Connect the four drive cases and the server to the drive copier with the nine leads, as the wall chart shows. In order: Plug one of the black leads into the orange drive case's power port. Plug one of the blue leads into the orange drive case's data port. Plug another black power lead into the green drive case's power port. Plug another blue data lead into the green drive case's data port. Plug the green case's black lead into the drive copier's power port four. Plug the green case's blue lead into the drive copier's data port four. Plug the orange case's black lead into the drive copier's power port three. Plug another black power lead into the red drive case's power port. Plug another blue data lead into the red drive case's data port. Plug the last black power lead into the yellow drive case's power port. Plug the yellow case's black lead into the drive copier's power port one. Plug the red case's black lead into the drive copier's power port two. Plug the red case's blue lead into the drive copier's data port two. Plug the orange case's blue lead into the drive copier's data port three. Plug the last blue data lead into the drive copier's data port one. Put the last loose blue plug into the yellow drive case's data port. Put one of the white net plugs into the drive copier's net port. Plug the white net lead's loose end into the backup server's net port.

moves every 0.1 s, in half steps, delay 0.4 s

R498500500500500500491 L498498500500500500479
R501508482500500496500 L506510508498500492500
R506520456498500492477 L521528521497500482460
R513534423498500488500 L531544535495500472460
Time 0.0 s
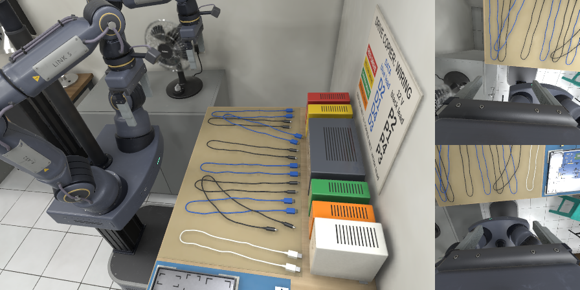C545 R436610397500600500481500402110e373571354 L467623481500600500481500402110e394572508

R519546399497500484462 L539550541495500468460
R522552385497500480500 L541552543493500466460
R522552383495500478471 L541552541495500466461
R524554383495500480500 L533542535495500470500
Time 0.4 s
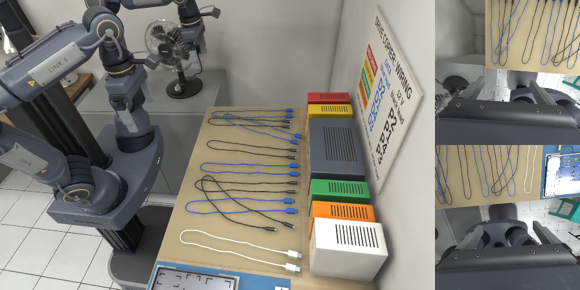C545 R437612392503600499481500402108e371571353 L470627483508600499481500402092e392572508

R524554381495500480484 L523528523497500480460
R524554383495500480500 L512514512498500488500
R524552385495500478489 L504506506
R522550393495500480500
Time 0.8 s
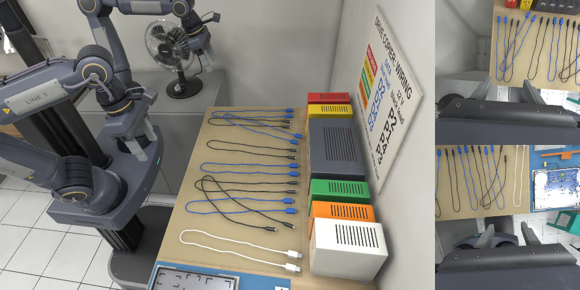C545 R442623369516599497481500402057e359573350 L478638492530595494481500402066e385572508

R517542407495502484500
R514530431496502488500 L500500500
R509516460498500492500
R505508482
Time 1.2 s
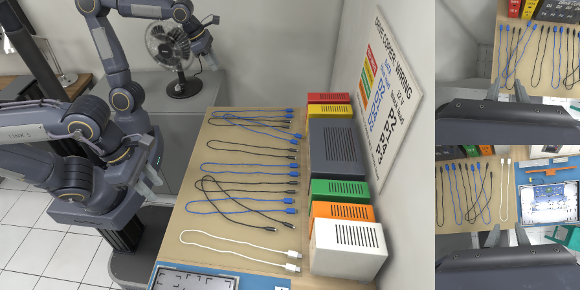C545 R447635345529595495482501402032e352574350 L481641494537593493481500402030e383572508

R502502492500500498497
R500500498500500498497
R498498498500500498497
R498500500
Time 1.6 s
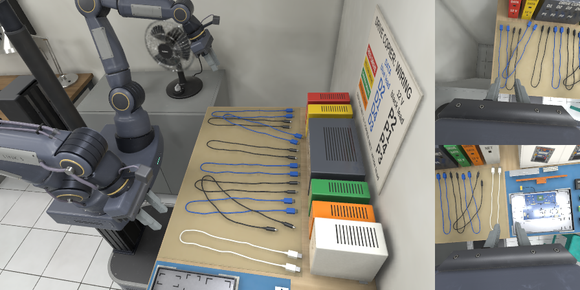C545 R449640333536593493481500402032e352574351 L481641494537593493481500402030e383572508

R498500500500500500497
hold
hold
hold
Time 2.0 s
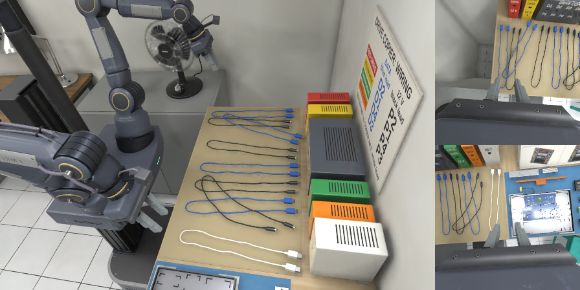C545 R450641332537593493481500402029e352574351 L481641494537593493481500402030e383572508

hold
R498498502 L498498500
L496498500
hold
R498498500
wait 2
B504504500
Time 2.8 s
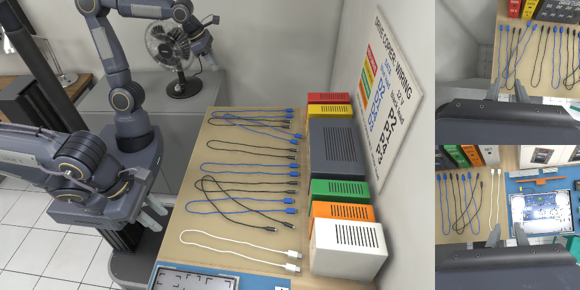C545 R449641332537593493481500402029e352574351 L481640494537593493481500402030e383572508

B513512500
B522521500
B525525500
B520520500
hold
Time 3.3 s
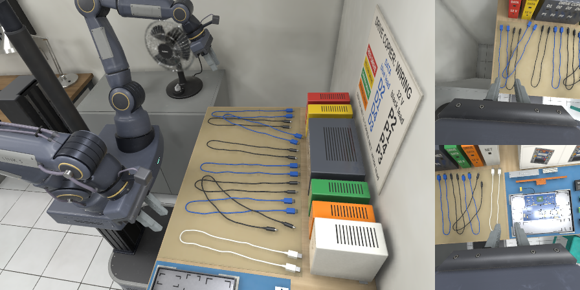C545 R450640333537593494481501402029e352574352 L481640494537593493481500402030e383572509

L492494496
hold
hold
hold
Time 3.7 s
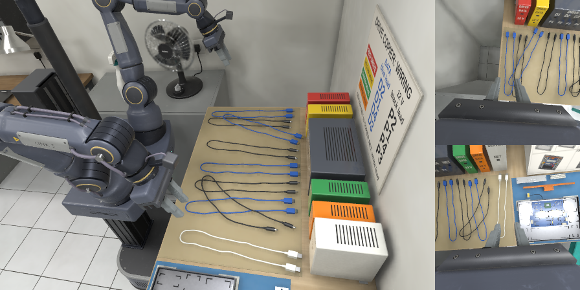C545 R462641341537593493481500402029e363574359 L493641502536593493481500402030e394572515

hold
hold
hold
R524516509500504500500
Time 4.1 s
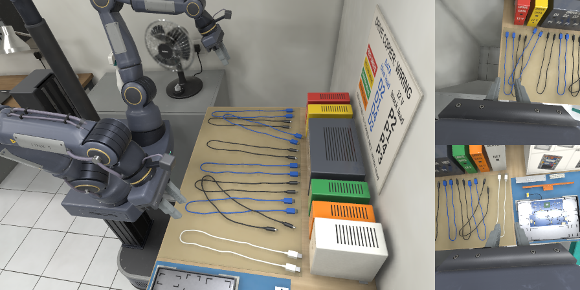C545 R460641339537593493481501402029e363574359 L492640501537593493481500402030e394572516

R555536518500508498500
R585556527500512498500
R599564533498516498500
R607570536498516496500
R607570536500516496500
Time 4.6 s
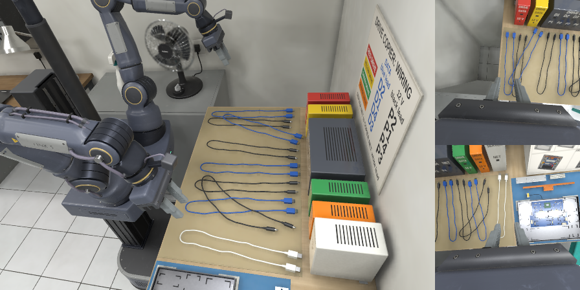C545 R462642340537593493480501402029e365574359 L492640502537593493481500402030e394572516

R607570534500518496500
R607570534498518496500
R605568534498516496500
R605570534498516496497
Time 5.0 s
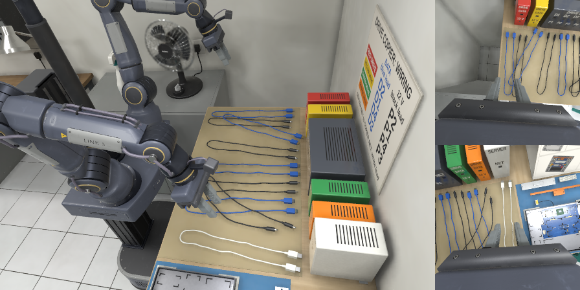C545 R481654346537592488471500404029e387571359 L492640502537593493481500402030e394572516

R603576530500516496497
R597580527500514496496
R575574515
R552564506498504496500
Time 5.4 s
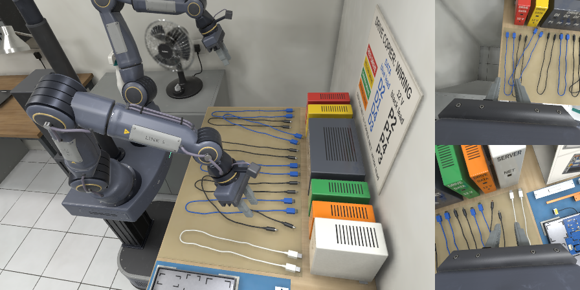C545 R504669353536592483459500409029e414576364 L492641502537593493481500402030e394572516

R526540499
R512520498500502498500
hold
R500502498
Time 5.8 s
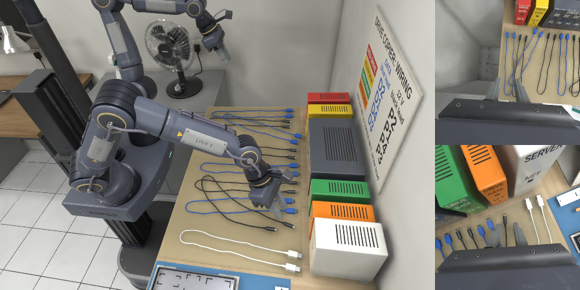C545 R523685359536591480451500413025e437588372 L492641502537593493481500402030e394572516

hold
hold
hold
hold
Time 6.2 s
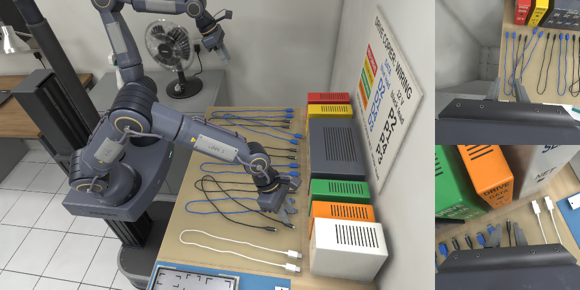C545 R527691358536591479450500414025e442592373 L492640502537593493481500402030e394572516

hold
R498496498
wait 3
R496510500
R494524500
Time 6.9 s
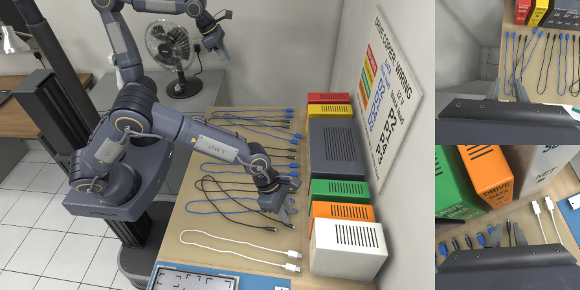C545 R527691358537591479450500413025e442592373 L492640502537593493481500402030e394572516

R494536500500498500500
R494538498
R494536498
R496526500
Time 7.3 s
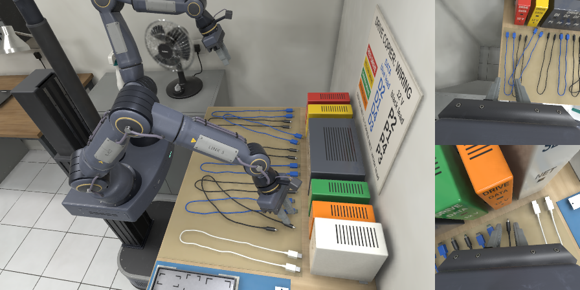C545 R527693358537591479450500413025e442592373 L492640502537593493481500402030e394572516

R498512500
hold
hold
R498498500
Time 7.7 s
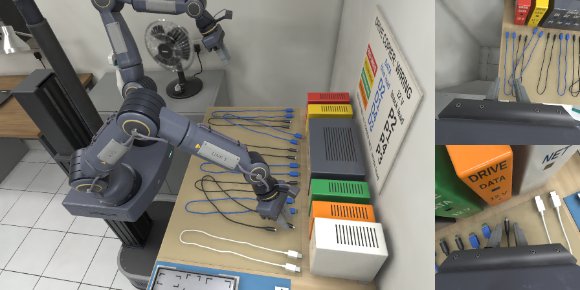C545 R526700358537591479451500413025e445595373 L492640502537593493481500402030e394572516

hold
R500502500
R500504500
R500506500
R498504500
R498506500
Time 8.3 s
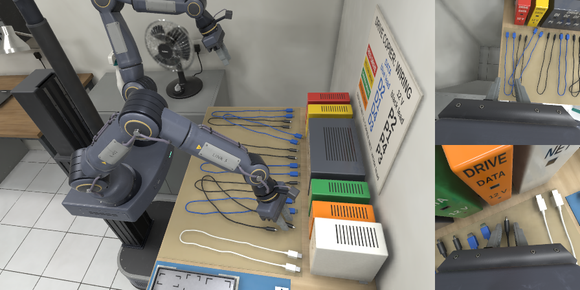C545 R526701358537591479451500413025e446596374 L492640502537593493481500402030e394572516

R498506500
R498506500
R498498500
hold
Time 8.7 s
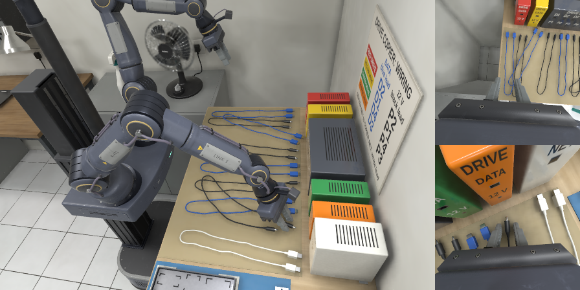C545 R526702358537591479451500413025e446597374 L492640502537593493481500402030e394572516

hold
hold
hold
hold
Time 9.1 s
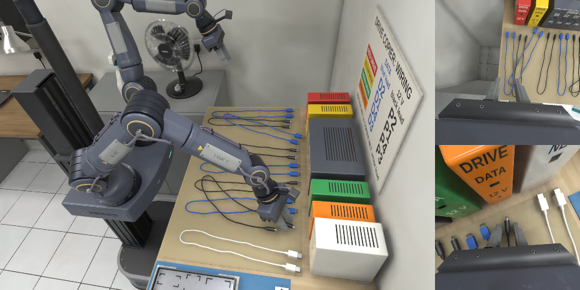C545 R526703358537591479451500413025e447597374 L492641502537593493481500402030e394572516

R498498498500500500475
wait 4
R498500500
hold
hold
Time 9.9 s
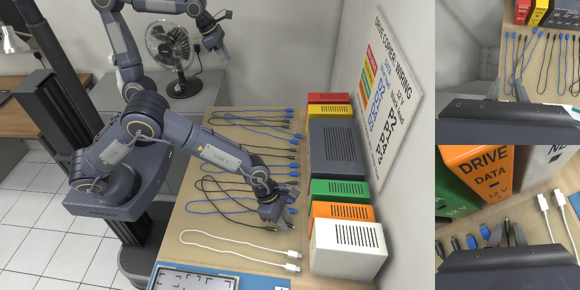C545 R526703358537591479451500413019e446597374 L492640502537593493481500402030e394572516

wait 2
R488476502
R480452503500496500500
R488432496500478500500
R502436488500462500500
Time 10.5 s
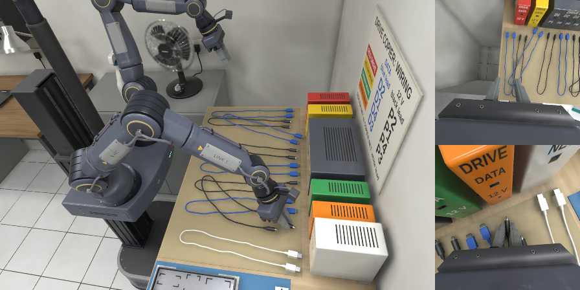C545 R526703358537591479451500413011e446597374 L492640502537593493481500402030e394572516

R523474481500458500500
R537514481500462500500
R532532487500476500500
R518524493
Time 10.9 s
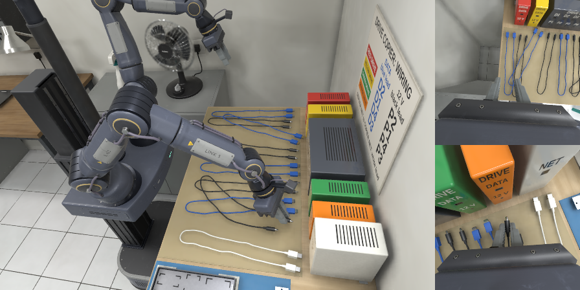C545 R524693358538591482459499409011e441592371 L492640502537593493481500402030e394572516

R506510500500498498500
R502504500
hold
hold
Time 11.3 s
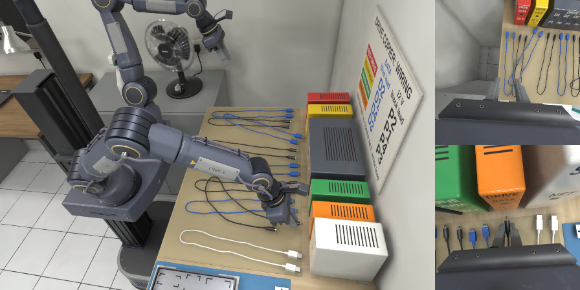C545 R530695355541591492480500402011e441596360 L492641501536593493481500402030e394572516

hold
hold
hold
R500498498
R504498496500498498500
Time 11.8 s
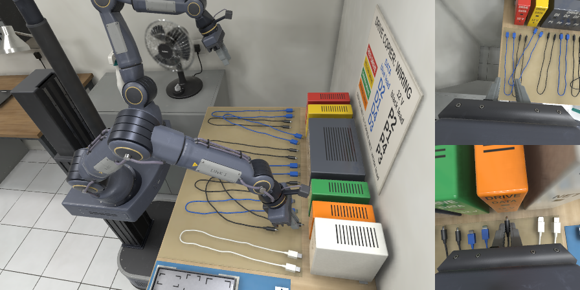C545 R531696355542591491481500402011e443598360 L492640502537593493481500402030e394572516

R508498496
R510498498
R510498498500500498500
R510498498
R510498498
R510498498
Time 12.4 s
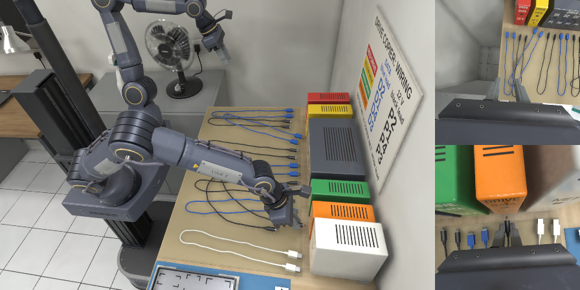C545 R533696354542590492481500402011e443598359 L492640502537593493481500402030e394572516

R510498498
R512498498
R514498496
R514498496
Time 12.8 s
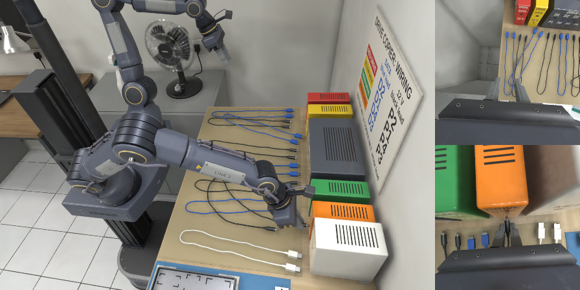C545 R535696354543590492481500402011e444600359 L492640502537593493481500402030e394572516

R516498495
R516498495
R514498496
R498498500500500498500
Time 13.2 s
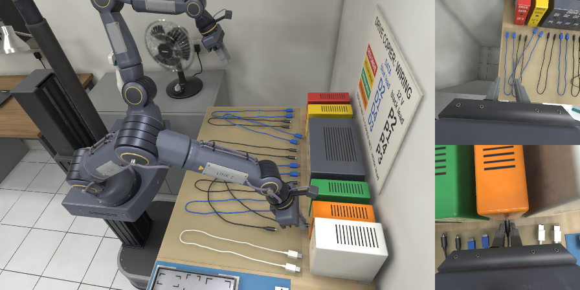C545 R536696354542591492481500402011e445601359 L492640502537593493481500402030e394572516

hold
hold
R500498500
hold
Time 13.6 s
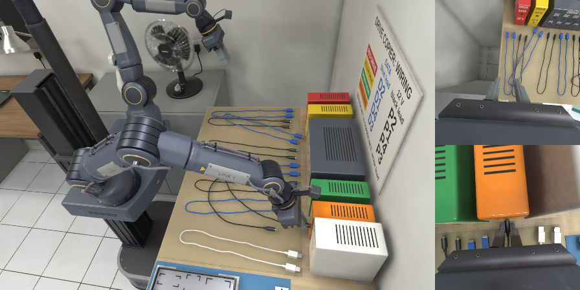C545 R537696354541591492481500402011e446602359 L492640502537593493481500402030e394572516

hold
R498498500500500496500
R496498500
R494498500
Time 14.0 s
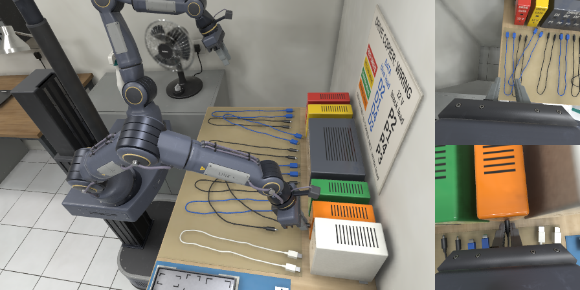C545 R537696354542591492481500402011e446602359 L492640502537593493481500402030e394572516

hold
hold
R494498500500500502514
R494498500500500502511
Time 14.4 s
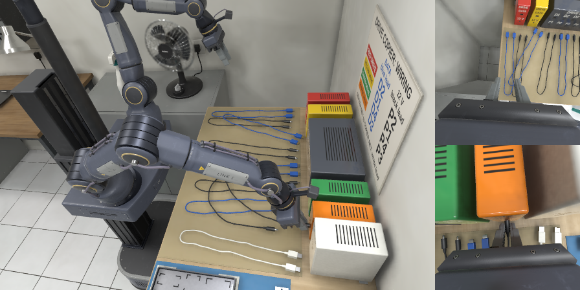C545 R537696354543590492481500402011e445601359 L492641502537593493481500402030e394572516

hold
hold
hold
hold
hold
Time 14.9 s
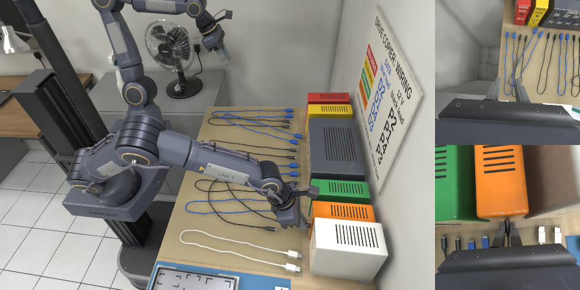C545 R537696354543590492481500402011e445601359 L492640502537593493481500402030e394573516

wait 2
R488476502
R476452511500500500503
R463430531
R456432552500498500508
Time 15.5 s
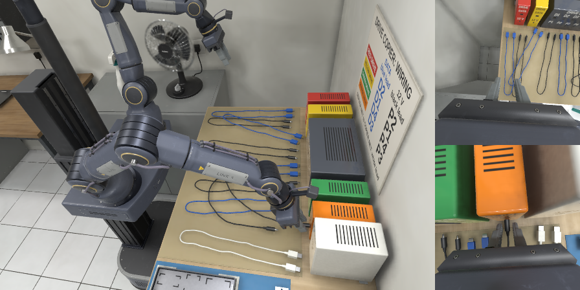C545 R536696354543590492481500402022e445601359 L492640502537593493481500402030e394572516

R466466573
R485514577500498502500
R502540558
R511540526
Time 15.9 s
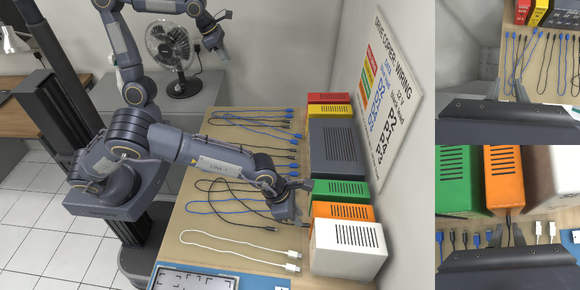C545 R533688356543590492481500402022e440595360 L492640502537593493481500402030e394572516

R508526504
R504514500
R500504498
hold
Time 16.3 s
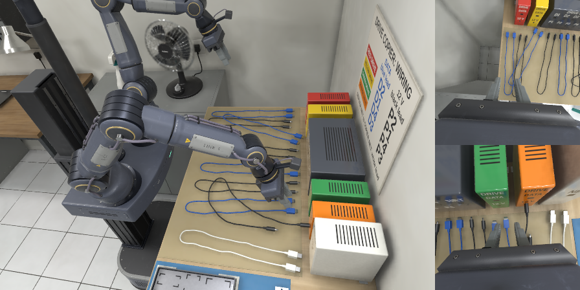C545 R529688370542590493483500401030e439591367 L492641502537593493481500402030e394572516

hold
hold
hold
R496512500500500500495
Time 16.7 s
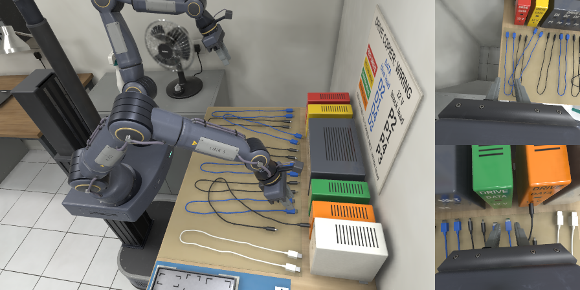C545 R530692371542590492483500402030e442593368 L492640502537593493481500402030e394572516

R496528500
R494542500
R496544498500498500500
R496536498
R498522498500500500500
R498512500
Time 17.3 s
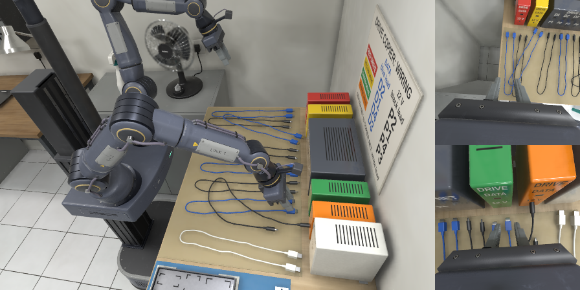C545 R530694371542590493483500401024e443594368 L492640502537593493481500402030e394572516

R498506500
hold
hold
R498500498500500500475
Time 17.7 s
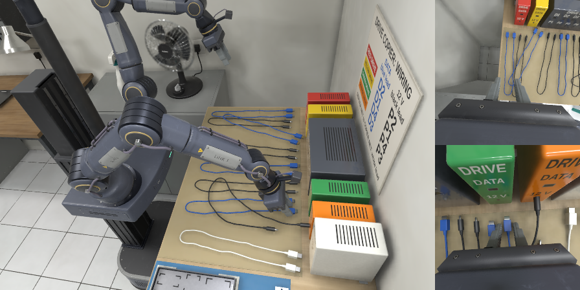C545 R530702370542591493483500401025e446597369 L492640502537593493481500402030e394572516

hold
hold
hold
hold
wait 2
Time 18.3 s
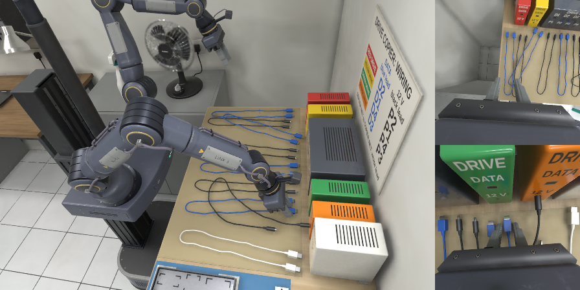C545 R530703371542591493483500401024e446598369 L492640502537593493481500402030e394572516

hold
R488474500
R480448495
R483422473500502500500
R494420446
R510438432500504502500
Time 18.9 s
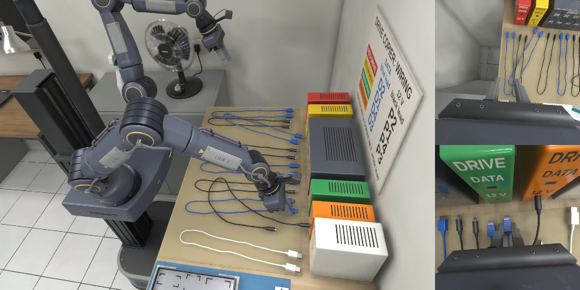C545 R530703370542591493483500401016e446598369 L492641502537593493481500402030e394572516

R518464437
R517486459500502500500
R509492476
R502496490
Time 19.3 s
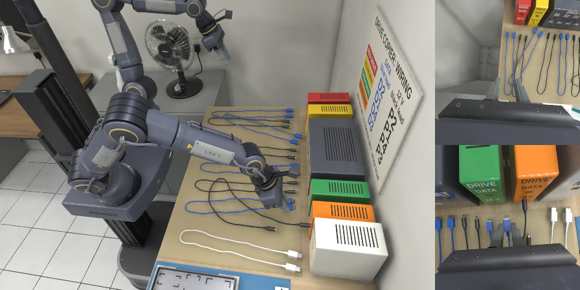C545 R527690365542591492482500402016e439592365 L492640502537593493481500402030e394572516

R500496494
hold
hold
hold
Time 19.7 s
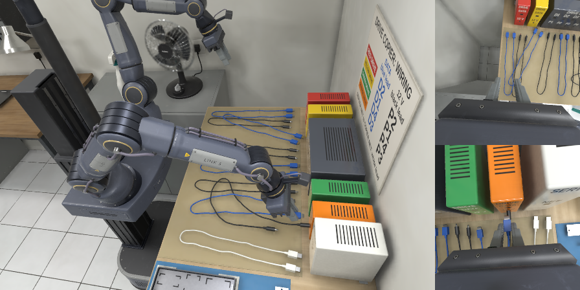C545 R530686356541591492481500402016e438593360 L492640502537593493481500402030e394572516

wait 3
R500496500
R504496498502500500500
R508494498
R510496496
R510496498
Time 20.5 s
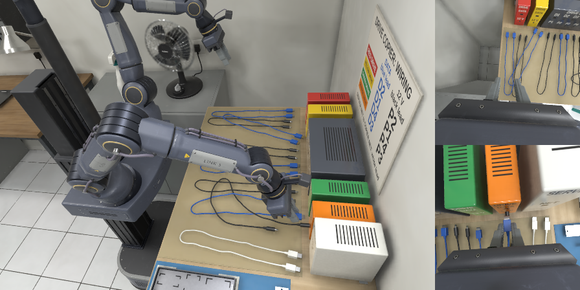C545 R531685355541591492481500402016e438593360 L492640502537593493481500402030e394572516

R510498498
R510498498
R510498498
R510498498
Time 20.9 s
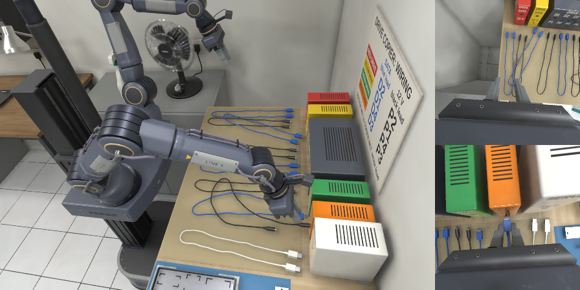C545 R532685355541591492481500402016e439594359 L492640502537593493481500402030e394572516

R510498498
R512498498
R512498498
R514498498
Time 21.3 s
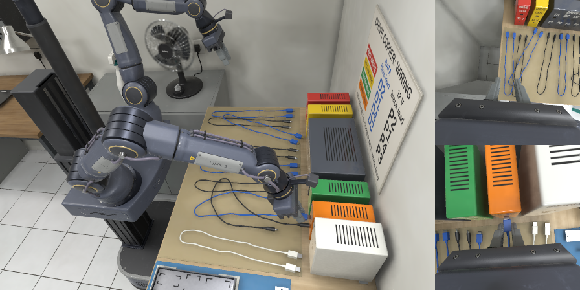C545 R535684354541591492481500402016e440596359 L492640502537593493481500402030e394572516

R516498495
R514498496
R516498495
R518498495
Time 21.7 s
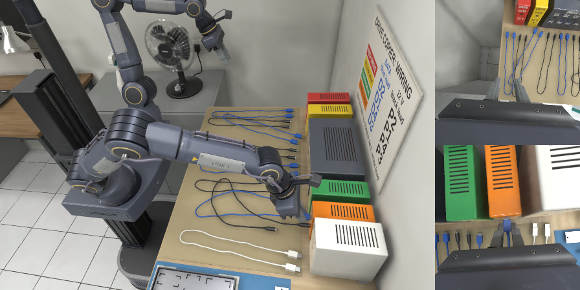C545 R536684354540591493481500402016e442597359 L492640502537593493481500402030e394572516

R500498500500500498500
hold
hold
R500498500
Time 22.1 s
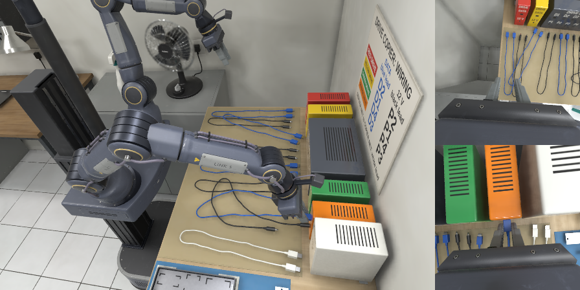C545 R537684354539592493481500402016e443598359 L492640502537593493481500402030e394572516

hold
hold
R500498500500500496500
hold
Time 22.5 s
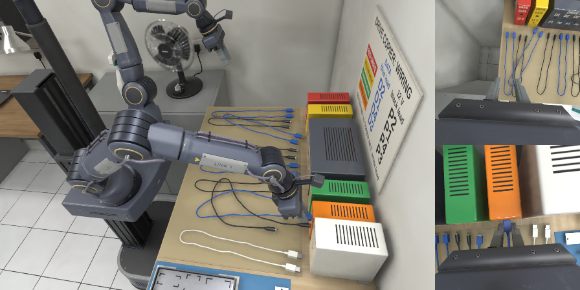C545 R537685354539592493481500402016e442598359 L492640502537593493481500402030e394572516

hold
hold
R500498500500500500514
R500498500500500500511
hold
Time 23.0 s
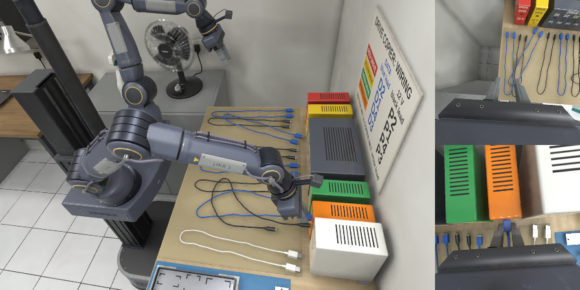C545 R537685354540591493481501402016e442597359 L492640502537593493481500402030e394572516

hold
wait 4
R488476508
R477454523500498500500
R470448555
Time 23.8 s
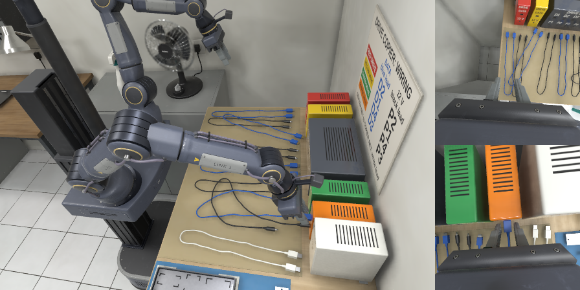C545 R537685354540591493481501402027e442597359 L492640502537593493481500402030e394572516

R471458585498496498500
R480476607
R486494613500496500497
R496520606500496500497
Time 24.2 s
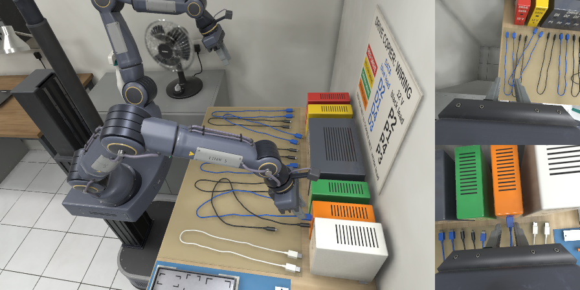C545 R534679357541591493482501402027e439594360 L492640502537593493481500402030e394572516

R505538588500496500500
R512546558
R515540526
R510528504
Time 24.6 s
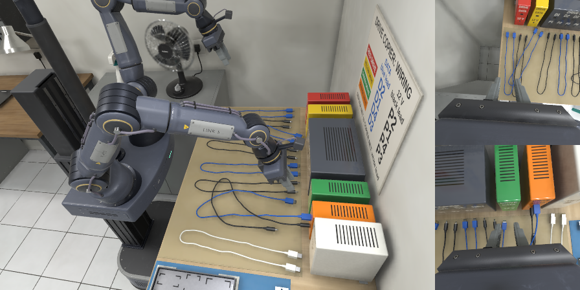C545 R531675378541591493484500401027e436588369 L492640502537593493481500402030e394572516

R506514498
hold
hold
hold
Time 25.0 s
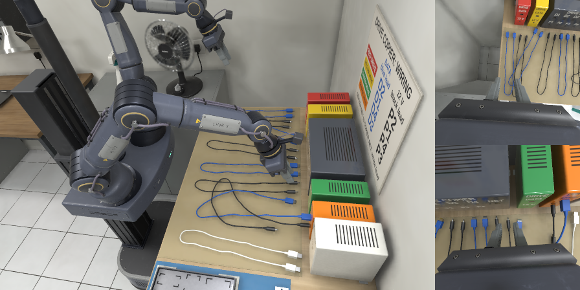C545 R533684388541591494485500401024e442591377 L492641502537593493481500402030e394572516

hold
R498500500
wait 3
R496512498500500498496
R496528498
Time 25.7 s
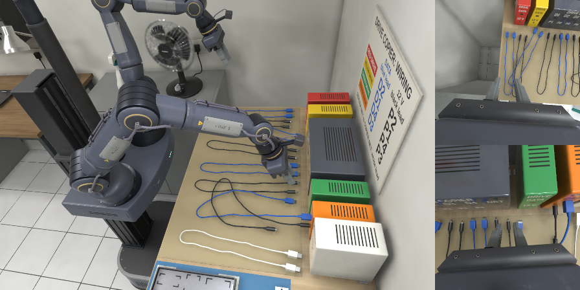C545 R534685388542591494485500401024e443593377 L492640502537593493481500402030e394572516

R496544500500498500500
R496552500
R496556500
R496550498
R498536498
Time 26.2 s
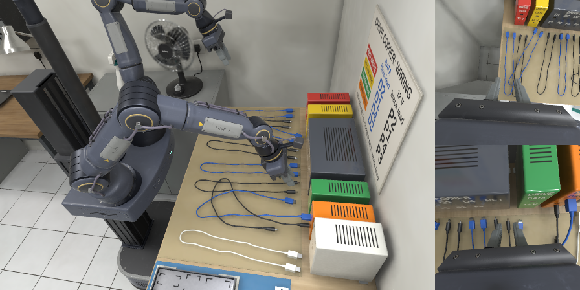C545 R534688388542590494485500401024e444593378 L492640502537593493481500402030e394572516

R498524498
R498512500
R498506500
R498502500
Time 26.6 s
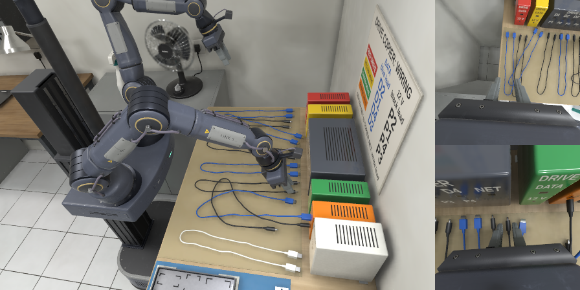C545 R534699388542591494486500401020e448598379 L492641502537593493481500402030e394572516

hold
R498500498500500500480
hold
hold
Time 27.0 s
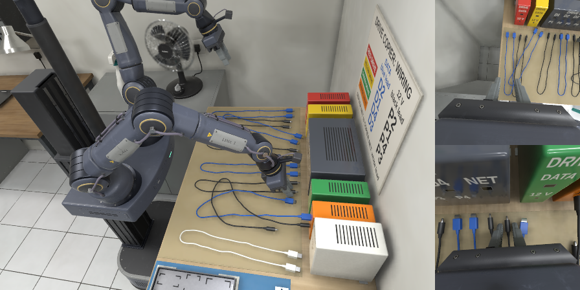C545 R533703388542591494486500401020e449599380 L492640502537593493481500402030e394572516

hold
hold
hold
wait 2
R488474500
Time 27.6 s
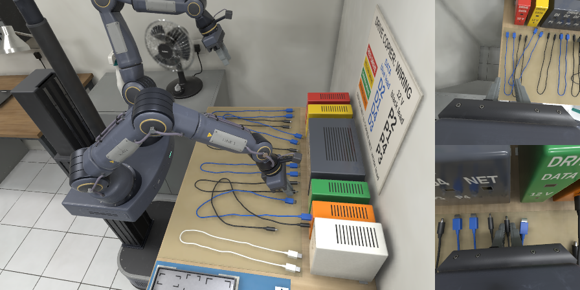C545 R533703388542591494486500401011e449599380 L492641502537593493481500402030e394572516

R478450497
R475430473500502500500
R482438443500506502500
R504476430502508502500
R520514435502506502500
R521532459
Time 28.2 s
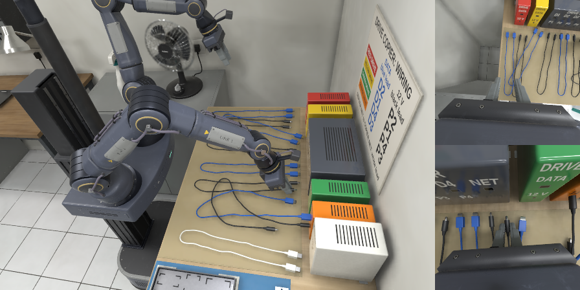C545 R532698388542591494486500401010e447596379 L492641502536593493481500402030e394572516

R513524482
R506512496
R500506498
hold
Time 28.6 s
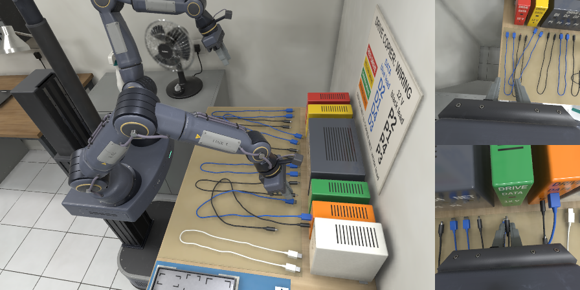C545 R532693376540591493482500402010e444595372 L492640502537593493481500402030e394572516

R498500500
hold
hold
hold
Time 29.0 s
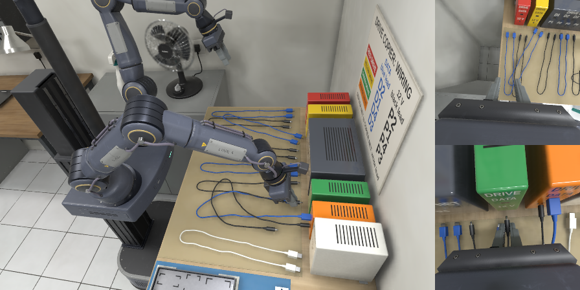C545 R534696374540591493482500402010e446598371 L492640502537593493481500402030e394572516

R502498498
R506496498
R508496496500502500500
R508496496
R510496496
R510498498
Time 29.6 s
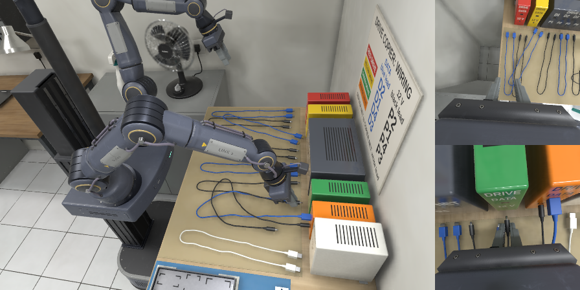C545 R534697374540591493482500402010e446598371 L492640502537593493481500402030e394572516

R510498498
R510498498
R510498496
R510500496
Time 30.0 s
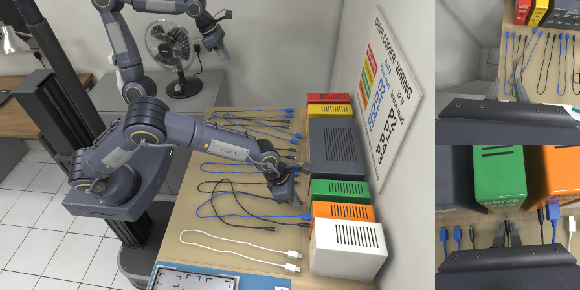C545 R536696373540591492481500402010e447599370 L492640502537593493481500402030e394572516

R512500498
R514500498
R514498496
R516496495
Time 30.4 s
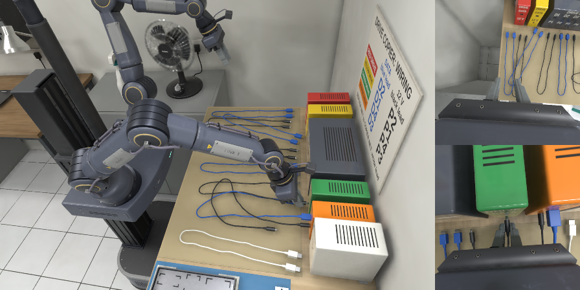C545 R538696372540591492481500402010e449600370 L492640502537593493481500402030e394572516

R516496495
R514496496
R516496495
R498498500500500498500
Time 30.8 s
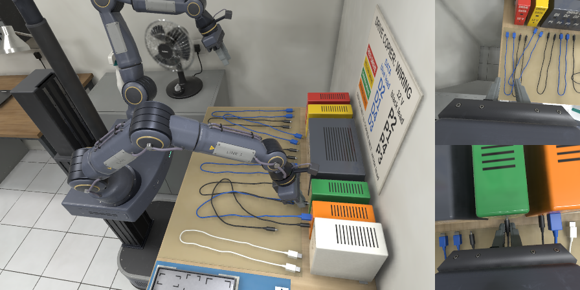C545 R540696372539592493481500402010e450602370 L492640502537593493481500402030e394572516

R498498500
hold
hold
hold
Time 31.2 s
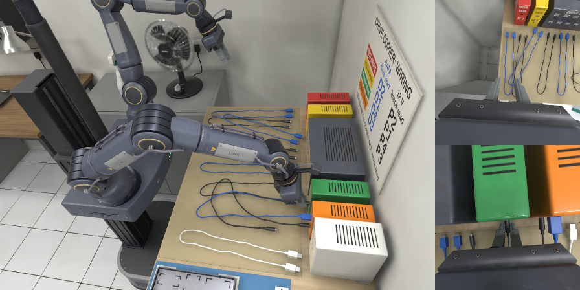C545 R540696372538592493481500402010e451603370 L492640502537593493481500402030e394572516

hold
R496498500498500498500
R494498500
R494498500500500498500
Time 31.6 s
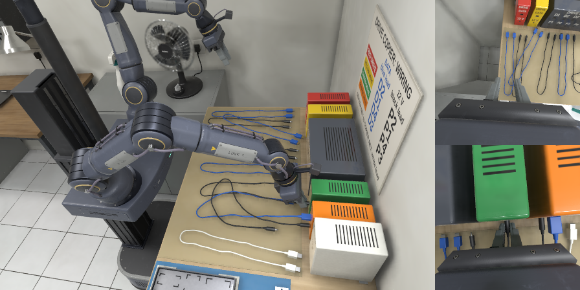C545 R541696372539592493481500402010e450603370 L492640502537593493481500402030e394572516

hold
hold
R498498500500500500500
hold
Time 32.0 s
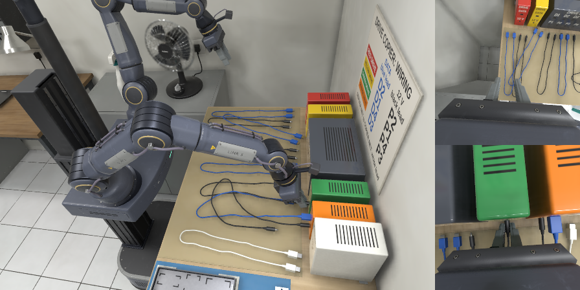C545 R541696372540591492481500402010e450602371 L492641502537593493481500402030e394573516

hold
hold
R496498500500500500514
R496498500500500500511
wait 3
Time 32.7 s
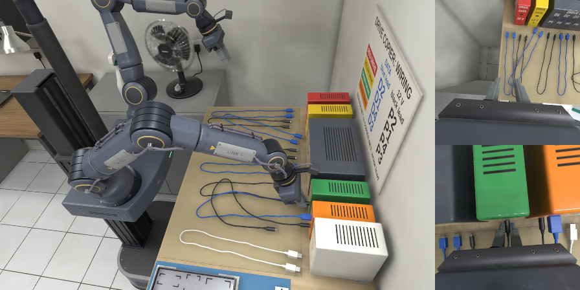C545 R541696372540591492481500402010e450602370 L492640502537593493481500402030e394572516

hold
hold
hold
R486472502
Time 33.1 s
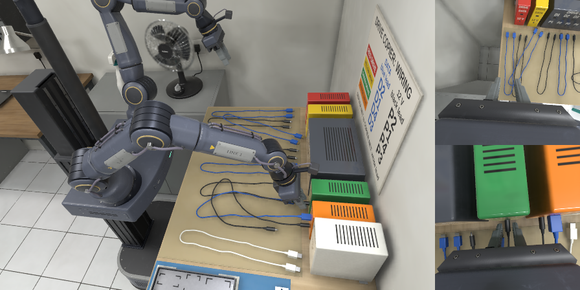C545 R540696372540591492481500402021e450602371 L492640502537593493481500402030e394572516

R472446513
R467428541
R470436571500498500505
R481454601
R496484612500498500509
R508510616
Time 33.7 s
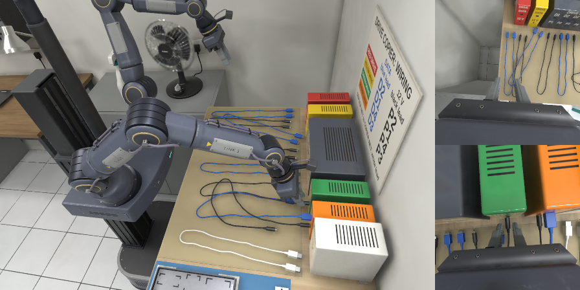C545 R538691373540591492481500402021e447598371 L492641502537593493481500402030e394572516

R515528602500498498500
R516540567
R517542533
R512530506
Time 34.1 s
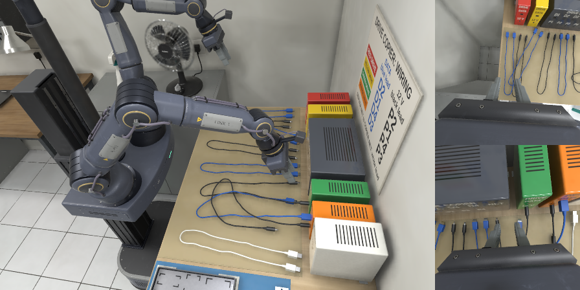C545 R534682391541591493482500402030e443592380 L492640502537593493481500402030e394572516

R506516500
hold
hold
R498498498
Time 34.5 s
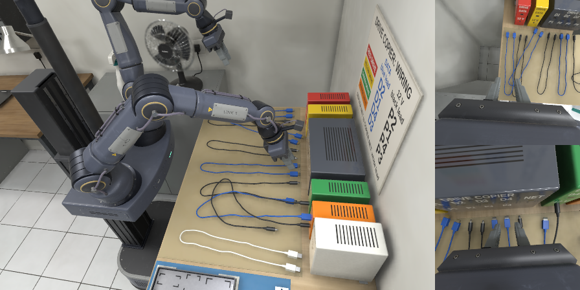C545 R538689407541591492483500401030e448598391 L492641502537593493481500402030e394572516

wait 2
R498512498
R498528498
R498542498
R498544498
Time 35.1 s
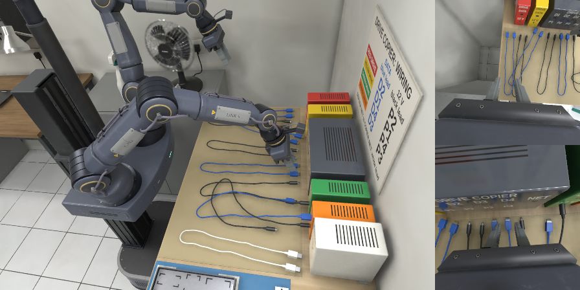C545 R539692407541591493483500401030e450599391 L492641502537593493481500402030e394572516

R498534498
R498522498
R498510498
R498506498
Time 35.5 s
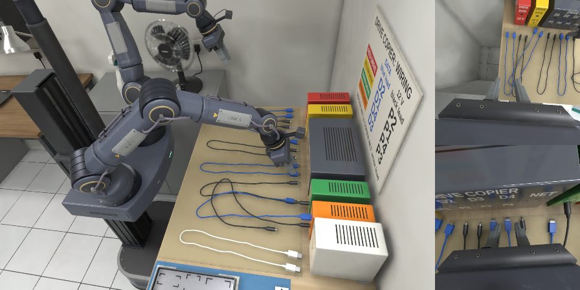C545 R539697407541591493483500401030e451601392 L492641502537593493481500402030e394572516

hold
R498500500
R498500500500498500470
hold
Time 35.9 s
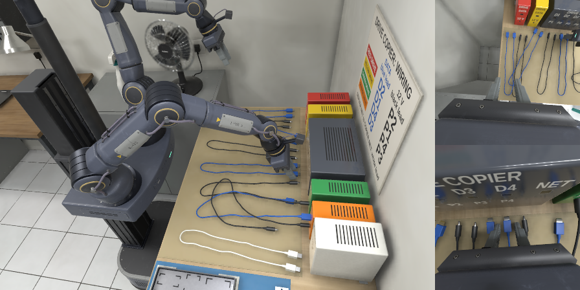C545 R539702406541591493483500401030e453604393 L492641502537593493481500402030e394572516

hold
hold
hold
hold
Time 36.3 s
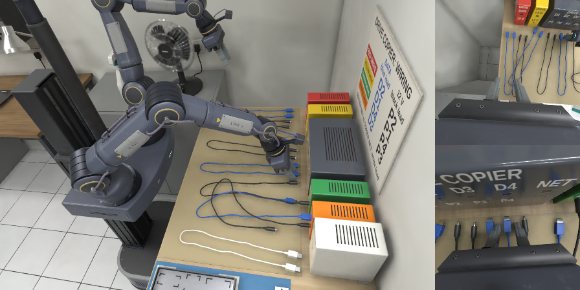C545 R539703406541591493484500401030e453604393 L492641502537593493481500402030e394572516

hold
hold
R486472498
R476444491
R471424463500502498500
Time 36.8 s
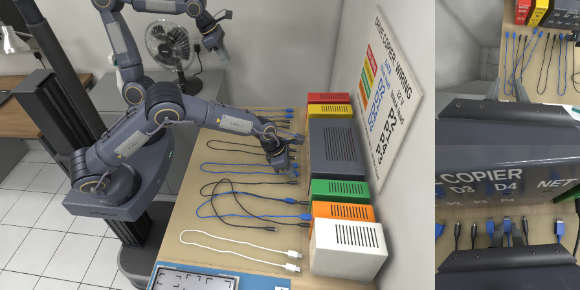C545 R539703406541591493484500401016e453604392 L492641502537593493481500402030e394572516

R471430427
R482448395500504502500
R494468382
R500484390
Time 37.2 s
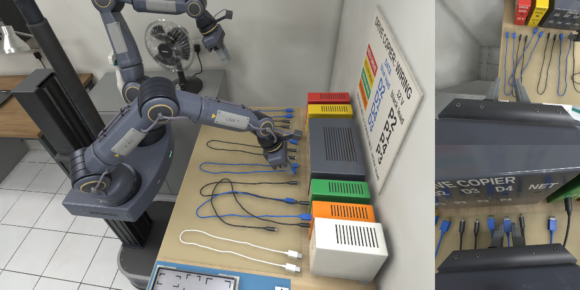C545 R536696405542591493484500401016e450600392 L492641502537593493481500402030e394572516

R501486408500502500500
R498490440
R499494468
R498498486
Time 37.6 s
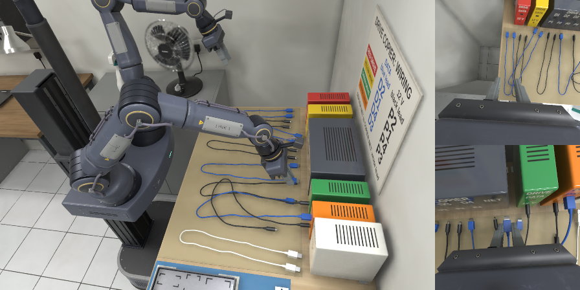C545 R534687385541591492482500402016e444593379 L492641502537593493481500402030e394572516

R498498492
hold
hold
hold
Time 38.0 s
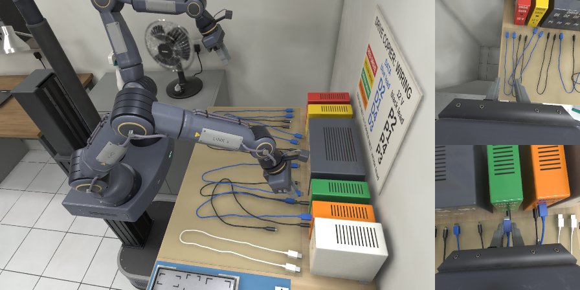C545 R534685374541591492481500402016e442593371 L492640502537593493481500402030e394572516

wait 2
R502498500
R504496498
R508494498502502502500
R508494498
R510496498
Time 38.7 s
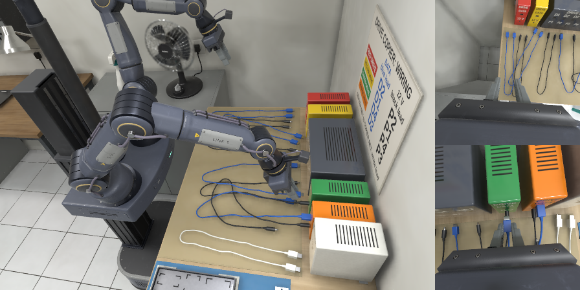C545 R534685373541591492481500402016e442593371 L492640502537593493481500402030e394572516

R510498496
R510498496
R510498496
R510498498
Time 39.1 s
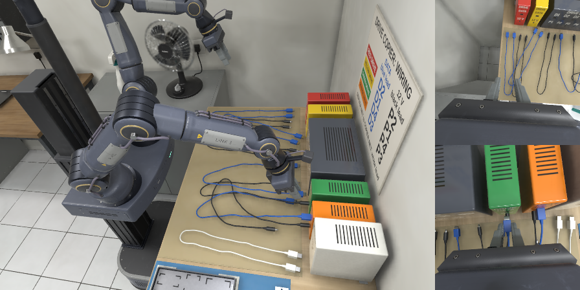C545 R536685373540591492480501402016e443594371 L492640502537593493481500402030e394572516

R510498498
R510498498
R512498496
R512498496
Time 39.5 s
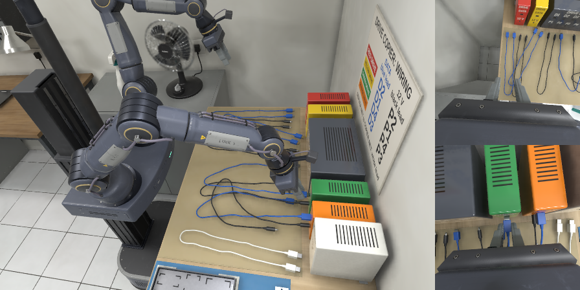C545 R538684372540591492480500402016e445596371 L492640502537593493481500402030e394572516

R514498496
R516498495
R514498496
R516498495
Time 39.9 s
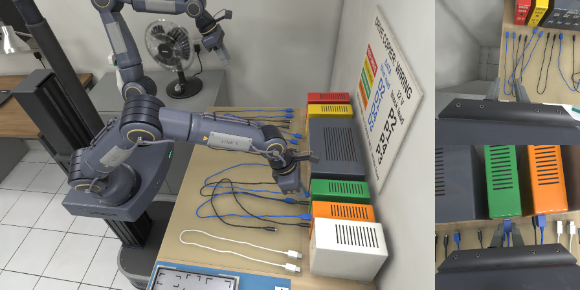C545 R539684372539592493480500402016e446597371 L492640502537593493481500402030e394572516

R500498500500500498500
hold
hold
hold
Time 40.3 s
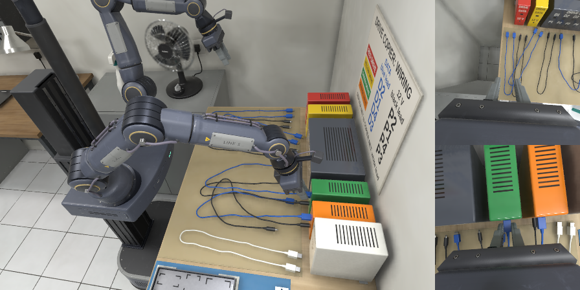C545 R540684372538592493480500402016e447598370 L492640502537593493481500402030e394572516

R500498500
hold
R498498500500500496500
R496498500
hold
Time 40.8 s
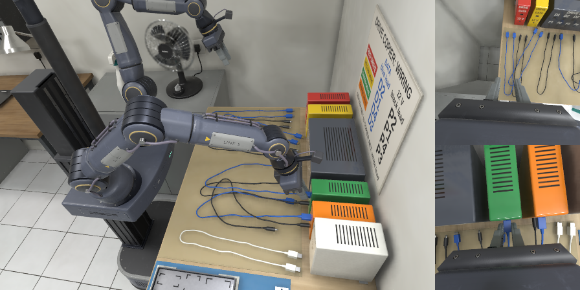C545 R540684372538592493480500402016e447598371 L492640502537593493481500402030e394572516

R494498500
hold
hold
R498498500500500500500
hold
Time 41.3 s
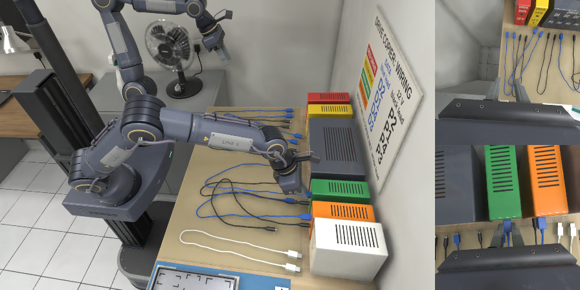C545 R540685372540591492480501402016e446597371 L492641502537593493481500402030e394572516

hold
hold
R496498500500500500515
R496498500500500500511
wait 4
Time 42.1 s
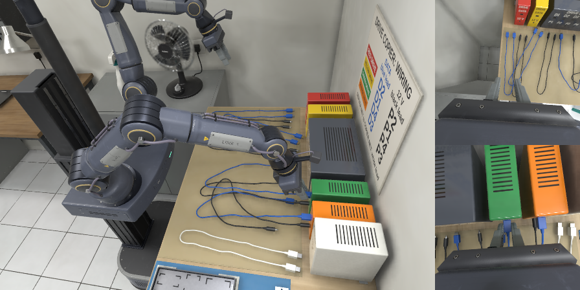C545 R540685372540591492480501402016e446597371 L492640502537593493481500402030e394572516

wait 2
R486474508
R473452525500498500500
R466446559500496500500
R471464589498492500497
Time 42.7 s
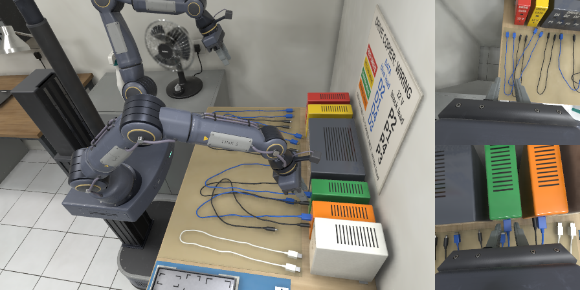C545 R540685372540591492480500402027e446597371 L492640502537593493481500402030e394572516

R486498603498490498500
R497526596500492498500
R508544566500494500500
R513542530500496500497
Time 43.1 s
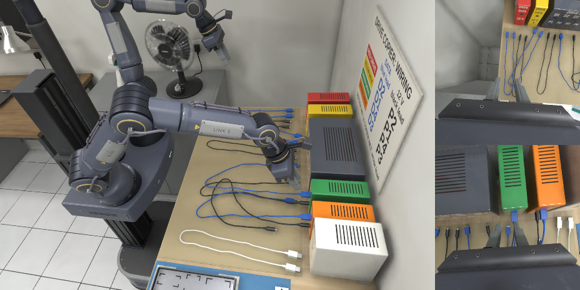C545 R535677380540591493482501402027e441592373 L492640502537593493481500402030e394572516

R510532506
R506516498
hold
hold
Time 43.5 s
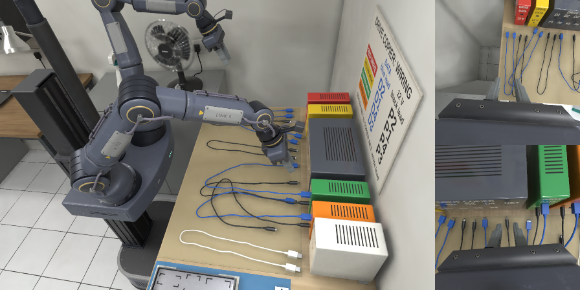C545 R536682397541591494487499401024e443592382 L492641502537593493481500402030e394572516

hold
hold
hold
R498512500
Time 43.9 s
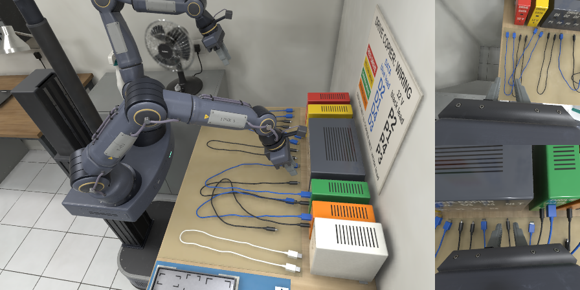C545 R537685397541591495488500401024e446595383 L492641502537593493481500402030e394572516

R498528500
R498546498
R498552498500500498500
R496554498
R498548500
R498538500
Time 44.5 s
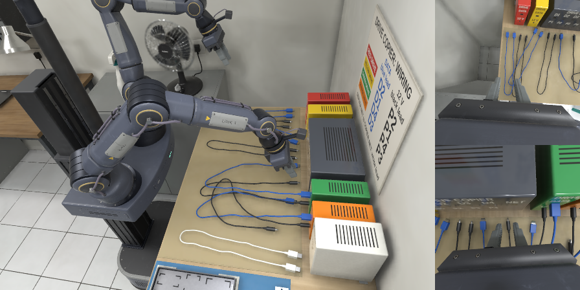C545 R537689397541591495488500401024e447596384 L492641502537593493481500402030e394572516

R498526498
R498512498
R498506498
hold
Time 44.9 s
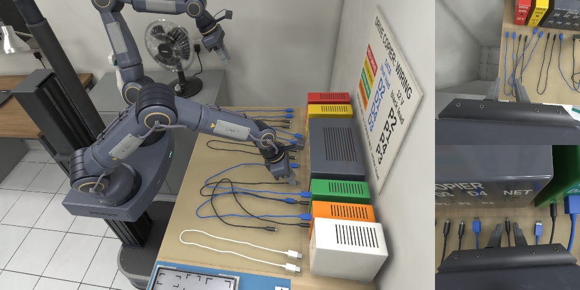C545 R537700397542591495488500401024e450600385 L492640502537593493481500402030e394572516

hold
R498500498500500500476
hold
hold
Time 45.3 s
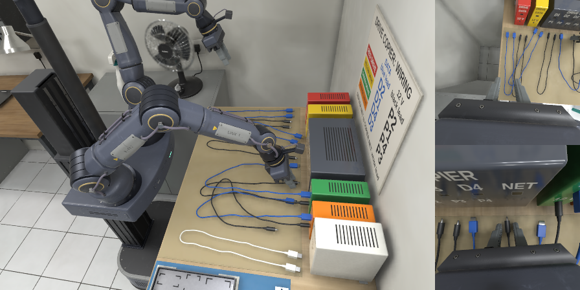C545 R537703397542591495488500401024e452602386 L492641502537593493481500402030e394572516

hold
hold
R498500498
hold
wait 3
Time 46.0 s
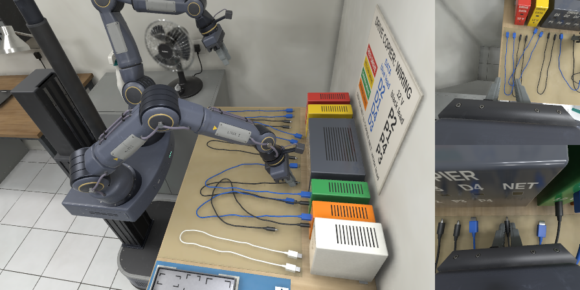C545 R537703397542591495488500401010e452602386 L492641502537593493481500402030e394572516

R488478500
R480454507
R485432527502504500500
R497436542502510500500
R517472541500510500500
R529514529498508500500
R526532513
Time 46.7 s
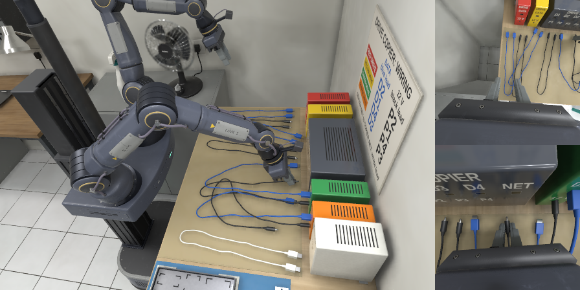C545 R536699397542591495488500401010e449599386 L492641502536593493481500402030e394572516

R514522504
R504510498
R500504498
R500500498
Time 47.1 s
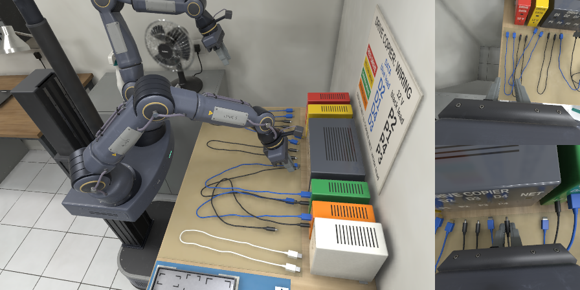C545 R538693405541591492482500402010e449599392 L492641502537593493481500402030e394572516

hold
hold
hold
hold
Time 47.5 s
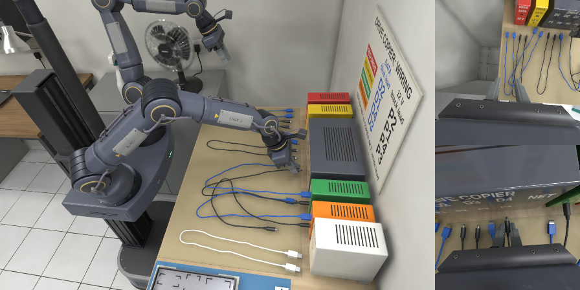C545 R540697405541591492481500402010e451602393 L492640502537593493481500402030e394572516

R500498498502502500500
R504496496
R508494496
R508494496500500498500
R510496496
R510498496
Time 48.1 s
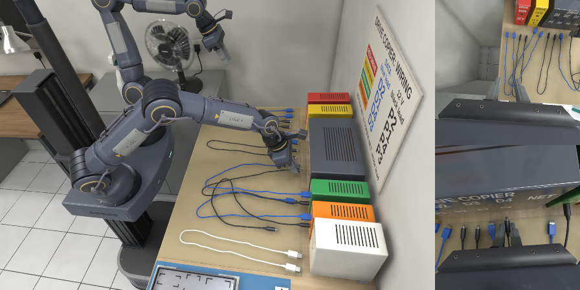C545 R541697405541591492481500402010e452602393 L492641502537593493481500402030e394572516

R510498498
R510498498
R510498496
R510500496
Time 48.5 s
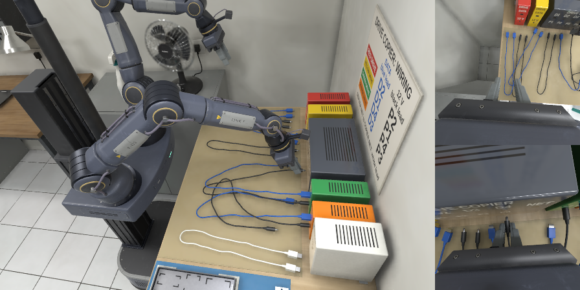C545 R543696404542590492480500402010e452603392 L492641502537593493481500402030e394572516

R512500496
R514500494
R514498494
R516496493
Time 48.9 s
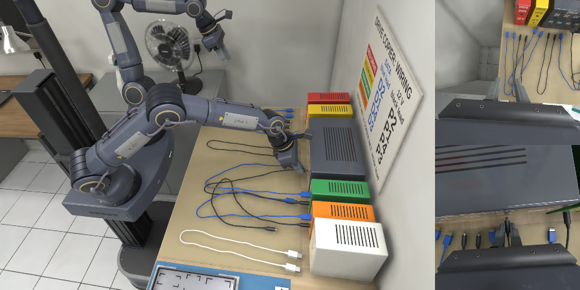C545 R545696404542591492480501402010e454605392 L492640502537593493481500402030e394572516

R514496494
R514498494
R518498493
R498498498500500498500
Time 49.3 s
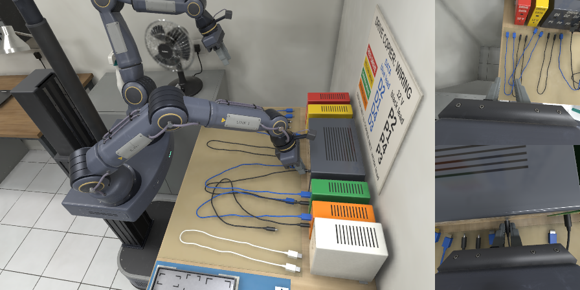C545 R547696404541591492481500402010e455607391 L492641502537593493481500402030e394572516

R498498498
hold
hold
hold
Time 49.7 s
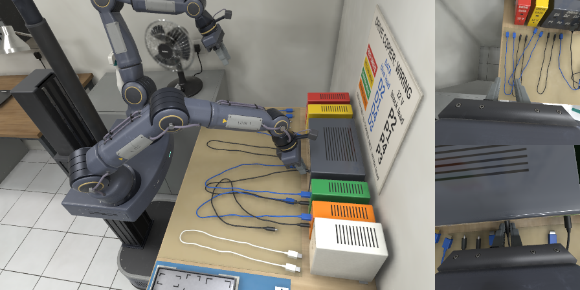C545 R547696404540591492481500402011e456608391 L492640502537593493481500402030e394572516

hold
R498498498500500496500
hold
hold
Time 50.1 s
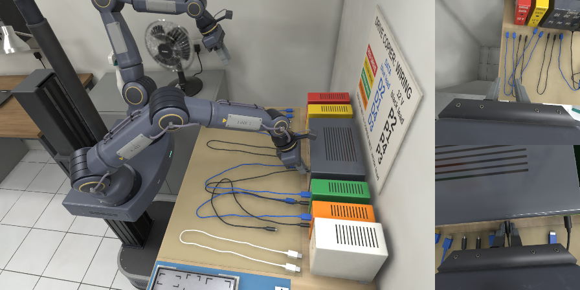C545 R547696404541591492481500402010e455607391 L492641502537593493481500402030e394572516

hold
R498498498500502500514
R498498498500502500511
hold
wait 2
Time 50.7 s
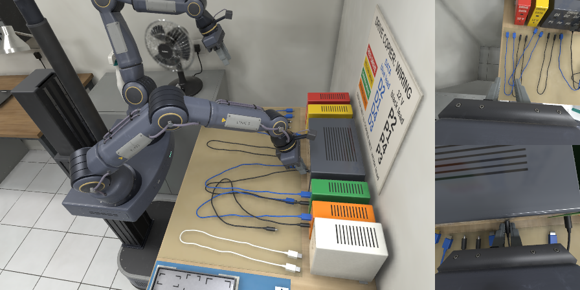C545 R547696404542590492481501402010e455607391 L492641502537593493481500402030e394572516

hold
hold
hold
hold
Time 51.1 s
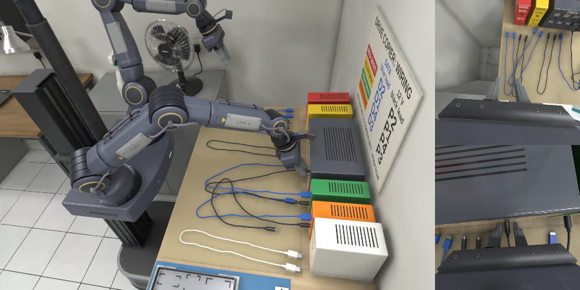C545 R547696404542591492480501402024e455607392 L492641502537593493481500402030e394572516

hold
R486470502
R472442511500498500507
R463426535500496500500
R464438557498494502509
R478468559
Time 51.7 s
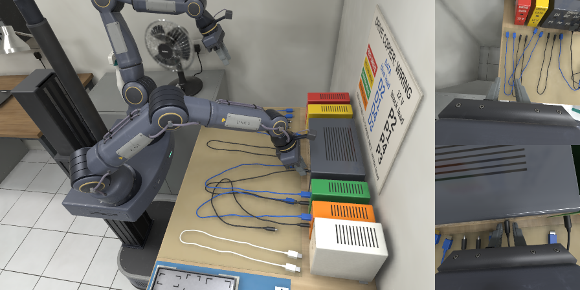C545 R547696404542591492480501402021e455607392 L492641502537593493481500402030e394572516

R495502538500496500500
R503516516
R502510504
hold
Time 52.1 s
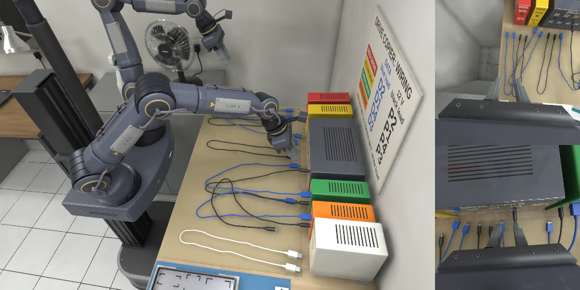C545 R540683412542591493483500401030e448598394 L492640502537593493481500402030e394572516

R498500498
hold
hold
hold
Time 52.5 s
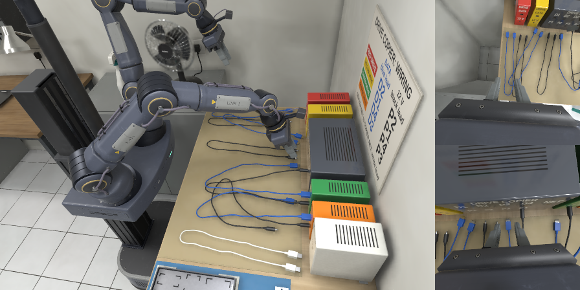C545 R541685416542591493484500401030e449599397 L492641502537593493481500402030e394572516

R498512500
R498528500
R496546498
R496552496
R498554498500502500500
R498548500
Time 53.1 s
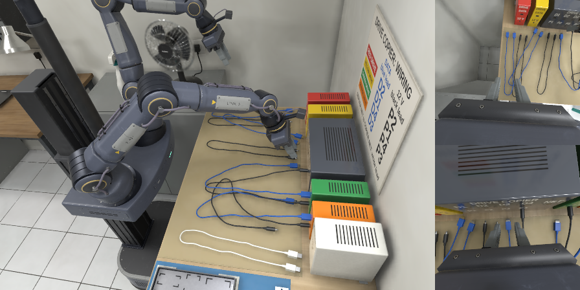C545 R541686416542591493484500401030e449599397 L492641502537593493481500402030e394572516

R498536500
R496522498
R498512498
R498506498
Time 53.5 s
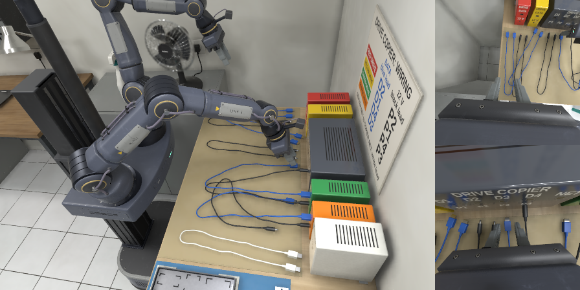C545 R541697416542591493484500401030e452604398 L492641502537593493481500402030e394572516

R498502498
hold
hold
R498500500500500500470
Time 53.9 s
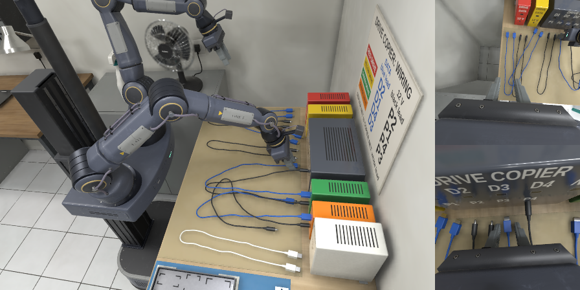C545 R541702416542591493483500401030e454606400 L492641502537593493481500402030e394572516

hold
hold
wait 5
R498500498
hold
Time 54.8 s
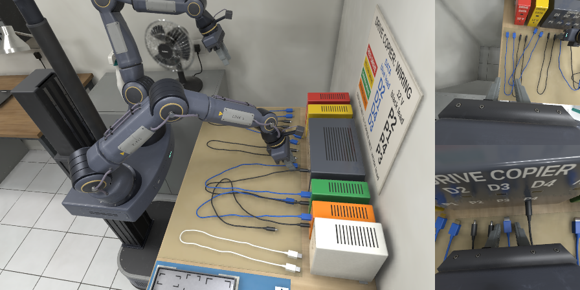C545 R541703416542591493483500401029e454607400 L492641502537593493481500402030e394572516

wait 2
R488478498
R480454497
R483424479
R491418460500502502500
R502434452500504502500
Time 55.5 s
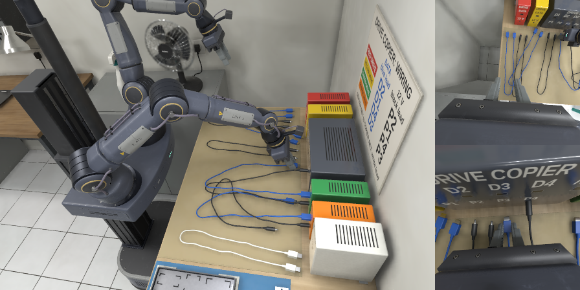C545 R541703416542591493483500401016e454607400 L492641502537593493481500402030e394572516

R510464456500504502500
R511482468
R507490480
R502494492
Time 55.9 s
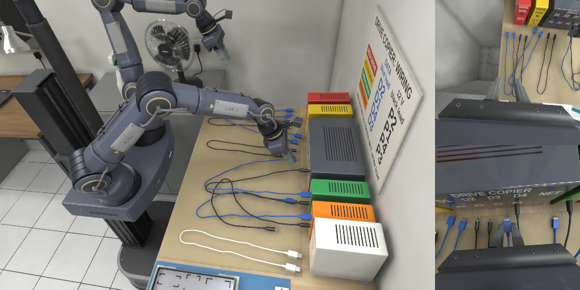C545 R538689411541591493483500402016e449599396 L492640502537593493481500402030e394572516

R500498496500502500500
R498498498
hold
hold
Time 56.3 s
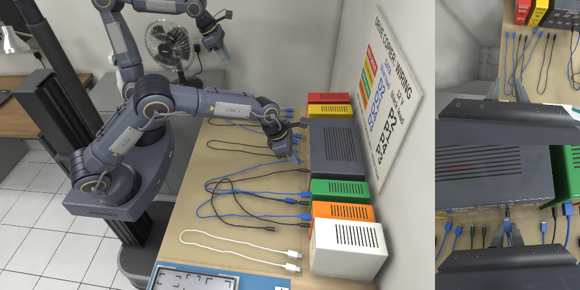C545 R540685405540591492481500402016e448598391 L492641502537593493481500402030e394572516

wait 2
R500498498
R504496498
R508494496502498500500
R510494496
R510494496
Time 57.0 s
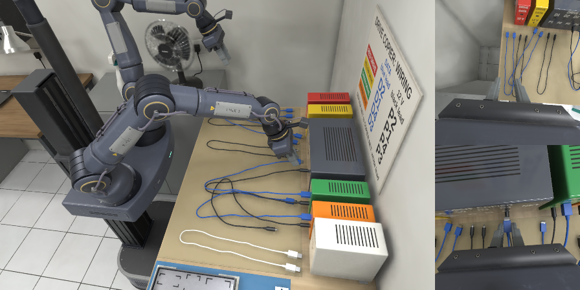C545 R541685405540591492480500402016e448598392 L492641502537593493481500402030e394572516

R508498496
R510498496
R510498496
R510498498
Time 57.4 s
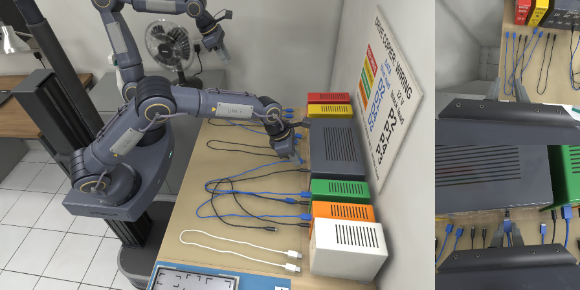C545 R542685405540591493481500402016e449599391 L492641502537593493481500402030e394572516

R510498498
R510498496
R512498496
R514498496
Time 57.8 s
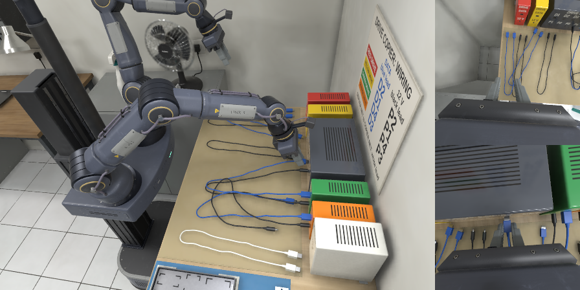C545 R545684404540591493481500402016e451601390 L492641502537593493481500402030e394572516

R516498495
R516498495
R514498496
R498498498500500500500
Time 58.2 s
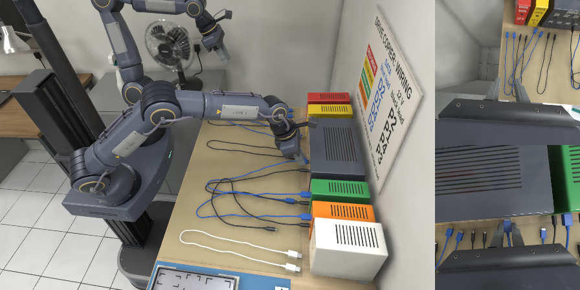C545 R546684404539592493481500402016e452602390 L492640502537593493481500402030e394572516

R500498498500500498500
hold
hold
R500498498500500498500
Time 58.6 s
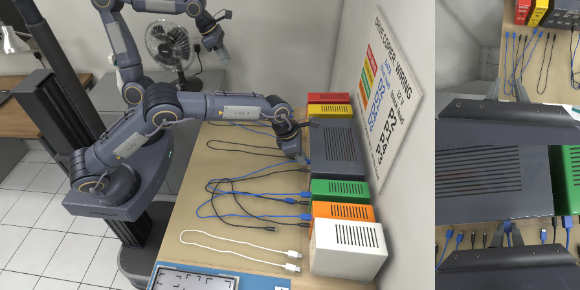C545 R547684404538592493481500402016e453604390 L492640502537593493481500402030e394572516

hold
hold
R498498498500500496500
R496498500
hold
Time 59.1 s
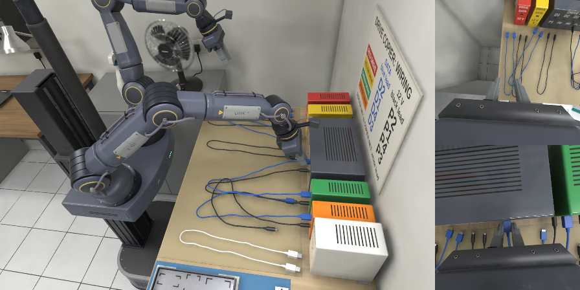C545 R547684404539592493481500402016e452603390 L492641502537593493481500402030e394572516

hold
hold
R494498500500500500515
R494498500500500500511
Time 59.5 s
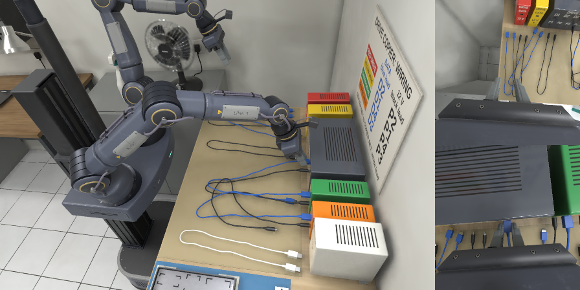C545 R547685404541591493481500402016e452602391 L492641502537593493481500402030e394572516

hold
hold
hold
hold
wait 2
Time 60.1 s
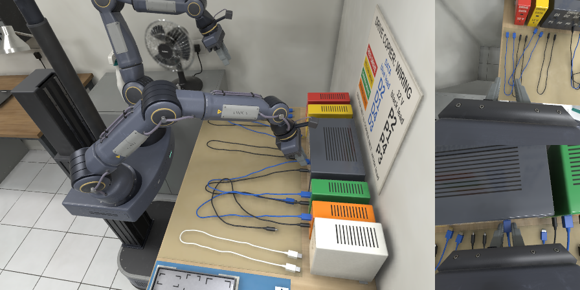C545 R547685404541591492481500402022e452602391 L492641502537593493481500402030e394573516

R496494496
R482472491
R463452479
R444450450
R431470418500502500500
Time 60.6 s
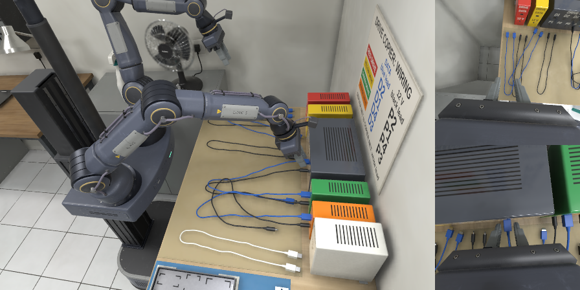C545 R546684404540591492481500402027e452602391 L492641502537593493481500402030e394572516

R428490394
R430500388500502500500
R432504390500502500500
R430506388500502500497
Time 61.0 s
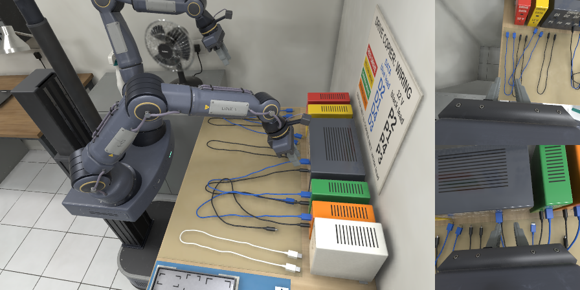C545 R538677397541591492481500402027e445594387 L492641502537593493481500402030e394572516

R432510392500502500500
R437514400
R453522426500502500500
R472526455
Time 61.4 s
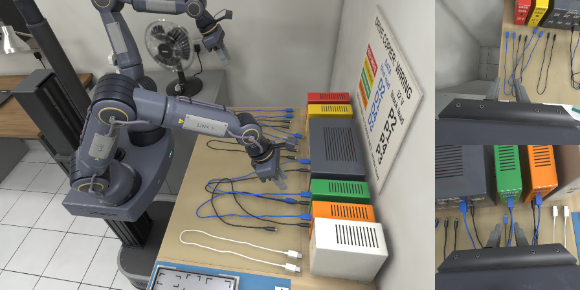C545 R524677375541591492480500402027e434585374 L492641502536593493481500402030e394572516

R489520482
R494512494
hold
hold
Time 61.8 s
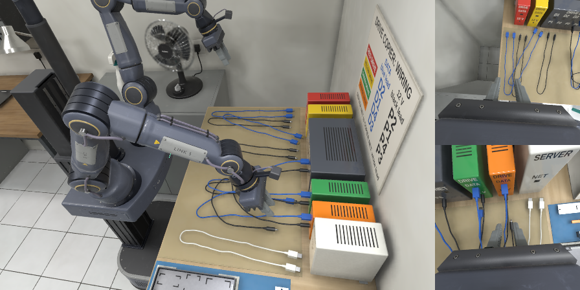C545 R514681358541591492479501402024e425582364 L492640501537593493481500402030e394572516

hold
hold
hold
R498502488
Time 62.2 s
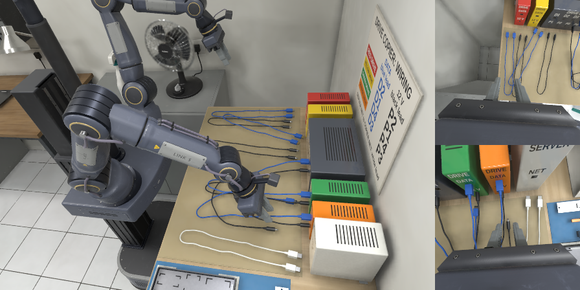C545 R513683356541591491479500402024e426583362 L492640502537593493481500402030e394572516

R495508480498502500500
R493518482
R496528492
R498534496
R498534498
R498532500500500498500
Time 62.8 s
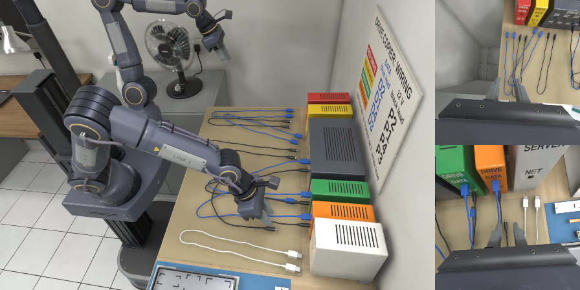C545 R512684354541591490478500403024e426583362 L492640502537593493481500402030e394572516

R498534500
R498532500
R498532502
R500526512
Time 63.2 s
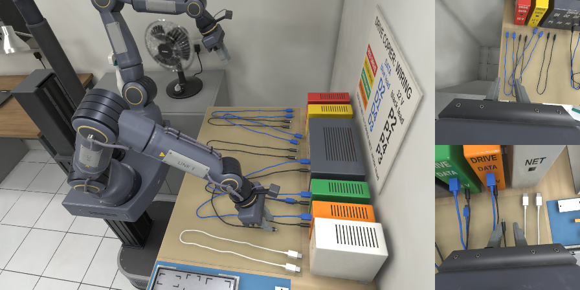C545 R512691353541591490478500403024e429585362 L492640502537593493481500402030e394572516

R503520520
R503516516
R498518506
R498516502
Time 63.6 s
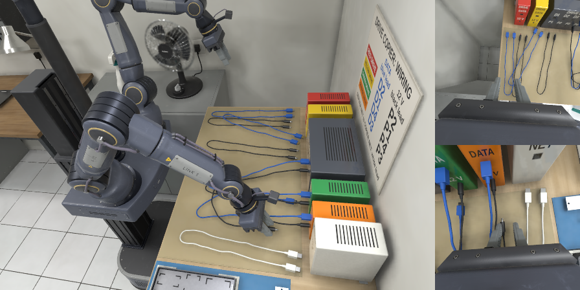C545 R512698353541591490477500403024e433588362 L492640502537593493481500402030e394572516

R498510500
hold
hold
hold
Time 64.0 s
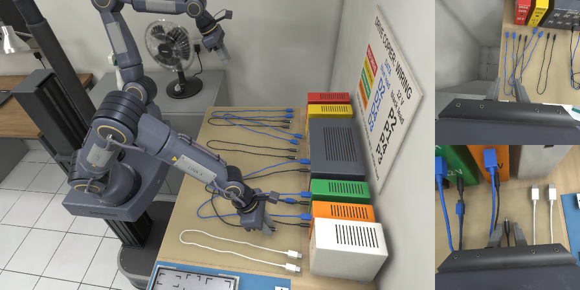C545 R513702356541591490477500403024e437590365 L492640502537593493481500402030e394572516

R498500500500500500476
hold
hold
hold
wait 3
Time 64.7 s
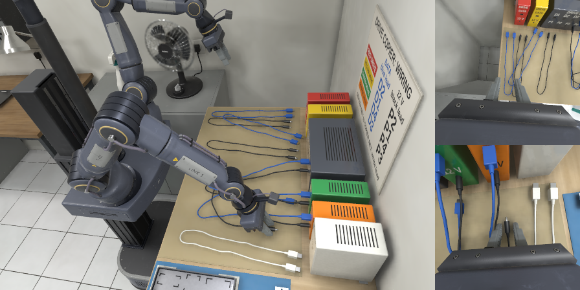C545 R513703356542590490478500403024e437590365 L492640502537593493481500402030e394572516

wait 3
R498468498
R498432500
R502394512
R507386528
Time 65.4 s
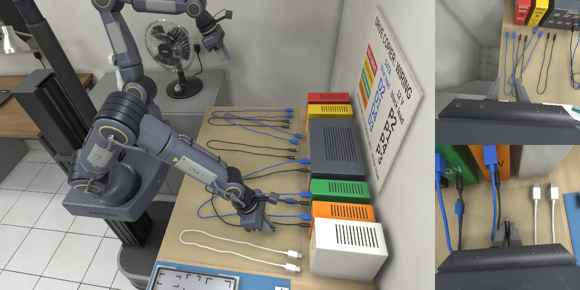C545 R513703356541590490478500403011e437590365 L492640502537593493481500402030e394572516

R520404563
R531442599500498502500
R538474621
R540486629
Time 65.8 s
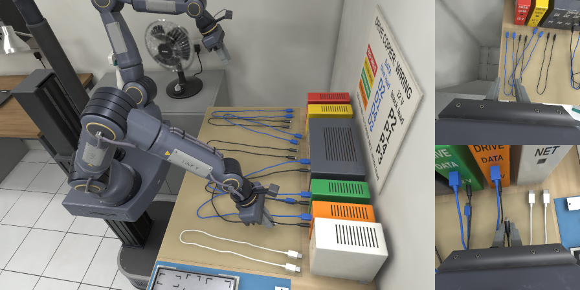C545 R513691357541590490478500403011e431585365 L492640502537593493481500402030e394573516

R538492627500498500500
R541494631502496500500
R540496629
R542502623e542536565
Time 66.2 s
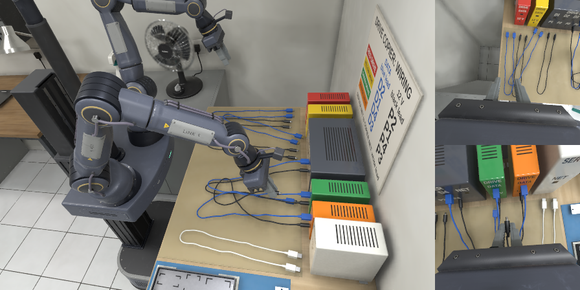C545 R519677374541591491478500402011e429582374 L492640502537593493481500402030e394572516

R550530604500498500500
R555564572
R551588538
R542584507
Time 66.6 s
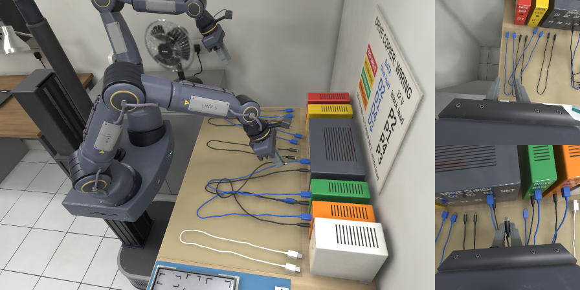C545 R527676400540591491480500402011e437586388 L492640502537593493481500402030e394572516

R528562491
R514536490
R506514496
hold
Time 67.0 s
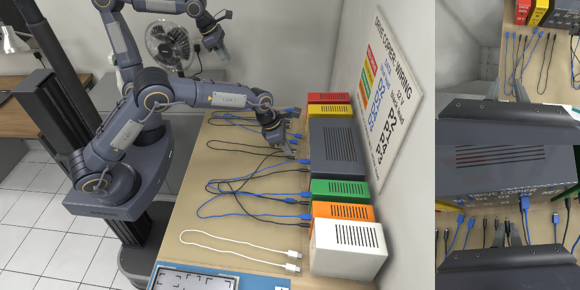C545 R538687417540591491481499402011e448599399 L492641502537593493481500402030e394572516

hold
hold
hold
R498500498
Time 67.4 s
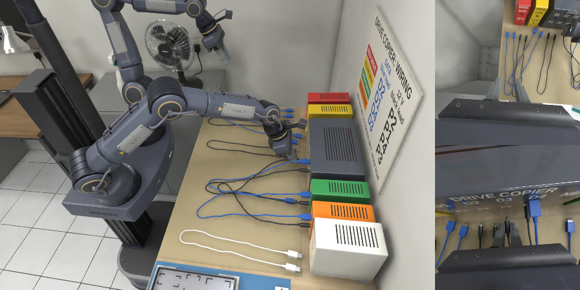C545 R542697417540591492481500402011e453606400 L492640502537593493481500402030e394572516

hold
hold
hold
hold
hold
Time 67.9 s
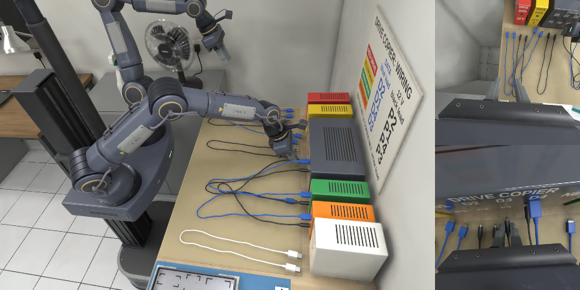C545 R543697416540591492481500402011e453606400 L492641502537593493481500402030e394572516

R502496496
R506494494
R508492494
R508494496
R510496498500500498500
R510498498
R510498496
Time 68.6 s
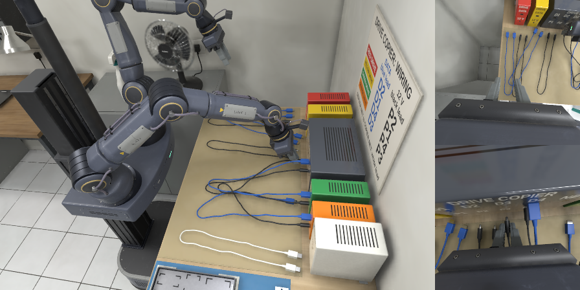C545 R544697416540591492481500402011e454606400 L492641502537593493481500402030e394572516

R510498496
R510498496
R510498496
R512498496
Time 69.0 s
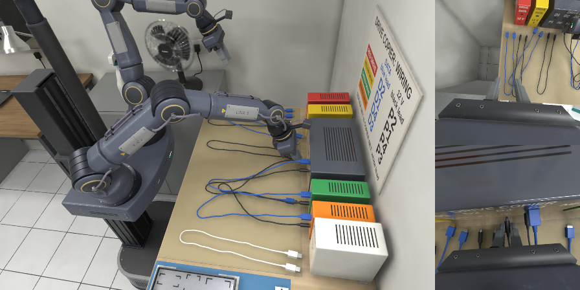C545 R546696415541591492481500402011e454608399 L492641502537593493481500402030e394572516

R514498496
R514500494
R516500493
R514500494
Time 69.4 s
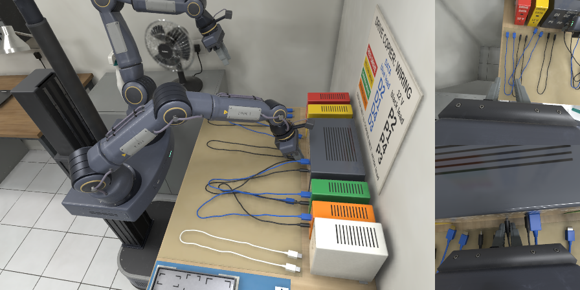C545 R548696415540591492481500402011e456610399 L492640502537593493481500402030e394572516

R516498493
R500500498500500500500
R500500498500500496500
hold
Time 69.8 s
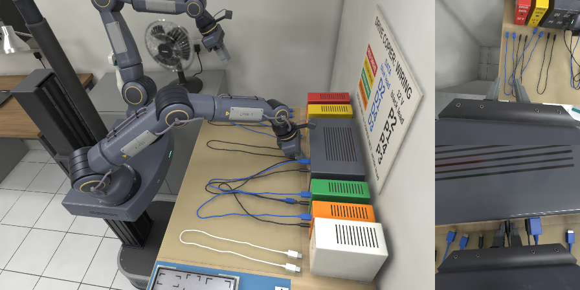C545 R549696415540591492481500402011e457611399 L492640502537593493481500402030e394572516

hold
R500498498
hold
hold
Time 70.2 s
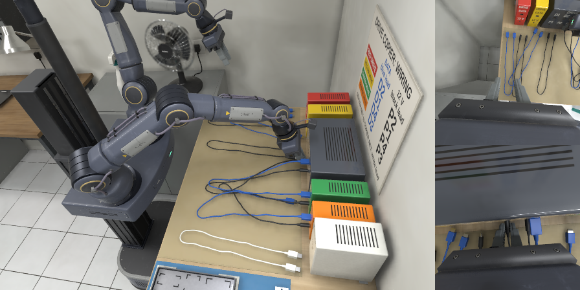C545 R549696415540591492481500402011e457611399 L492641502537593493481500402030e394572516

R498498498
R496498498
R494498498
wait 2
R494498498500500500514
R494498498500500500511
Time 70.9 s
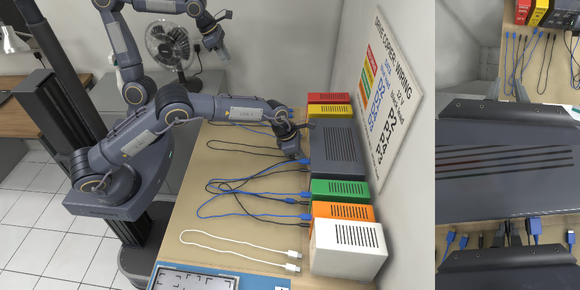C545 R549696415541591492481500402011e456611399 L492641502537593493481500402030e394572516

hold
hold
hold
hold
hold
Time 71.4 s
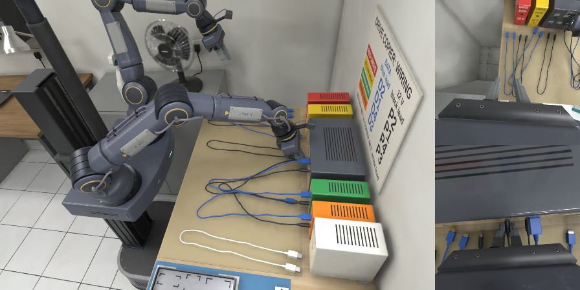C545 R549696415541591492481500402011e456610399 L492641502537593493481500402030e394572516

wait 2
R484470501 L520516487
R470438503 L545534474500502498500
R454406498 L569554464500506498500
R437398486 L581564457500506496500
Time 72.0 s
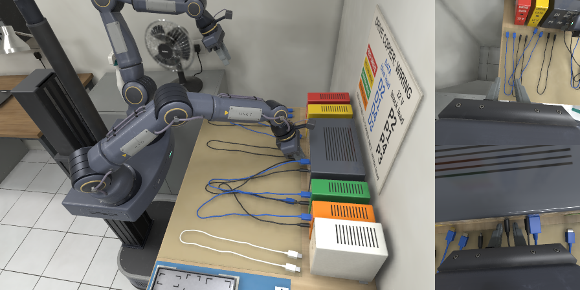C545 R549696415541591492481500402022e456610399 L492641502537593493481500402030e394572516

R421404461500500502500 L590572453500506496500
R412428435500500502503 L590570451500506496500
R407446415500500502500 L592572451500506496500
R405458411 L592572451500506496500
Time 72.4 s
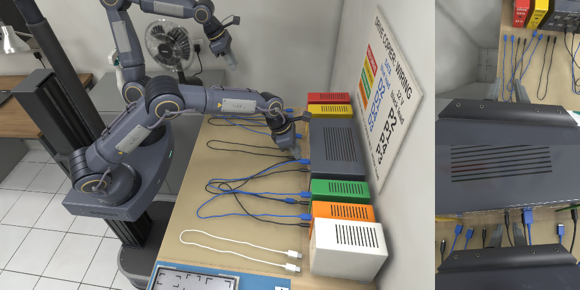C545 R543686415541591492481500402022e450601398 L500647498537593492479500402030e404572515

R405462407500500504500 L592572453498506496500
R407462407500500504504 L591572455498506496497
R407462405 L585578457500506496500
R405462405 L575582461500504496495
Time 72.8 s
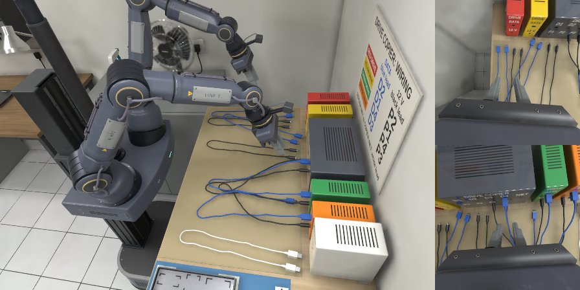C545 R527670404541591492481500402022e434584388 L519662488538592490475500403030e428574511

R405462405500502504500 L549576474500502496500
R405460407 L526562487
R405462407500500504503 L508536496
R405462409 L500518500
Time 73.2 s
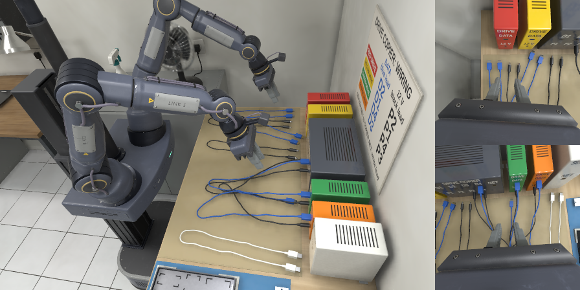C545 R508662386540591493481500402026e416574375 L538678479539591488471500404030e450584505

R405462405
R407462407
R409462409
R413464415500500504500
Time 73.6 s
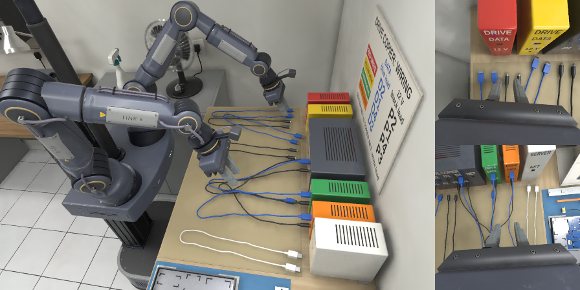C545 R490654367539592493481500402029e394571363 L545691475540591488470500405025e460592501

R432472436
R457482457
R477490477
R488494488
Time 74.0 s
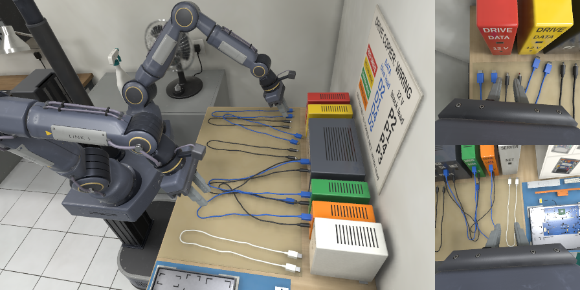C545 R471647349538592493481500402029e373572358 L545692476540591488470500405025e461592501

hold
L498498500
hold
hold
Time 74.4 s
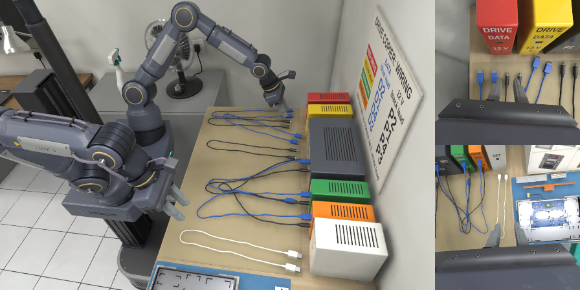C545 R461643339537593493482500402029e363574357 L545692476540591488470500405025e461592501

hold
hold
hold
R498500502
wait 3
L500512500
L500528500
L500542500500502500500
L500544500
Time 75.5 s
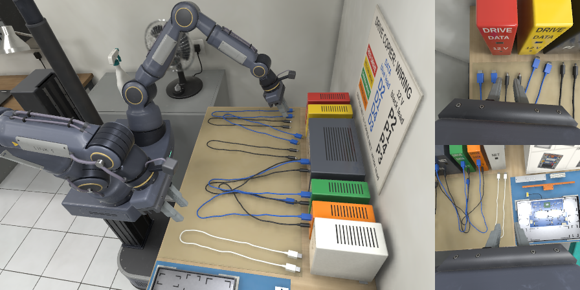C545 R460643338537593493481500402029e363574357 L545692475540591488470500405025e461592501

L500536500
L500524500
L498512500
L498506500
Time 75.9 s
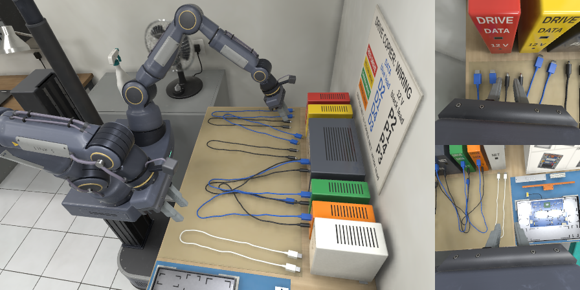C545 R461643338537593493481500402029e363574357 L546698475540591487469500405025e463594501

L498502500500500500475
hold
hold
hold
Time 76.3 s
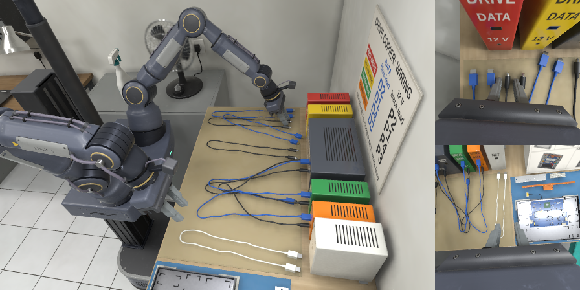C545 R460643338537593493481500402029e363574357 L546702475540591487469500405025e466597500

hold
hold
hold
hold
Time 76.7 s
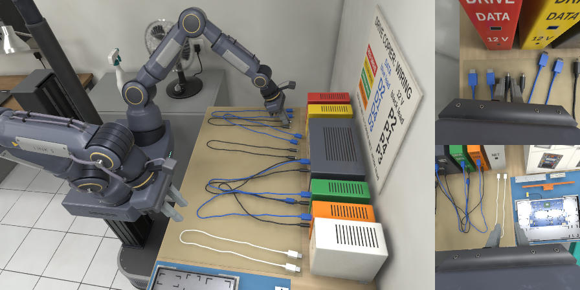C545 R460643338537593493481500402029e363574357 L546702475540591487469500405011e466598500

L500478502
L504454504500496500500
L520438505500488502500
R496498500 L534448509500480504500
L538484507500484504500
L530518503502490502500
L516528501
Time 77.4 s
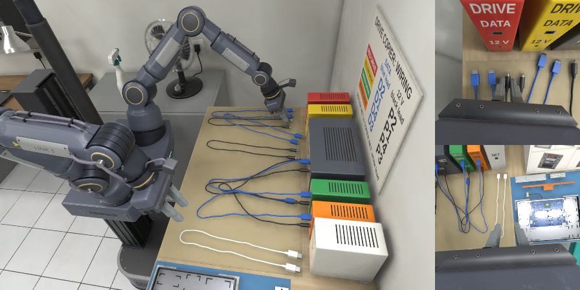C545 R461643339537593493481500402029e363574357 L546699475540591487470500405011e464596500

L508514500
hold
L498500500
hold
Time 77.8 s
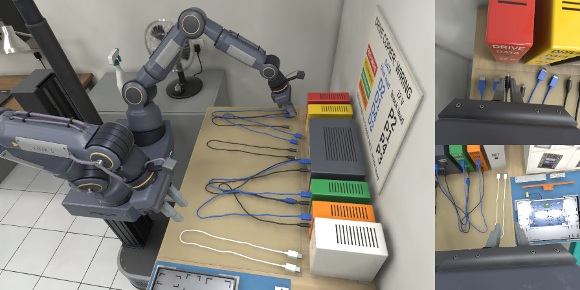C545 R460643338537593493481500402029e363574357 L553695477538592492480500402011e467598497

hold
hold
L500498502
L504496502
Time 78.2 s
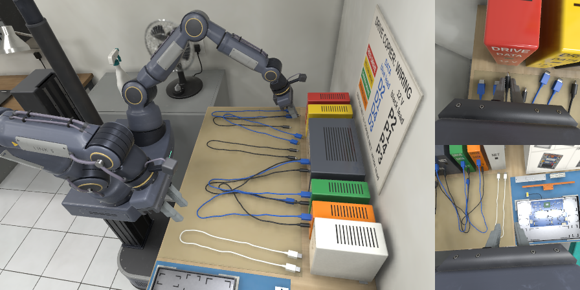C545 R460643338537593493481500402029e363574357 L554697476539592493481500402011e468599496

L508494502
L508492500
L510494500
L510496498
L510498498
L510498498
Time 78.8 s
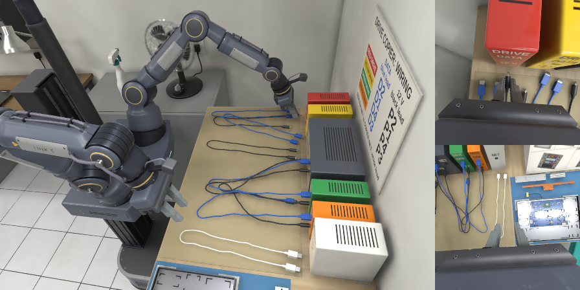C545 R460643338537593493481500402029e363574357 L555696477539592493481500402011e468600496

L510498500
L510498500
L510498498
L512498496498502500500
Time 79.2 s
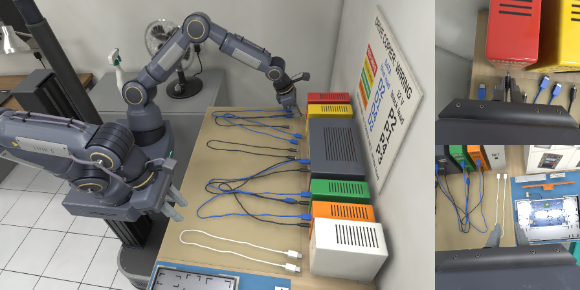C545 R460643338537593493481500402029e363574357 L558696476539592493481500402011e469601496

L512498496
L512498496
L514498496500500496500
L516498495
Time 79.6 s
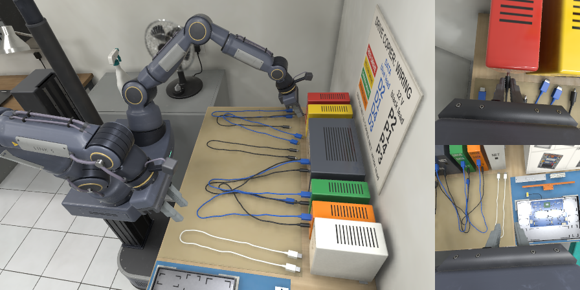C545 R460643338537593493481500402029e363574357 L560696476538592493481500402011e471602495

L516498495
L498498500500500500500
L498498500500500498500
hold
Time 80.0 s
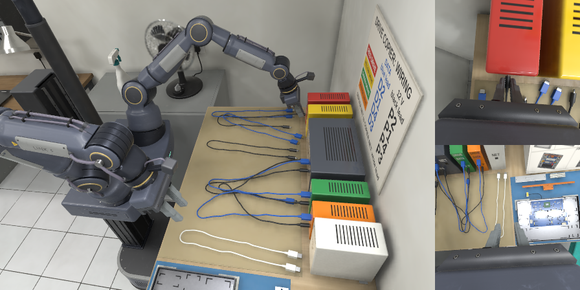C545 R460643339537593493481500402029e363574357 L561696476537592492480500402011e472604495

L500498498
hold
hold
L500498498498500498500
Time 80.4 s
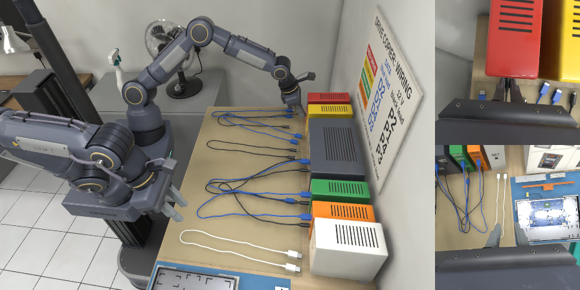C545 R461643338537593493481500402029e363574357 L561696476538592493480500402011e472604495

hold
hold
hold
L500498498500502498514
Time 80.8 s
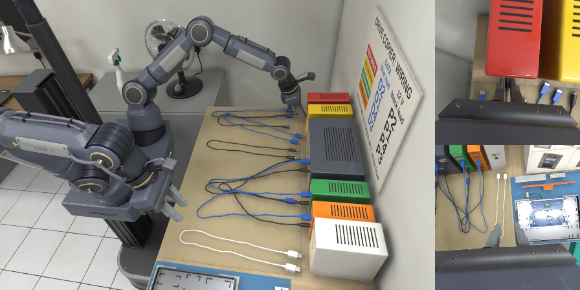C545 R460643338537593493481500402029e363574357 L561696476538592493480500402011e472604495

L500498498500502498511
L500498498500500500500
hold
hold
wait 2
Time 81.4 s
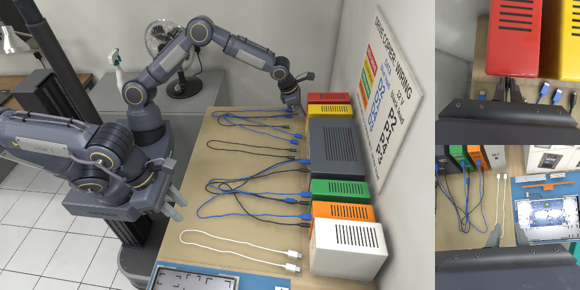C545 R460643338537593493481500402029e363574357 L561696476539592492480500402014e472604495

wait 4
L496498502
hold
hold
hold
L488472500
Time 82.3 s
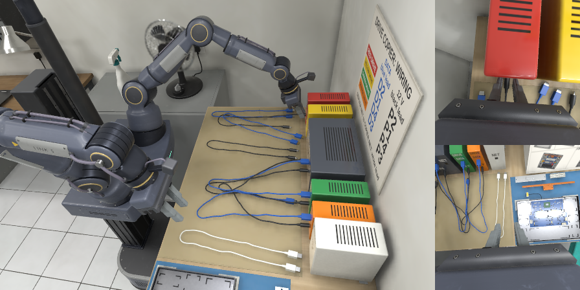C545 R460643338537593493481500402029e363574357 L562696475538592492480500402022e472604495

L474446495500504498503
L463430469500518498500
L458438437498532498508
L465460409498542496500
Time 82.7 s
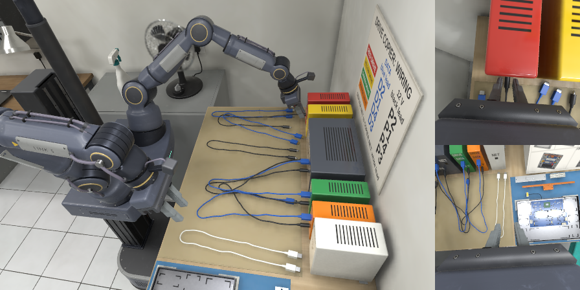C545 R460643338537593493481500402029e363574357 L561696476538592492480500402022e472604495

L475488401498544496500
L487508420500536498500
L496514452500522500500
L501512480498510500500
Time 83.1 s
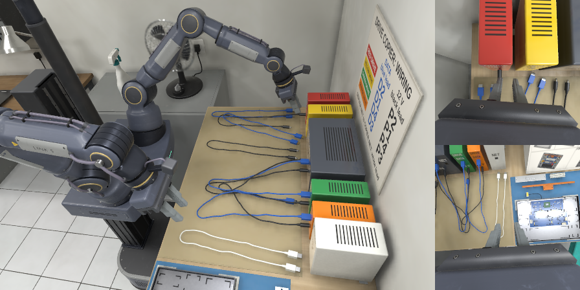C545 R460643338537593493481500402029e363574357 L555684470538591487469500405022e465595497

hold
L500502502
hold
hold
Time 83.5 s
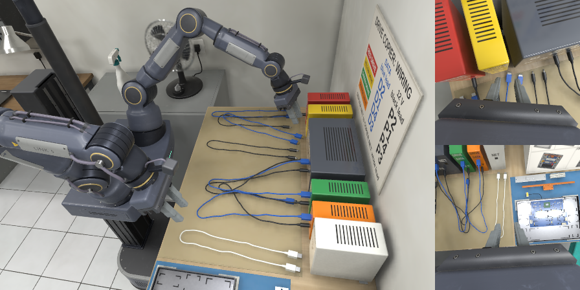C545 R460643338537593493481500402029e363574357 L552684454536591478447500415030e466596495

L500512500498500496495
L500526500496500492500
L500544500494500488500
L500550500491500484500
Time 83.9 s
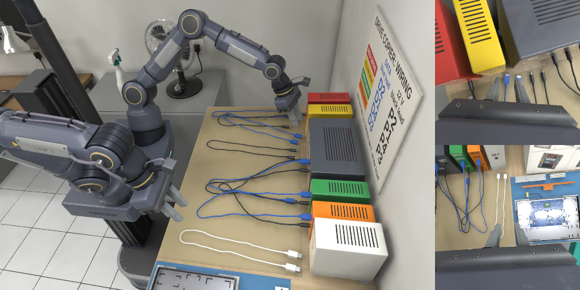C545 R460643338537593493481500402029e363574357 L552685453535591477446500416030e467598495

L500554500492500486500
L500548500494502490500
L500538500
L498524500498500498500
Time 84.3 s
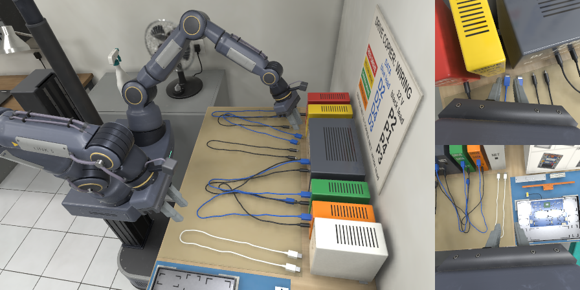C545 R460643338537593493481500402029e363574357 L553692453541588474446500416025e468599496

L498512500
L498508500
hold
hold
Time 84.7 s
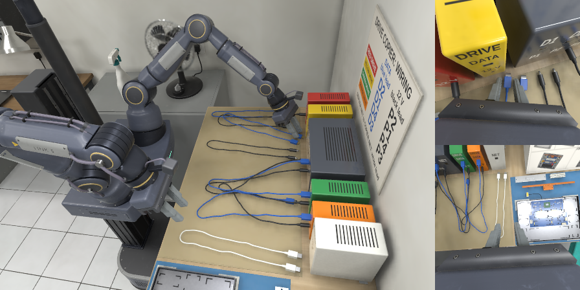C545 R460643338537593493481500402029e363574357 L553701452545584470445500416025e471603498

L498500502500500500475
hold
hold
hold
hold
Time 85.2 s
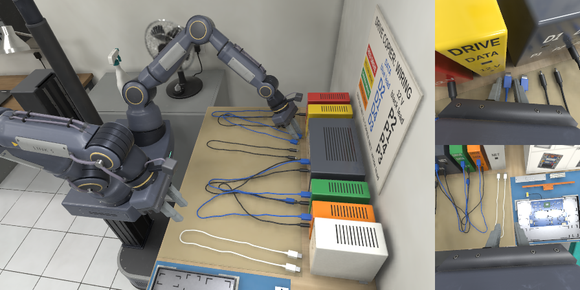C545 R460643338537593493481500402029e363574357 L553702452546584470446500416025e471604498

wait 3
L490476504
L480450513500496500500
L481426539500484500500
L488428564502472502500
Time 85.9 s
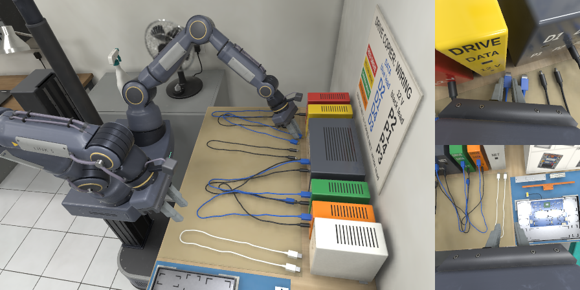C545 R460643338537593493481500402029e363574357 L553702452546584470446500416016e471604498

L507444588502460502500
L519464593502456502500
L521480579500462502500
L516486553500474502500
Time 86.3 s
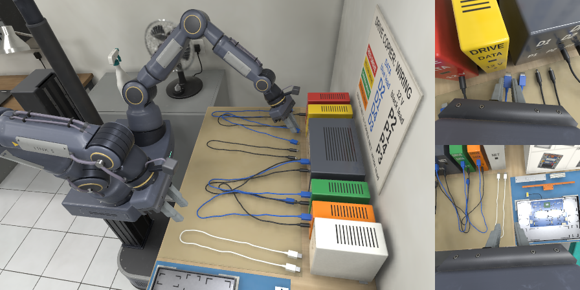C545 R460643338537593493481500402029e363574357 L550694456547584472449500414016e466597499

L507494530500486502500
L502496512502494500500
hold
L498498500
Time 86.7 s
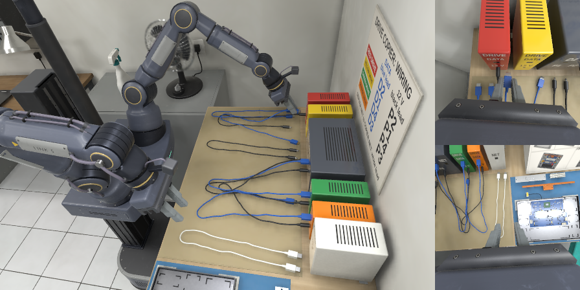C545 R460643338537593493481500402029e363574357 L553686473551585486475500403016e461591497

hold
hold
hold
L500498500
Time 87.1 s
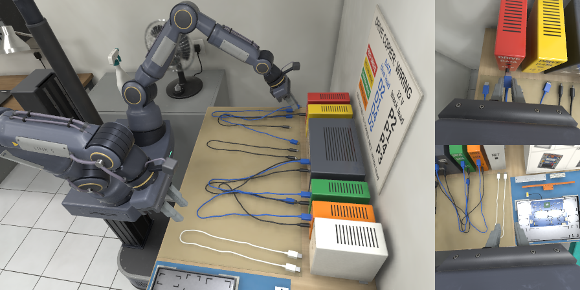C545 R460643338537593493481500402029e363574357 L554685477551585490481500402016e461591496

L506496500
L508494502
L508494502498498500500
L510494502
L510496500
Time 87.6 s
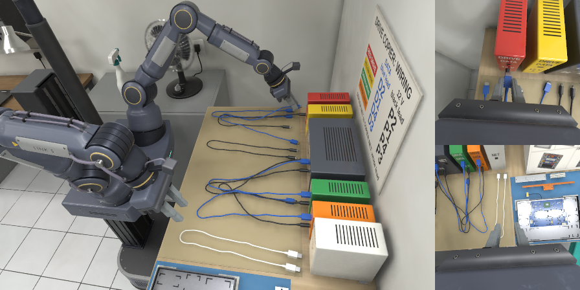C545 R460643338537593493481500402029e363574357 L555685477552585490481500402016e461591496

L510498498
L510498498
L510498498
L510498498
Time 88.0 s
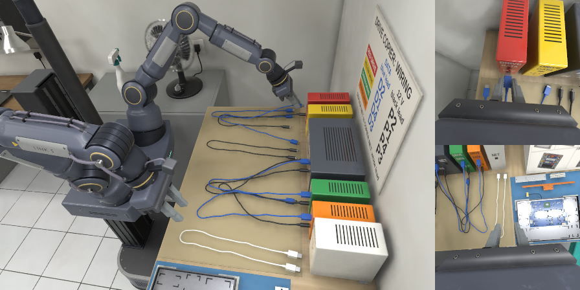C545 R460643338537593493481500402029e363574357 L557684477551585490482500402016e462592497

L510498498
L512498500
L514498500
L514498500
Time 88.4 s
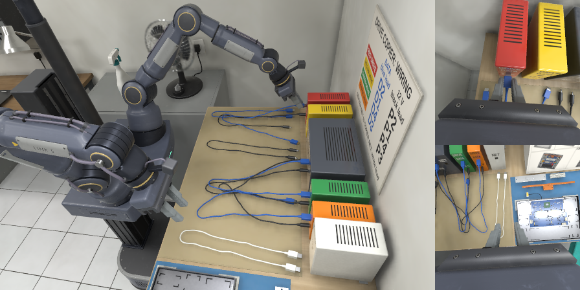C545 R460643338537593493481500402029e363574357 L559684476551585490482500402016e463593496

L516498499
L516498499
L516498499
L500498502500500498500
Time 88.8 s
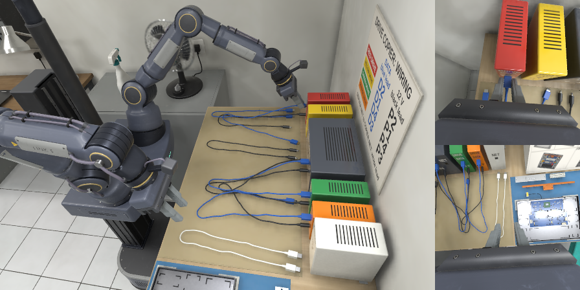C545 R460643338537593493481500402029e363574357 L560684476550586490482499402016e464595496

hold
hold
hold
hold
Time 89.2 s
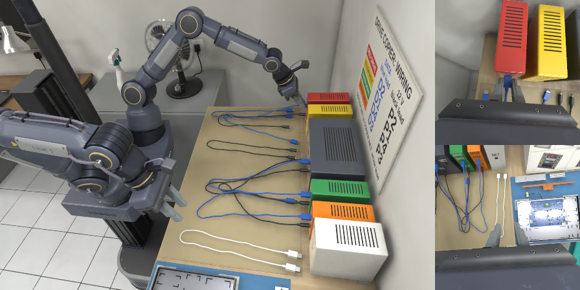C545 R460643338537593493481500402029e363574357 L561684476550586490482499402016e465596495

hold
L498498502500500498500
L496498502
hold
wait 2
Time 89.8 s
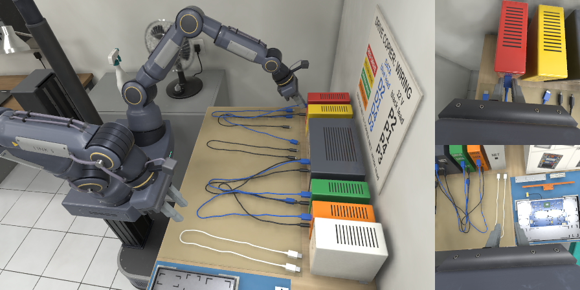C545 R460643338537593493481500402029e363574357 L561684476550586490482499402016e465595496

L494498502500500500515
L494498502500500500511
hold
L496498502
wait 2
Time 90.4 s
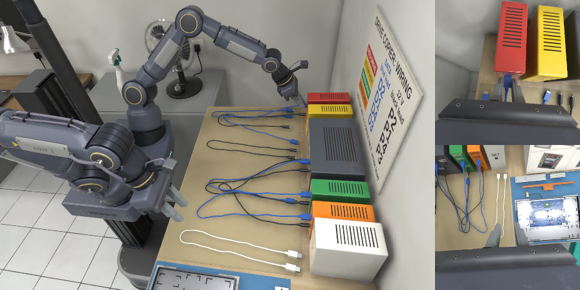C545 R460643338537593493481500402029e363574357 L561684476551585490482500402016e464595496

hold
hold
L482472491
L465450475500502502500
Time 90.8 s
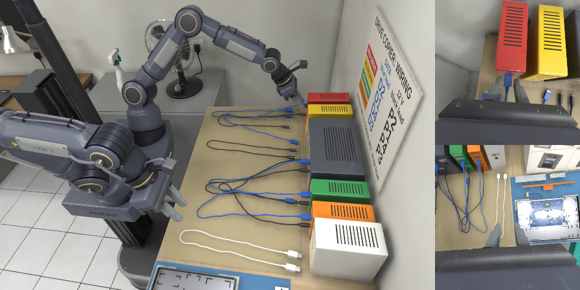C545 R460643338537593493481500402029e363574357 L561684476551585490482500402027e464594496

L450446440502506504500
L443468408502508508500
L442486384502510510500
L448496380502510510497
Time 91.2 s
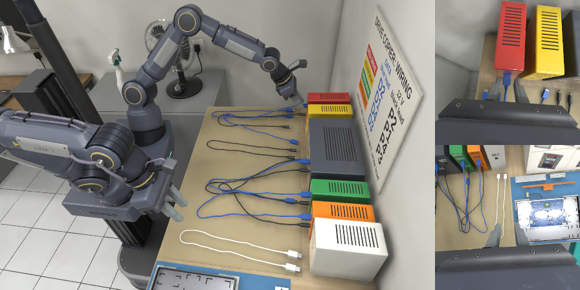C545 R461643338537593493481500402029e363574357 L559681475551585490481499402027e463593496

L454508378502510508500
L462520387502510508497
L481538417502508506500
L500548456
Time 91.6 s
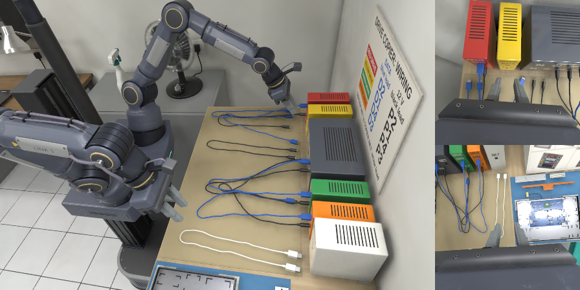C545 R460643338537593493481500402029e363574357 L548675456546588488476500403027e457586489

L509540484
L506520496
L502506500
hold
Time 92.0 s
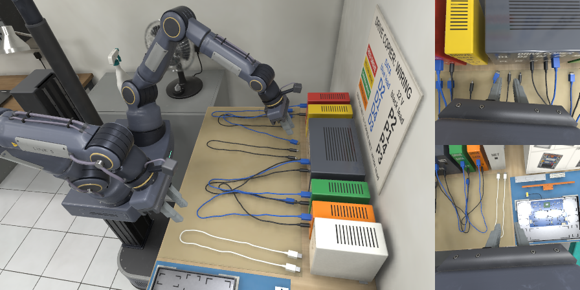C545 R460643338537593493481500402029e363574357 L542681436541590488470501405024e458588476

hold
hold
L498512502
L498528502500502500500
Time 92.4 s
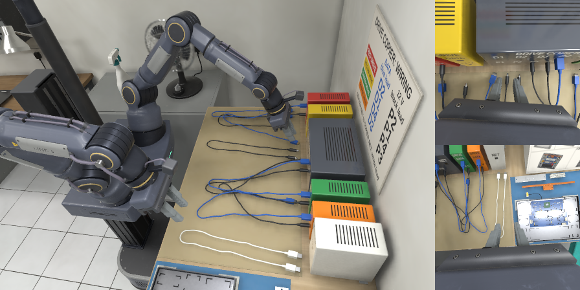C545 R460643338537593493481500402029e363574357 L544685434541590487470500405024e461591474

L498546500
L500552498
L500554500
L498550502
L498538502
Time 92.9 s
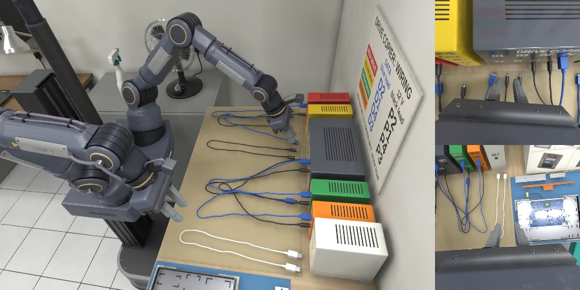C545 R460643338537593493481500402029e363574357 L544689434541590487469500405024e462592473

L498524500
L498512500
L498506500
hold
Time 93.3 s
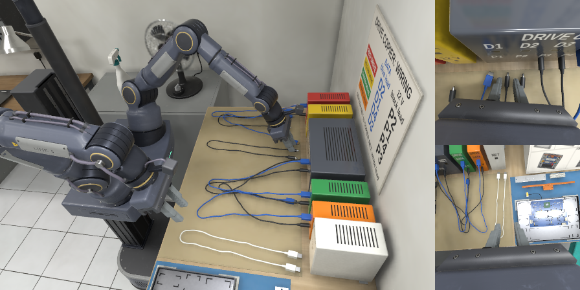C545 R460643338537593493481500402029e363574357 L544700434540591487469500405024e466597470

L500500502500500502476
hold
hold
L498500500
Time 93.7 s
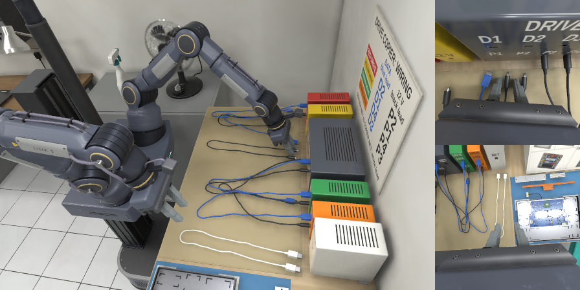C545 R460643338537593493481500402029e363574357 L544702434541590487469500405024e467599469

hold
hold
hold
hold
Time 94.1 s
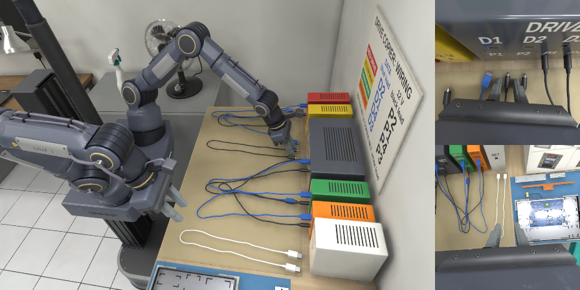C545 R460643338537593493481500402029e363574357 L544703434540591487469500405019e467599470

L488474508
L481450519
L486432545498496500500
L499440576500490502500
L521466599500488502500
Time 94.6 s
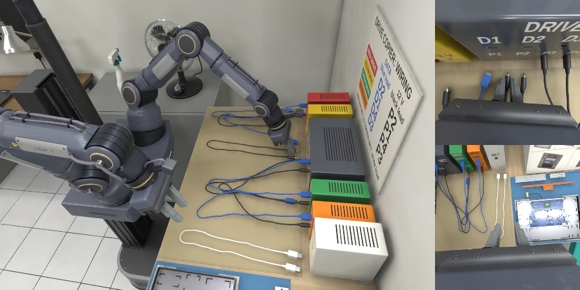C545 R460643338537593493481500402029e363574357 L544703434540591487469500405010e467599470

L537498601500488502500
L541524575500490502500
L534536547
L519528517
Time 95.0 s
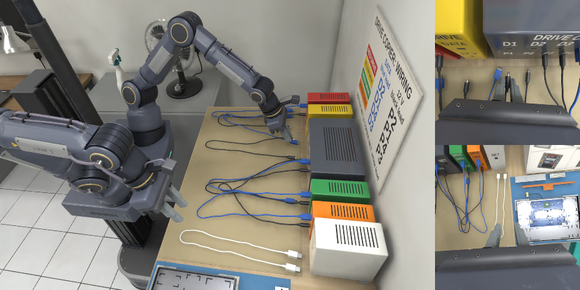C545 R460643338537593493481500402029e363574357 L542692442540591488472500404010e462592477

L508514506500498498500
L502504500
hold
hold
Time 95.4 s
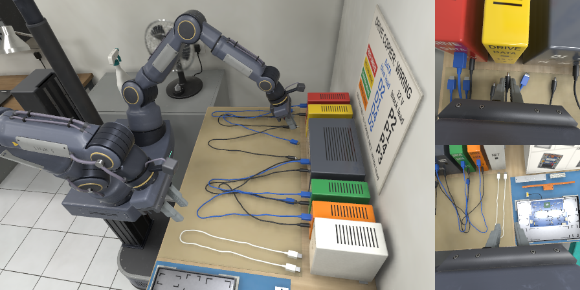C545 R460643338537593493481500402029e363574357 L549695458539592491479499402010e466596484

hold
hold
L500496502
L504494502
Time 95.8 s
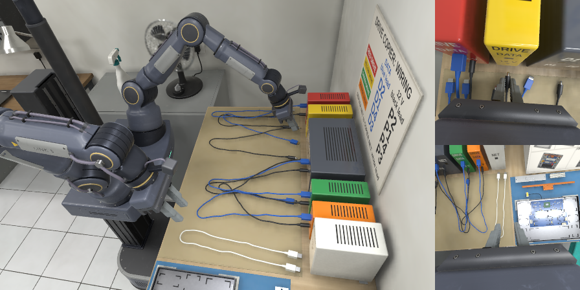C545 R460643338537593493481500402029e363574357 L551697458540591491480500402010e467597484

L508494502
L510494502
L510494502
L510494500500498498500
L510498498
L510500498
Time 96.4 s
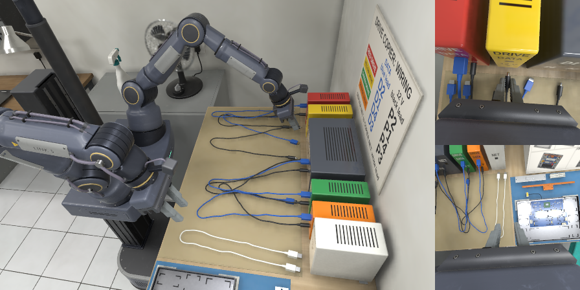C545 R460643338537593493481500402029e363574357 L552696458540591491480500402010e468597484

L510500500
L510498500
L510498498
L512498498
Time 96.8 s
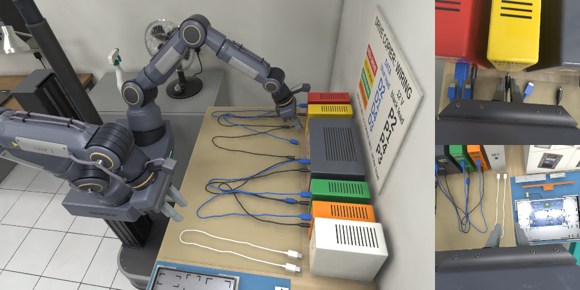C545 R460643338537593493481500402029e363574357 L555696458540591492480500402010e468599483

L514498498
L514498498
L516498497
L516498497
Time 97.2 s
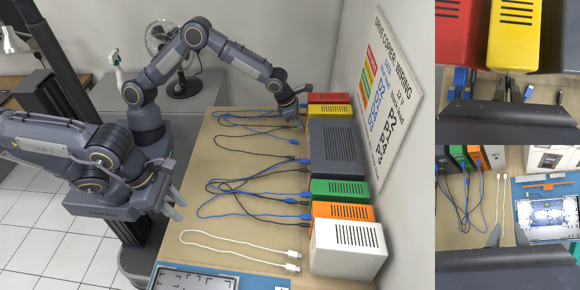C545 R460643338537593493481500402029e363574357 L556696458540591492480500402010e470600483

L514498498
L500500500500500500500
L500498500500500498500
hold
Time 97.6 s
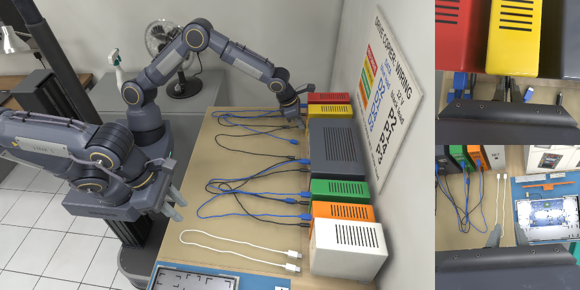C545 R460643338537593493481500402029e363574357 L558696457539592492481500402010e471602483

L500498500
hold
hold
hold
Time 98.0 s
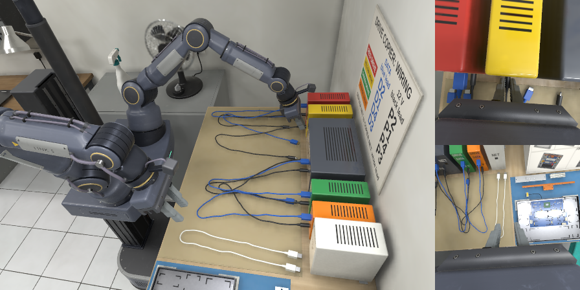C545 R461643338537593493481500402029e363574357 L558696457539592493481500402010e471602482

L498498500500502496500
L496498502
hold
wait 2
L496498500500500500515
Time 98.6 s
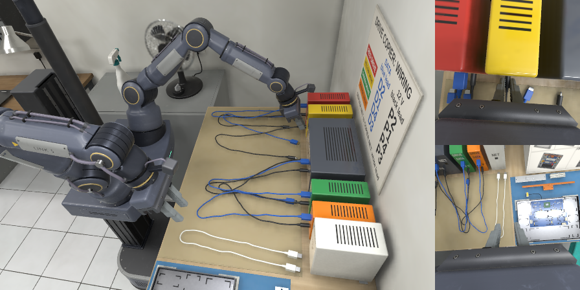C545 R460643338537593493481500402029e363574357 L558696457540591492480500402010e470601482

L496498500500500500511
hold
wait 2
L498498502
hold
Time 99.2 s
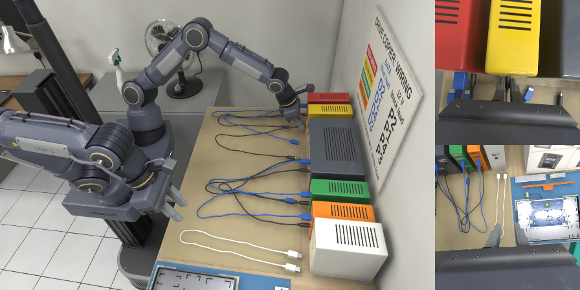C545 R460643338537593493481500402029e363574357 L558696457540591492480500402015e470601483

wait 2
L486474500
L474448497
L457430473498502500500
L448436444498506500503
L449456412500510500500
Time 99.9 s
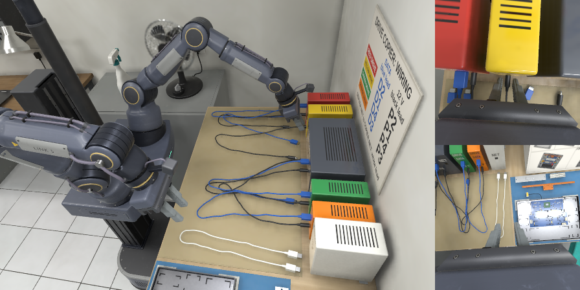C545 R460643338537593493481500402029e363574357 L557696458540591492480500402021e470601483

L454482398500510500500
L462502395500510500500
L467506401500510498500
L478508429
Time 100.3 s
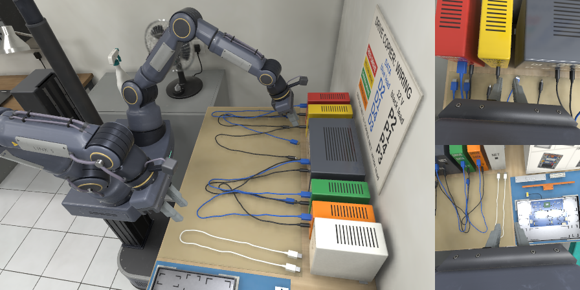C545 R460643338537593493481500402029e363574357 L548683450540591490477500403021e462592482

L489512460500504500500
L497510484
L500508496
hold
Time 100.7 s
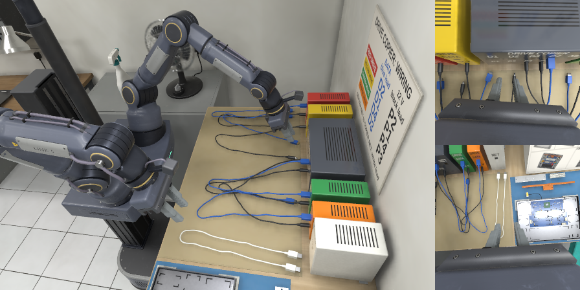C545 R460643338537593493481500402029e363574357 L541683429540591488470500404024e459590472

hold
hold
L500512502
L500528500
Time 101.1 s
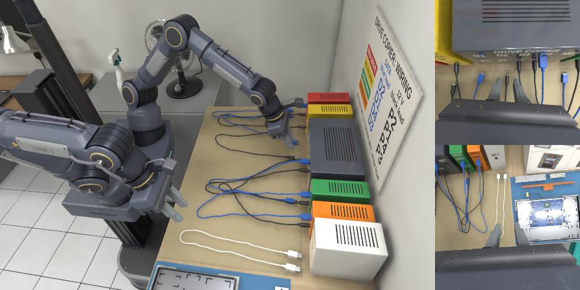C545 R460643338537593493481500402029e363574357 L541685425540591488470500405024e460592468

L500544500
L498554500
L498554500498500498500
L498550500
L500536500
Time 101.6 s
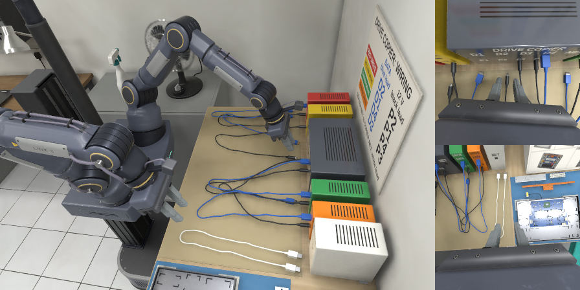C545 R460643338537593493481500402029e363574357 L541689425540591487469500405024e461593467

L498524502
L498510502
L498506502
hold
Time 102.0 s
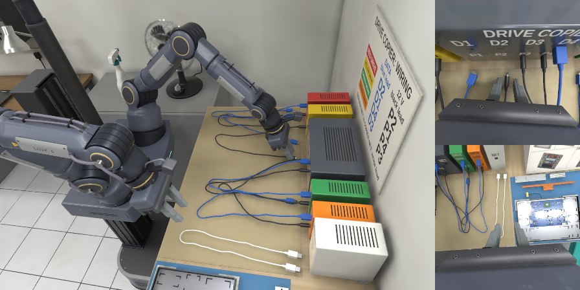C545 R460643338537593493481500402029e363574357 L541700425540591487469500405024e464597465

hold
L498500502500500500476
hold
hold
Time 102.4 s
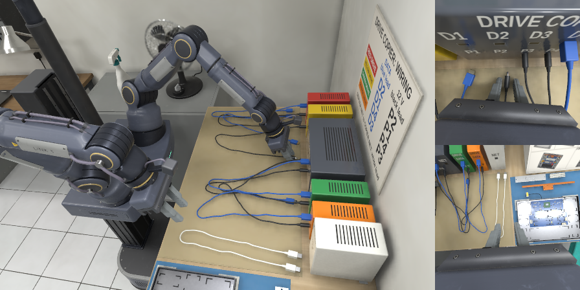C545 R460643338537593493481500402029e363574357 L541702425540591487469500405024e465599463

hold
hold
hold
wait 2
L488472504
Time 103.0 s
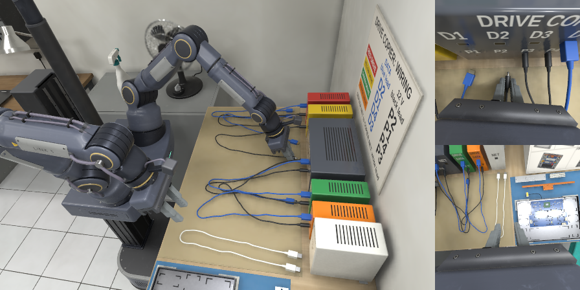C545 R460643338537593493481500402029e363574357 L541703425540591487469500405011e465599464

L480444515500498502500
L495432542500492504500
L516448567502486508500
L534488565502486506500
L537524543500488504500
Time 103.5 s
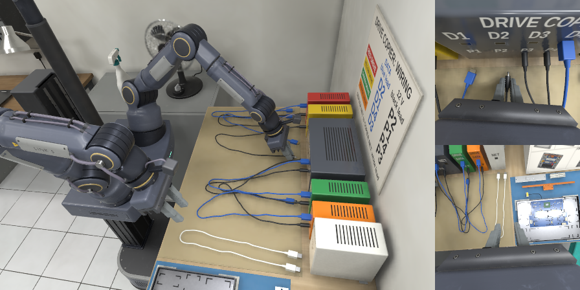C545 R461643338537593493481500402029e363574357 L540699425540591487470500405011e464598464

L527536517500494502500
L514520506
hold
hold
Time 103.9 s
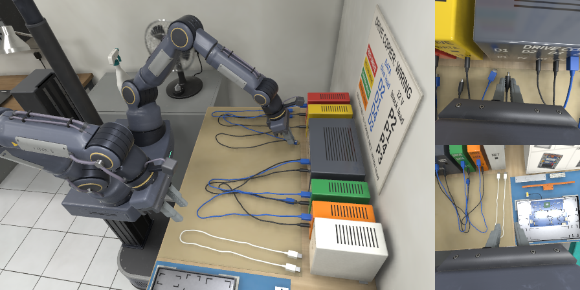C545 R460643338537593493481500402029e363574357 L543693436537592491477500403011e463594471

hold
hold
hold
L500498502
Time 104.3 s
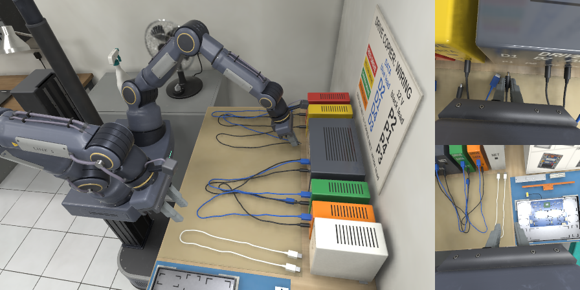C545 R460643338537593493481500402029e363574357 L546697437537592492479499402011e466598470

L504494502
L508492504500498498500
L510492502
L510494502500498498500
L510496500
L510498500
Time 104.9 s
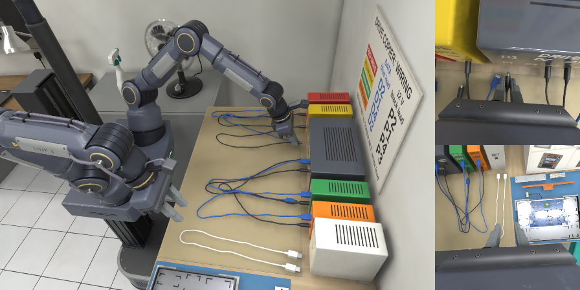C545 R460643338537593493481500402029e363574357 L547696437537592492479499402011e466598471

L510498500
L510498500
L510498500
L510500498
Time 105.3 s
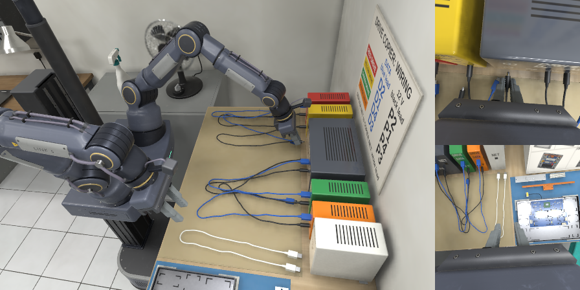C545 R460643338537593493481500402029e363574357 L550695437538592492481500402011e467599470

L512498498
L512498498
L514498498
L516498497
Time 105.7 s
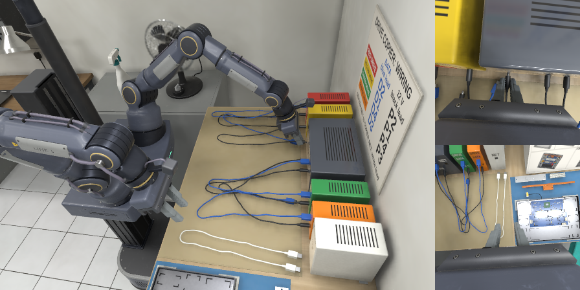C545 R460643338537593493481500402029e363574357 L552696437538592492481500402011e468601470

L518498497
L516498497
L500498502500500498500
hold
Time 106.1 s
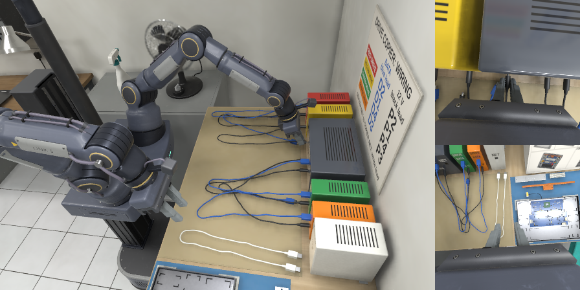C545 R460643338537593493481500402029e363574357 L553696437537593493481500402011e469602470

hold
L500498500
hold
hold
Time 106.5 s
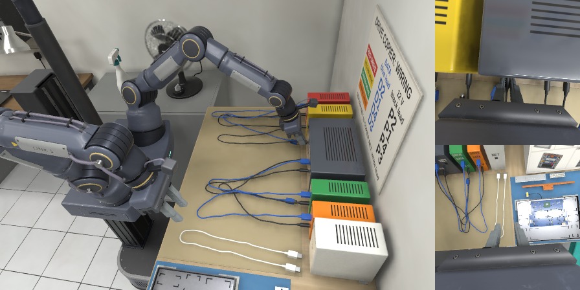C545 R460643338537593493481500402029e363574357 L553696437537593493481500402011e470603469

L498498500500500496500
L496498502
hold
hold
hold
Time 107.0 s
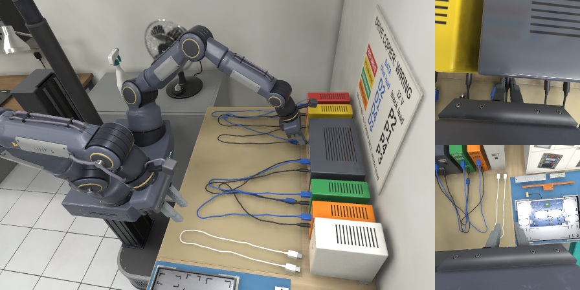C545 R460643338537593493481500402029e363574357 L553696437537593493481500402011e469603469

L496498502500500502514
L496498502500500502511
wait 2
L498498500
hold
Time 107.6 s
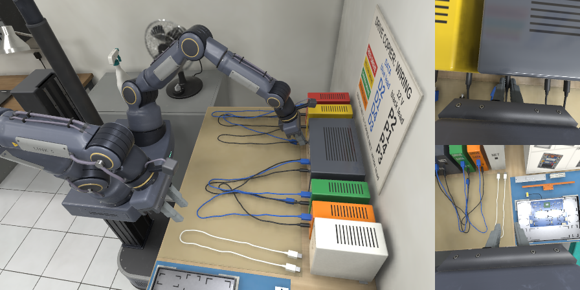C545 R460643338537593493481500402029e363574357 L553696437539592493481500402011e469602469

hold
L498498502
hold
hold
hold
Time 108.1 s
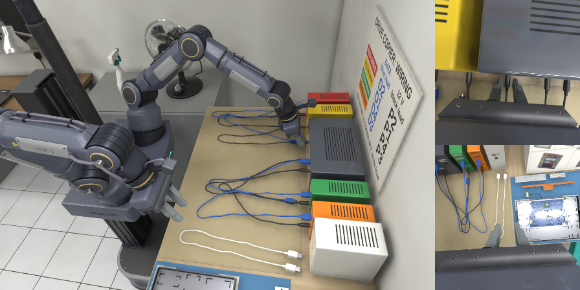C545 R460643338537593493481500402029e363574357 L553696437538592493481500402022e469602469

L484470509
L471440519498502498500
L462428553498504496500
L461442589500508498503
L468468615500510498500
L476490619498512496500
L483510595498510498500
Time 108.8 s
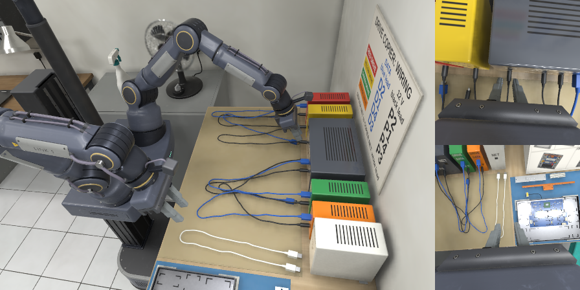C545 R460643338537593493481500402029e363574357 L549688439539592492480500402022e466597472

L490514562500506498500
L493514530
L496508512
hold
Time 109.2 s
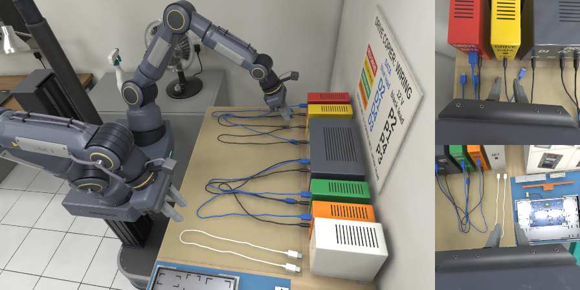C545 R460643338537593493481500402029e363574357 L544683461541591488473500404025e458588488

hold
L498500500
hold
hold
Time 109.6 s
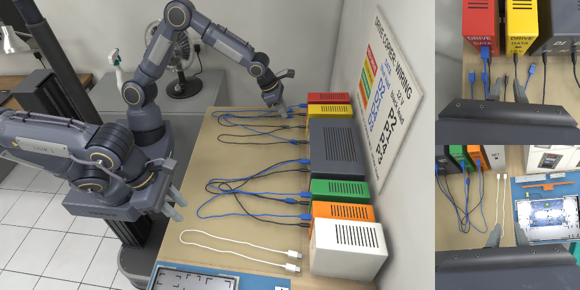C545 R460643338537593493481500402029e363574357 L543685467541590488471500404025e457587494

hold
L498512500500502500500
L500528500
L500544500500504500500
L500552502500504500500
L500554502
L500548500500502500500
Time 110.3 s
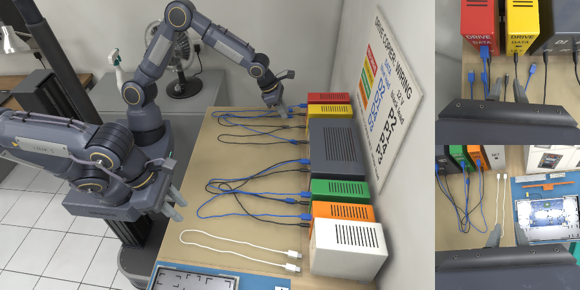C545 R460643338537593493481500402029e363574357 L543687467540591488470500404025e458588494

L498536500
L498524500
L498512502
L498506502
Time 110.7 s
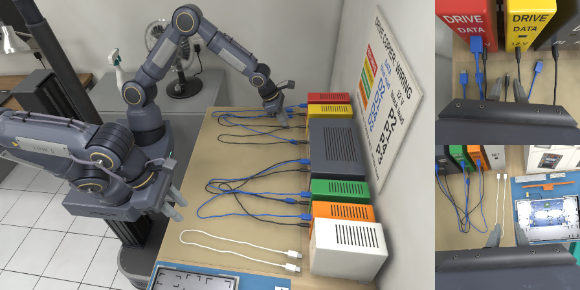C545 R460643338537593493481500402029e363574357 L543698467540591487469500405025e463593494

hold
hold
L498500500500500500475
hold
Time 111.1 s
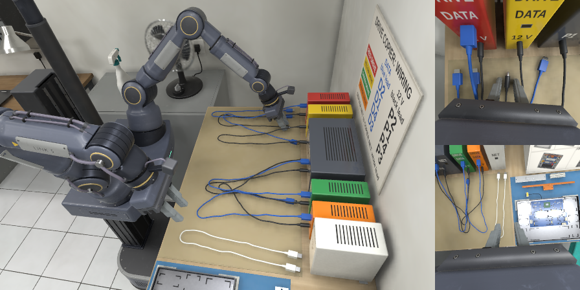C545 R460643338537593493481500402029e363574357 L543702467540591487468500405025e465595493

hold
hold
hold
hold
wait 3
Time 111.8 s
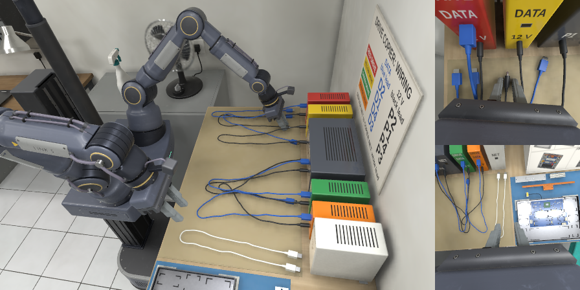C545 R460643338537593493481500402029e363574357 L543702467540591486468500405013e466596493

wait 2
L498472498
L498444486500498500500
L496430452500496500500
L495440418500492502500
L494462390500488502500
L494486382502486502500
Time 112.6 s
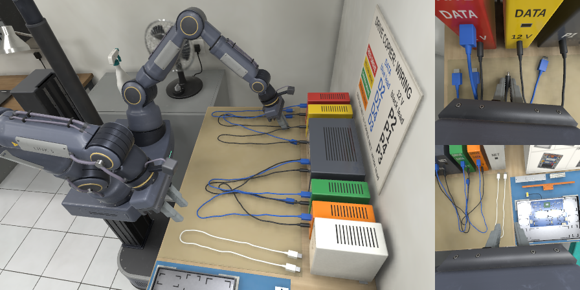C545 R460643338537593493481500402029e363574357 L543701467540591487468500405010e465595493

L496504378502488502500
L498510386500488502500
L505524412
L512534446500494500500
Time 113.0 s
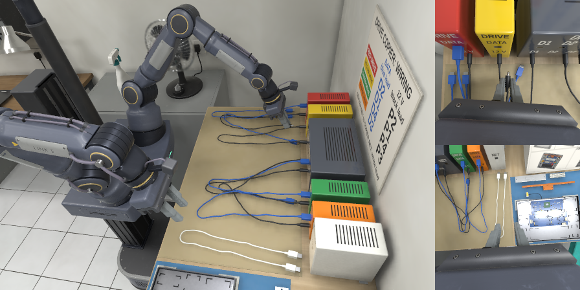C545 R460643338537593493481500402029e363574357 L543690452540591489473500404010e461590483

L511530478
L506516492
L502504500
hold
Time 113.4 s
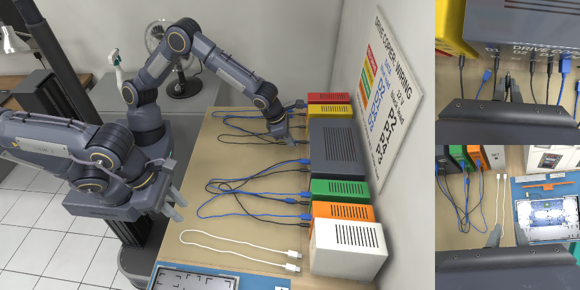C545 R460643338537593493481500402029e363574357 L542692429539592493481500402010e462595464

hold
hold
hold
hold
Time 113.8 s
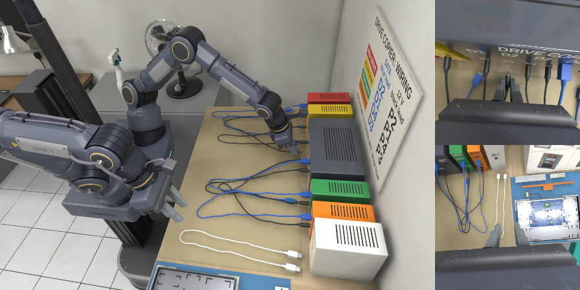C545 R460643338537593493481500402029e363574357 L544697426539592493483500402010e464599461

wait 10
L504496502498502500500
L508494504
L510492506500502498500
L510494504500502498500
L510496500
L510498500
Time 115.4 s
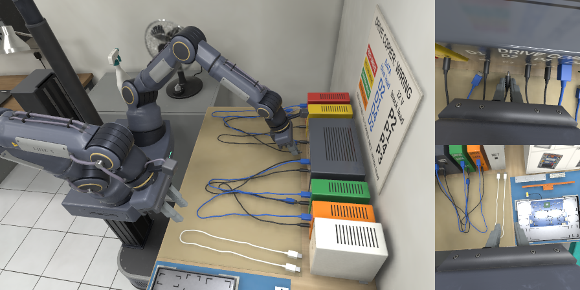C545 R460643338537593493481500402029e363574357 L545696426539592492482500402010e464599461

L510498498
L510500500
L510498500
L510498500
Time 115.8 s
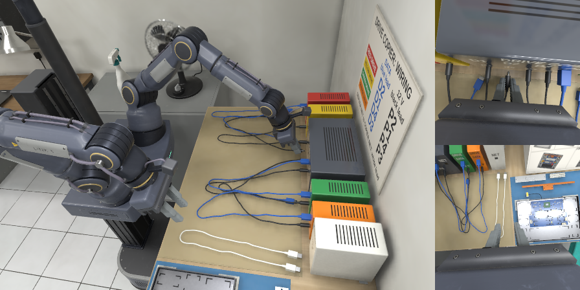C545 R460643338537593493481500402029e363574357 L547696426539592492481500402010e465600462

L512498500
L514498500
L514498500
L516498497
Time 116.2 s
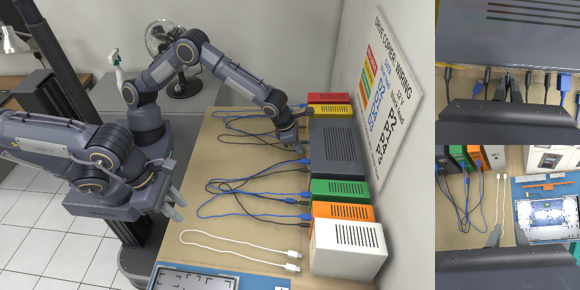C545 R460643338537593493481500402029e363574357 L549696426539592492481500402010e466602462

L518498497
L516498497
L500498502500500498500
L498498502498500496500
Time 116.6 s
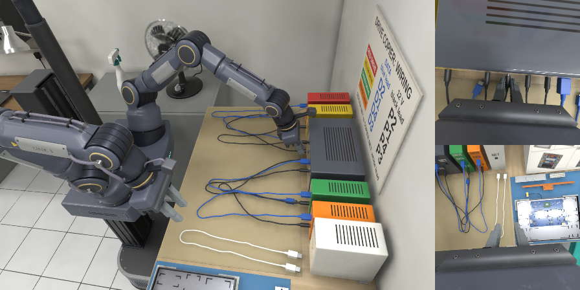C545 R460643338537593493481500402029e363574357 L551696426538592492481500402010e468603462

hold
hold
hold
hold
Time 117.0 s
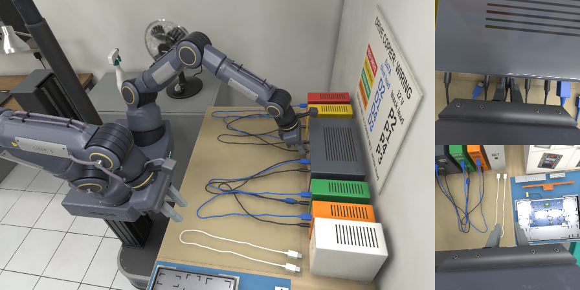C545 R460643338537593493481500402029e363574357 L551696426538592493481500402010e468604461

L498498502500500498500
L496498502
L494498502
hold
hold
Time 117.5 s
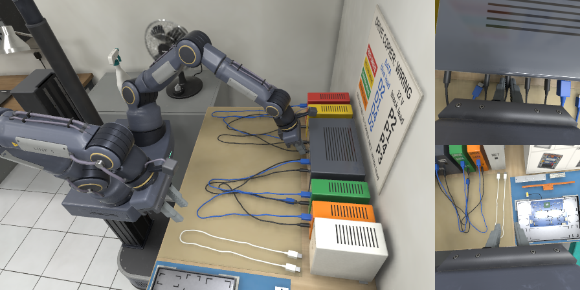C545 R460643338537593493481500402029e363574357 L551696426539592492481500402010e468603462

L498498502500500500500
hold
hold
hold
L498498502500500500514
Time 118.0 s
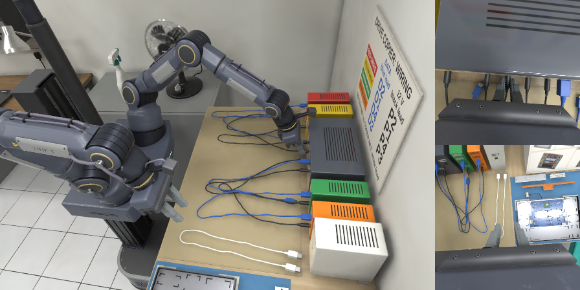C545 R460643338537593493481500402029e363574357 L551696426540591492481500402010e467603461

L498498502500500500511
hold
hold
hold
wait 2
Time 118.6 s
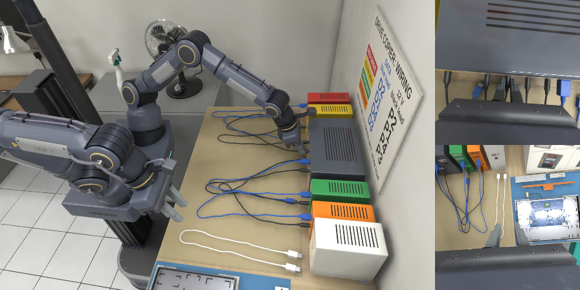C545 R460643338537593493481500402029e363574357 L551696426540591492481500402010e467603461

hold
L486476504
L474450513500504500503
L467430535500516500500
L468434559500530500509
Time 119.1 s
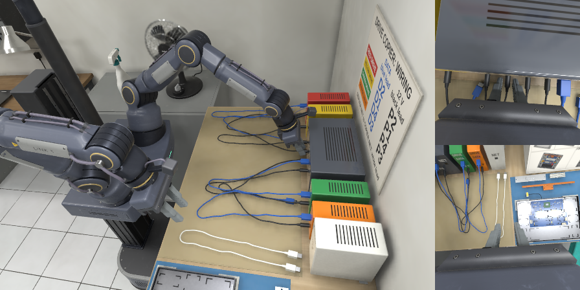C545 R460643338537593493481500402029e363574357 L551696426540591492481500402021e467603461

L483458581498544498500
L497488586498548498500
L506508568500538498500
L505514536500522500500
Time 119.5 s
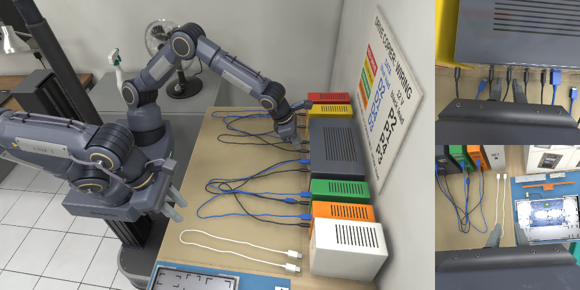C545 R460643338537593493481500402029e363574357 L547688428540591490476500403021e463596466

L502510510
L502506504500502500500
hold
hold
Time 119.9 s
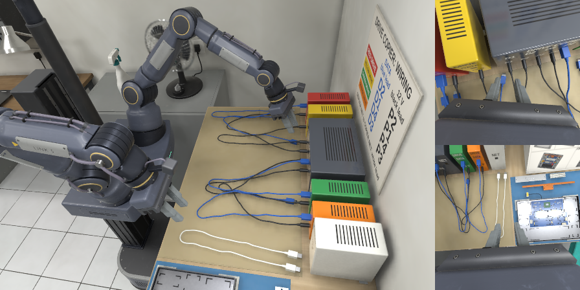C545 R460643339537593493481500402029e363574357 L546683444536591479449500414030e463592486

hold
L498514502
L498530502
L498546504500502500500
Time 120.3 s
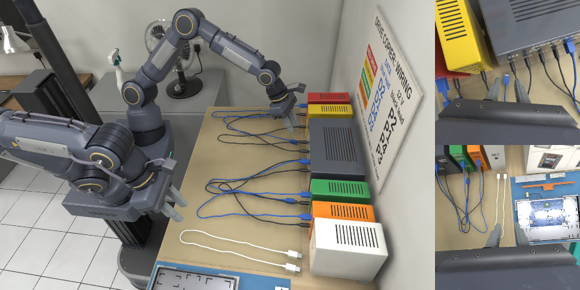C545 R460643338537593493481500402029e363574357 L547685445535591477446500416030e464594488

L498552502
L496554502
L498550502
L498536502
L498524502
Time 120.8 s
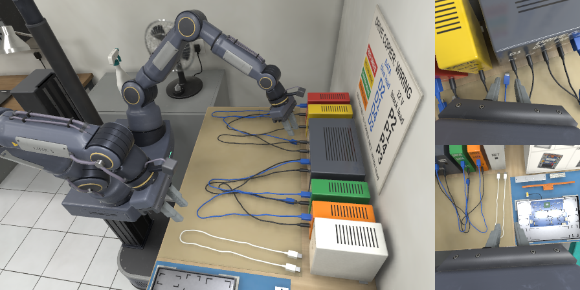C545 R460643338537593493481500402029e363574357 L547690445535591477446500416030e466596488

L498512500
L498508502
hold
L498500502500500500469
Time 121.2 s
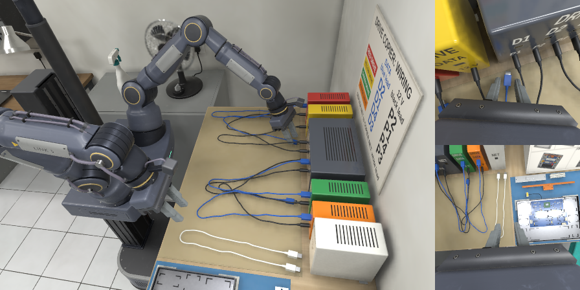C545 R460643338537593493481500402029e363574357 L547701445535591477445500416030e470600487

hold
hold
hold
hold
hold
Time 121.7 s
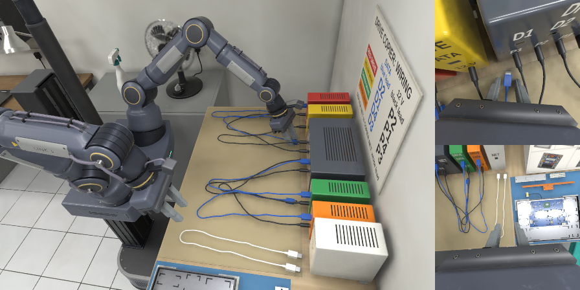C545 R460643338537593493481500402029e363574357 L547702445535591477445500416030e470601487

hold
hold
L490478502
L480454499500496500500
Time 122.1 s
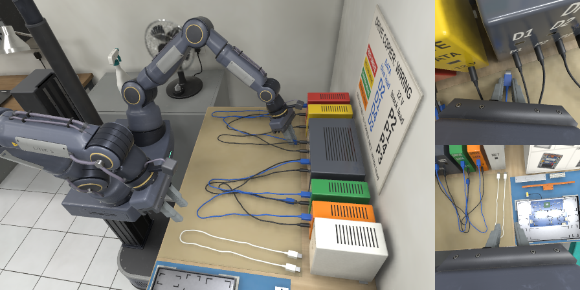C545 R460643338537593493481500402029e363574357 L546702445535591477445500416016e470601487

L475428479500484500500
L478424455500472502500
L492438430500460502500
L503462420502456500500
L508480434502464500500
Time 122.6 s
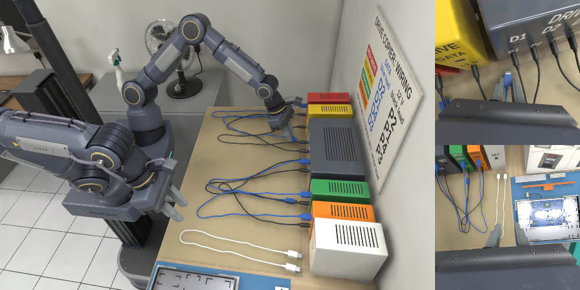C545 R461643338537593493481500402029e363574357 L544697445536591478447500415016e468598487

L504488456500474500500
L501494484
L500496492498494500500
L500498498500498500500
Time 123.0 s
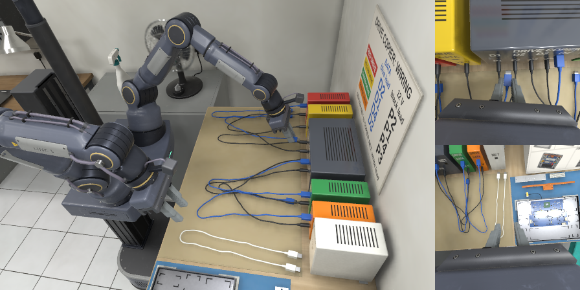C545 R460643338537593493481500402029e363574357 L543686431540591488472500404016e461592472

hold
hold
L498498502
hold
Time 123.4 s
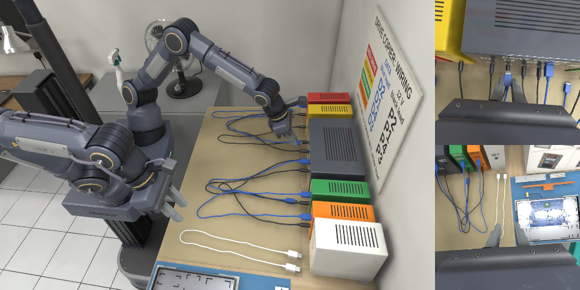C545 R460643338537593493481500402029e363574357 L544685427540591492481499402016e460593464

hold
L500496502
L504494502
L508494502
L508494502
L510494500
L510496500
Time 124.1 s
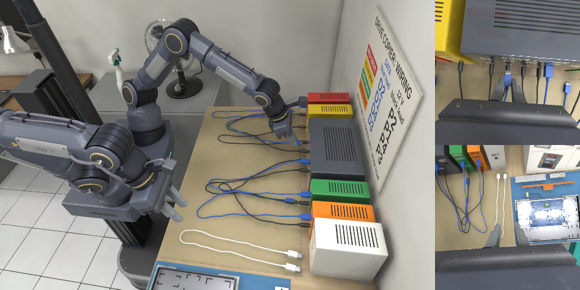C545 R460643338537593493481500402029e363574357 L544685427540591492480500402016e460593463

L510498500
L510498500
L510498500
L512498500
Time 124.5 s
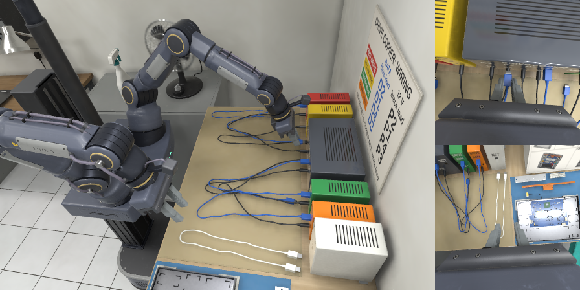C545 R460643338537593493481500402029e363574357 L546684426540591492480500402016e461594463

L510498500
L512498500500500500500
L512498500
L514498498
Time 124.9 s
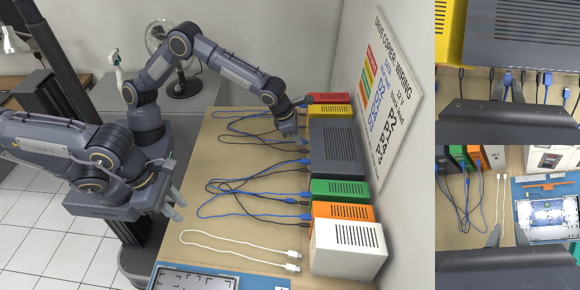C545 R460643338537593493481500402029e363574357 L549684426540591492480500402016e462596463

L516498497
L516498499
L514498500
L518498499
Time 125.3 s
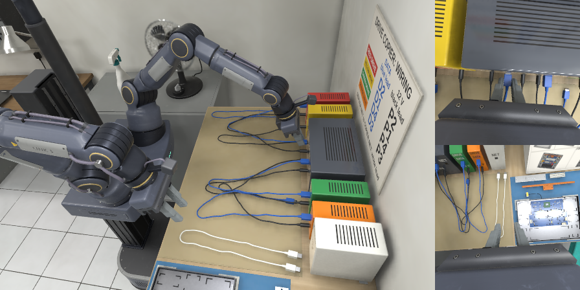C545 R460643338537593493481500402029e363574357 L550684426538592492480500402016e463598463

L500498502500500498500
hold
hold
L500498500498500498500
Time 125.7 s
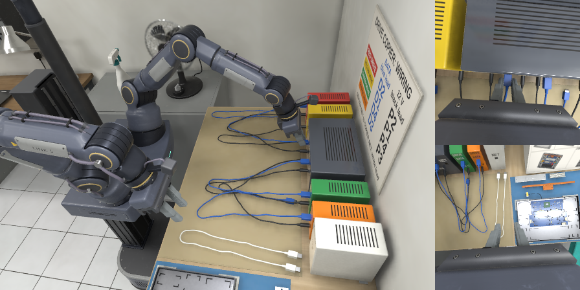C545 R460643338537593493481500402029e363574357 L550684426538592493480500402016e464599462

hold
hold
hold
hold
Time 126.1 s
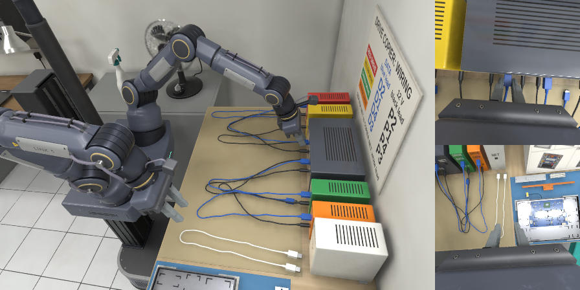C545 R461643338537593493481500402029e363574357 L551684426538592493480501402016e464598462

hold
L500498502498502498515
L500498502498502498511
L500498502500500498500
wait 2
L498498502
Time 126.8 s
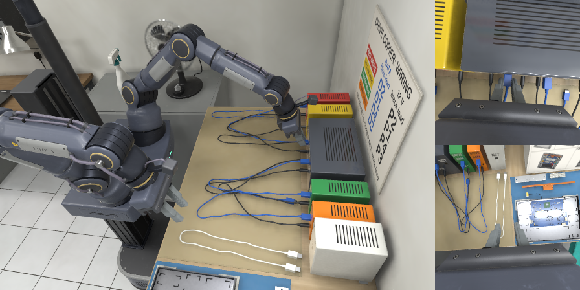C545 R460643338537593493481500402029e363574357 L551684426539592492480500402016e464598463

hold
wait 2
R523510517 L482472511
R549522532500502498500 L465444523
R574534550500504498500 L446430550
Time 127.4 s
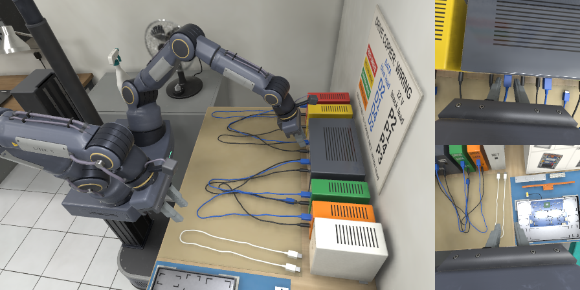C545 R460643338537593493481500402029e363574357 L551684426540591492480500402027e464598463

R588542559500506498500 L432434574
R598546567498506498500 L425442595500500502500
R598546567498504496500 L425450597
R598546565500504496500 L423454601
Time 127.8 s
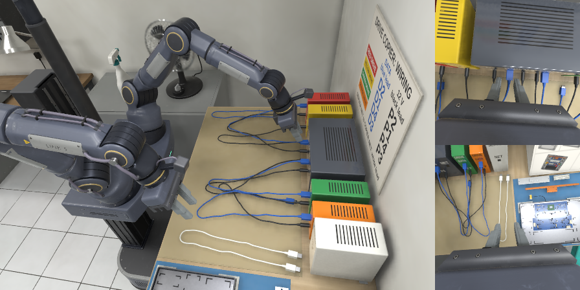C545 R467646342537593493481500402029e368573357 L547677428540591492480500402027e460593465

R598546565500504496500 L423456601500500502500
R598544565500506496500 L425456601
R600546565500506496500 L425456603502498504500
R598546563500506496500 L425456601
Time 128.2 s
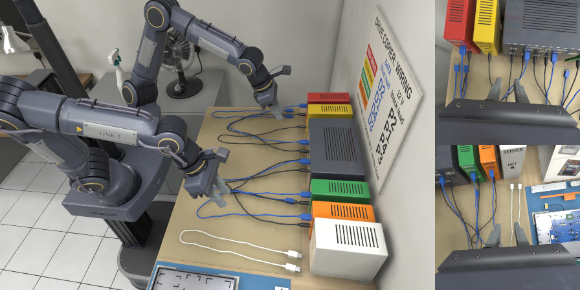C545 R487656355538592491477500403029e389571361 L532666447539591492480500402027e446579479

R600548563500504496500 L423454603500500502503
R598554559500504496500 L423454603500500502500
R590558549500504496500 L423456601
R567556532 L427458597
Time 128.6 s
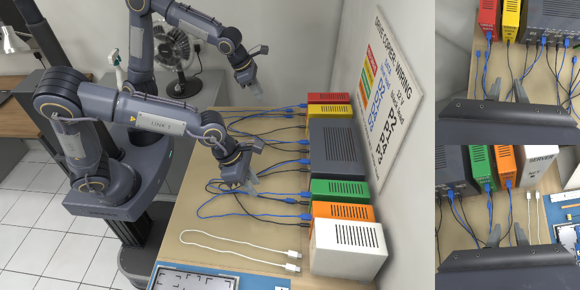C545 R507665367539592489473500404029e412574368 L517657467538592492481500402027e430572496

R543546515 L431460590
R522528501 L446468568
R508514498 L466478545
R502504498 L483488523
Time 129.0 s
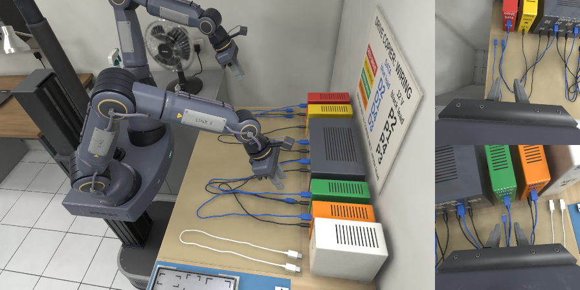C545 R526677379539591488470500405029e433584378 L502648488538592492481499402029e410571513

L490494510502500502500
hold
R498498498 L498498500
hold
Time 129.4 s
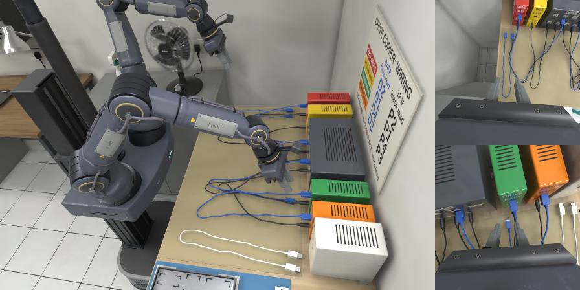C545 R531683380540591488470500405029e440589380 L493643500538592492481499402030e396575521

hold
hold
hold
R498498498 L498498498
L498498496
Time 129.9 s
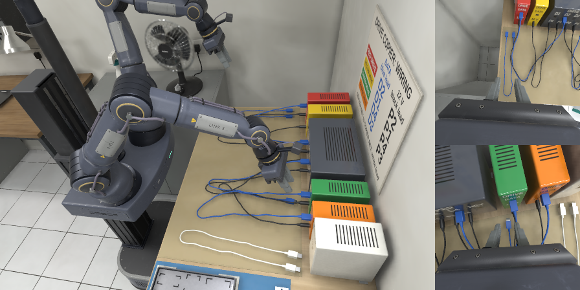C545 R531683380540591488470500405029e440589380 L492643501537593493481500402030e395575522

hold
R498498498
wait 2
R500502510
R505508518498500500500
R505518518
R500528508
R498534502
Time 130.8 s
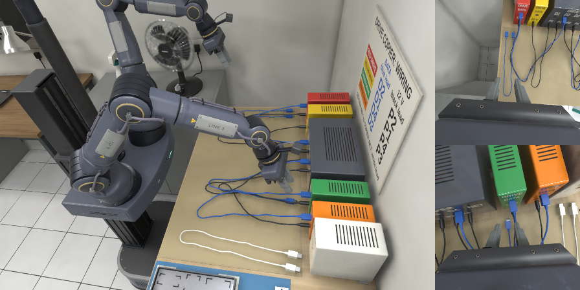C545 R531683379540591488470500405029e440589380 L492643501537593493481500402030e395575522

R498534498
R498534498
R498534498
R498534498
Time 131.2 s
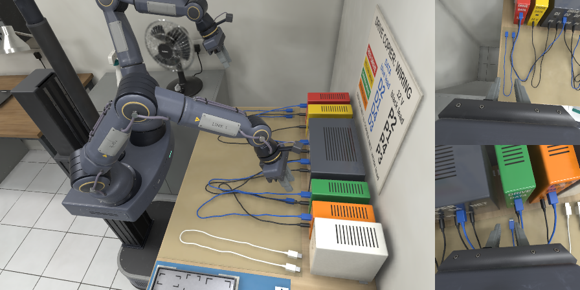C545 R532686382540591487470499405029e442591383 L492643501537593493481500402030e395575522

R496532498
R494524490
R491520482
R493518482
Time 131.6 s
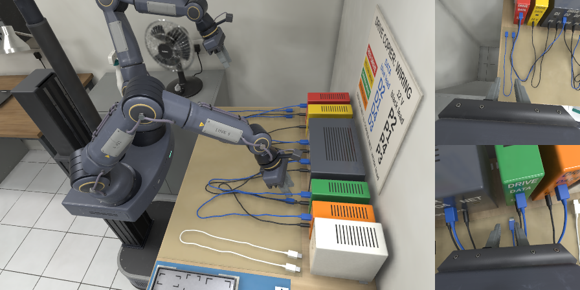C545 R532694382540591487470499405029e445594384 L492643501537593493481500402030e395575522

R496520490
R498516496
R498510498
hold
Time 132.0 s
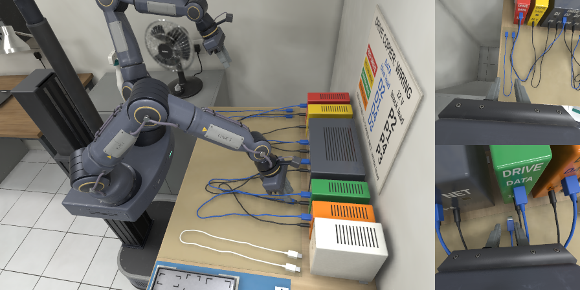C545 R531699381540591487470499405029e447596384 L492643501537593493481500402030e395575522

hold
R498500498500500500472
hold
hold
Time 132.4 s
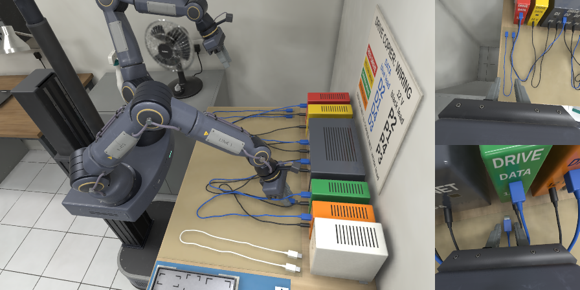C545 R531703380540591487470499405028e448598384 L492643501537593493481500402030e395575522

hold
hold
hold
hold
hold
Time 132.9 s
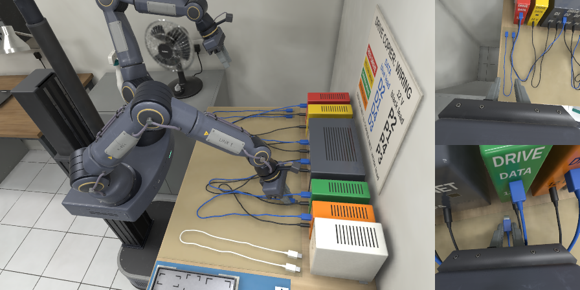C545 R531703379540591486470499405016e449598384 L492643501537593493481500402030e395575522

R486474500
R474444503
R460410507
R456398514
R465394533500498500500
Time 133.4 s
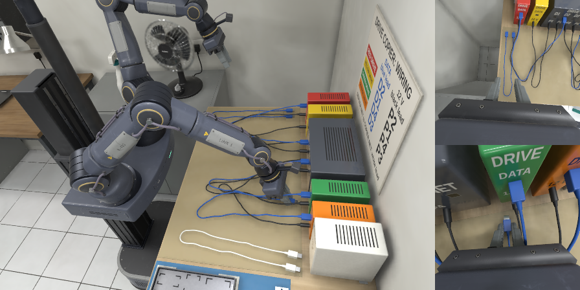C545 R531703379540591487470499405016e449598384 L492643501537593493481500402030e395575522

R484412559500496500500
R515444584500494500500
R541472601500492500500 L498498500
R556496608500492502500
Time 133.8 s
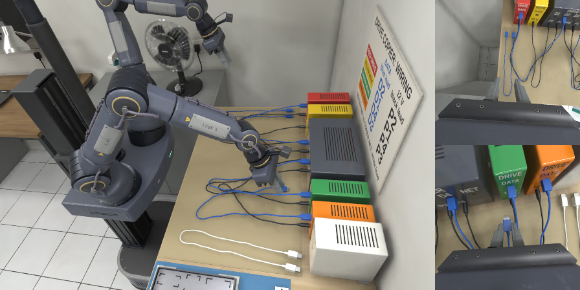C545 R524685382541590487470499405016e438587383 L492643501537593493481500402030e395575522

R560506608502492500500
R557526586502492500500
R554542562
R539542531
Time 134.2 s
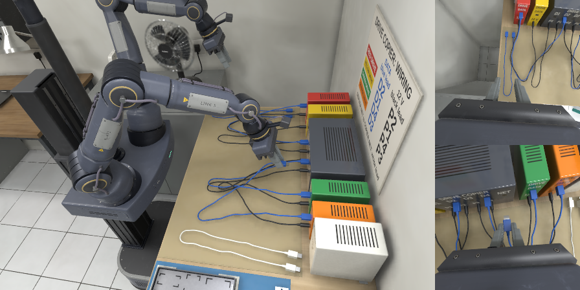C545 R528675399541591489475499403016e435584389 L492643501537593493481500402030e395575522

R522532511500498498500
R508518500
R502510498
hold
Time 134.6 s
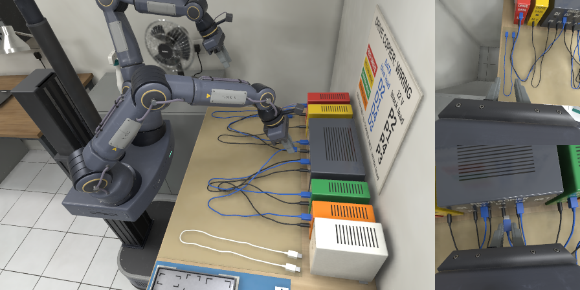C545 R540681415540591491479499402016e446596399 L492643501537593493481500402030e395575522

hold
hold
hold
hold
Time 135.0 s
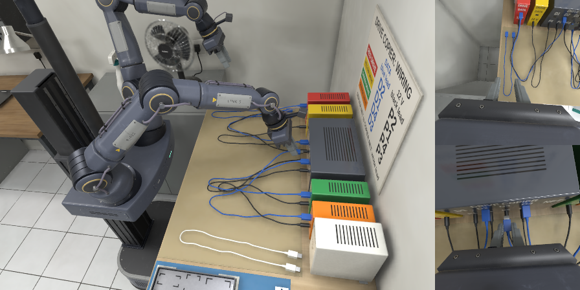C545 R542685416541591491479499402016e449600400 L492643501537593493480500402030e395575522

R500496498
R504496498502500500500
R508494498
R510494496
R510496496
R510498496
R510500498
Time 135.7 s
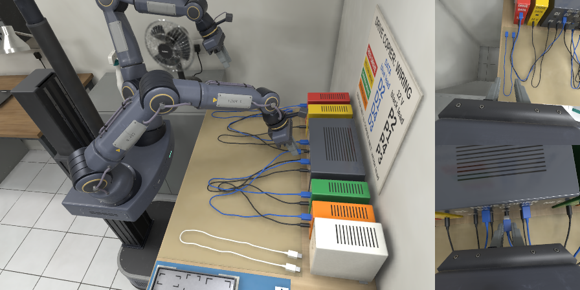C545 R543685416541591491480500402016e449600400 L492643501537593493481500402030e395575522

R510498498
R508498496
R510498496
R512498496
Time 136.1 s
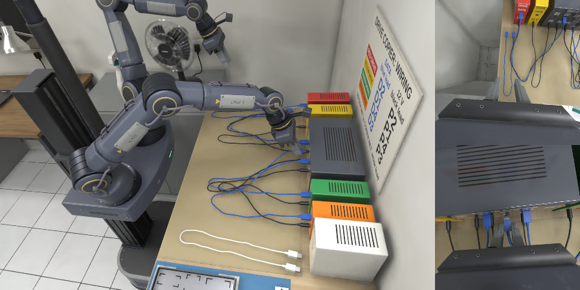C545 R545684416541591492479500402016e451602400 L492643501537593493481500402030e395575522

R512498496
R514498496
R516498493
R516498493
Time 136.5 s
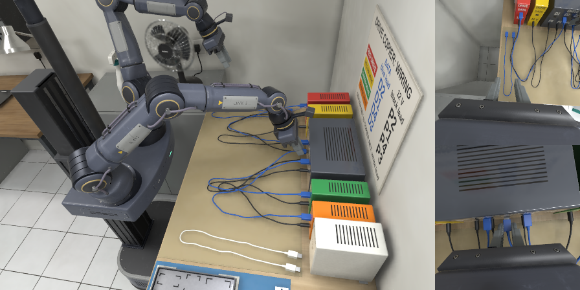C545 R547684415540591492480500402016e452604400 L492643501537593493481500402030e395575522

R514498496
R518498493
R500498498500500498500
hold
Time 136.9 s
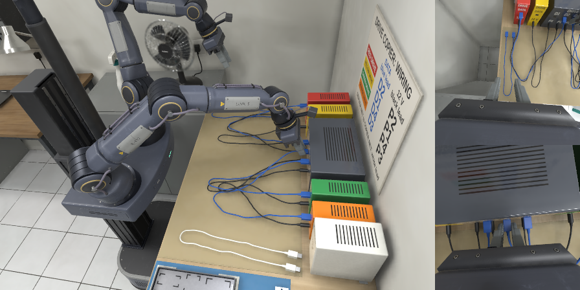C545 R548684415539591492479500402016e453606400 L492643501537593493481500402030e395575522

hold
hold
R500498498
hold
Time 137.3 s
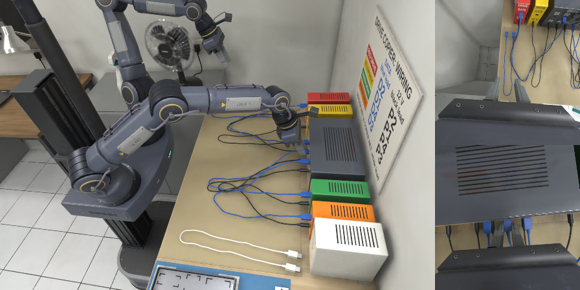C545 R548684415539592492480500402016e454607399 L492643501537593493481500402030e395575522

R498498498500500496500
R496498498
hold
R494498498
hold
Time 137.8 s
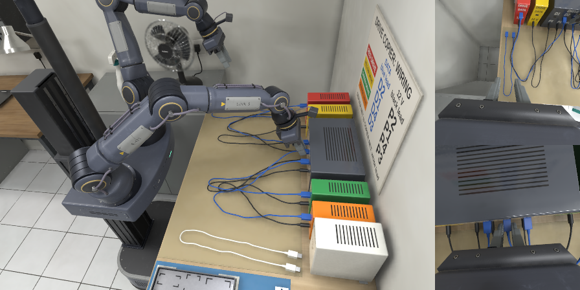C545 R548684415539592492480500402016e454606400 L492643501537593493481500402030e395575522

hold
R494498498500500502515
R494498498500500502511
hold
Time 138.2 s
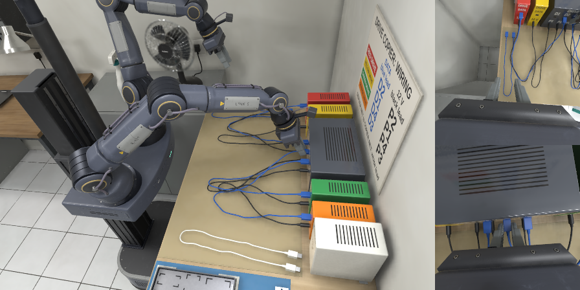C545 R548685415541591492480500402016e453605400 L492643501537593493481500402030e395575522

hold
hold
hold
hold
hold
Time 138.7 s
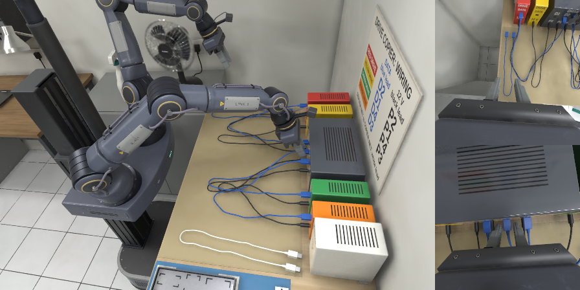C545 R548685415540591492480500402031e453605399 L492643501537593493481500402030e395575522

R478468495 L526514491
R457440485 L555532480500498498500
R433428462 L583550471
R414438437 L599560467500498496500
R403448417 L609566464500498496500
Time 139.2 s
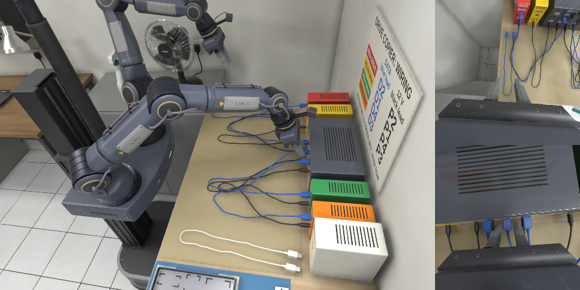C545 R548685415540591492480500402027e453605400 L492643501537593493481500402030e395575522

R401456409500500502500 L611568464500498494500
R399460409 L613566466500498494500
R399462407500500504500 L613568466500496496500
R401462407 L609570466500496496500
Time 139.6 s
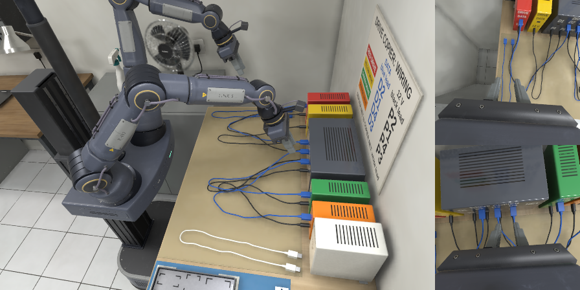C545 R536672408541591492480500402027e441590393 L508652496538592493482500402030e413571511

R401462407 L601572469
R399460407500500502500 L577568475498500496500
R399462407500500502503 L551558484498500496500
R401462409500500504500 L526536493
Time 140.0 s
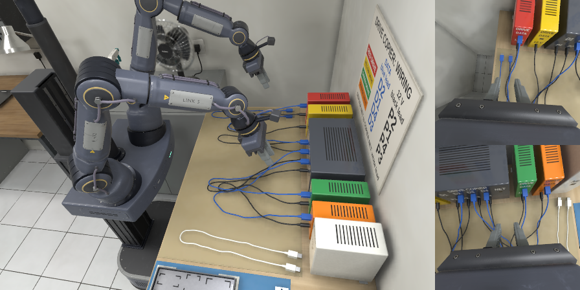C545 R516664390540591492480500402027e423577380 L531666489540592494484500401030e438576498

R399460407 L512520498
R401462409 L502504498
R401462407
R405464411500500502500
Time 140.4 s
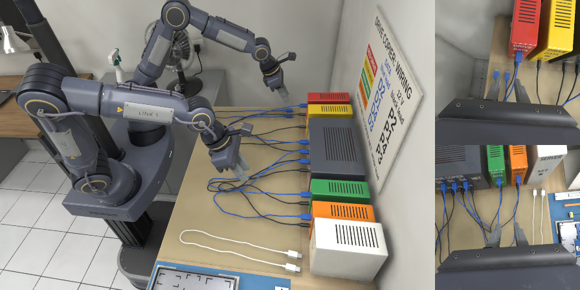C545 R497657372539592493481500402027e402571367 L547680484541591493485500401030e456586492

R409464415
R428472434
R448480454500500502500
R475490477
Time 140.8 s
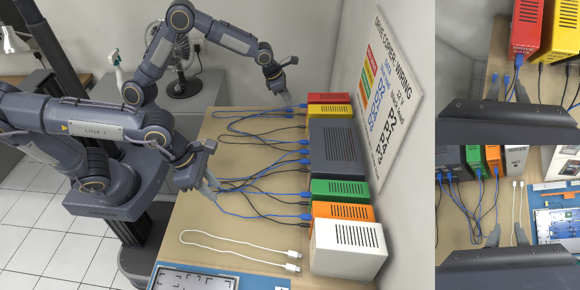C545 R476649353538592493481500402030e379571359 L549683484542591493485500401030e458588492

R490494488
hold
R496498500
hold
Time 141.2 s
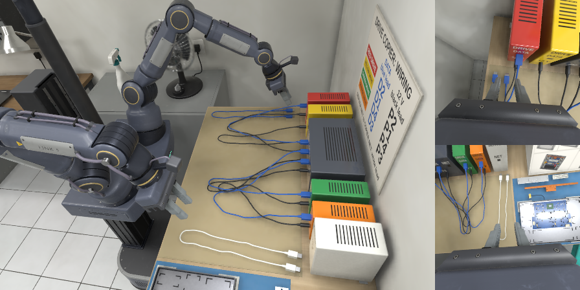C545 R462644340538592494481501402030e364574357 L549682484542591493485500401030e458588492

hold
R498498500
hold
hold
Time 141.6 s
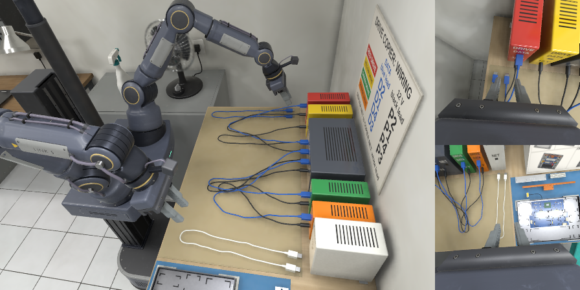C545 R461643338537593493481501402030e363575357 L549683484542591493485500401030e458588492

L500498502
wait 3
L498500504
L498500508
L500500512
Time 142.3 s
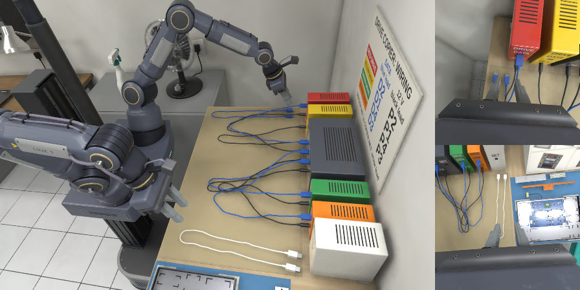C545 R460643338537593493481501402030e363575357 L549683484542591493485500401030e458588492

L502498512500498500500
L502500512
L500504510
L498508508
L498510506
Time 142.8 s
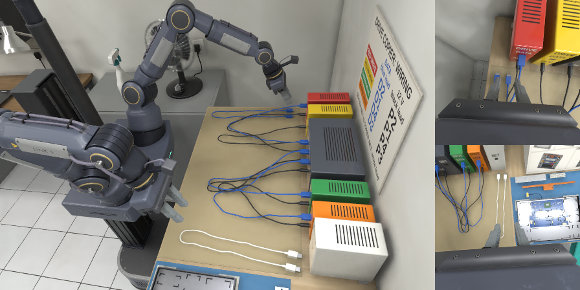C545 R460643338537593493481501402030e363575357 L550683486542591493485500401030e458588493

L500510504
L500510504
L500510504
L498510502
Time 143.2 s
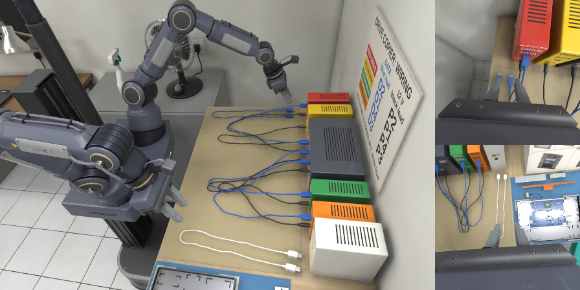C545 R460643338537593493481501402030e363575357 L550684487542591494485500401030e459589493

L498510500
L498510500
L498510500
L498510500
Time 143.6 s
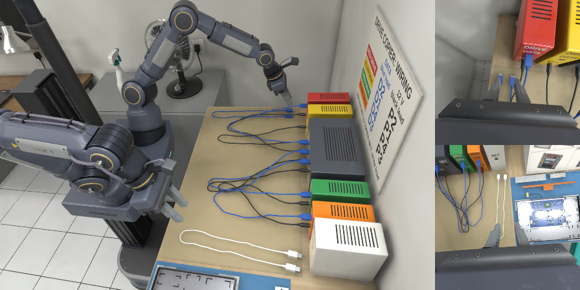C545 R460643338537593493481501402030e363575357 L550686488542591494485500401030e460590494

L498510500
L498512502
L498512502
L498512500
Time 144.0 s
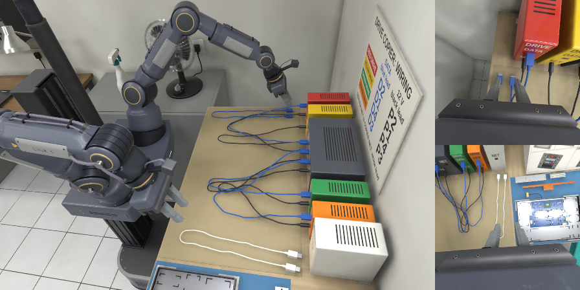C545 R460643338537593493481501402030e363575357 L550689488542591494485500401030e461591494

L498510500
L498510500
L498510500
L498510500
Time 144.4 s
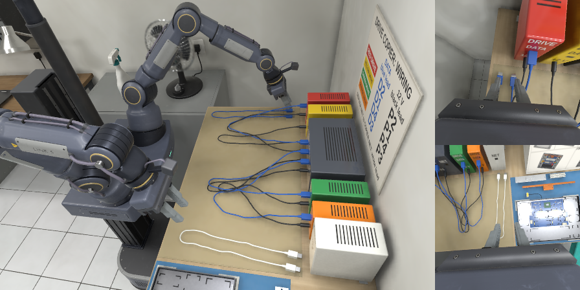C545 R460643338537593493481501402030e363575357 L550691488542591494485500401030e462592494

L498510500
L498510502
L498510500
L498510500
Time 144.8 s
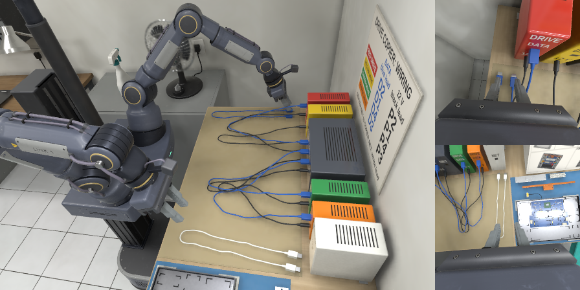C545 R460643338537593493481501402030e363575357 L550694488542591494485500401030e463593494

L498510498
L498510500
L498510500
L498510498
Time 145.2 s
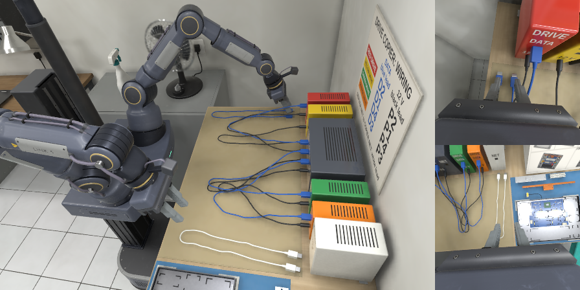C545 R460643338537593493481501402030e363575357 L550696488542591494485500401030e464594494

L498506494
L496502490
L496502488
L496502488
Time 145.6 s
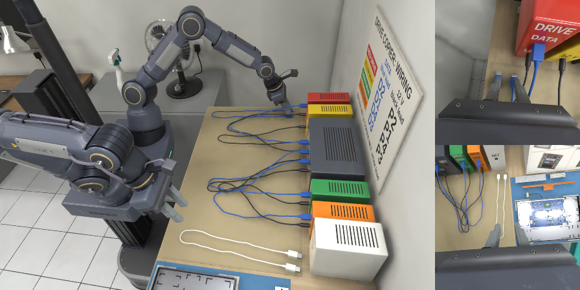C545 R460643338537593493481501402030e363575357 L550699488542591494485500401030e465595494

L498502488
L498504492
L498508496
L498510498
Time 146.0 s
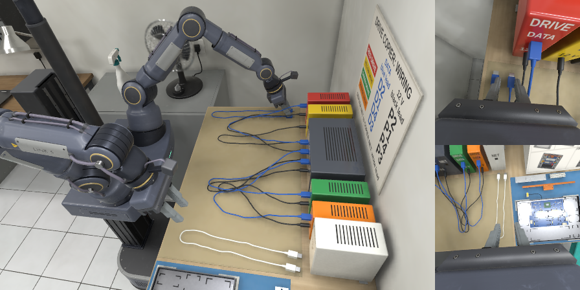C545 R460643338537593493481501402030e363575357 L550700486542591494485500401030e466596493

L498510500
L498508500
hold
L498502500
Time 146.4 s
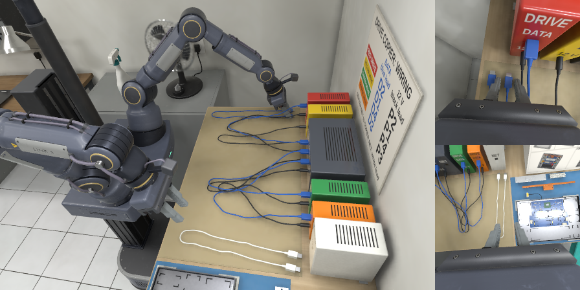C545 R460643338537593493481501402030e363575357 L550701484542591494485500401030e466596491

L498500500500500500470
hold
hold
hold
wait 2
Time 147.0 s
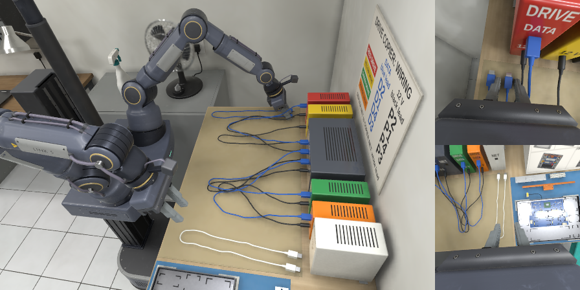C545 R460643338537593493481501402030e363575357 L550702484542591494485500401030e467597491

hold
hold
L486474502
L474444505
L462410507
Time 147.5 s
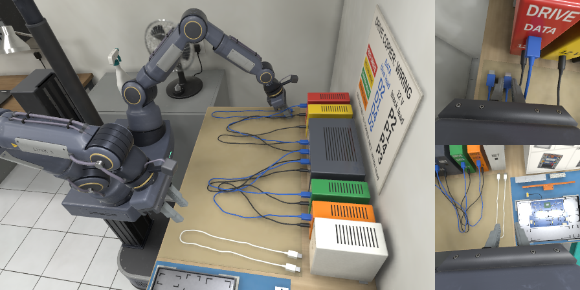C545 R460643338537593493481501402030e363575357 L550702484542591494485500401016e467597491

L454396504
L457398479
L466412447502502500500
L485446410502504500500
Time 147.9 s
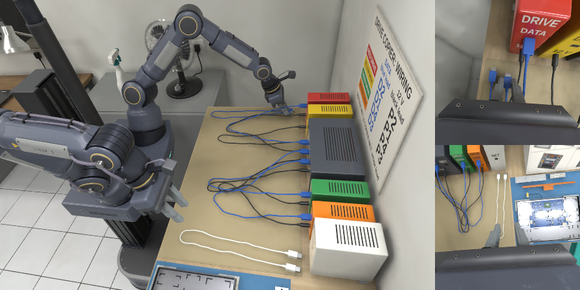C545 R461643338537593493481501402030e363575357 L547695485542591494485500401016e463593492

L502476388500504500500
L512496378500504500500
L514500377500504500500
L516508379500504500500
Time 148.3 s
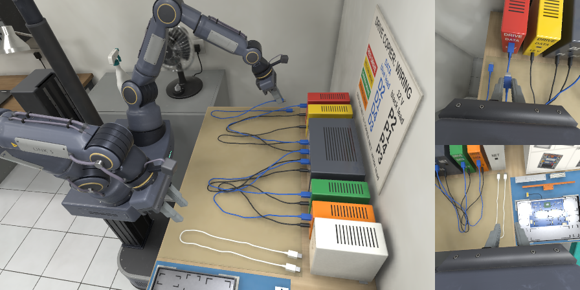C545 R460643338537593493481501402030e363575357 L539676478542591494485500401016e450581491

L520520387498504500500
L523538417
L524548449
L519540479
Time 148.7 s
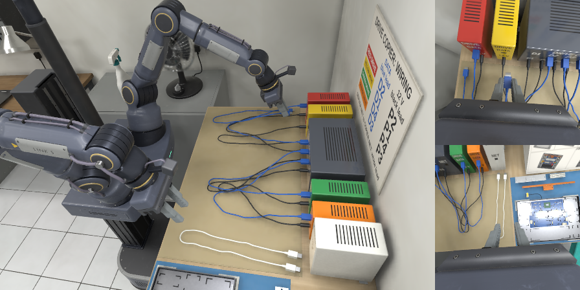C545 R461643338537593493481501402030e363575357 L541675453541591493482501402016e451582477

L510524496
hold
hold
hold
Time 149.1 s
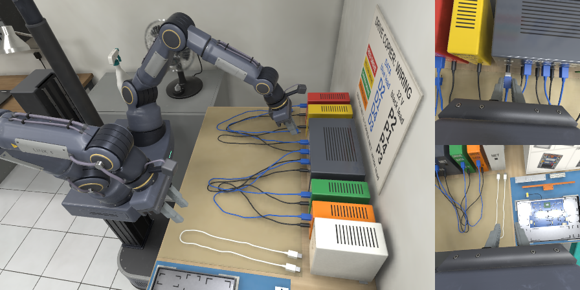C545 R461643338537593493481501402030e363575357 L546683438541591492480500402016e457590466

L500498502
hold
hold
hold
L500498502
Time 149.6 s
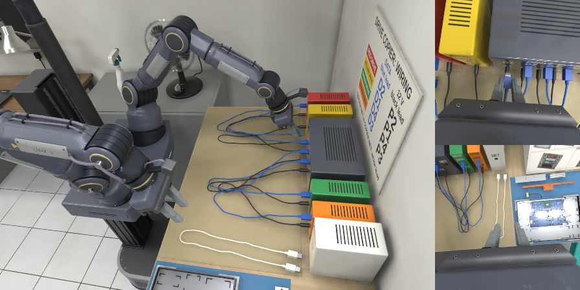C545 R460643338537593493481501402030e362575357 L547685437541591492480500402016e459592465

L504496502500502500500
L508494502
L508492502500502502500
L508492502
L510496500
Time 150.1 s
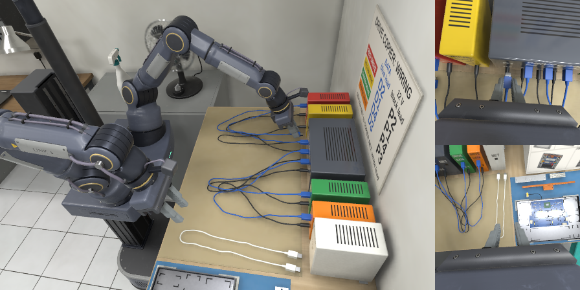C545 R460643338537593493481501402030e362575357 L548685437541591492480500402016e459592465

L510498500
L510500500
L510498500
L510498500
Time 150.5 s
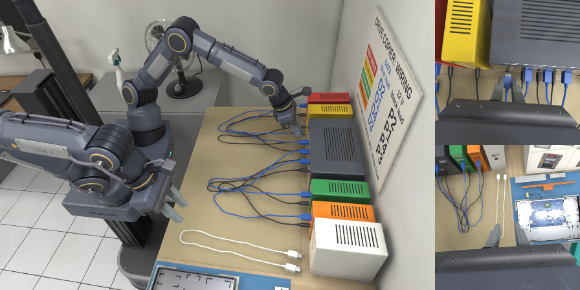C545 R460643338537593493481501402030e363575357 L550684437540591491479500402016e461593465

L510498500
L512498500
L514498498
L514498498
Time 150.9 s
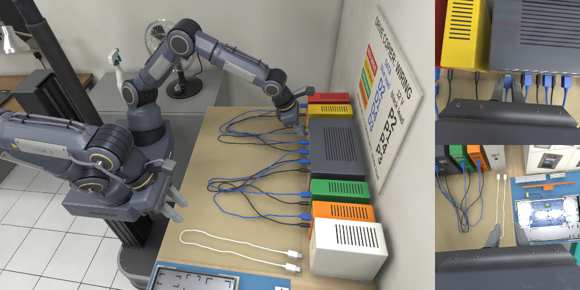C545 R460643338537593493481501402030e362575357 L552684437540591491479500402016e462595465

L516498497
L514498500500500498500
L516498497
L500500502500500500500
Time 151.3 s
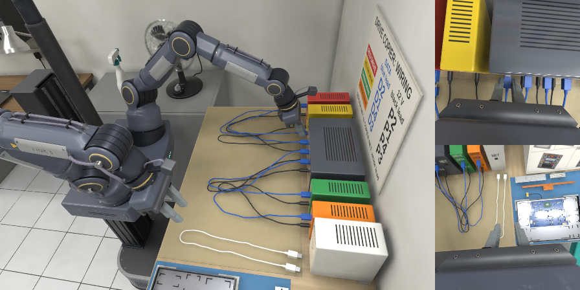C545 R460643338537593493481501402030e363575357 L553684437539592492479500402016e463597465

L500500502500500496500
hold
hold
hold
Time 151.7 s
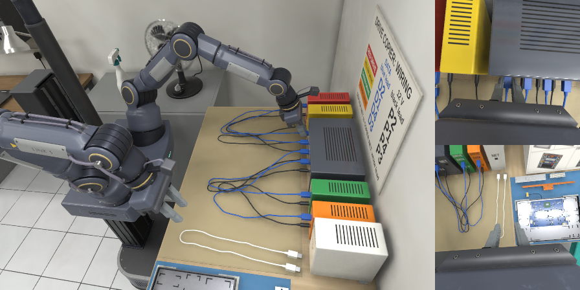C545 R460643338537592493481501402030e363575357 L554684436538592492480500402016e464598464

hold
hold
L498500500500500498500
L496500502
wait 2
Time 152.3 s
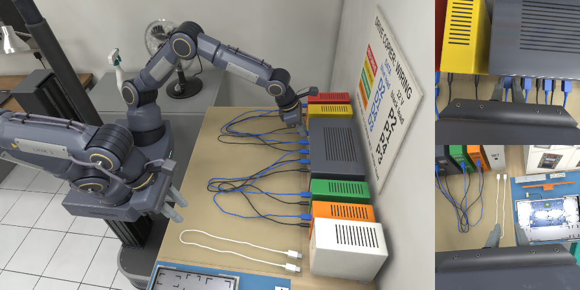C545 R460643338537593493481501402030e363575357 L554684436539592492480500402016e464597464

hold
L496500502500500500514
L496500502500500500511
hold
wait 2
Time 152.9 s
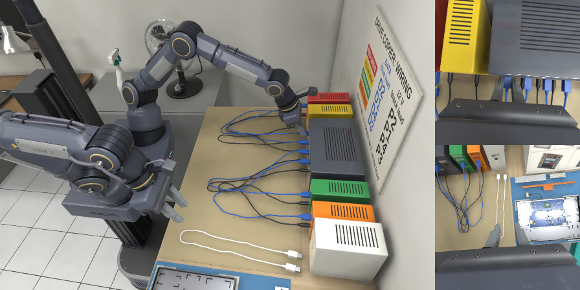C545 R461643338537593493481501402030e362575357 L554684436540591492480501402016e463596464

hold
hold
hold
hold
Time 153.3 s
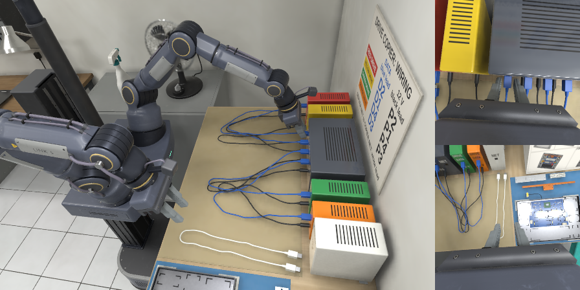C545 R460643338537593493481501402030e362575357 L553684437540591492480501402027e463596464

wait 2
L498496502
hold
L498498502
hold
L496496504
L486474514
L477450533
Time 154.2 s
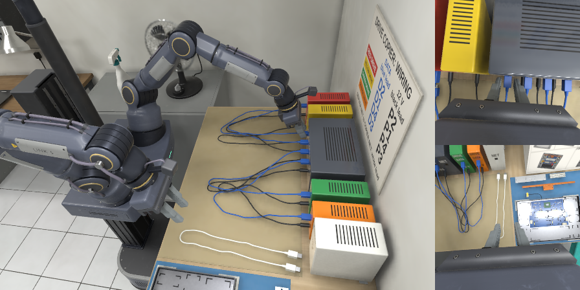C545 R460643338537593493481501402030e362575357 L553684437540591492480501402027e463596464

L474448571
L480466605498498500500
L486484625
L490494628500498500503
L490498630
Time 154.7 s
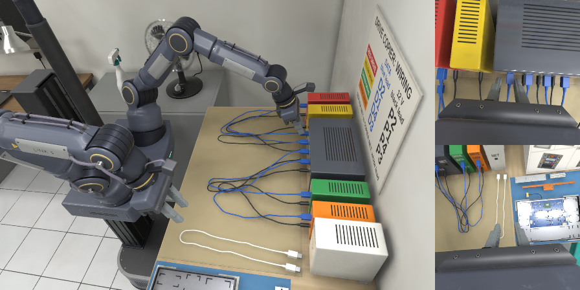C545 R461643338537593493481501402030e362575357 L551680439540591492480501402027e460592467

L492502628500498498500
L496512622
L504526616
L513540578
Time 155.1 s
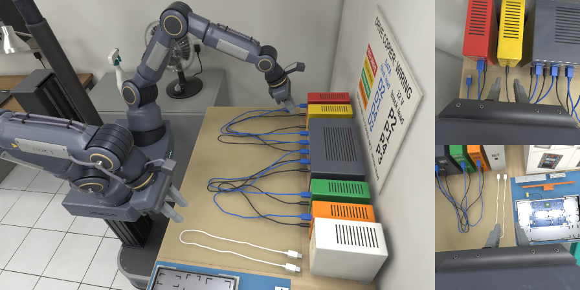C545 R460643338537593493481501402030e363575357 L548675462541591492481500402027e456586482

L517546537500498500500
L512536510
L508518504
L502504500
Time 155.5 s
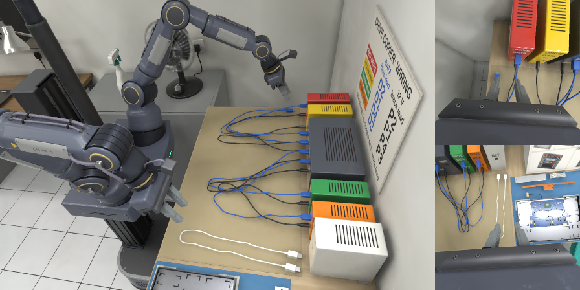C545 R460643338537593493481501402030e363575357 L548678488542591492481500402030e455586496

hold
L498500500
hold
hold
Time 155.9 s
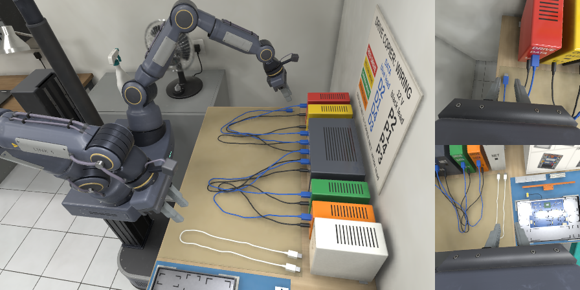C545 R461643338537593493481501402030e363575357 L551685492541591493482500402030e460591498

hold
L498512500
L498528502
L498544504500502500500
L498550506
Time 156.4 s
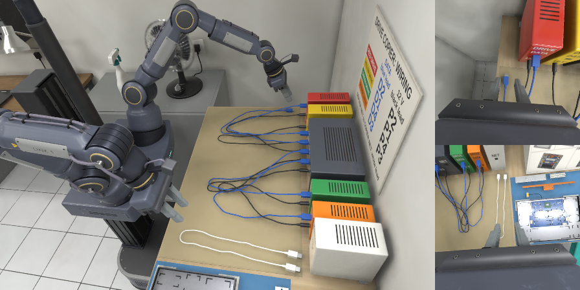C545 R460643338537593493481501402030e363575357 L551685493542591493482500402030e460591498

L498552504
L498548502
L498536500
L496524500
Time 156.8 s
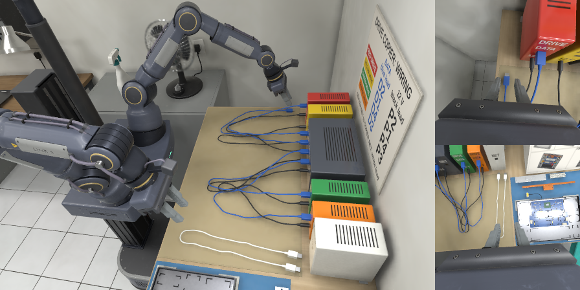C545 R461643338537593493481501402030e363575357 L551692493541591492482500402030e462593498

L498514502
L498508502
hold
hold
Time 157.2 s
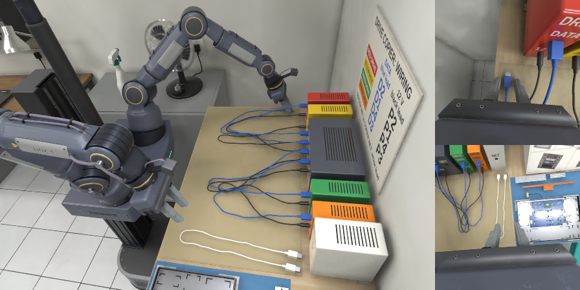C545 R461643338537593493481501402030e363575357 L551701493541591492481500402030e466598499

L498500500500500500470
hold
hold
hold
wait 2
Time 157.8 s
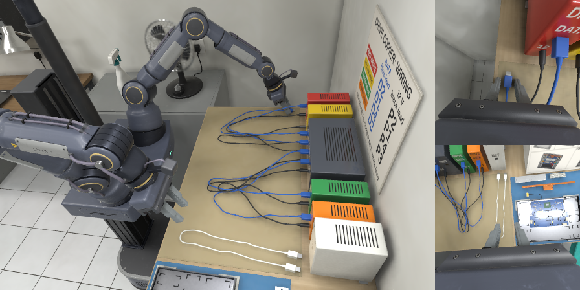C545 R460643338537593493481501402030e363575357 L551702493542591492481500402030e467599499

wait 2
L488474502
L474442507
L460408507
L452394504
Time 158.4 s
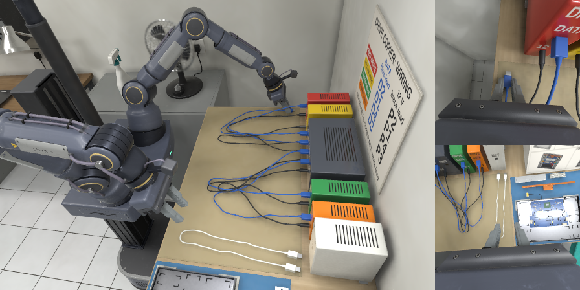C545 R460643338537593493481501402030e363575357 L551702493541591492481500402016e467598499

L461398473
L474412439
L495448404500502502500
L514478385
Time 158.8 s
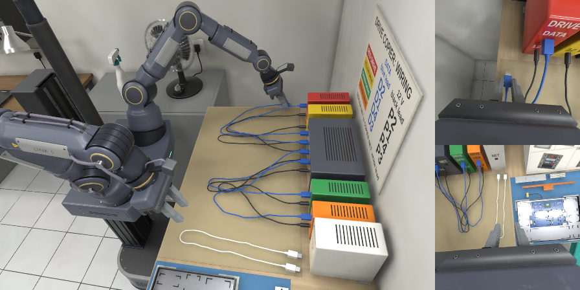C545 R461643338537593493481501402030e362575357 L547692494542591492481500402016e460591500

L526504379
L532518385
L531538417
L528548449
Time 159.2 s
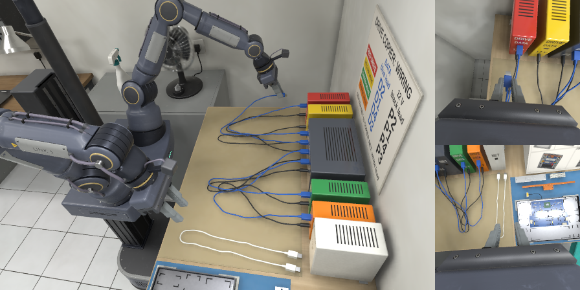C545 R460643338537593493481501402030e363575357 L541675484542591492481500402016e450582495

L519540477
L512524492
hold
hold
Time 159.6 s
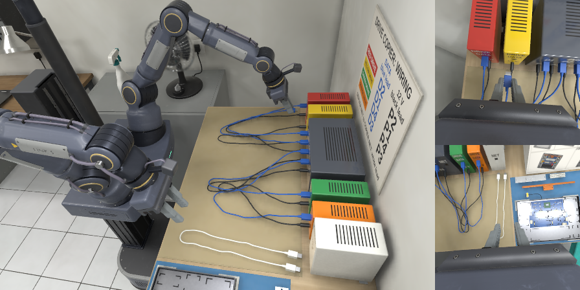C545 R461643338537593493481501402030e363575357 L548679461541591492481500402016e457587481

hold
hold
hold
L500498502
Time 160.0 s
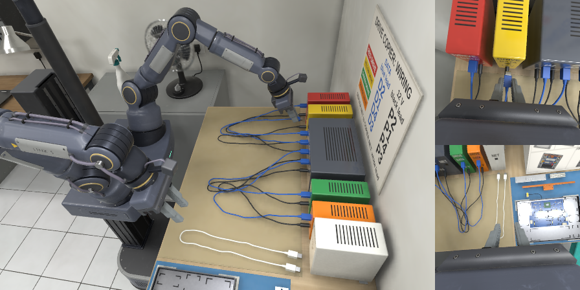C545 R460643338537593493481501402030e362575357 L551685458541591492481500402016e461591478

L504496502500500502500
L508494502
L508494502
L508496502
L510498502
L512498500
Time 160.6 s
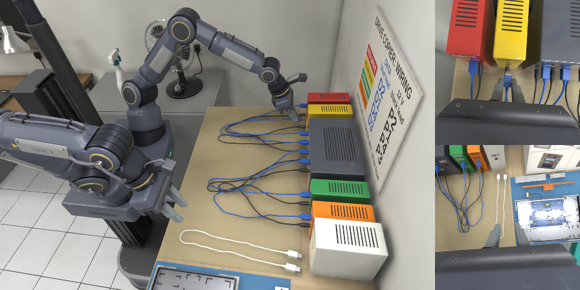C545 R460643338537593493481501402030e362575357 L551685458541591492481500402016e462591479

L512498500
L510498500
L510498500
L510498498
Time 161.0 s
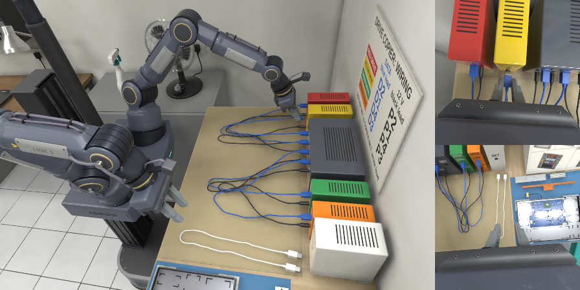C545 R460643338537593493481501402030e362575357 L553684458540591492481500402016e463593478

L512498498
L514498498
L514498498
L516498497
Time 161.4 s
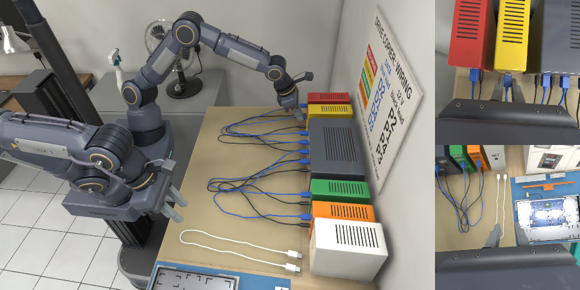C545 R460643338537593493481501402030e362575357 L556684458540591492481500402016e464594478

L514498498
L516498497
L500500502500500500500
L500500502500500498500
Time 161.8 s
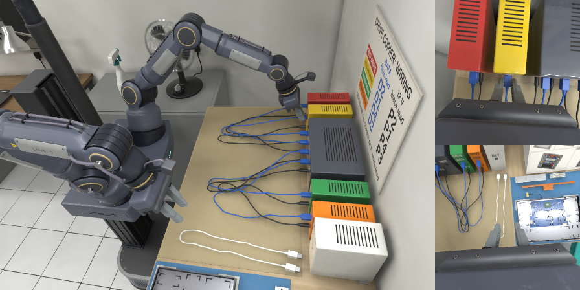C545 R460643338537593493481501402030e363575357 L557684458539592492481500402016e466596478

hold
hold
hold
hold
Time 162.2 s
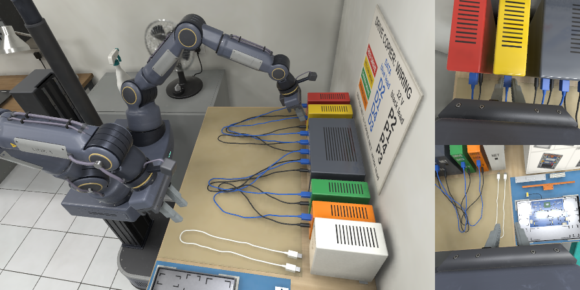C545 R460643338537593493481501402030e363575357 L557684457538592492481500402016e466596477

L498498500498500496500
L496498502
hold
hold
hold
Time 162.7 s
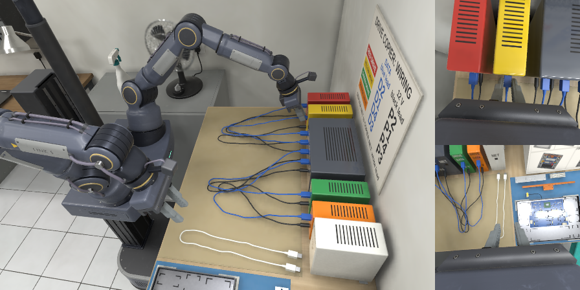C545 R460643338537593493481501402030e363575357 L557684457539592492481500402016e466596477

L496498502500500500514
L496498502500500500511
hold
hold
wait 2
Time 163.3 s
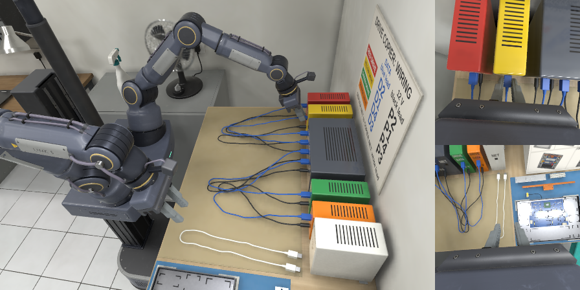C545 R461643338537593493481501402030e362575357 L557684457540591492481500402016e465595478

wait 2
R524514501500502500500 L480472507
R552532500500504498500 L463446515
R582550497500504498500 L439426532500500502500
R598560497500506496500 L420428549
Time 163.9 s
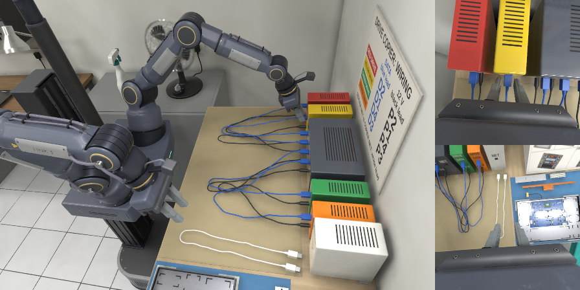C545 R460643338537593493481501402030e362575357 L557684458540591492481500402027e465595478

R606564498498506496500 L408436559
R608566498498506496500 L402442565500500502500
R606564496498506496500 L402448567
R608566496498506496500 L400448567502500504503
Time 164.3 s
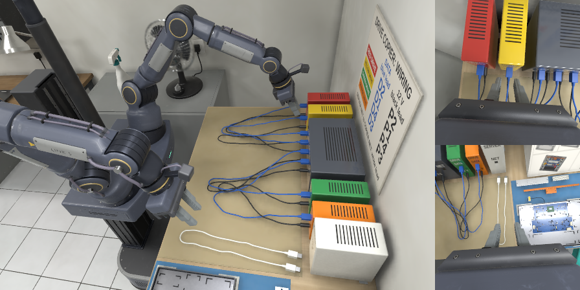C545 R470649338538592493479501402030e374572358 L550675461540591492481500402027e458588482

R608566496500506496500 L400448567
R610568496500506496500 L400446569
R606566496500506496500 L402448567
R598564497498506496500 L402448567500498504500
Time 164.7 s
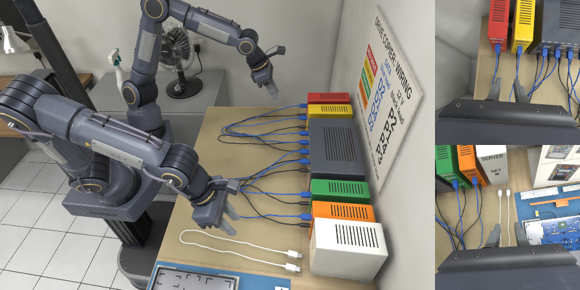C545 R492662337538592490475500403030e402573361 L532663473539592492481499402027e439575493

R574552497 L402448565
R544536498 L412452561502500504500
R520520497500502498500 L432464546
R508510500 L457476529
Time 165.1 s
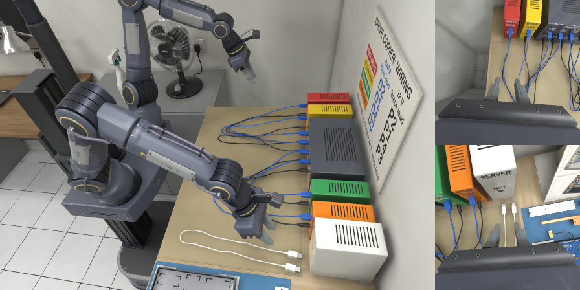C545 R514676336539591488471500404030e426582362 L512653487539592492480500402030e418571507

L478488515
L488494506
R498500500
hold
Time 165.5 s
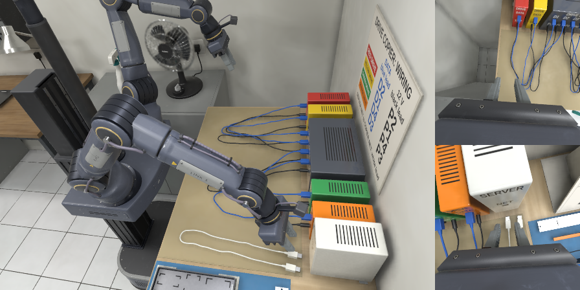C545 R525685336540591487469500405030e437591363 L495644499537592493481500402030e398574520

hold
hold
hold
hold
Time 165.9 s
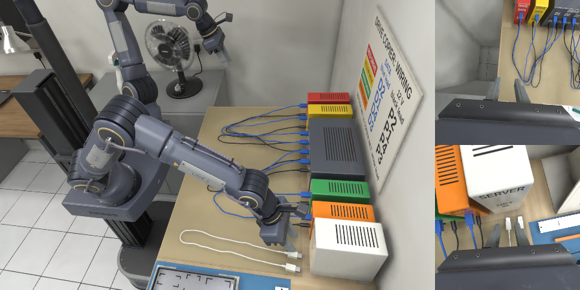C545 R525685336540591487469500405030e438591363 L492642501537593493481500402030e395575522

hold
R498512500
R498528500
R498544500
R496552500
R496554500
R498548500500502498500
R498536500
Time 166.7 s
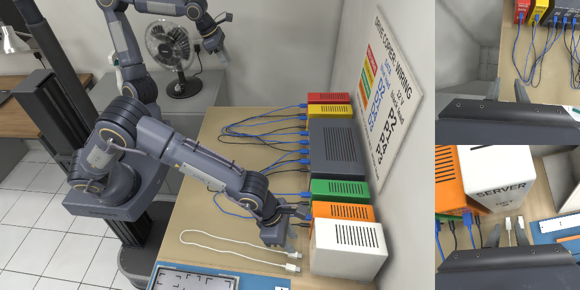C545 R525688336540591487469500405030e439592363 L492642501537593493481500402030e395575522

R498522500
R498512500
R498506500
hold
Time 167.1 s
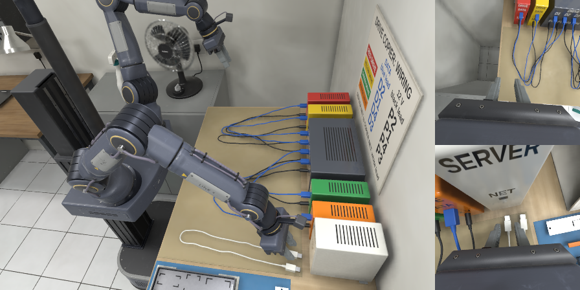C545 R525699336540591487468500405030e443597362 L492642501537593493481500402030e395575522

hold
hold
R498500500500500500470
hold
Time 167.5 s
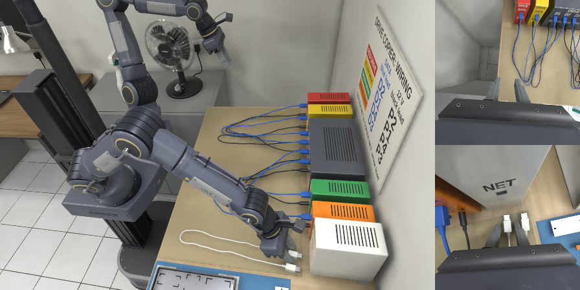C545 R525703336540590487468500405030e444599362 L492642501537593493481500402030e395575522

hold
hold
hold
hold
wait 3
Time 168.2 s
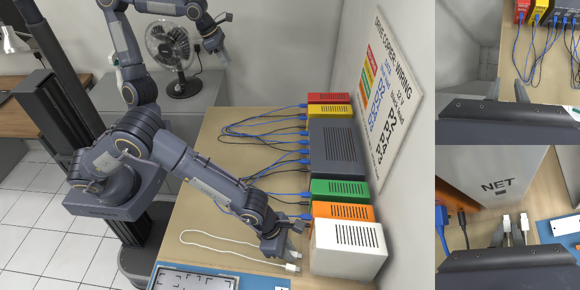C545 R525703336540590486468500405016e444599362 L492642500537593493481500402030e395575522

hold
R486472502
R472440505
R458404507
R453392516
R463396543500496502500
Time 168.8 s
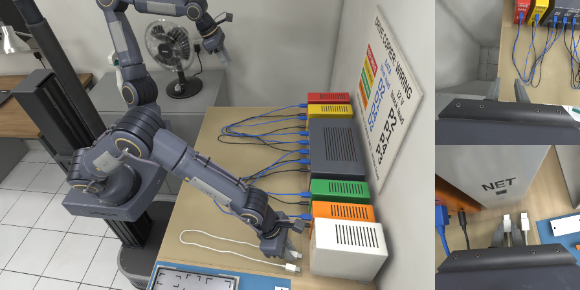C545 R525703336540591486468500405015e444599362 L492642501537593493481500402030e395575522

R485414575500494502500
R509448602500492502500
R530478617500492500500
R540496625500492500500
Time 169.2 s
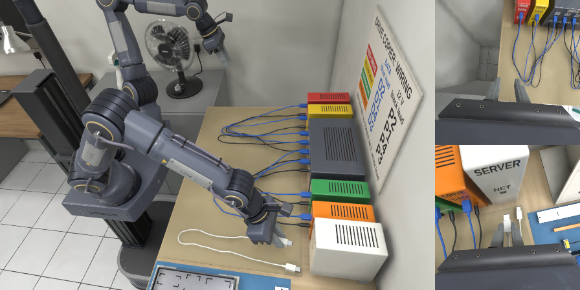C545 R517684338541590487468500405015e433587364 L492642501537593493481500402030e395575522

R542498625500492500500
R542498625502490500500 L496498498
R542502623502490500500
R546524604500492500500
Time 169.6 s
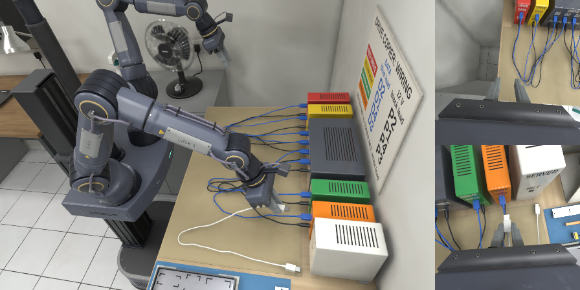C545 R520675359541591489473500404015e429581373 L492642501537593493481500402030e395575522

R547544582500492500500
R540548551
R525538519
R510522500
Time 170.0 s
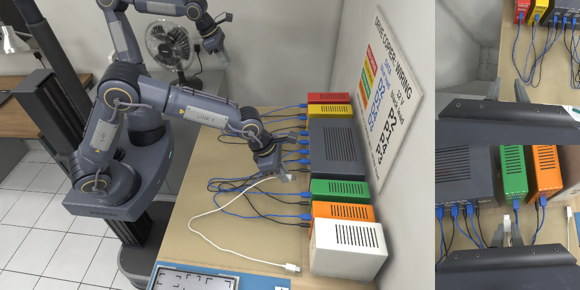C545 R529675384541591492479500402015e435584386 L492642500537593493481500402030e395575522

R504510498
hold
hold
hold
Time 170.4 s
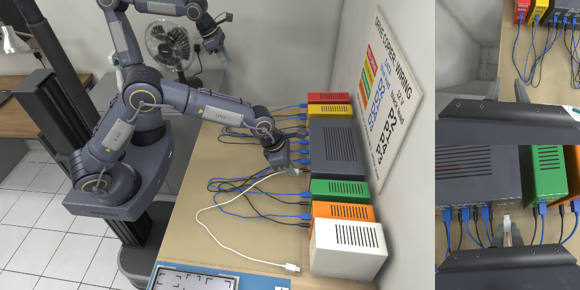C545 R536685393541591493482500402015e443592393 L492642501537593493481500402030e395575522

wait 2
R500498498
R504498496
R508496496
R510496496
R510496496
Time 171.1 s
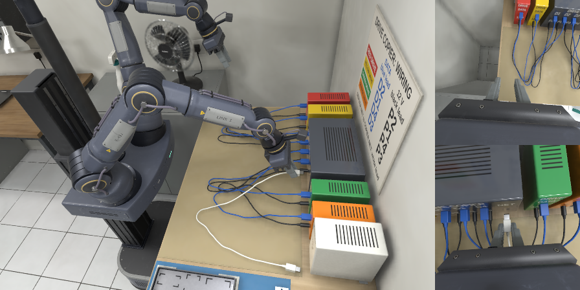C545 R537685393541591493482500402015e444593393 L492642501537593493481500402030e395575522

R510498496
R510498498
R510498498
R510498496
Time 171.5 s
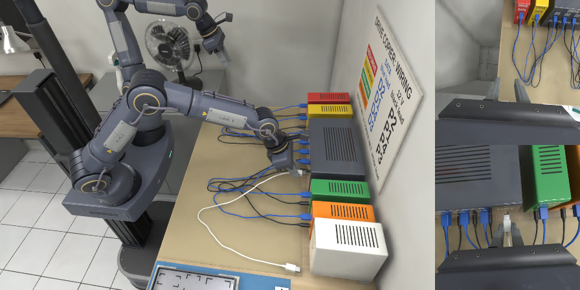C545 R539685393541591493482500402015e445594392 L492642501537593493481500402030e395575522

R510498496
R510498496
R512498496
R512498496
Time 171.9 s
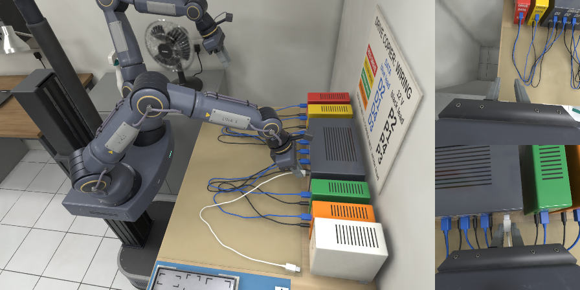C545 R541685392541591493482500402015e447596392 L492642501537593493481500402030e395575522

R514498496
R516498495
R516498495
R514498496
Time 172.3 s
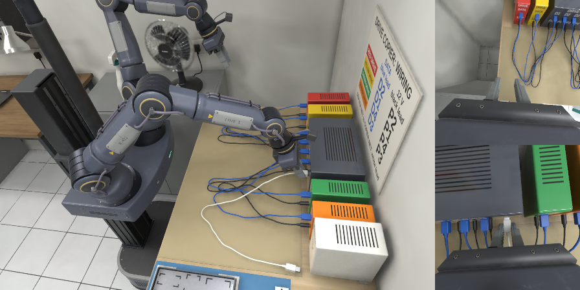C545 R543685392540591493482500402015e448598392 L492642501537593493481500402030e395575522

R518498493
R500498498500500498500
hold
hold
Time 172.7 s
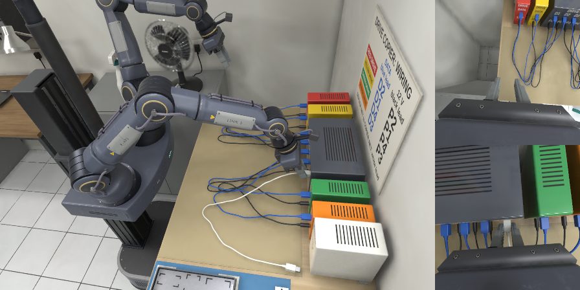C545 R544685392540592493482500402015e449599392 L492642501537593493481500402030e395575522

hold
hold
hold
R498496500500498496500
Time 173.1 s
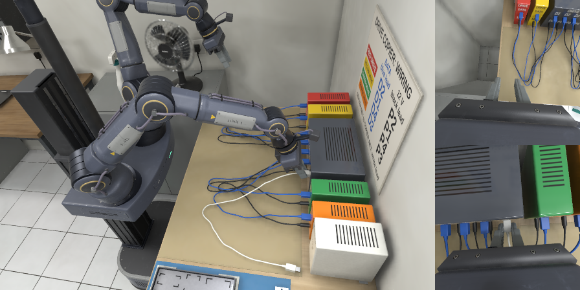C545 R544685392540592493482500402015e449599392 L492642500537593493481500402030e395575522

R496496500
R494496500
hold
R494496500500500500500
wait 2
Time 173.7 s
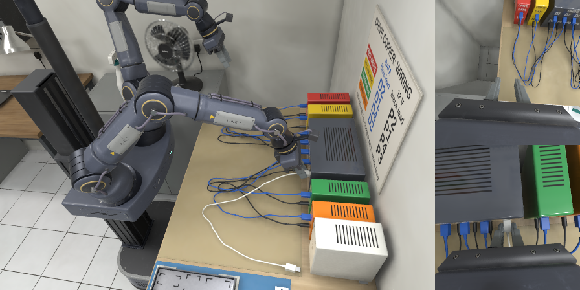C545 R544685392541591493482500402015e449598392 L492642500537593493481500402030e395575522

R498498498
hold
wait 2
R496498498500500500514
R496498498500500500511
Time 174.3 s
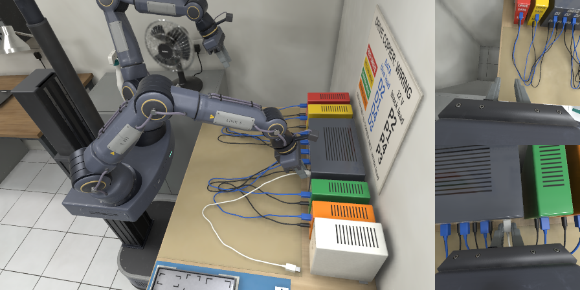C545 R544685392541591493482500402015e449598392 L492642501537593493481500402030e395575522

hold
hold
R498498500
hold
hold
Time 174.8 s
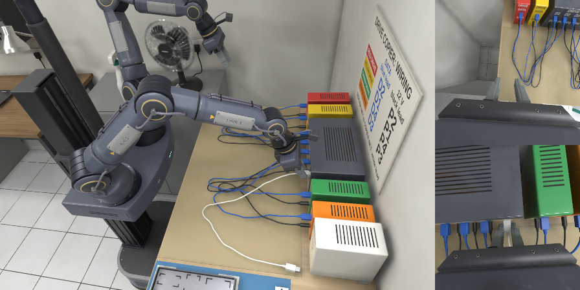C545 R544685392541591493483500402017e449598391 L492642501537593493481500402030e395575522

hold
R482472493
R465446481500502500500
R454440450500504498500
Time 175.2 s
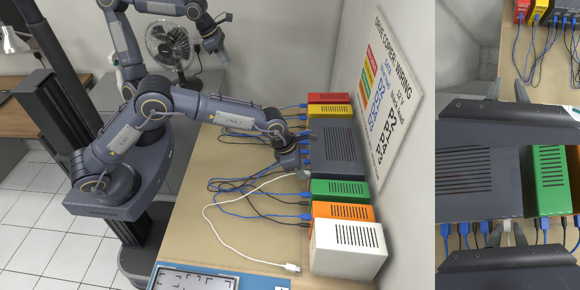C545 R544685392541591493483500402026e449598392 L492642501537593493481500402030e395575522

R451460416500506500500
R452480390500508500500
R456492381500508500503
R458498379500508500500
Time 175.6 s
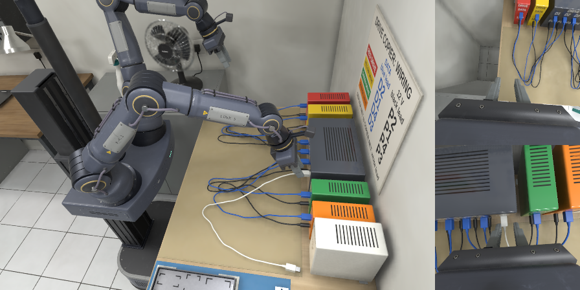C545 R540678389541591492482500402026e445594390 L492642501537593493481500402030e395575522

R458498379500508500500
R458498381500508500500
R460502379500510500500
R466514383500510500500
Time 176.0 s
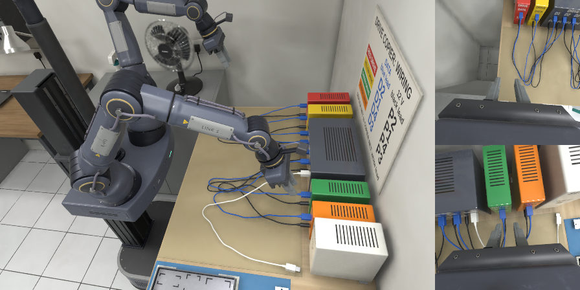C545 R531675368541591490477500403026e437587380 L492642500537593493481500402030e395575522

R476530393500508500500
R496542428
R507546460
R510534486
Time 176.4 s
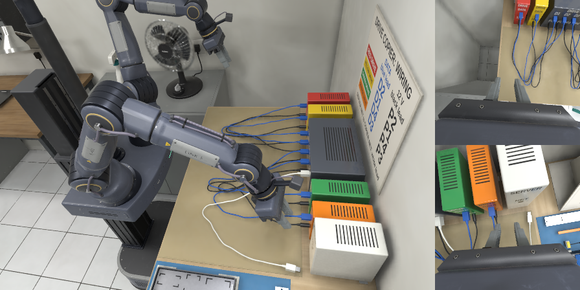C545 R523675343540591488471500404029e432585368 L492642500537593493481500402030e395575522

R506518494498502498500
hold
R500500502
R498498500500500500500
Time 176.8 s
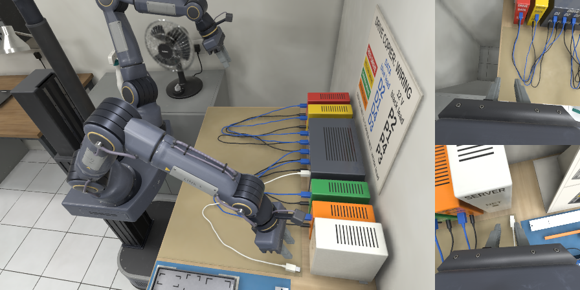C545 R522684330540591487469500405029e434590360 L492642500537593493481500402030e395575522

hold
R498498500
hold
hold
hold
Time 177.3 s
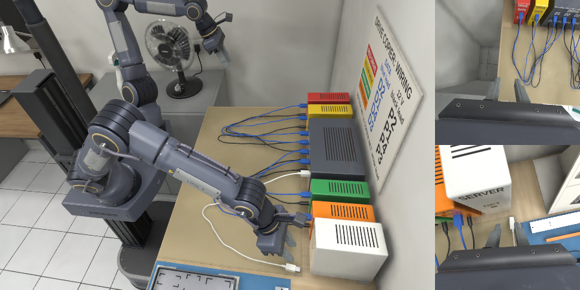C545 R523685330540591486468500405029e436591359 L492642500537593493481500402030e395575522

R498512496
R496528494
R494544490
R494552488
R494554490
R494552492
R496538496
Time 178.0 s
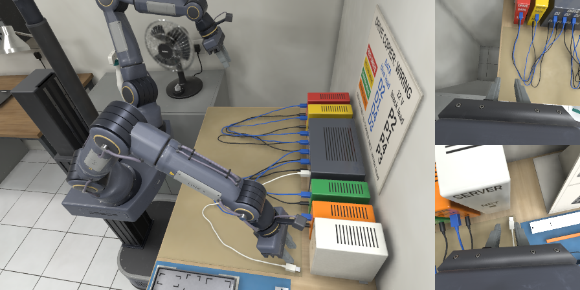C545 R523688329540591486468500405029e437592359 L492642500537593493481500402030e395575522

R498522498
R498512500
R498506500
hold
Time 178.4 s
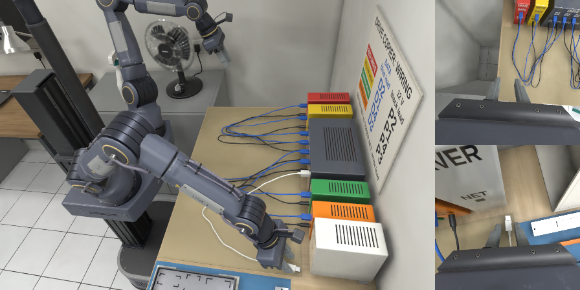C545 R522699327540591486468500405029e441597356 L492642500537593493481500402030e395575522

hold
R498500500500500500471
hold
hold
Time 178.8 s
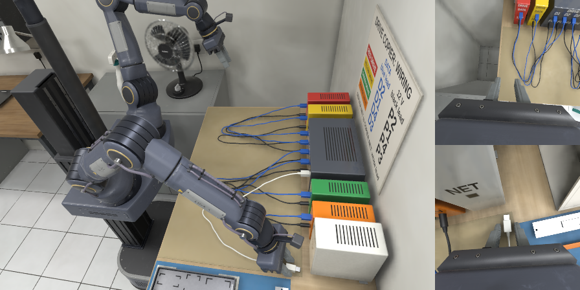C545 R522703327540591486468500405029e442599355 L492642500537593493481500402030e395575522

hold
hold
hold
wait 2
R488470504
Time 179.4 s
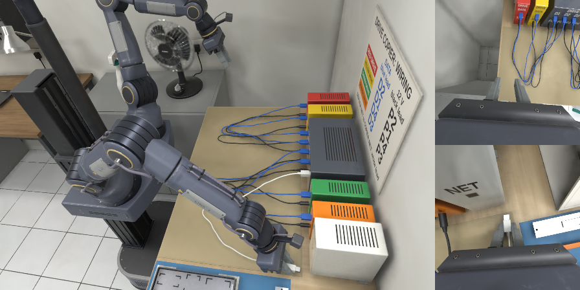C545 R522703327540591486468500405015e442599355 L492642500537593493481500402030e395575522

R482438511500496500500
R497414526500488500500
R515420535500482502500
R525446533500484502500
R521474521500488500500
R512492510
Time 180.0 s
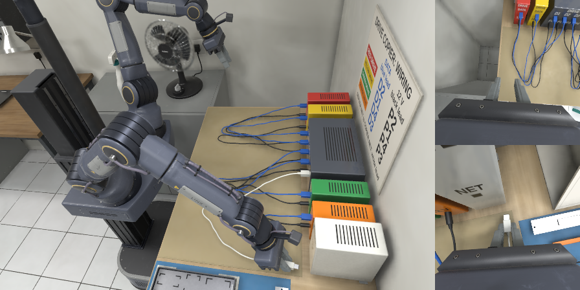C545 R520697328540591487469500405015e439595356 L492642500537593493481500402030e395575522

R506494504
R502496502
hold
hold
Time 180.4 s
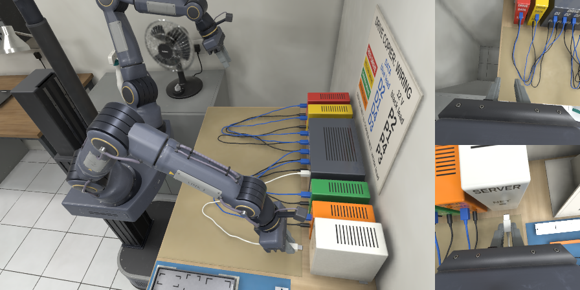C545 R524686334541591491479500402015e436592358 L492642500537593493481500402030e395575522

hold
hold
R500498500
R504496500500498500500
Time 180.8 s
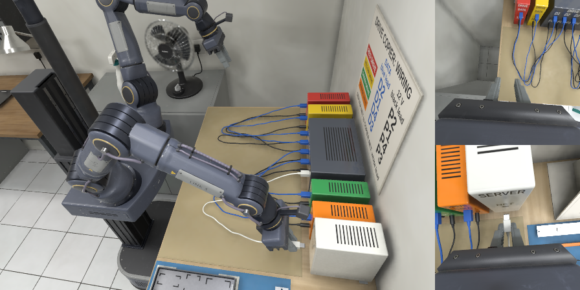C545 R525686334541591491480500402015e436592358 L492642500537593493481500402030e395575522

R508494498
R510494498500500498500
R510498498
R510500498
R510498498
R510498498
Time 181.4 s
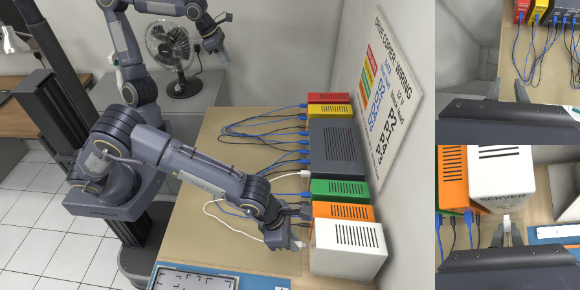C545 R527685334541591492481500402015e437593358 L492642500537593493481500402030e395575522

R510498498
R512498498
R512498498
R512498498
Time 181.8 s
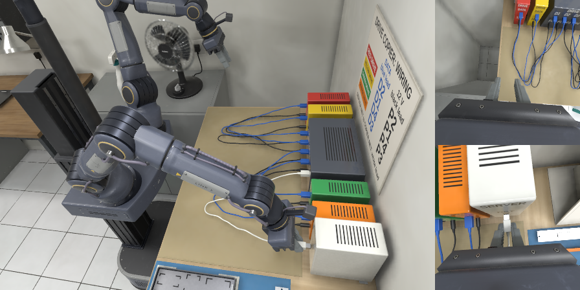C545 R529685334542591492480500402015e438594357 L492642500537593493481500402030e395575522

R512498498
R514498498
R516498497
R516498497
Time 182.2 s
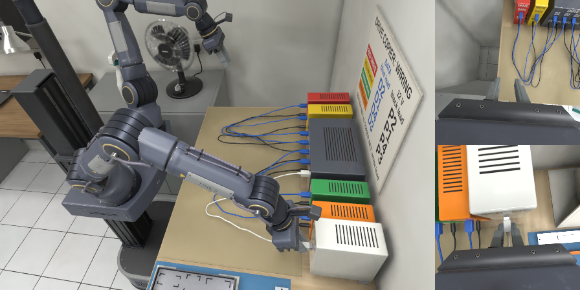C545 R531685333541591492480500402015e440596357 L492642500537593493481500402030e395575522

R514498498
R498498500500500498500
hold
hold
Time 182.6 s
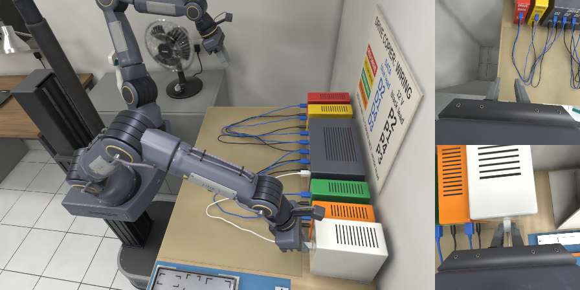C545 R533685333540591492480500402015e441597357 L492642500537593493481500402030e395575522

R500498500
hold
hold
R498498502500500498500
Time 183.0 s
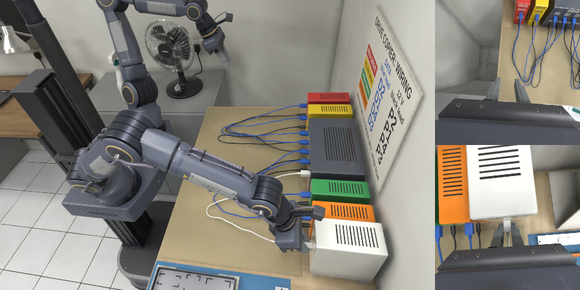C545 R533685333541591492480500402015e441597357 L492642500537593493481500402030e395575522

R496498502
hold
hold
hold
R494498502500500500514
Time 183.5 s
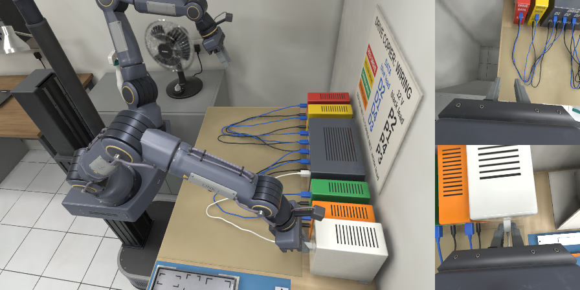C545 R533685333541591492480500402015e441597357 L492642500537593493481500402030e395575522

R494498502500500500511
hold
hold
hold
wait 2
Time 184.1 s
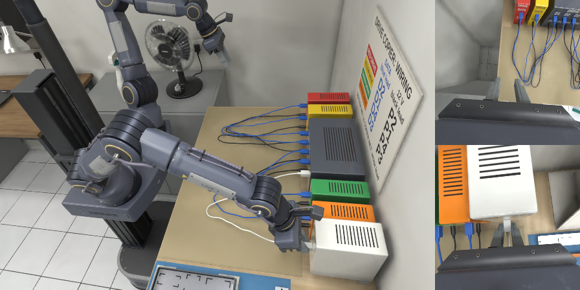C545 R533685333542590491480500402015e440596357 L492642500537593493481500402030e395575522

hold
hold
hold
hold
R484472503
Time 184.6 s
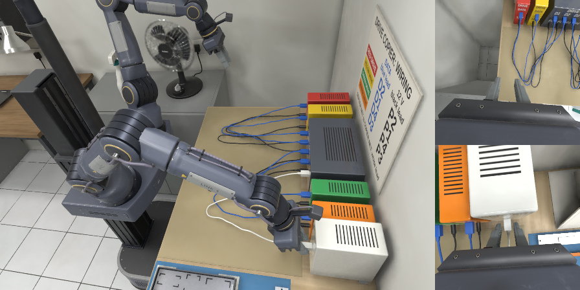C545 R532685333542591492480500402026e440596357 L492642500537593493481500402030e395575522

R464446503
R436426506500500500500
R414428507500498502500
R400430509
R392440508500500504500
R390448508
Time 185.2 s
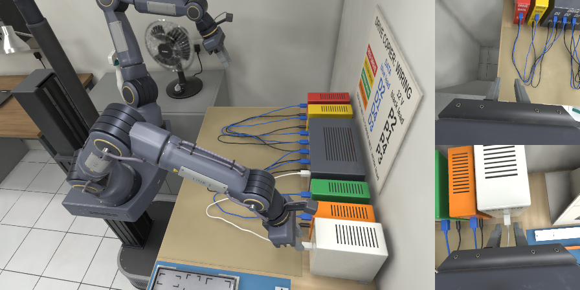C545 R528678334542590492480500402026e436592358 L492642500537593493481500402030e395575522

R386446506502500504503
R386446506502500504500
R388446506
R390448508500500504500
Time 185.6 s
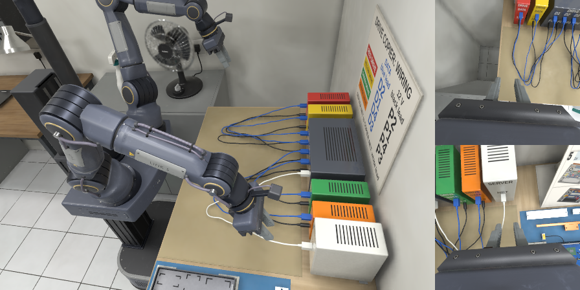C545 R508665335541591492481500402026e418579359 L492642500537593493481500402030e395575522

R388446508
R394450508500500504500
R402454507502500504500
R428466504
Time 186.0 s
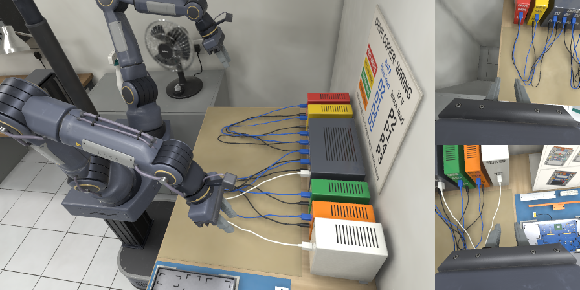C545 R485654337539592492481500402029e395572359 L492642500536593493481500402030e395575522

R454478504
R478488501
R490494500
hold
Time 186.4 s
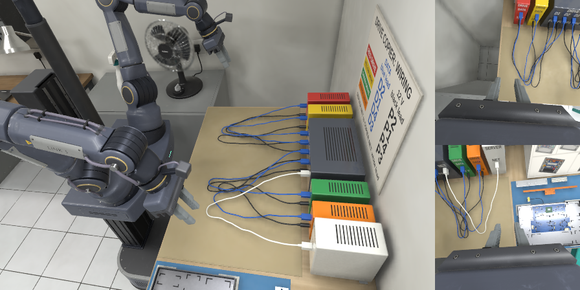C545 R465644338538592493481500402029e370572358 L492642500537593493481500402030e395575522

hold
hold
hold
hold
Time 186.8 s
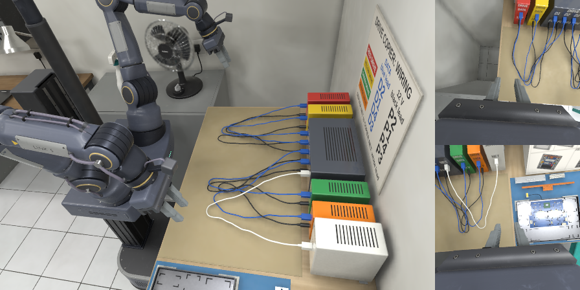C545 R461642338537592493481500402029e363574358 L492642500537593493481500402030e395575522

hold
hold
hold
hold
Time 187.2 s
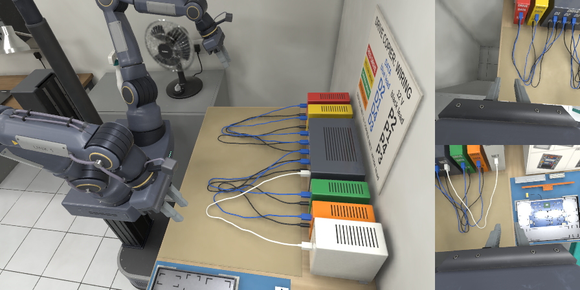C545 R461642338537593493481500402029e363574358 L492642500537593493481500402030e395575522

hold
hold
hold
hold
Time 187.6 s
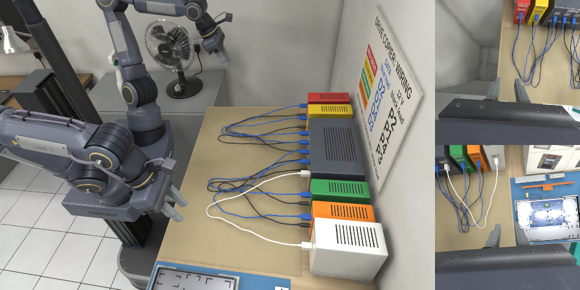C545 R461642338537593493481500402029e363574358 L492642500537593493481500402030e395575522

done
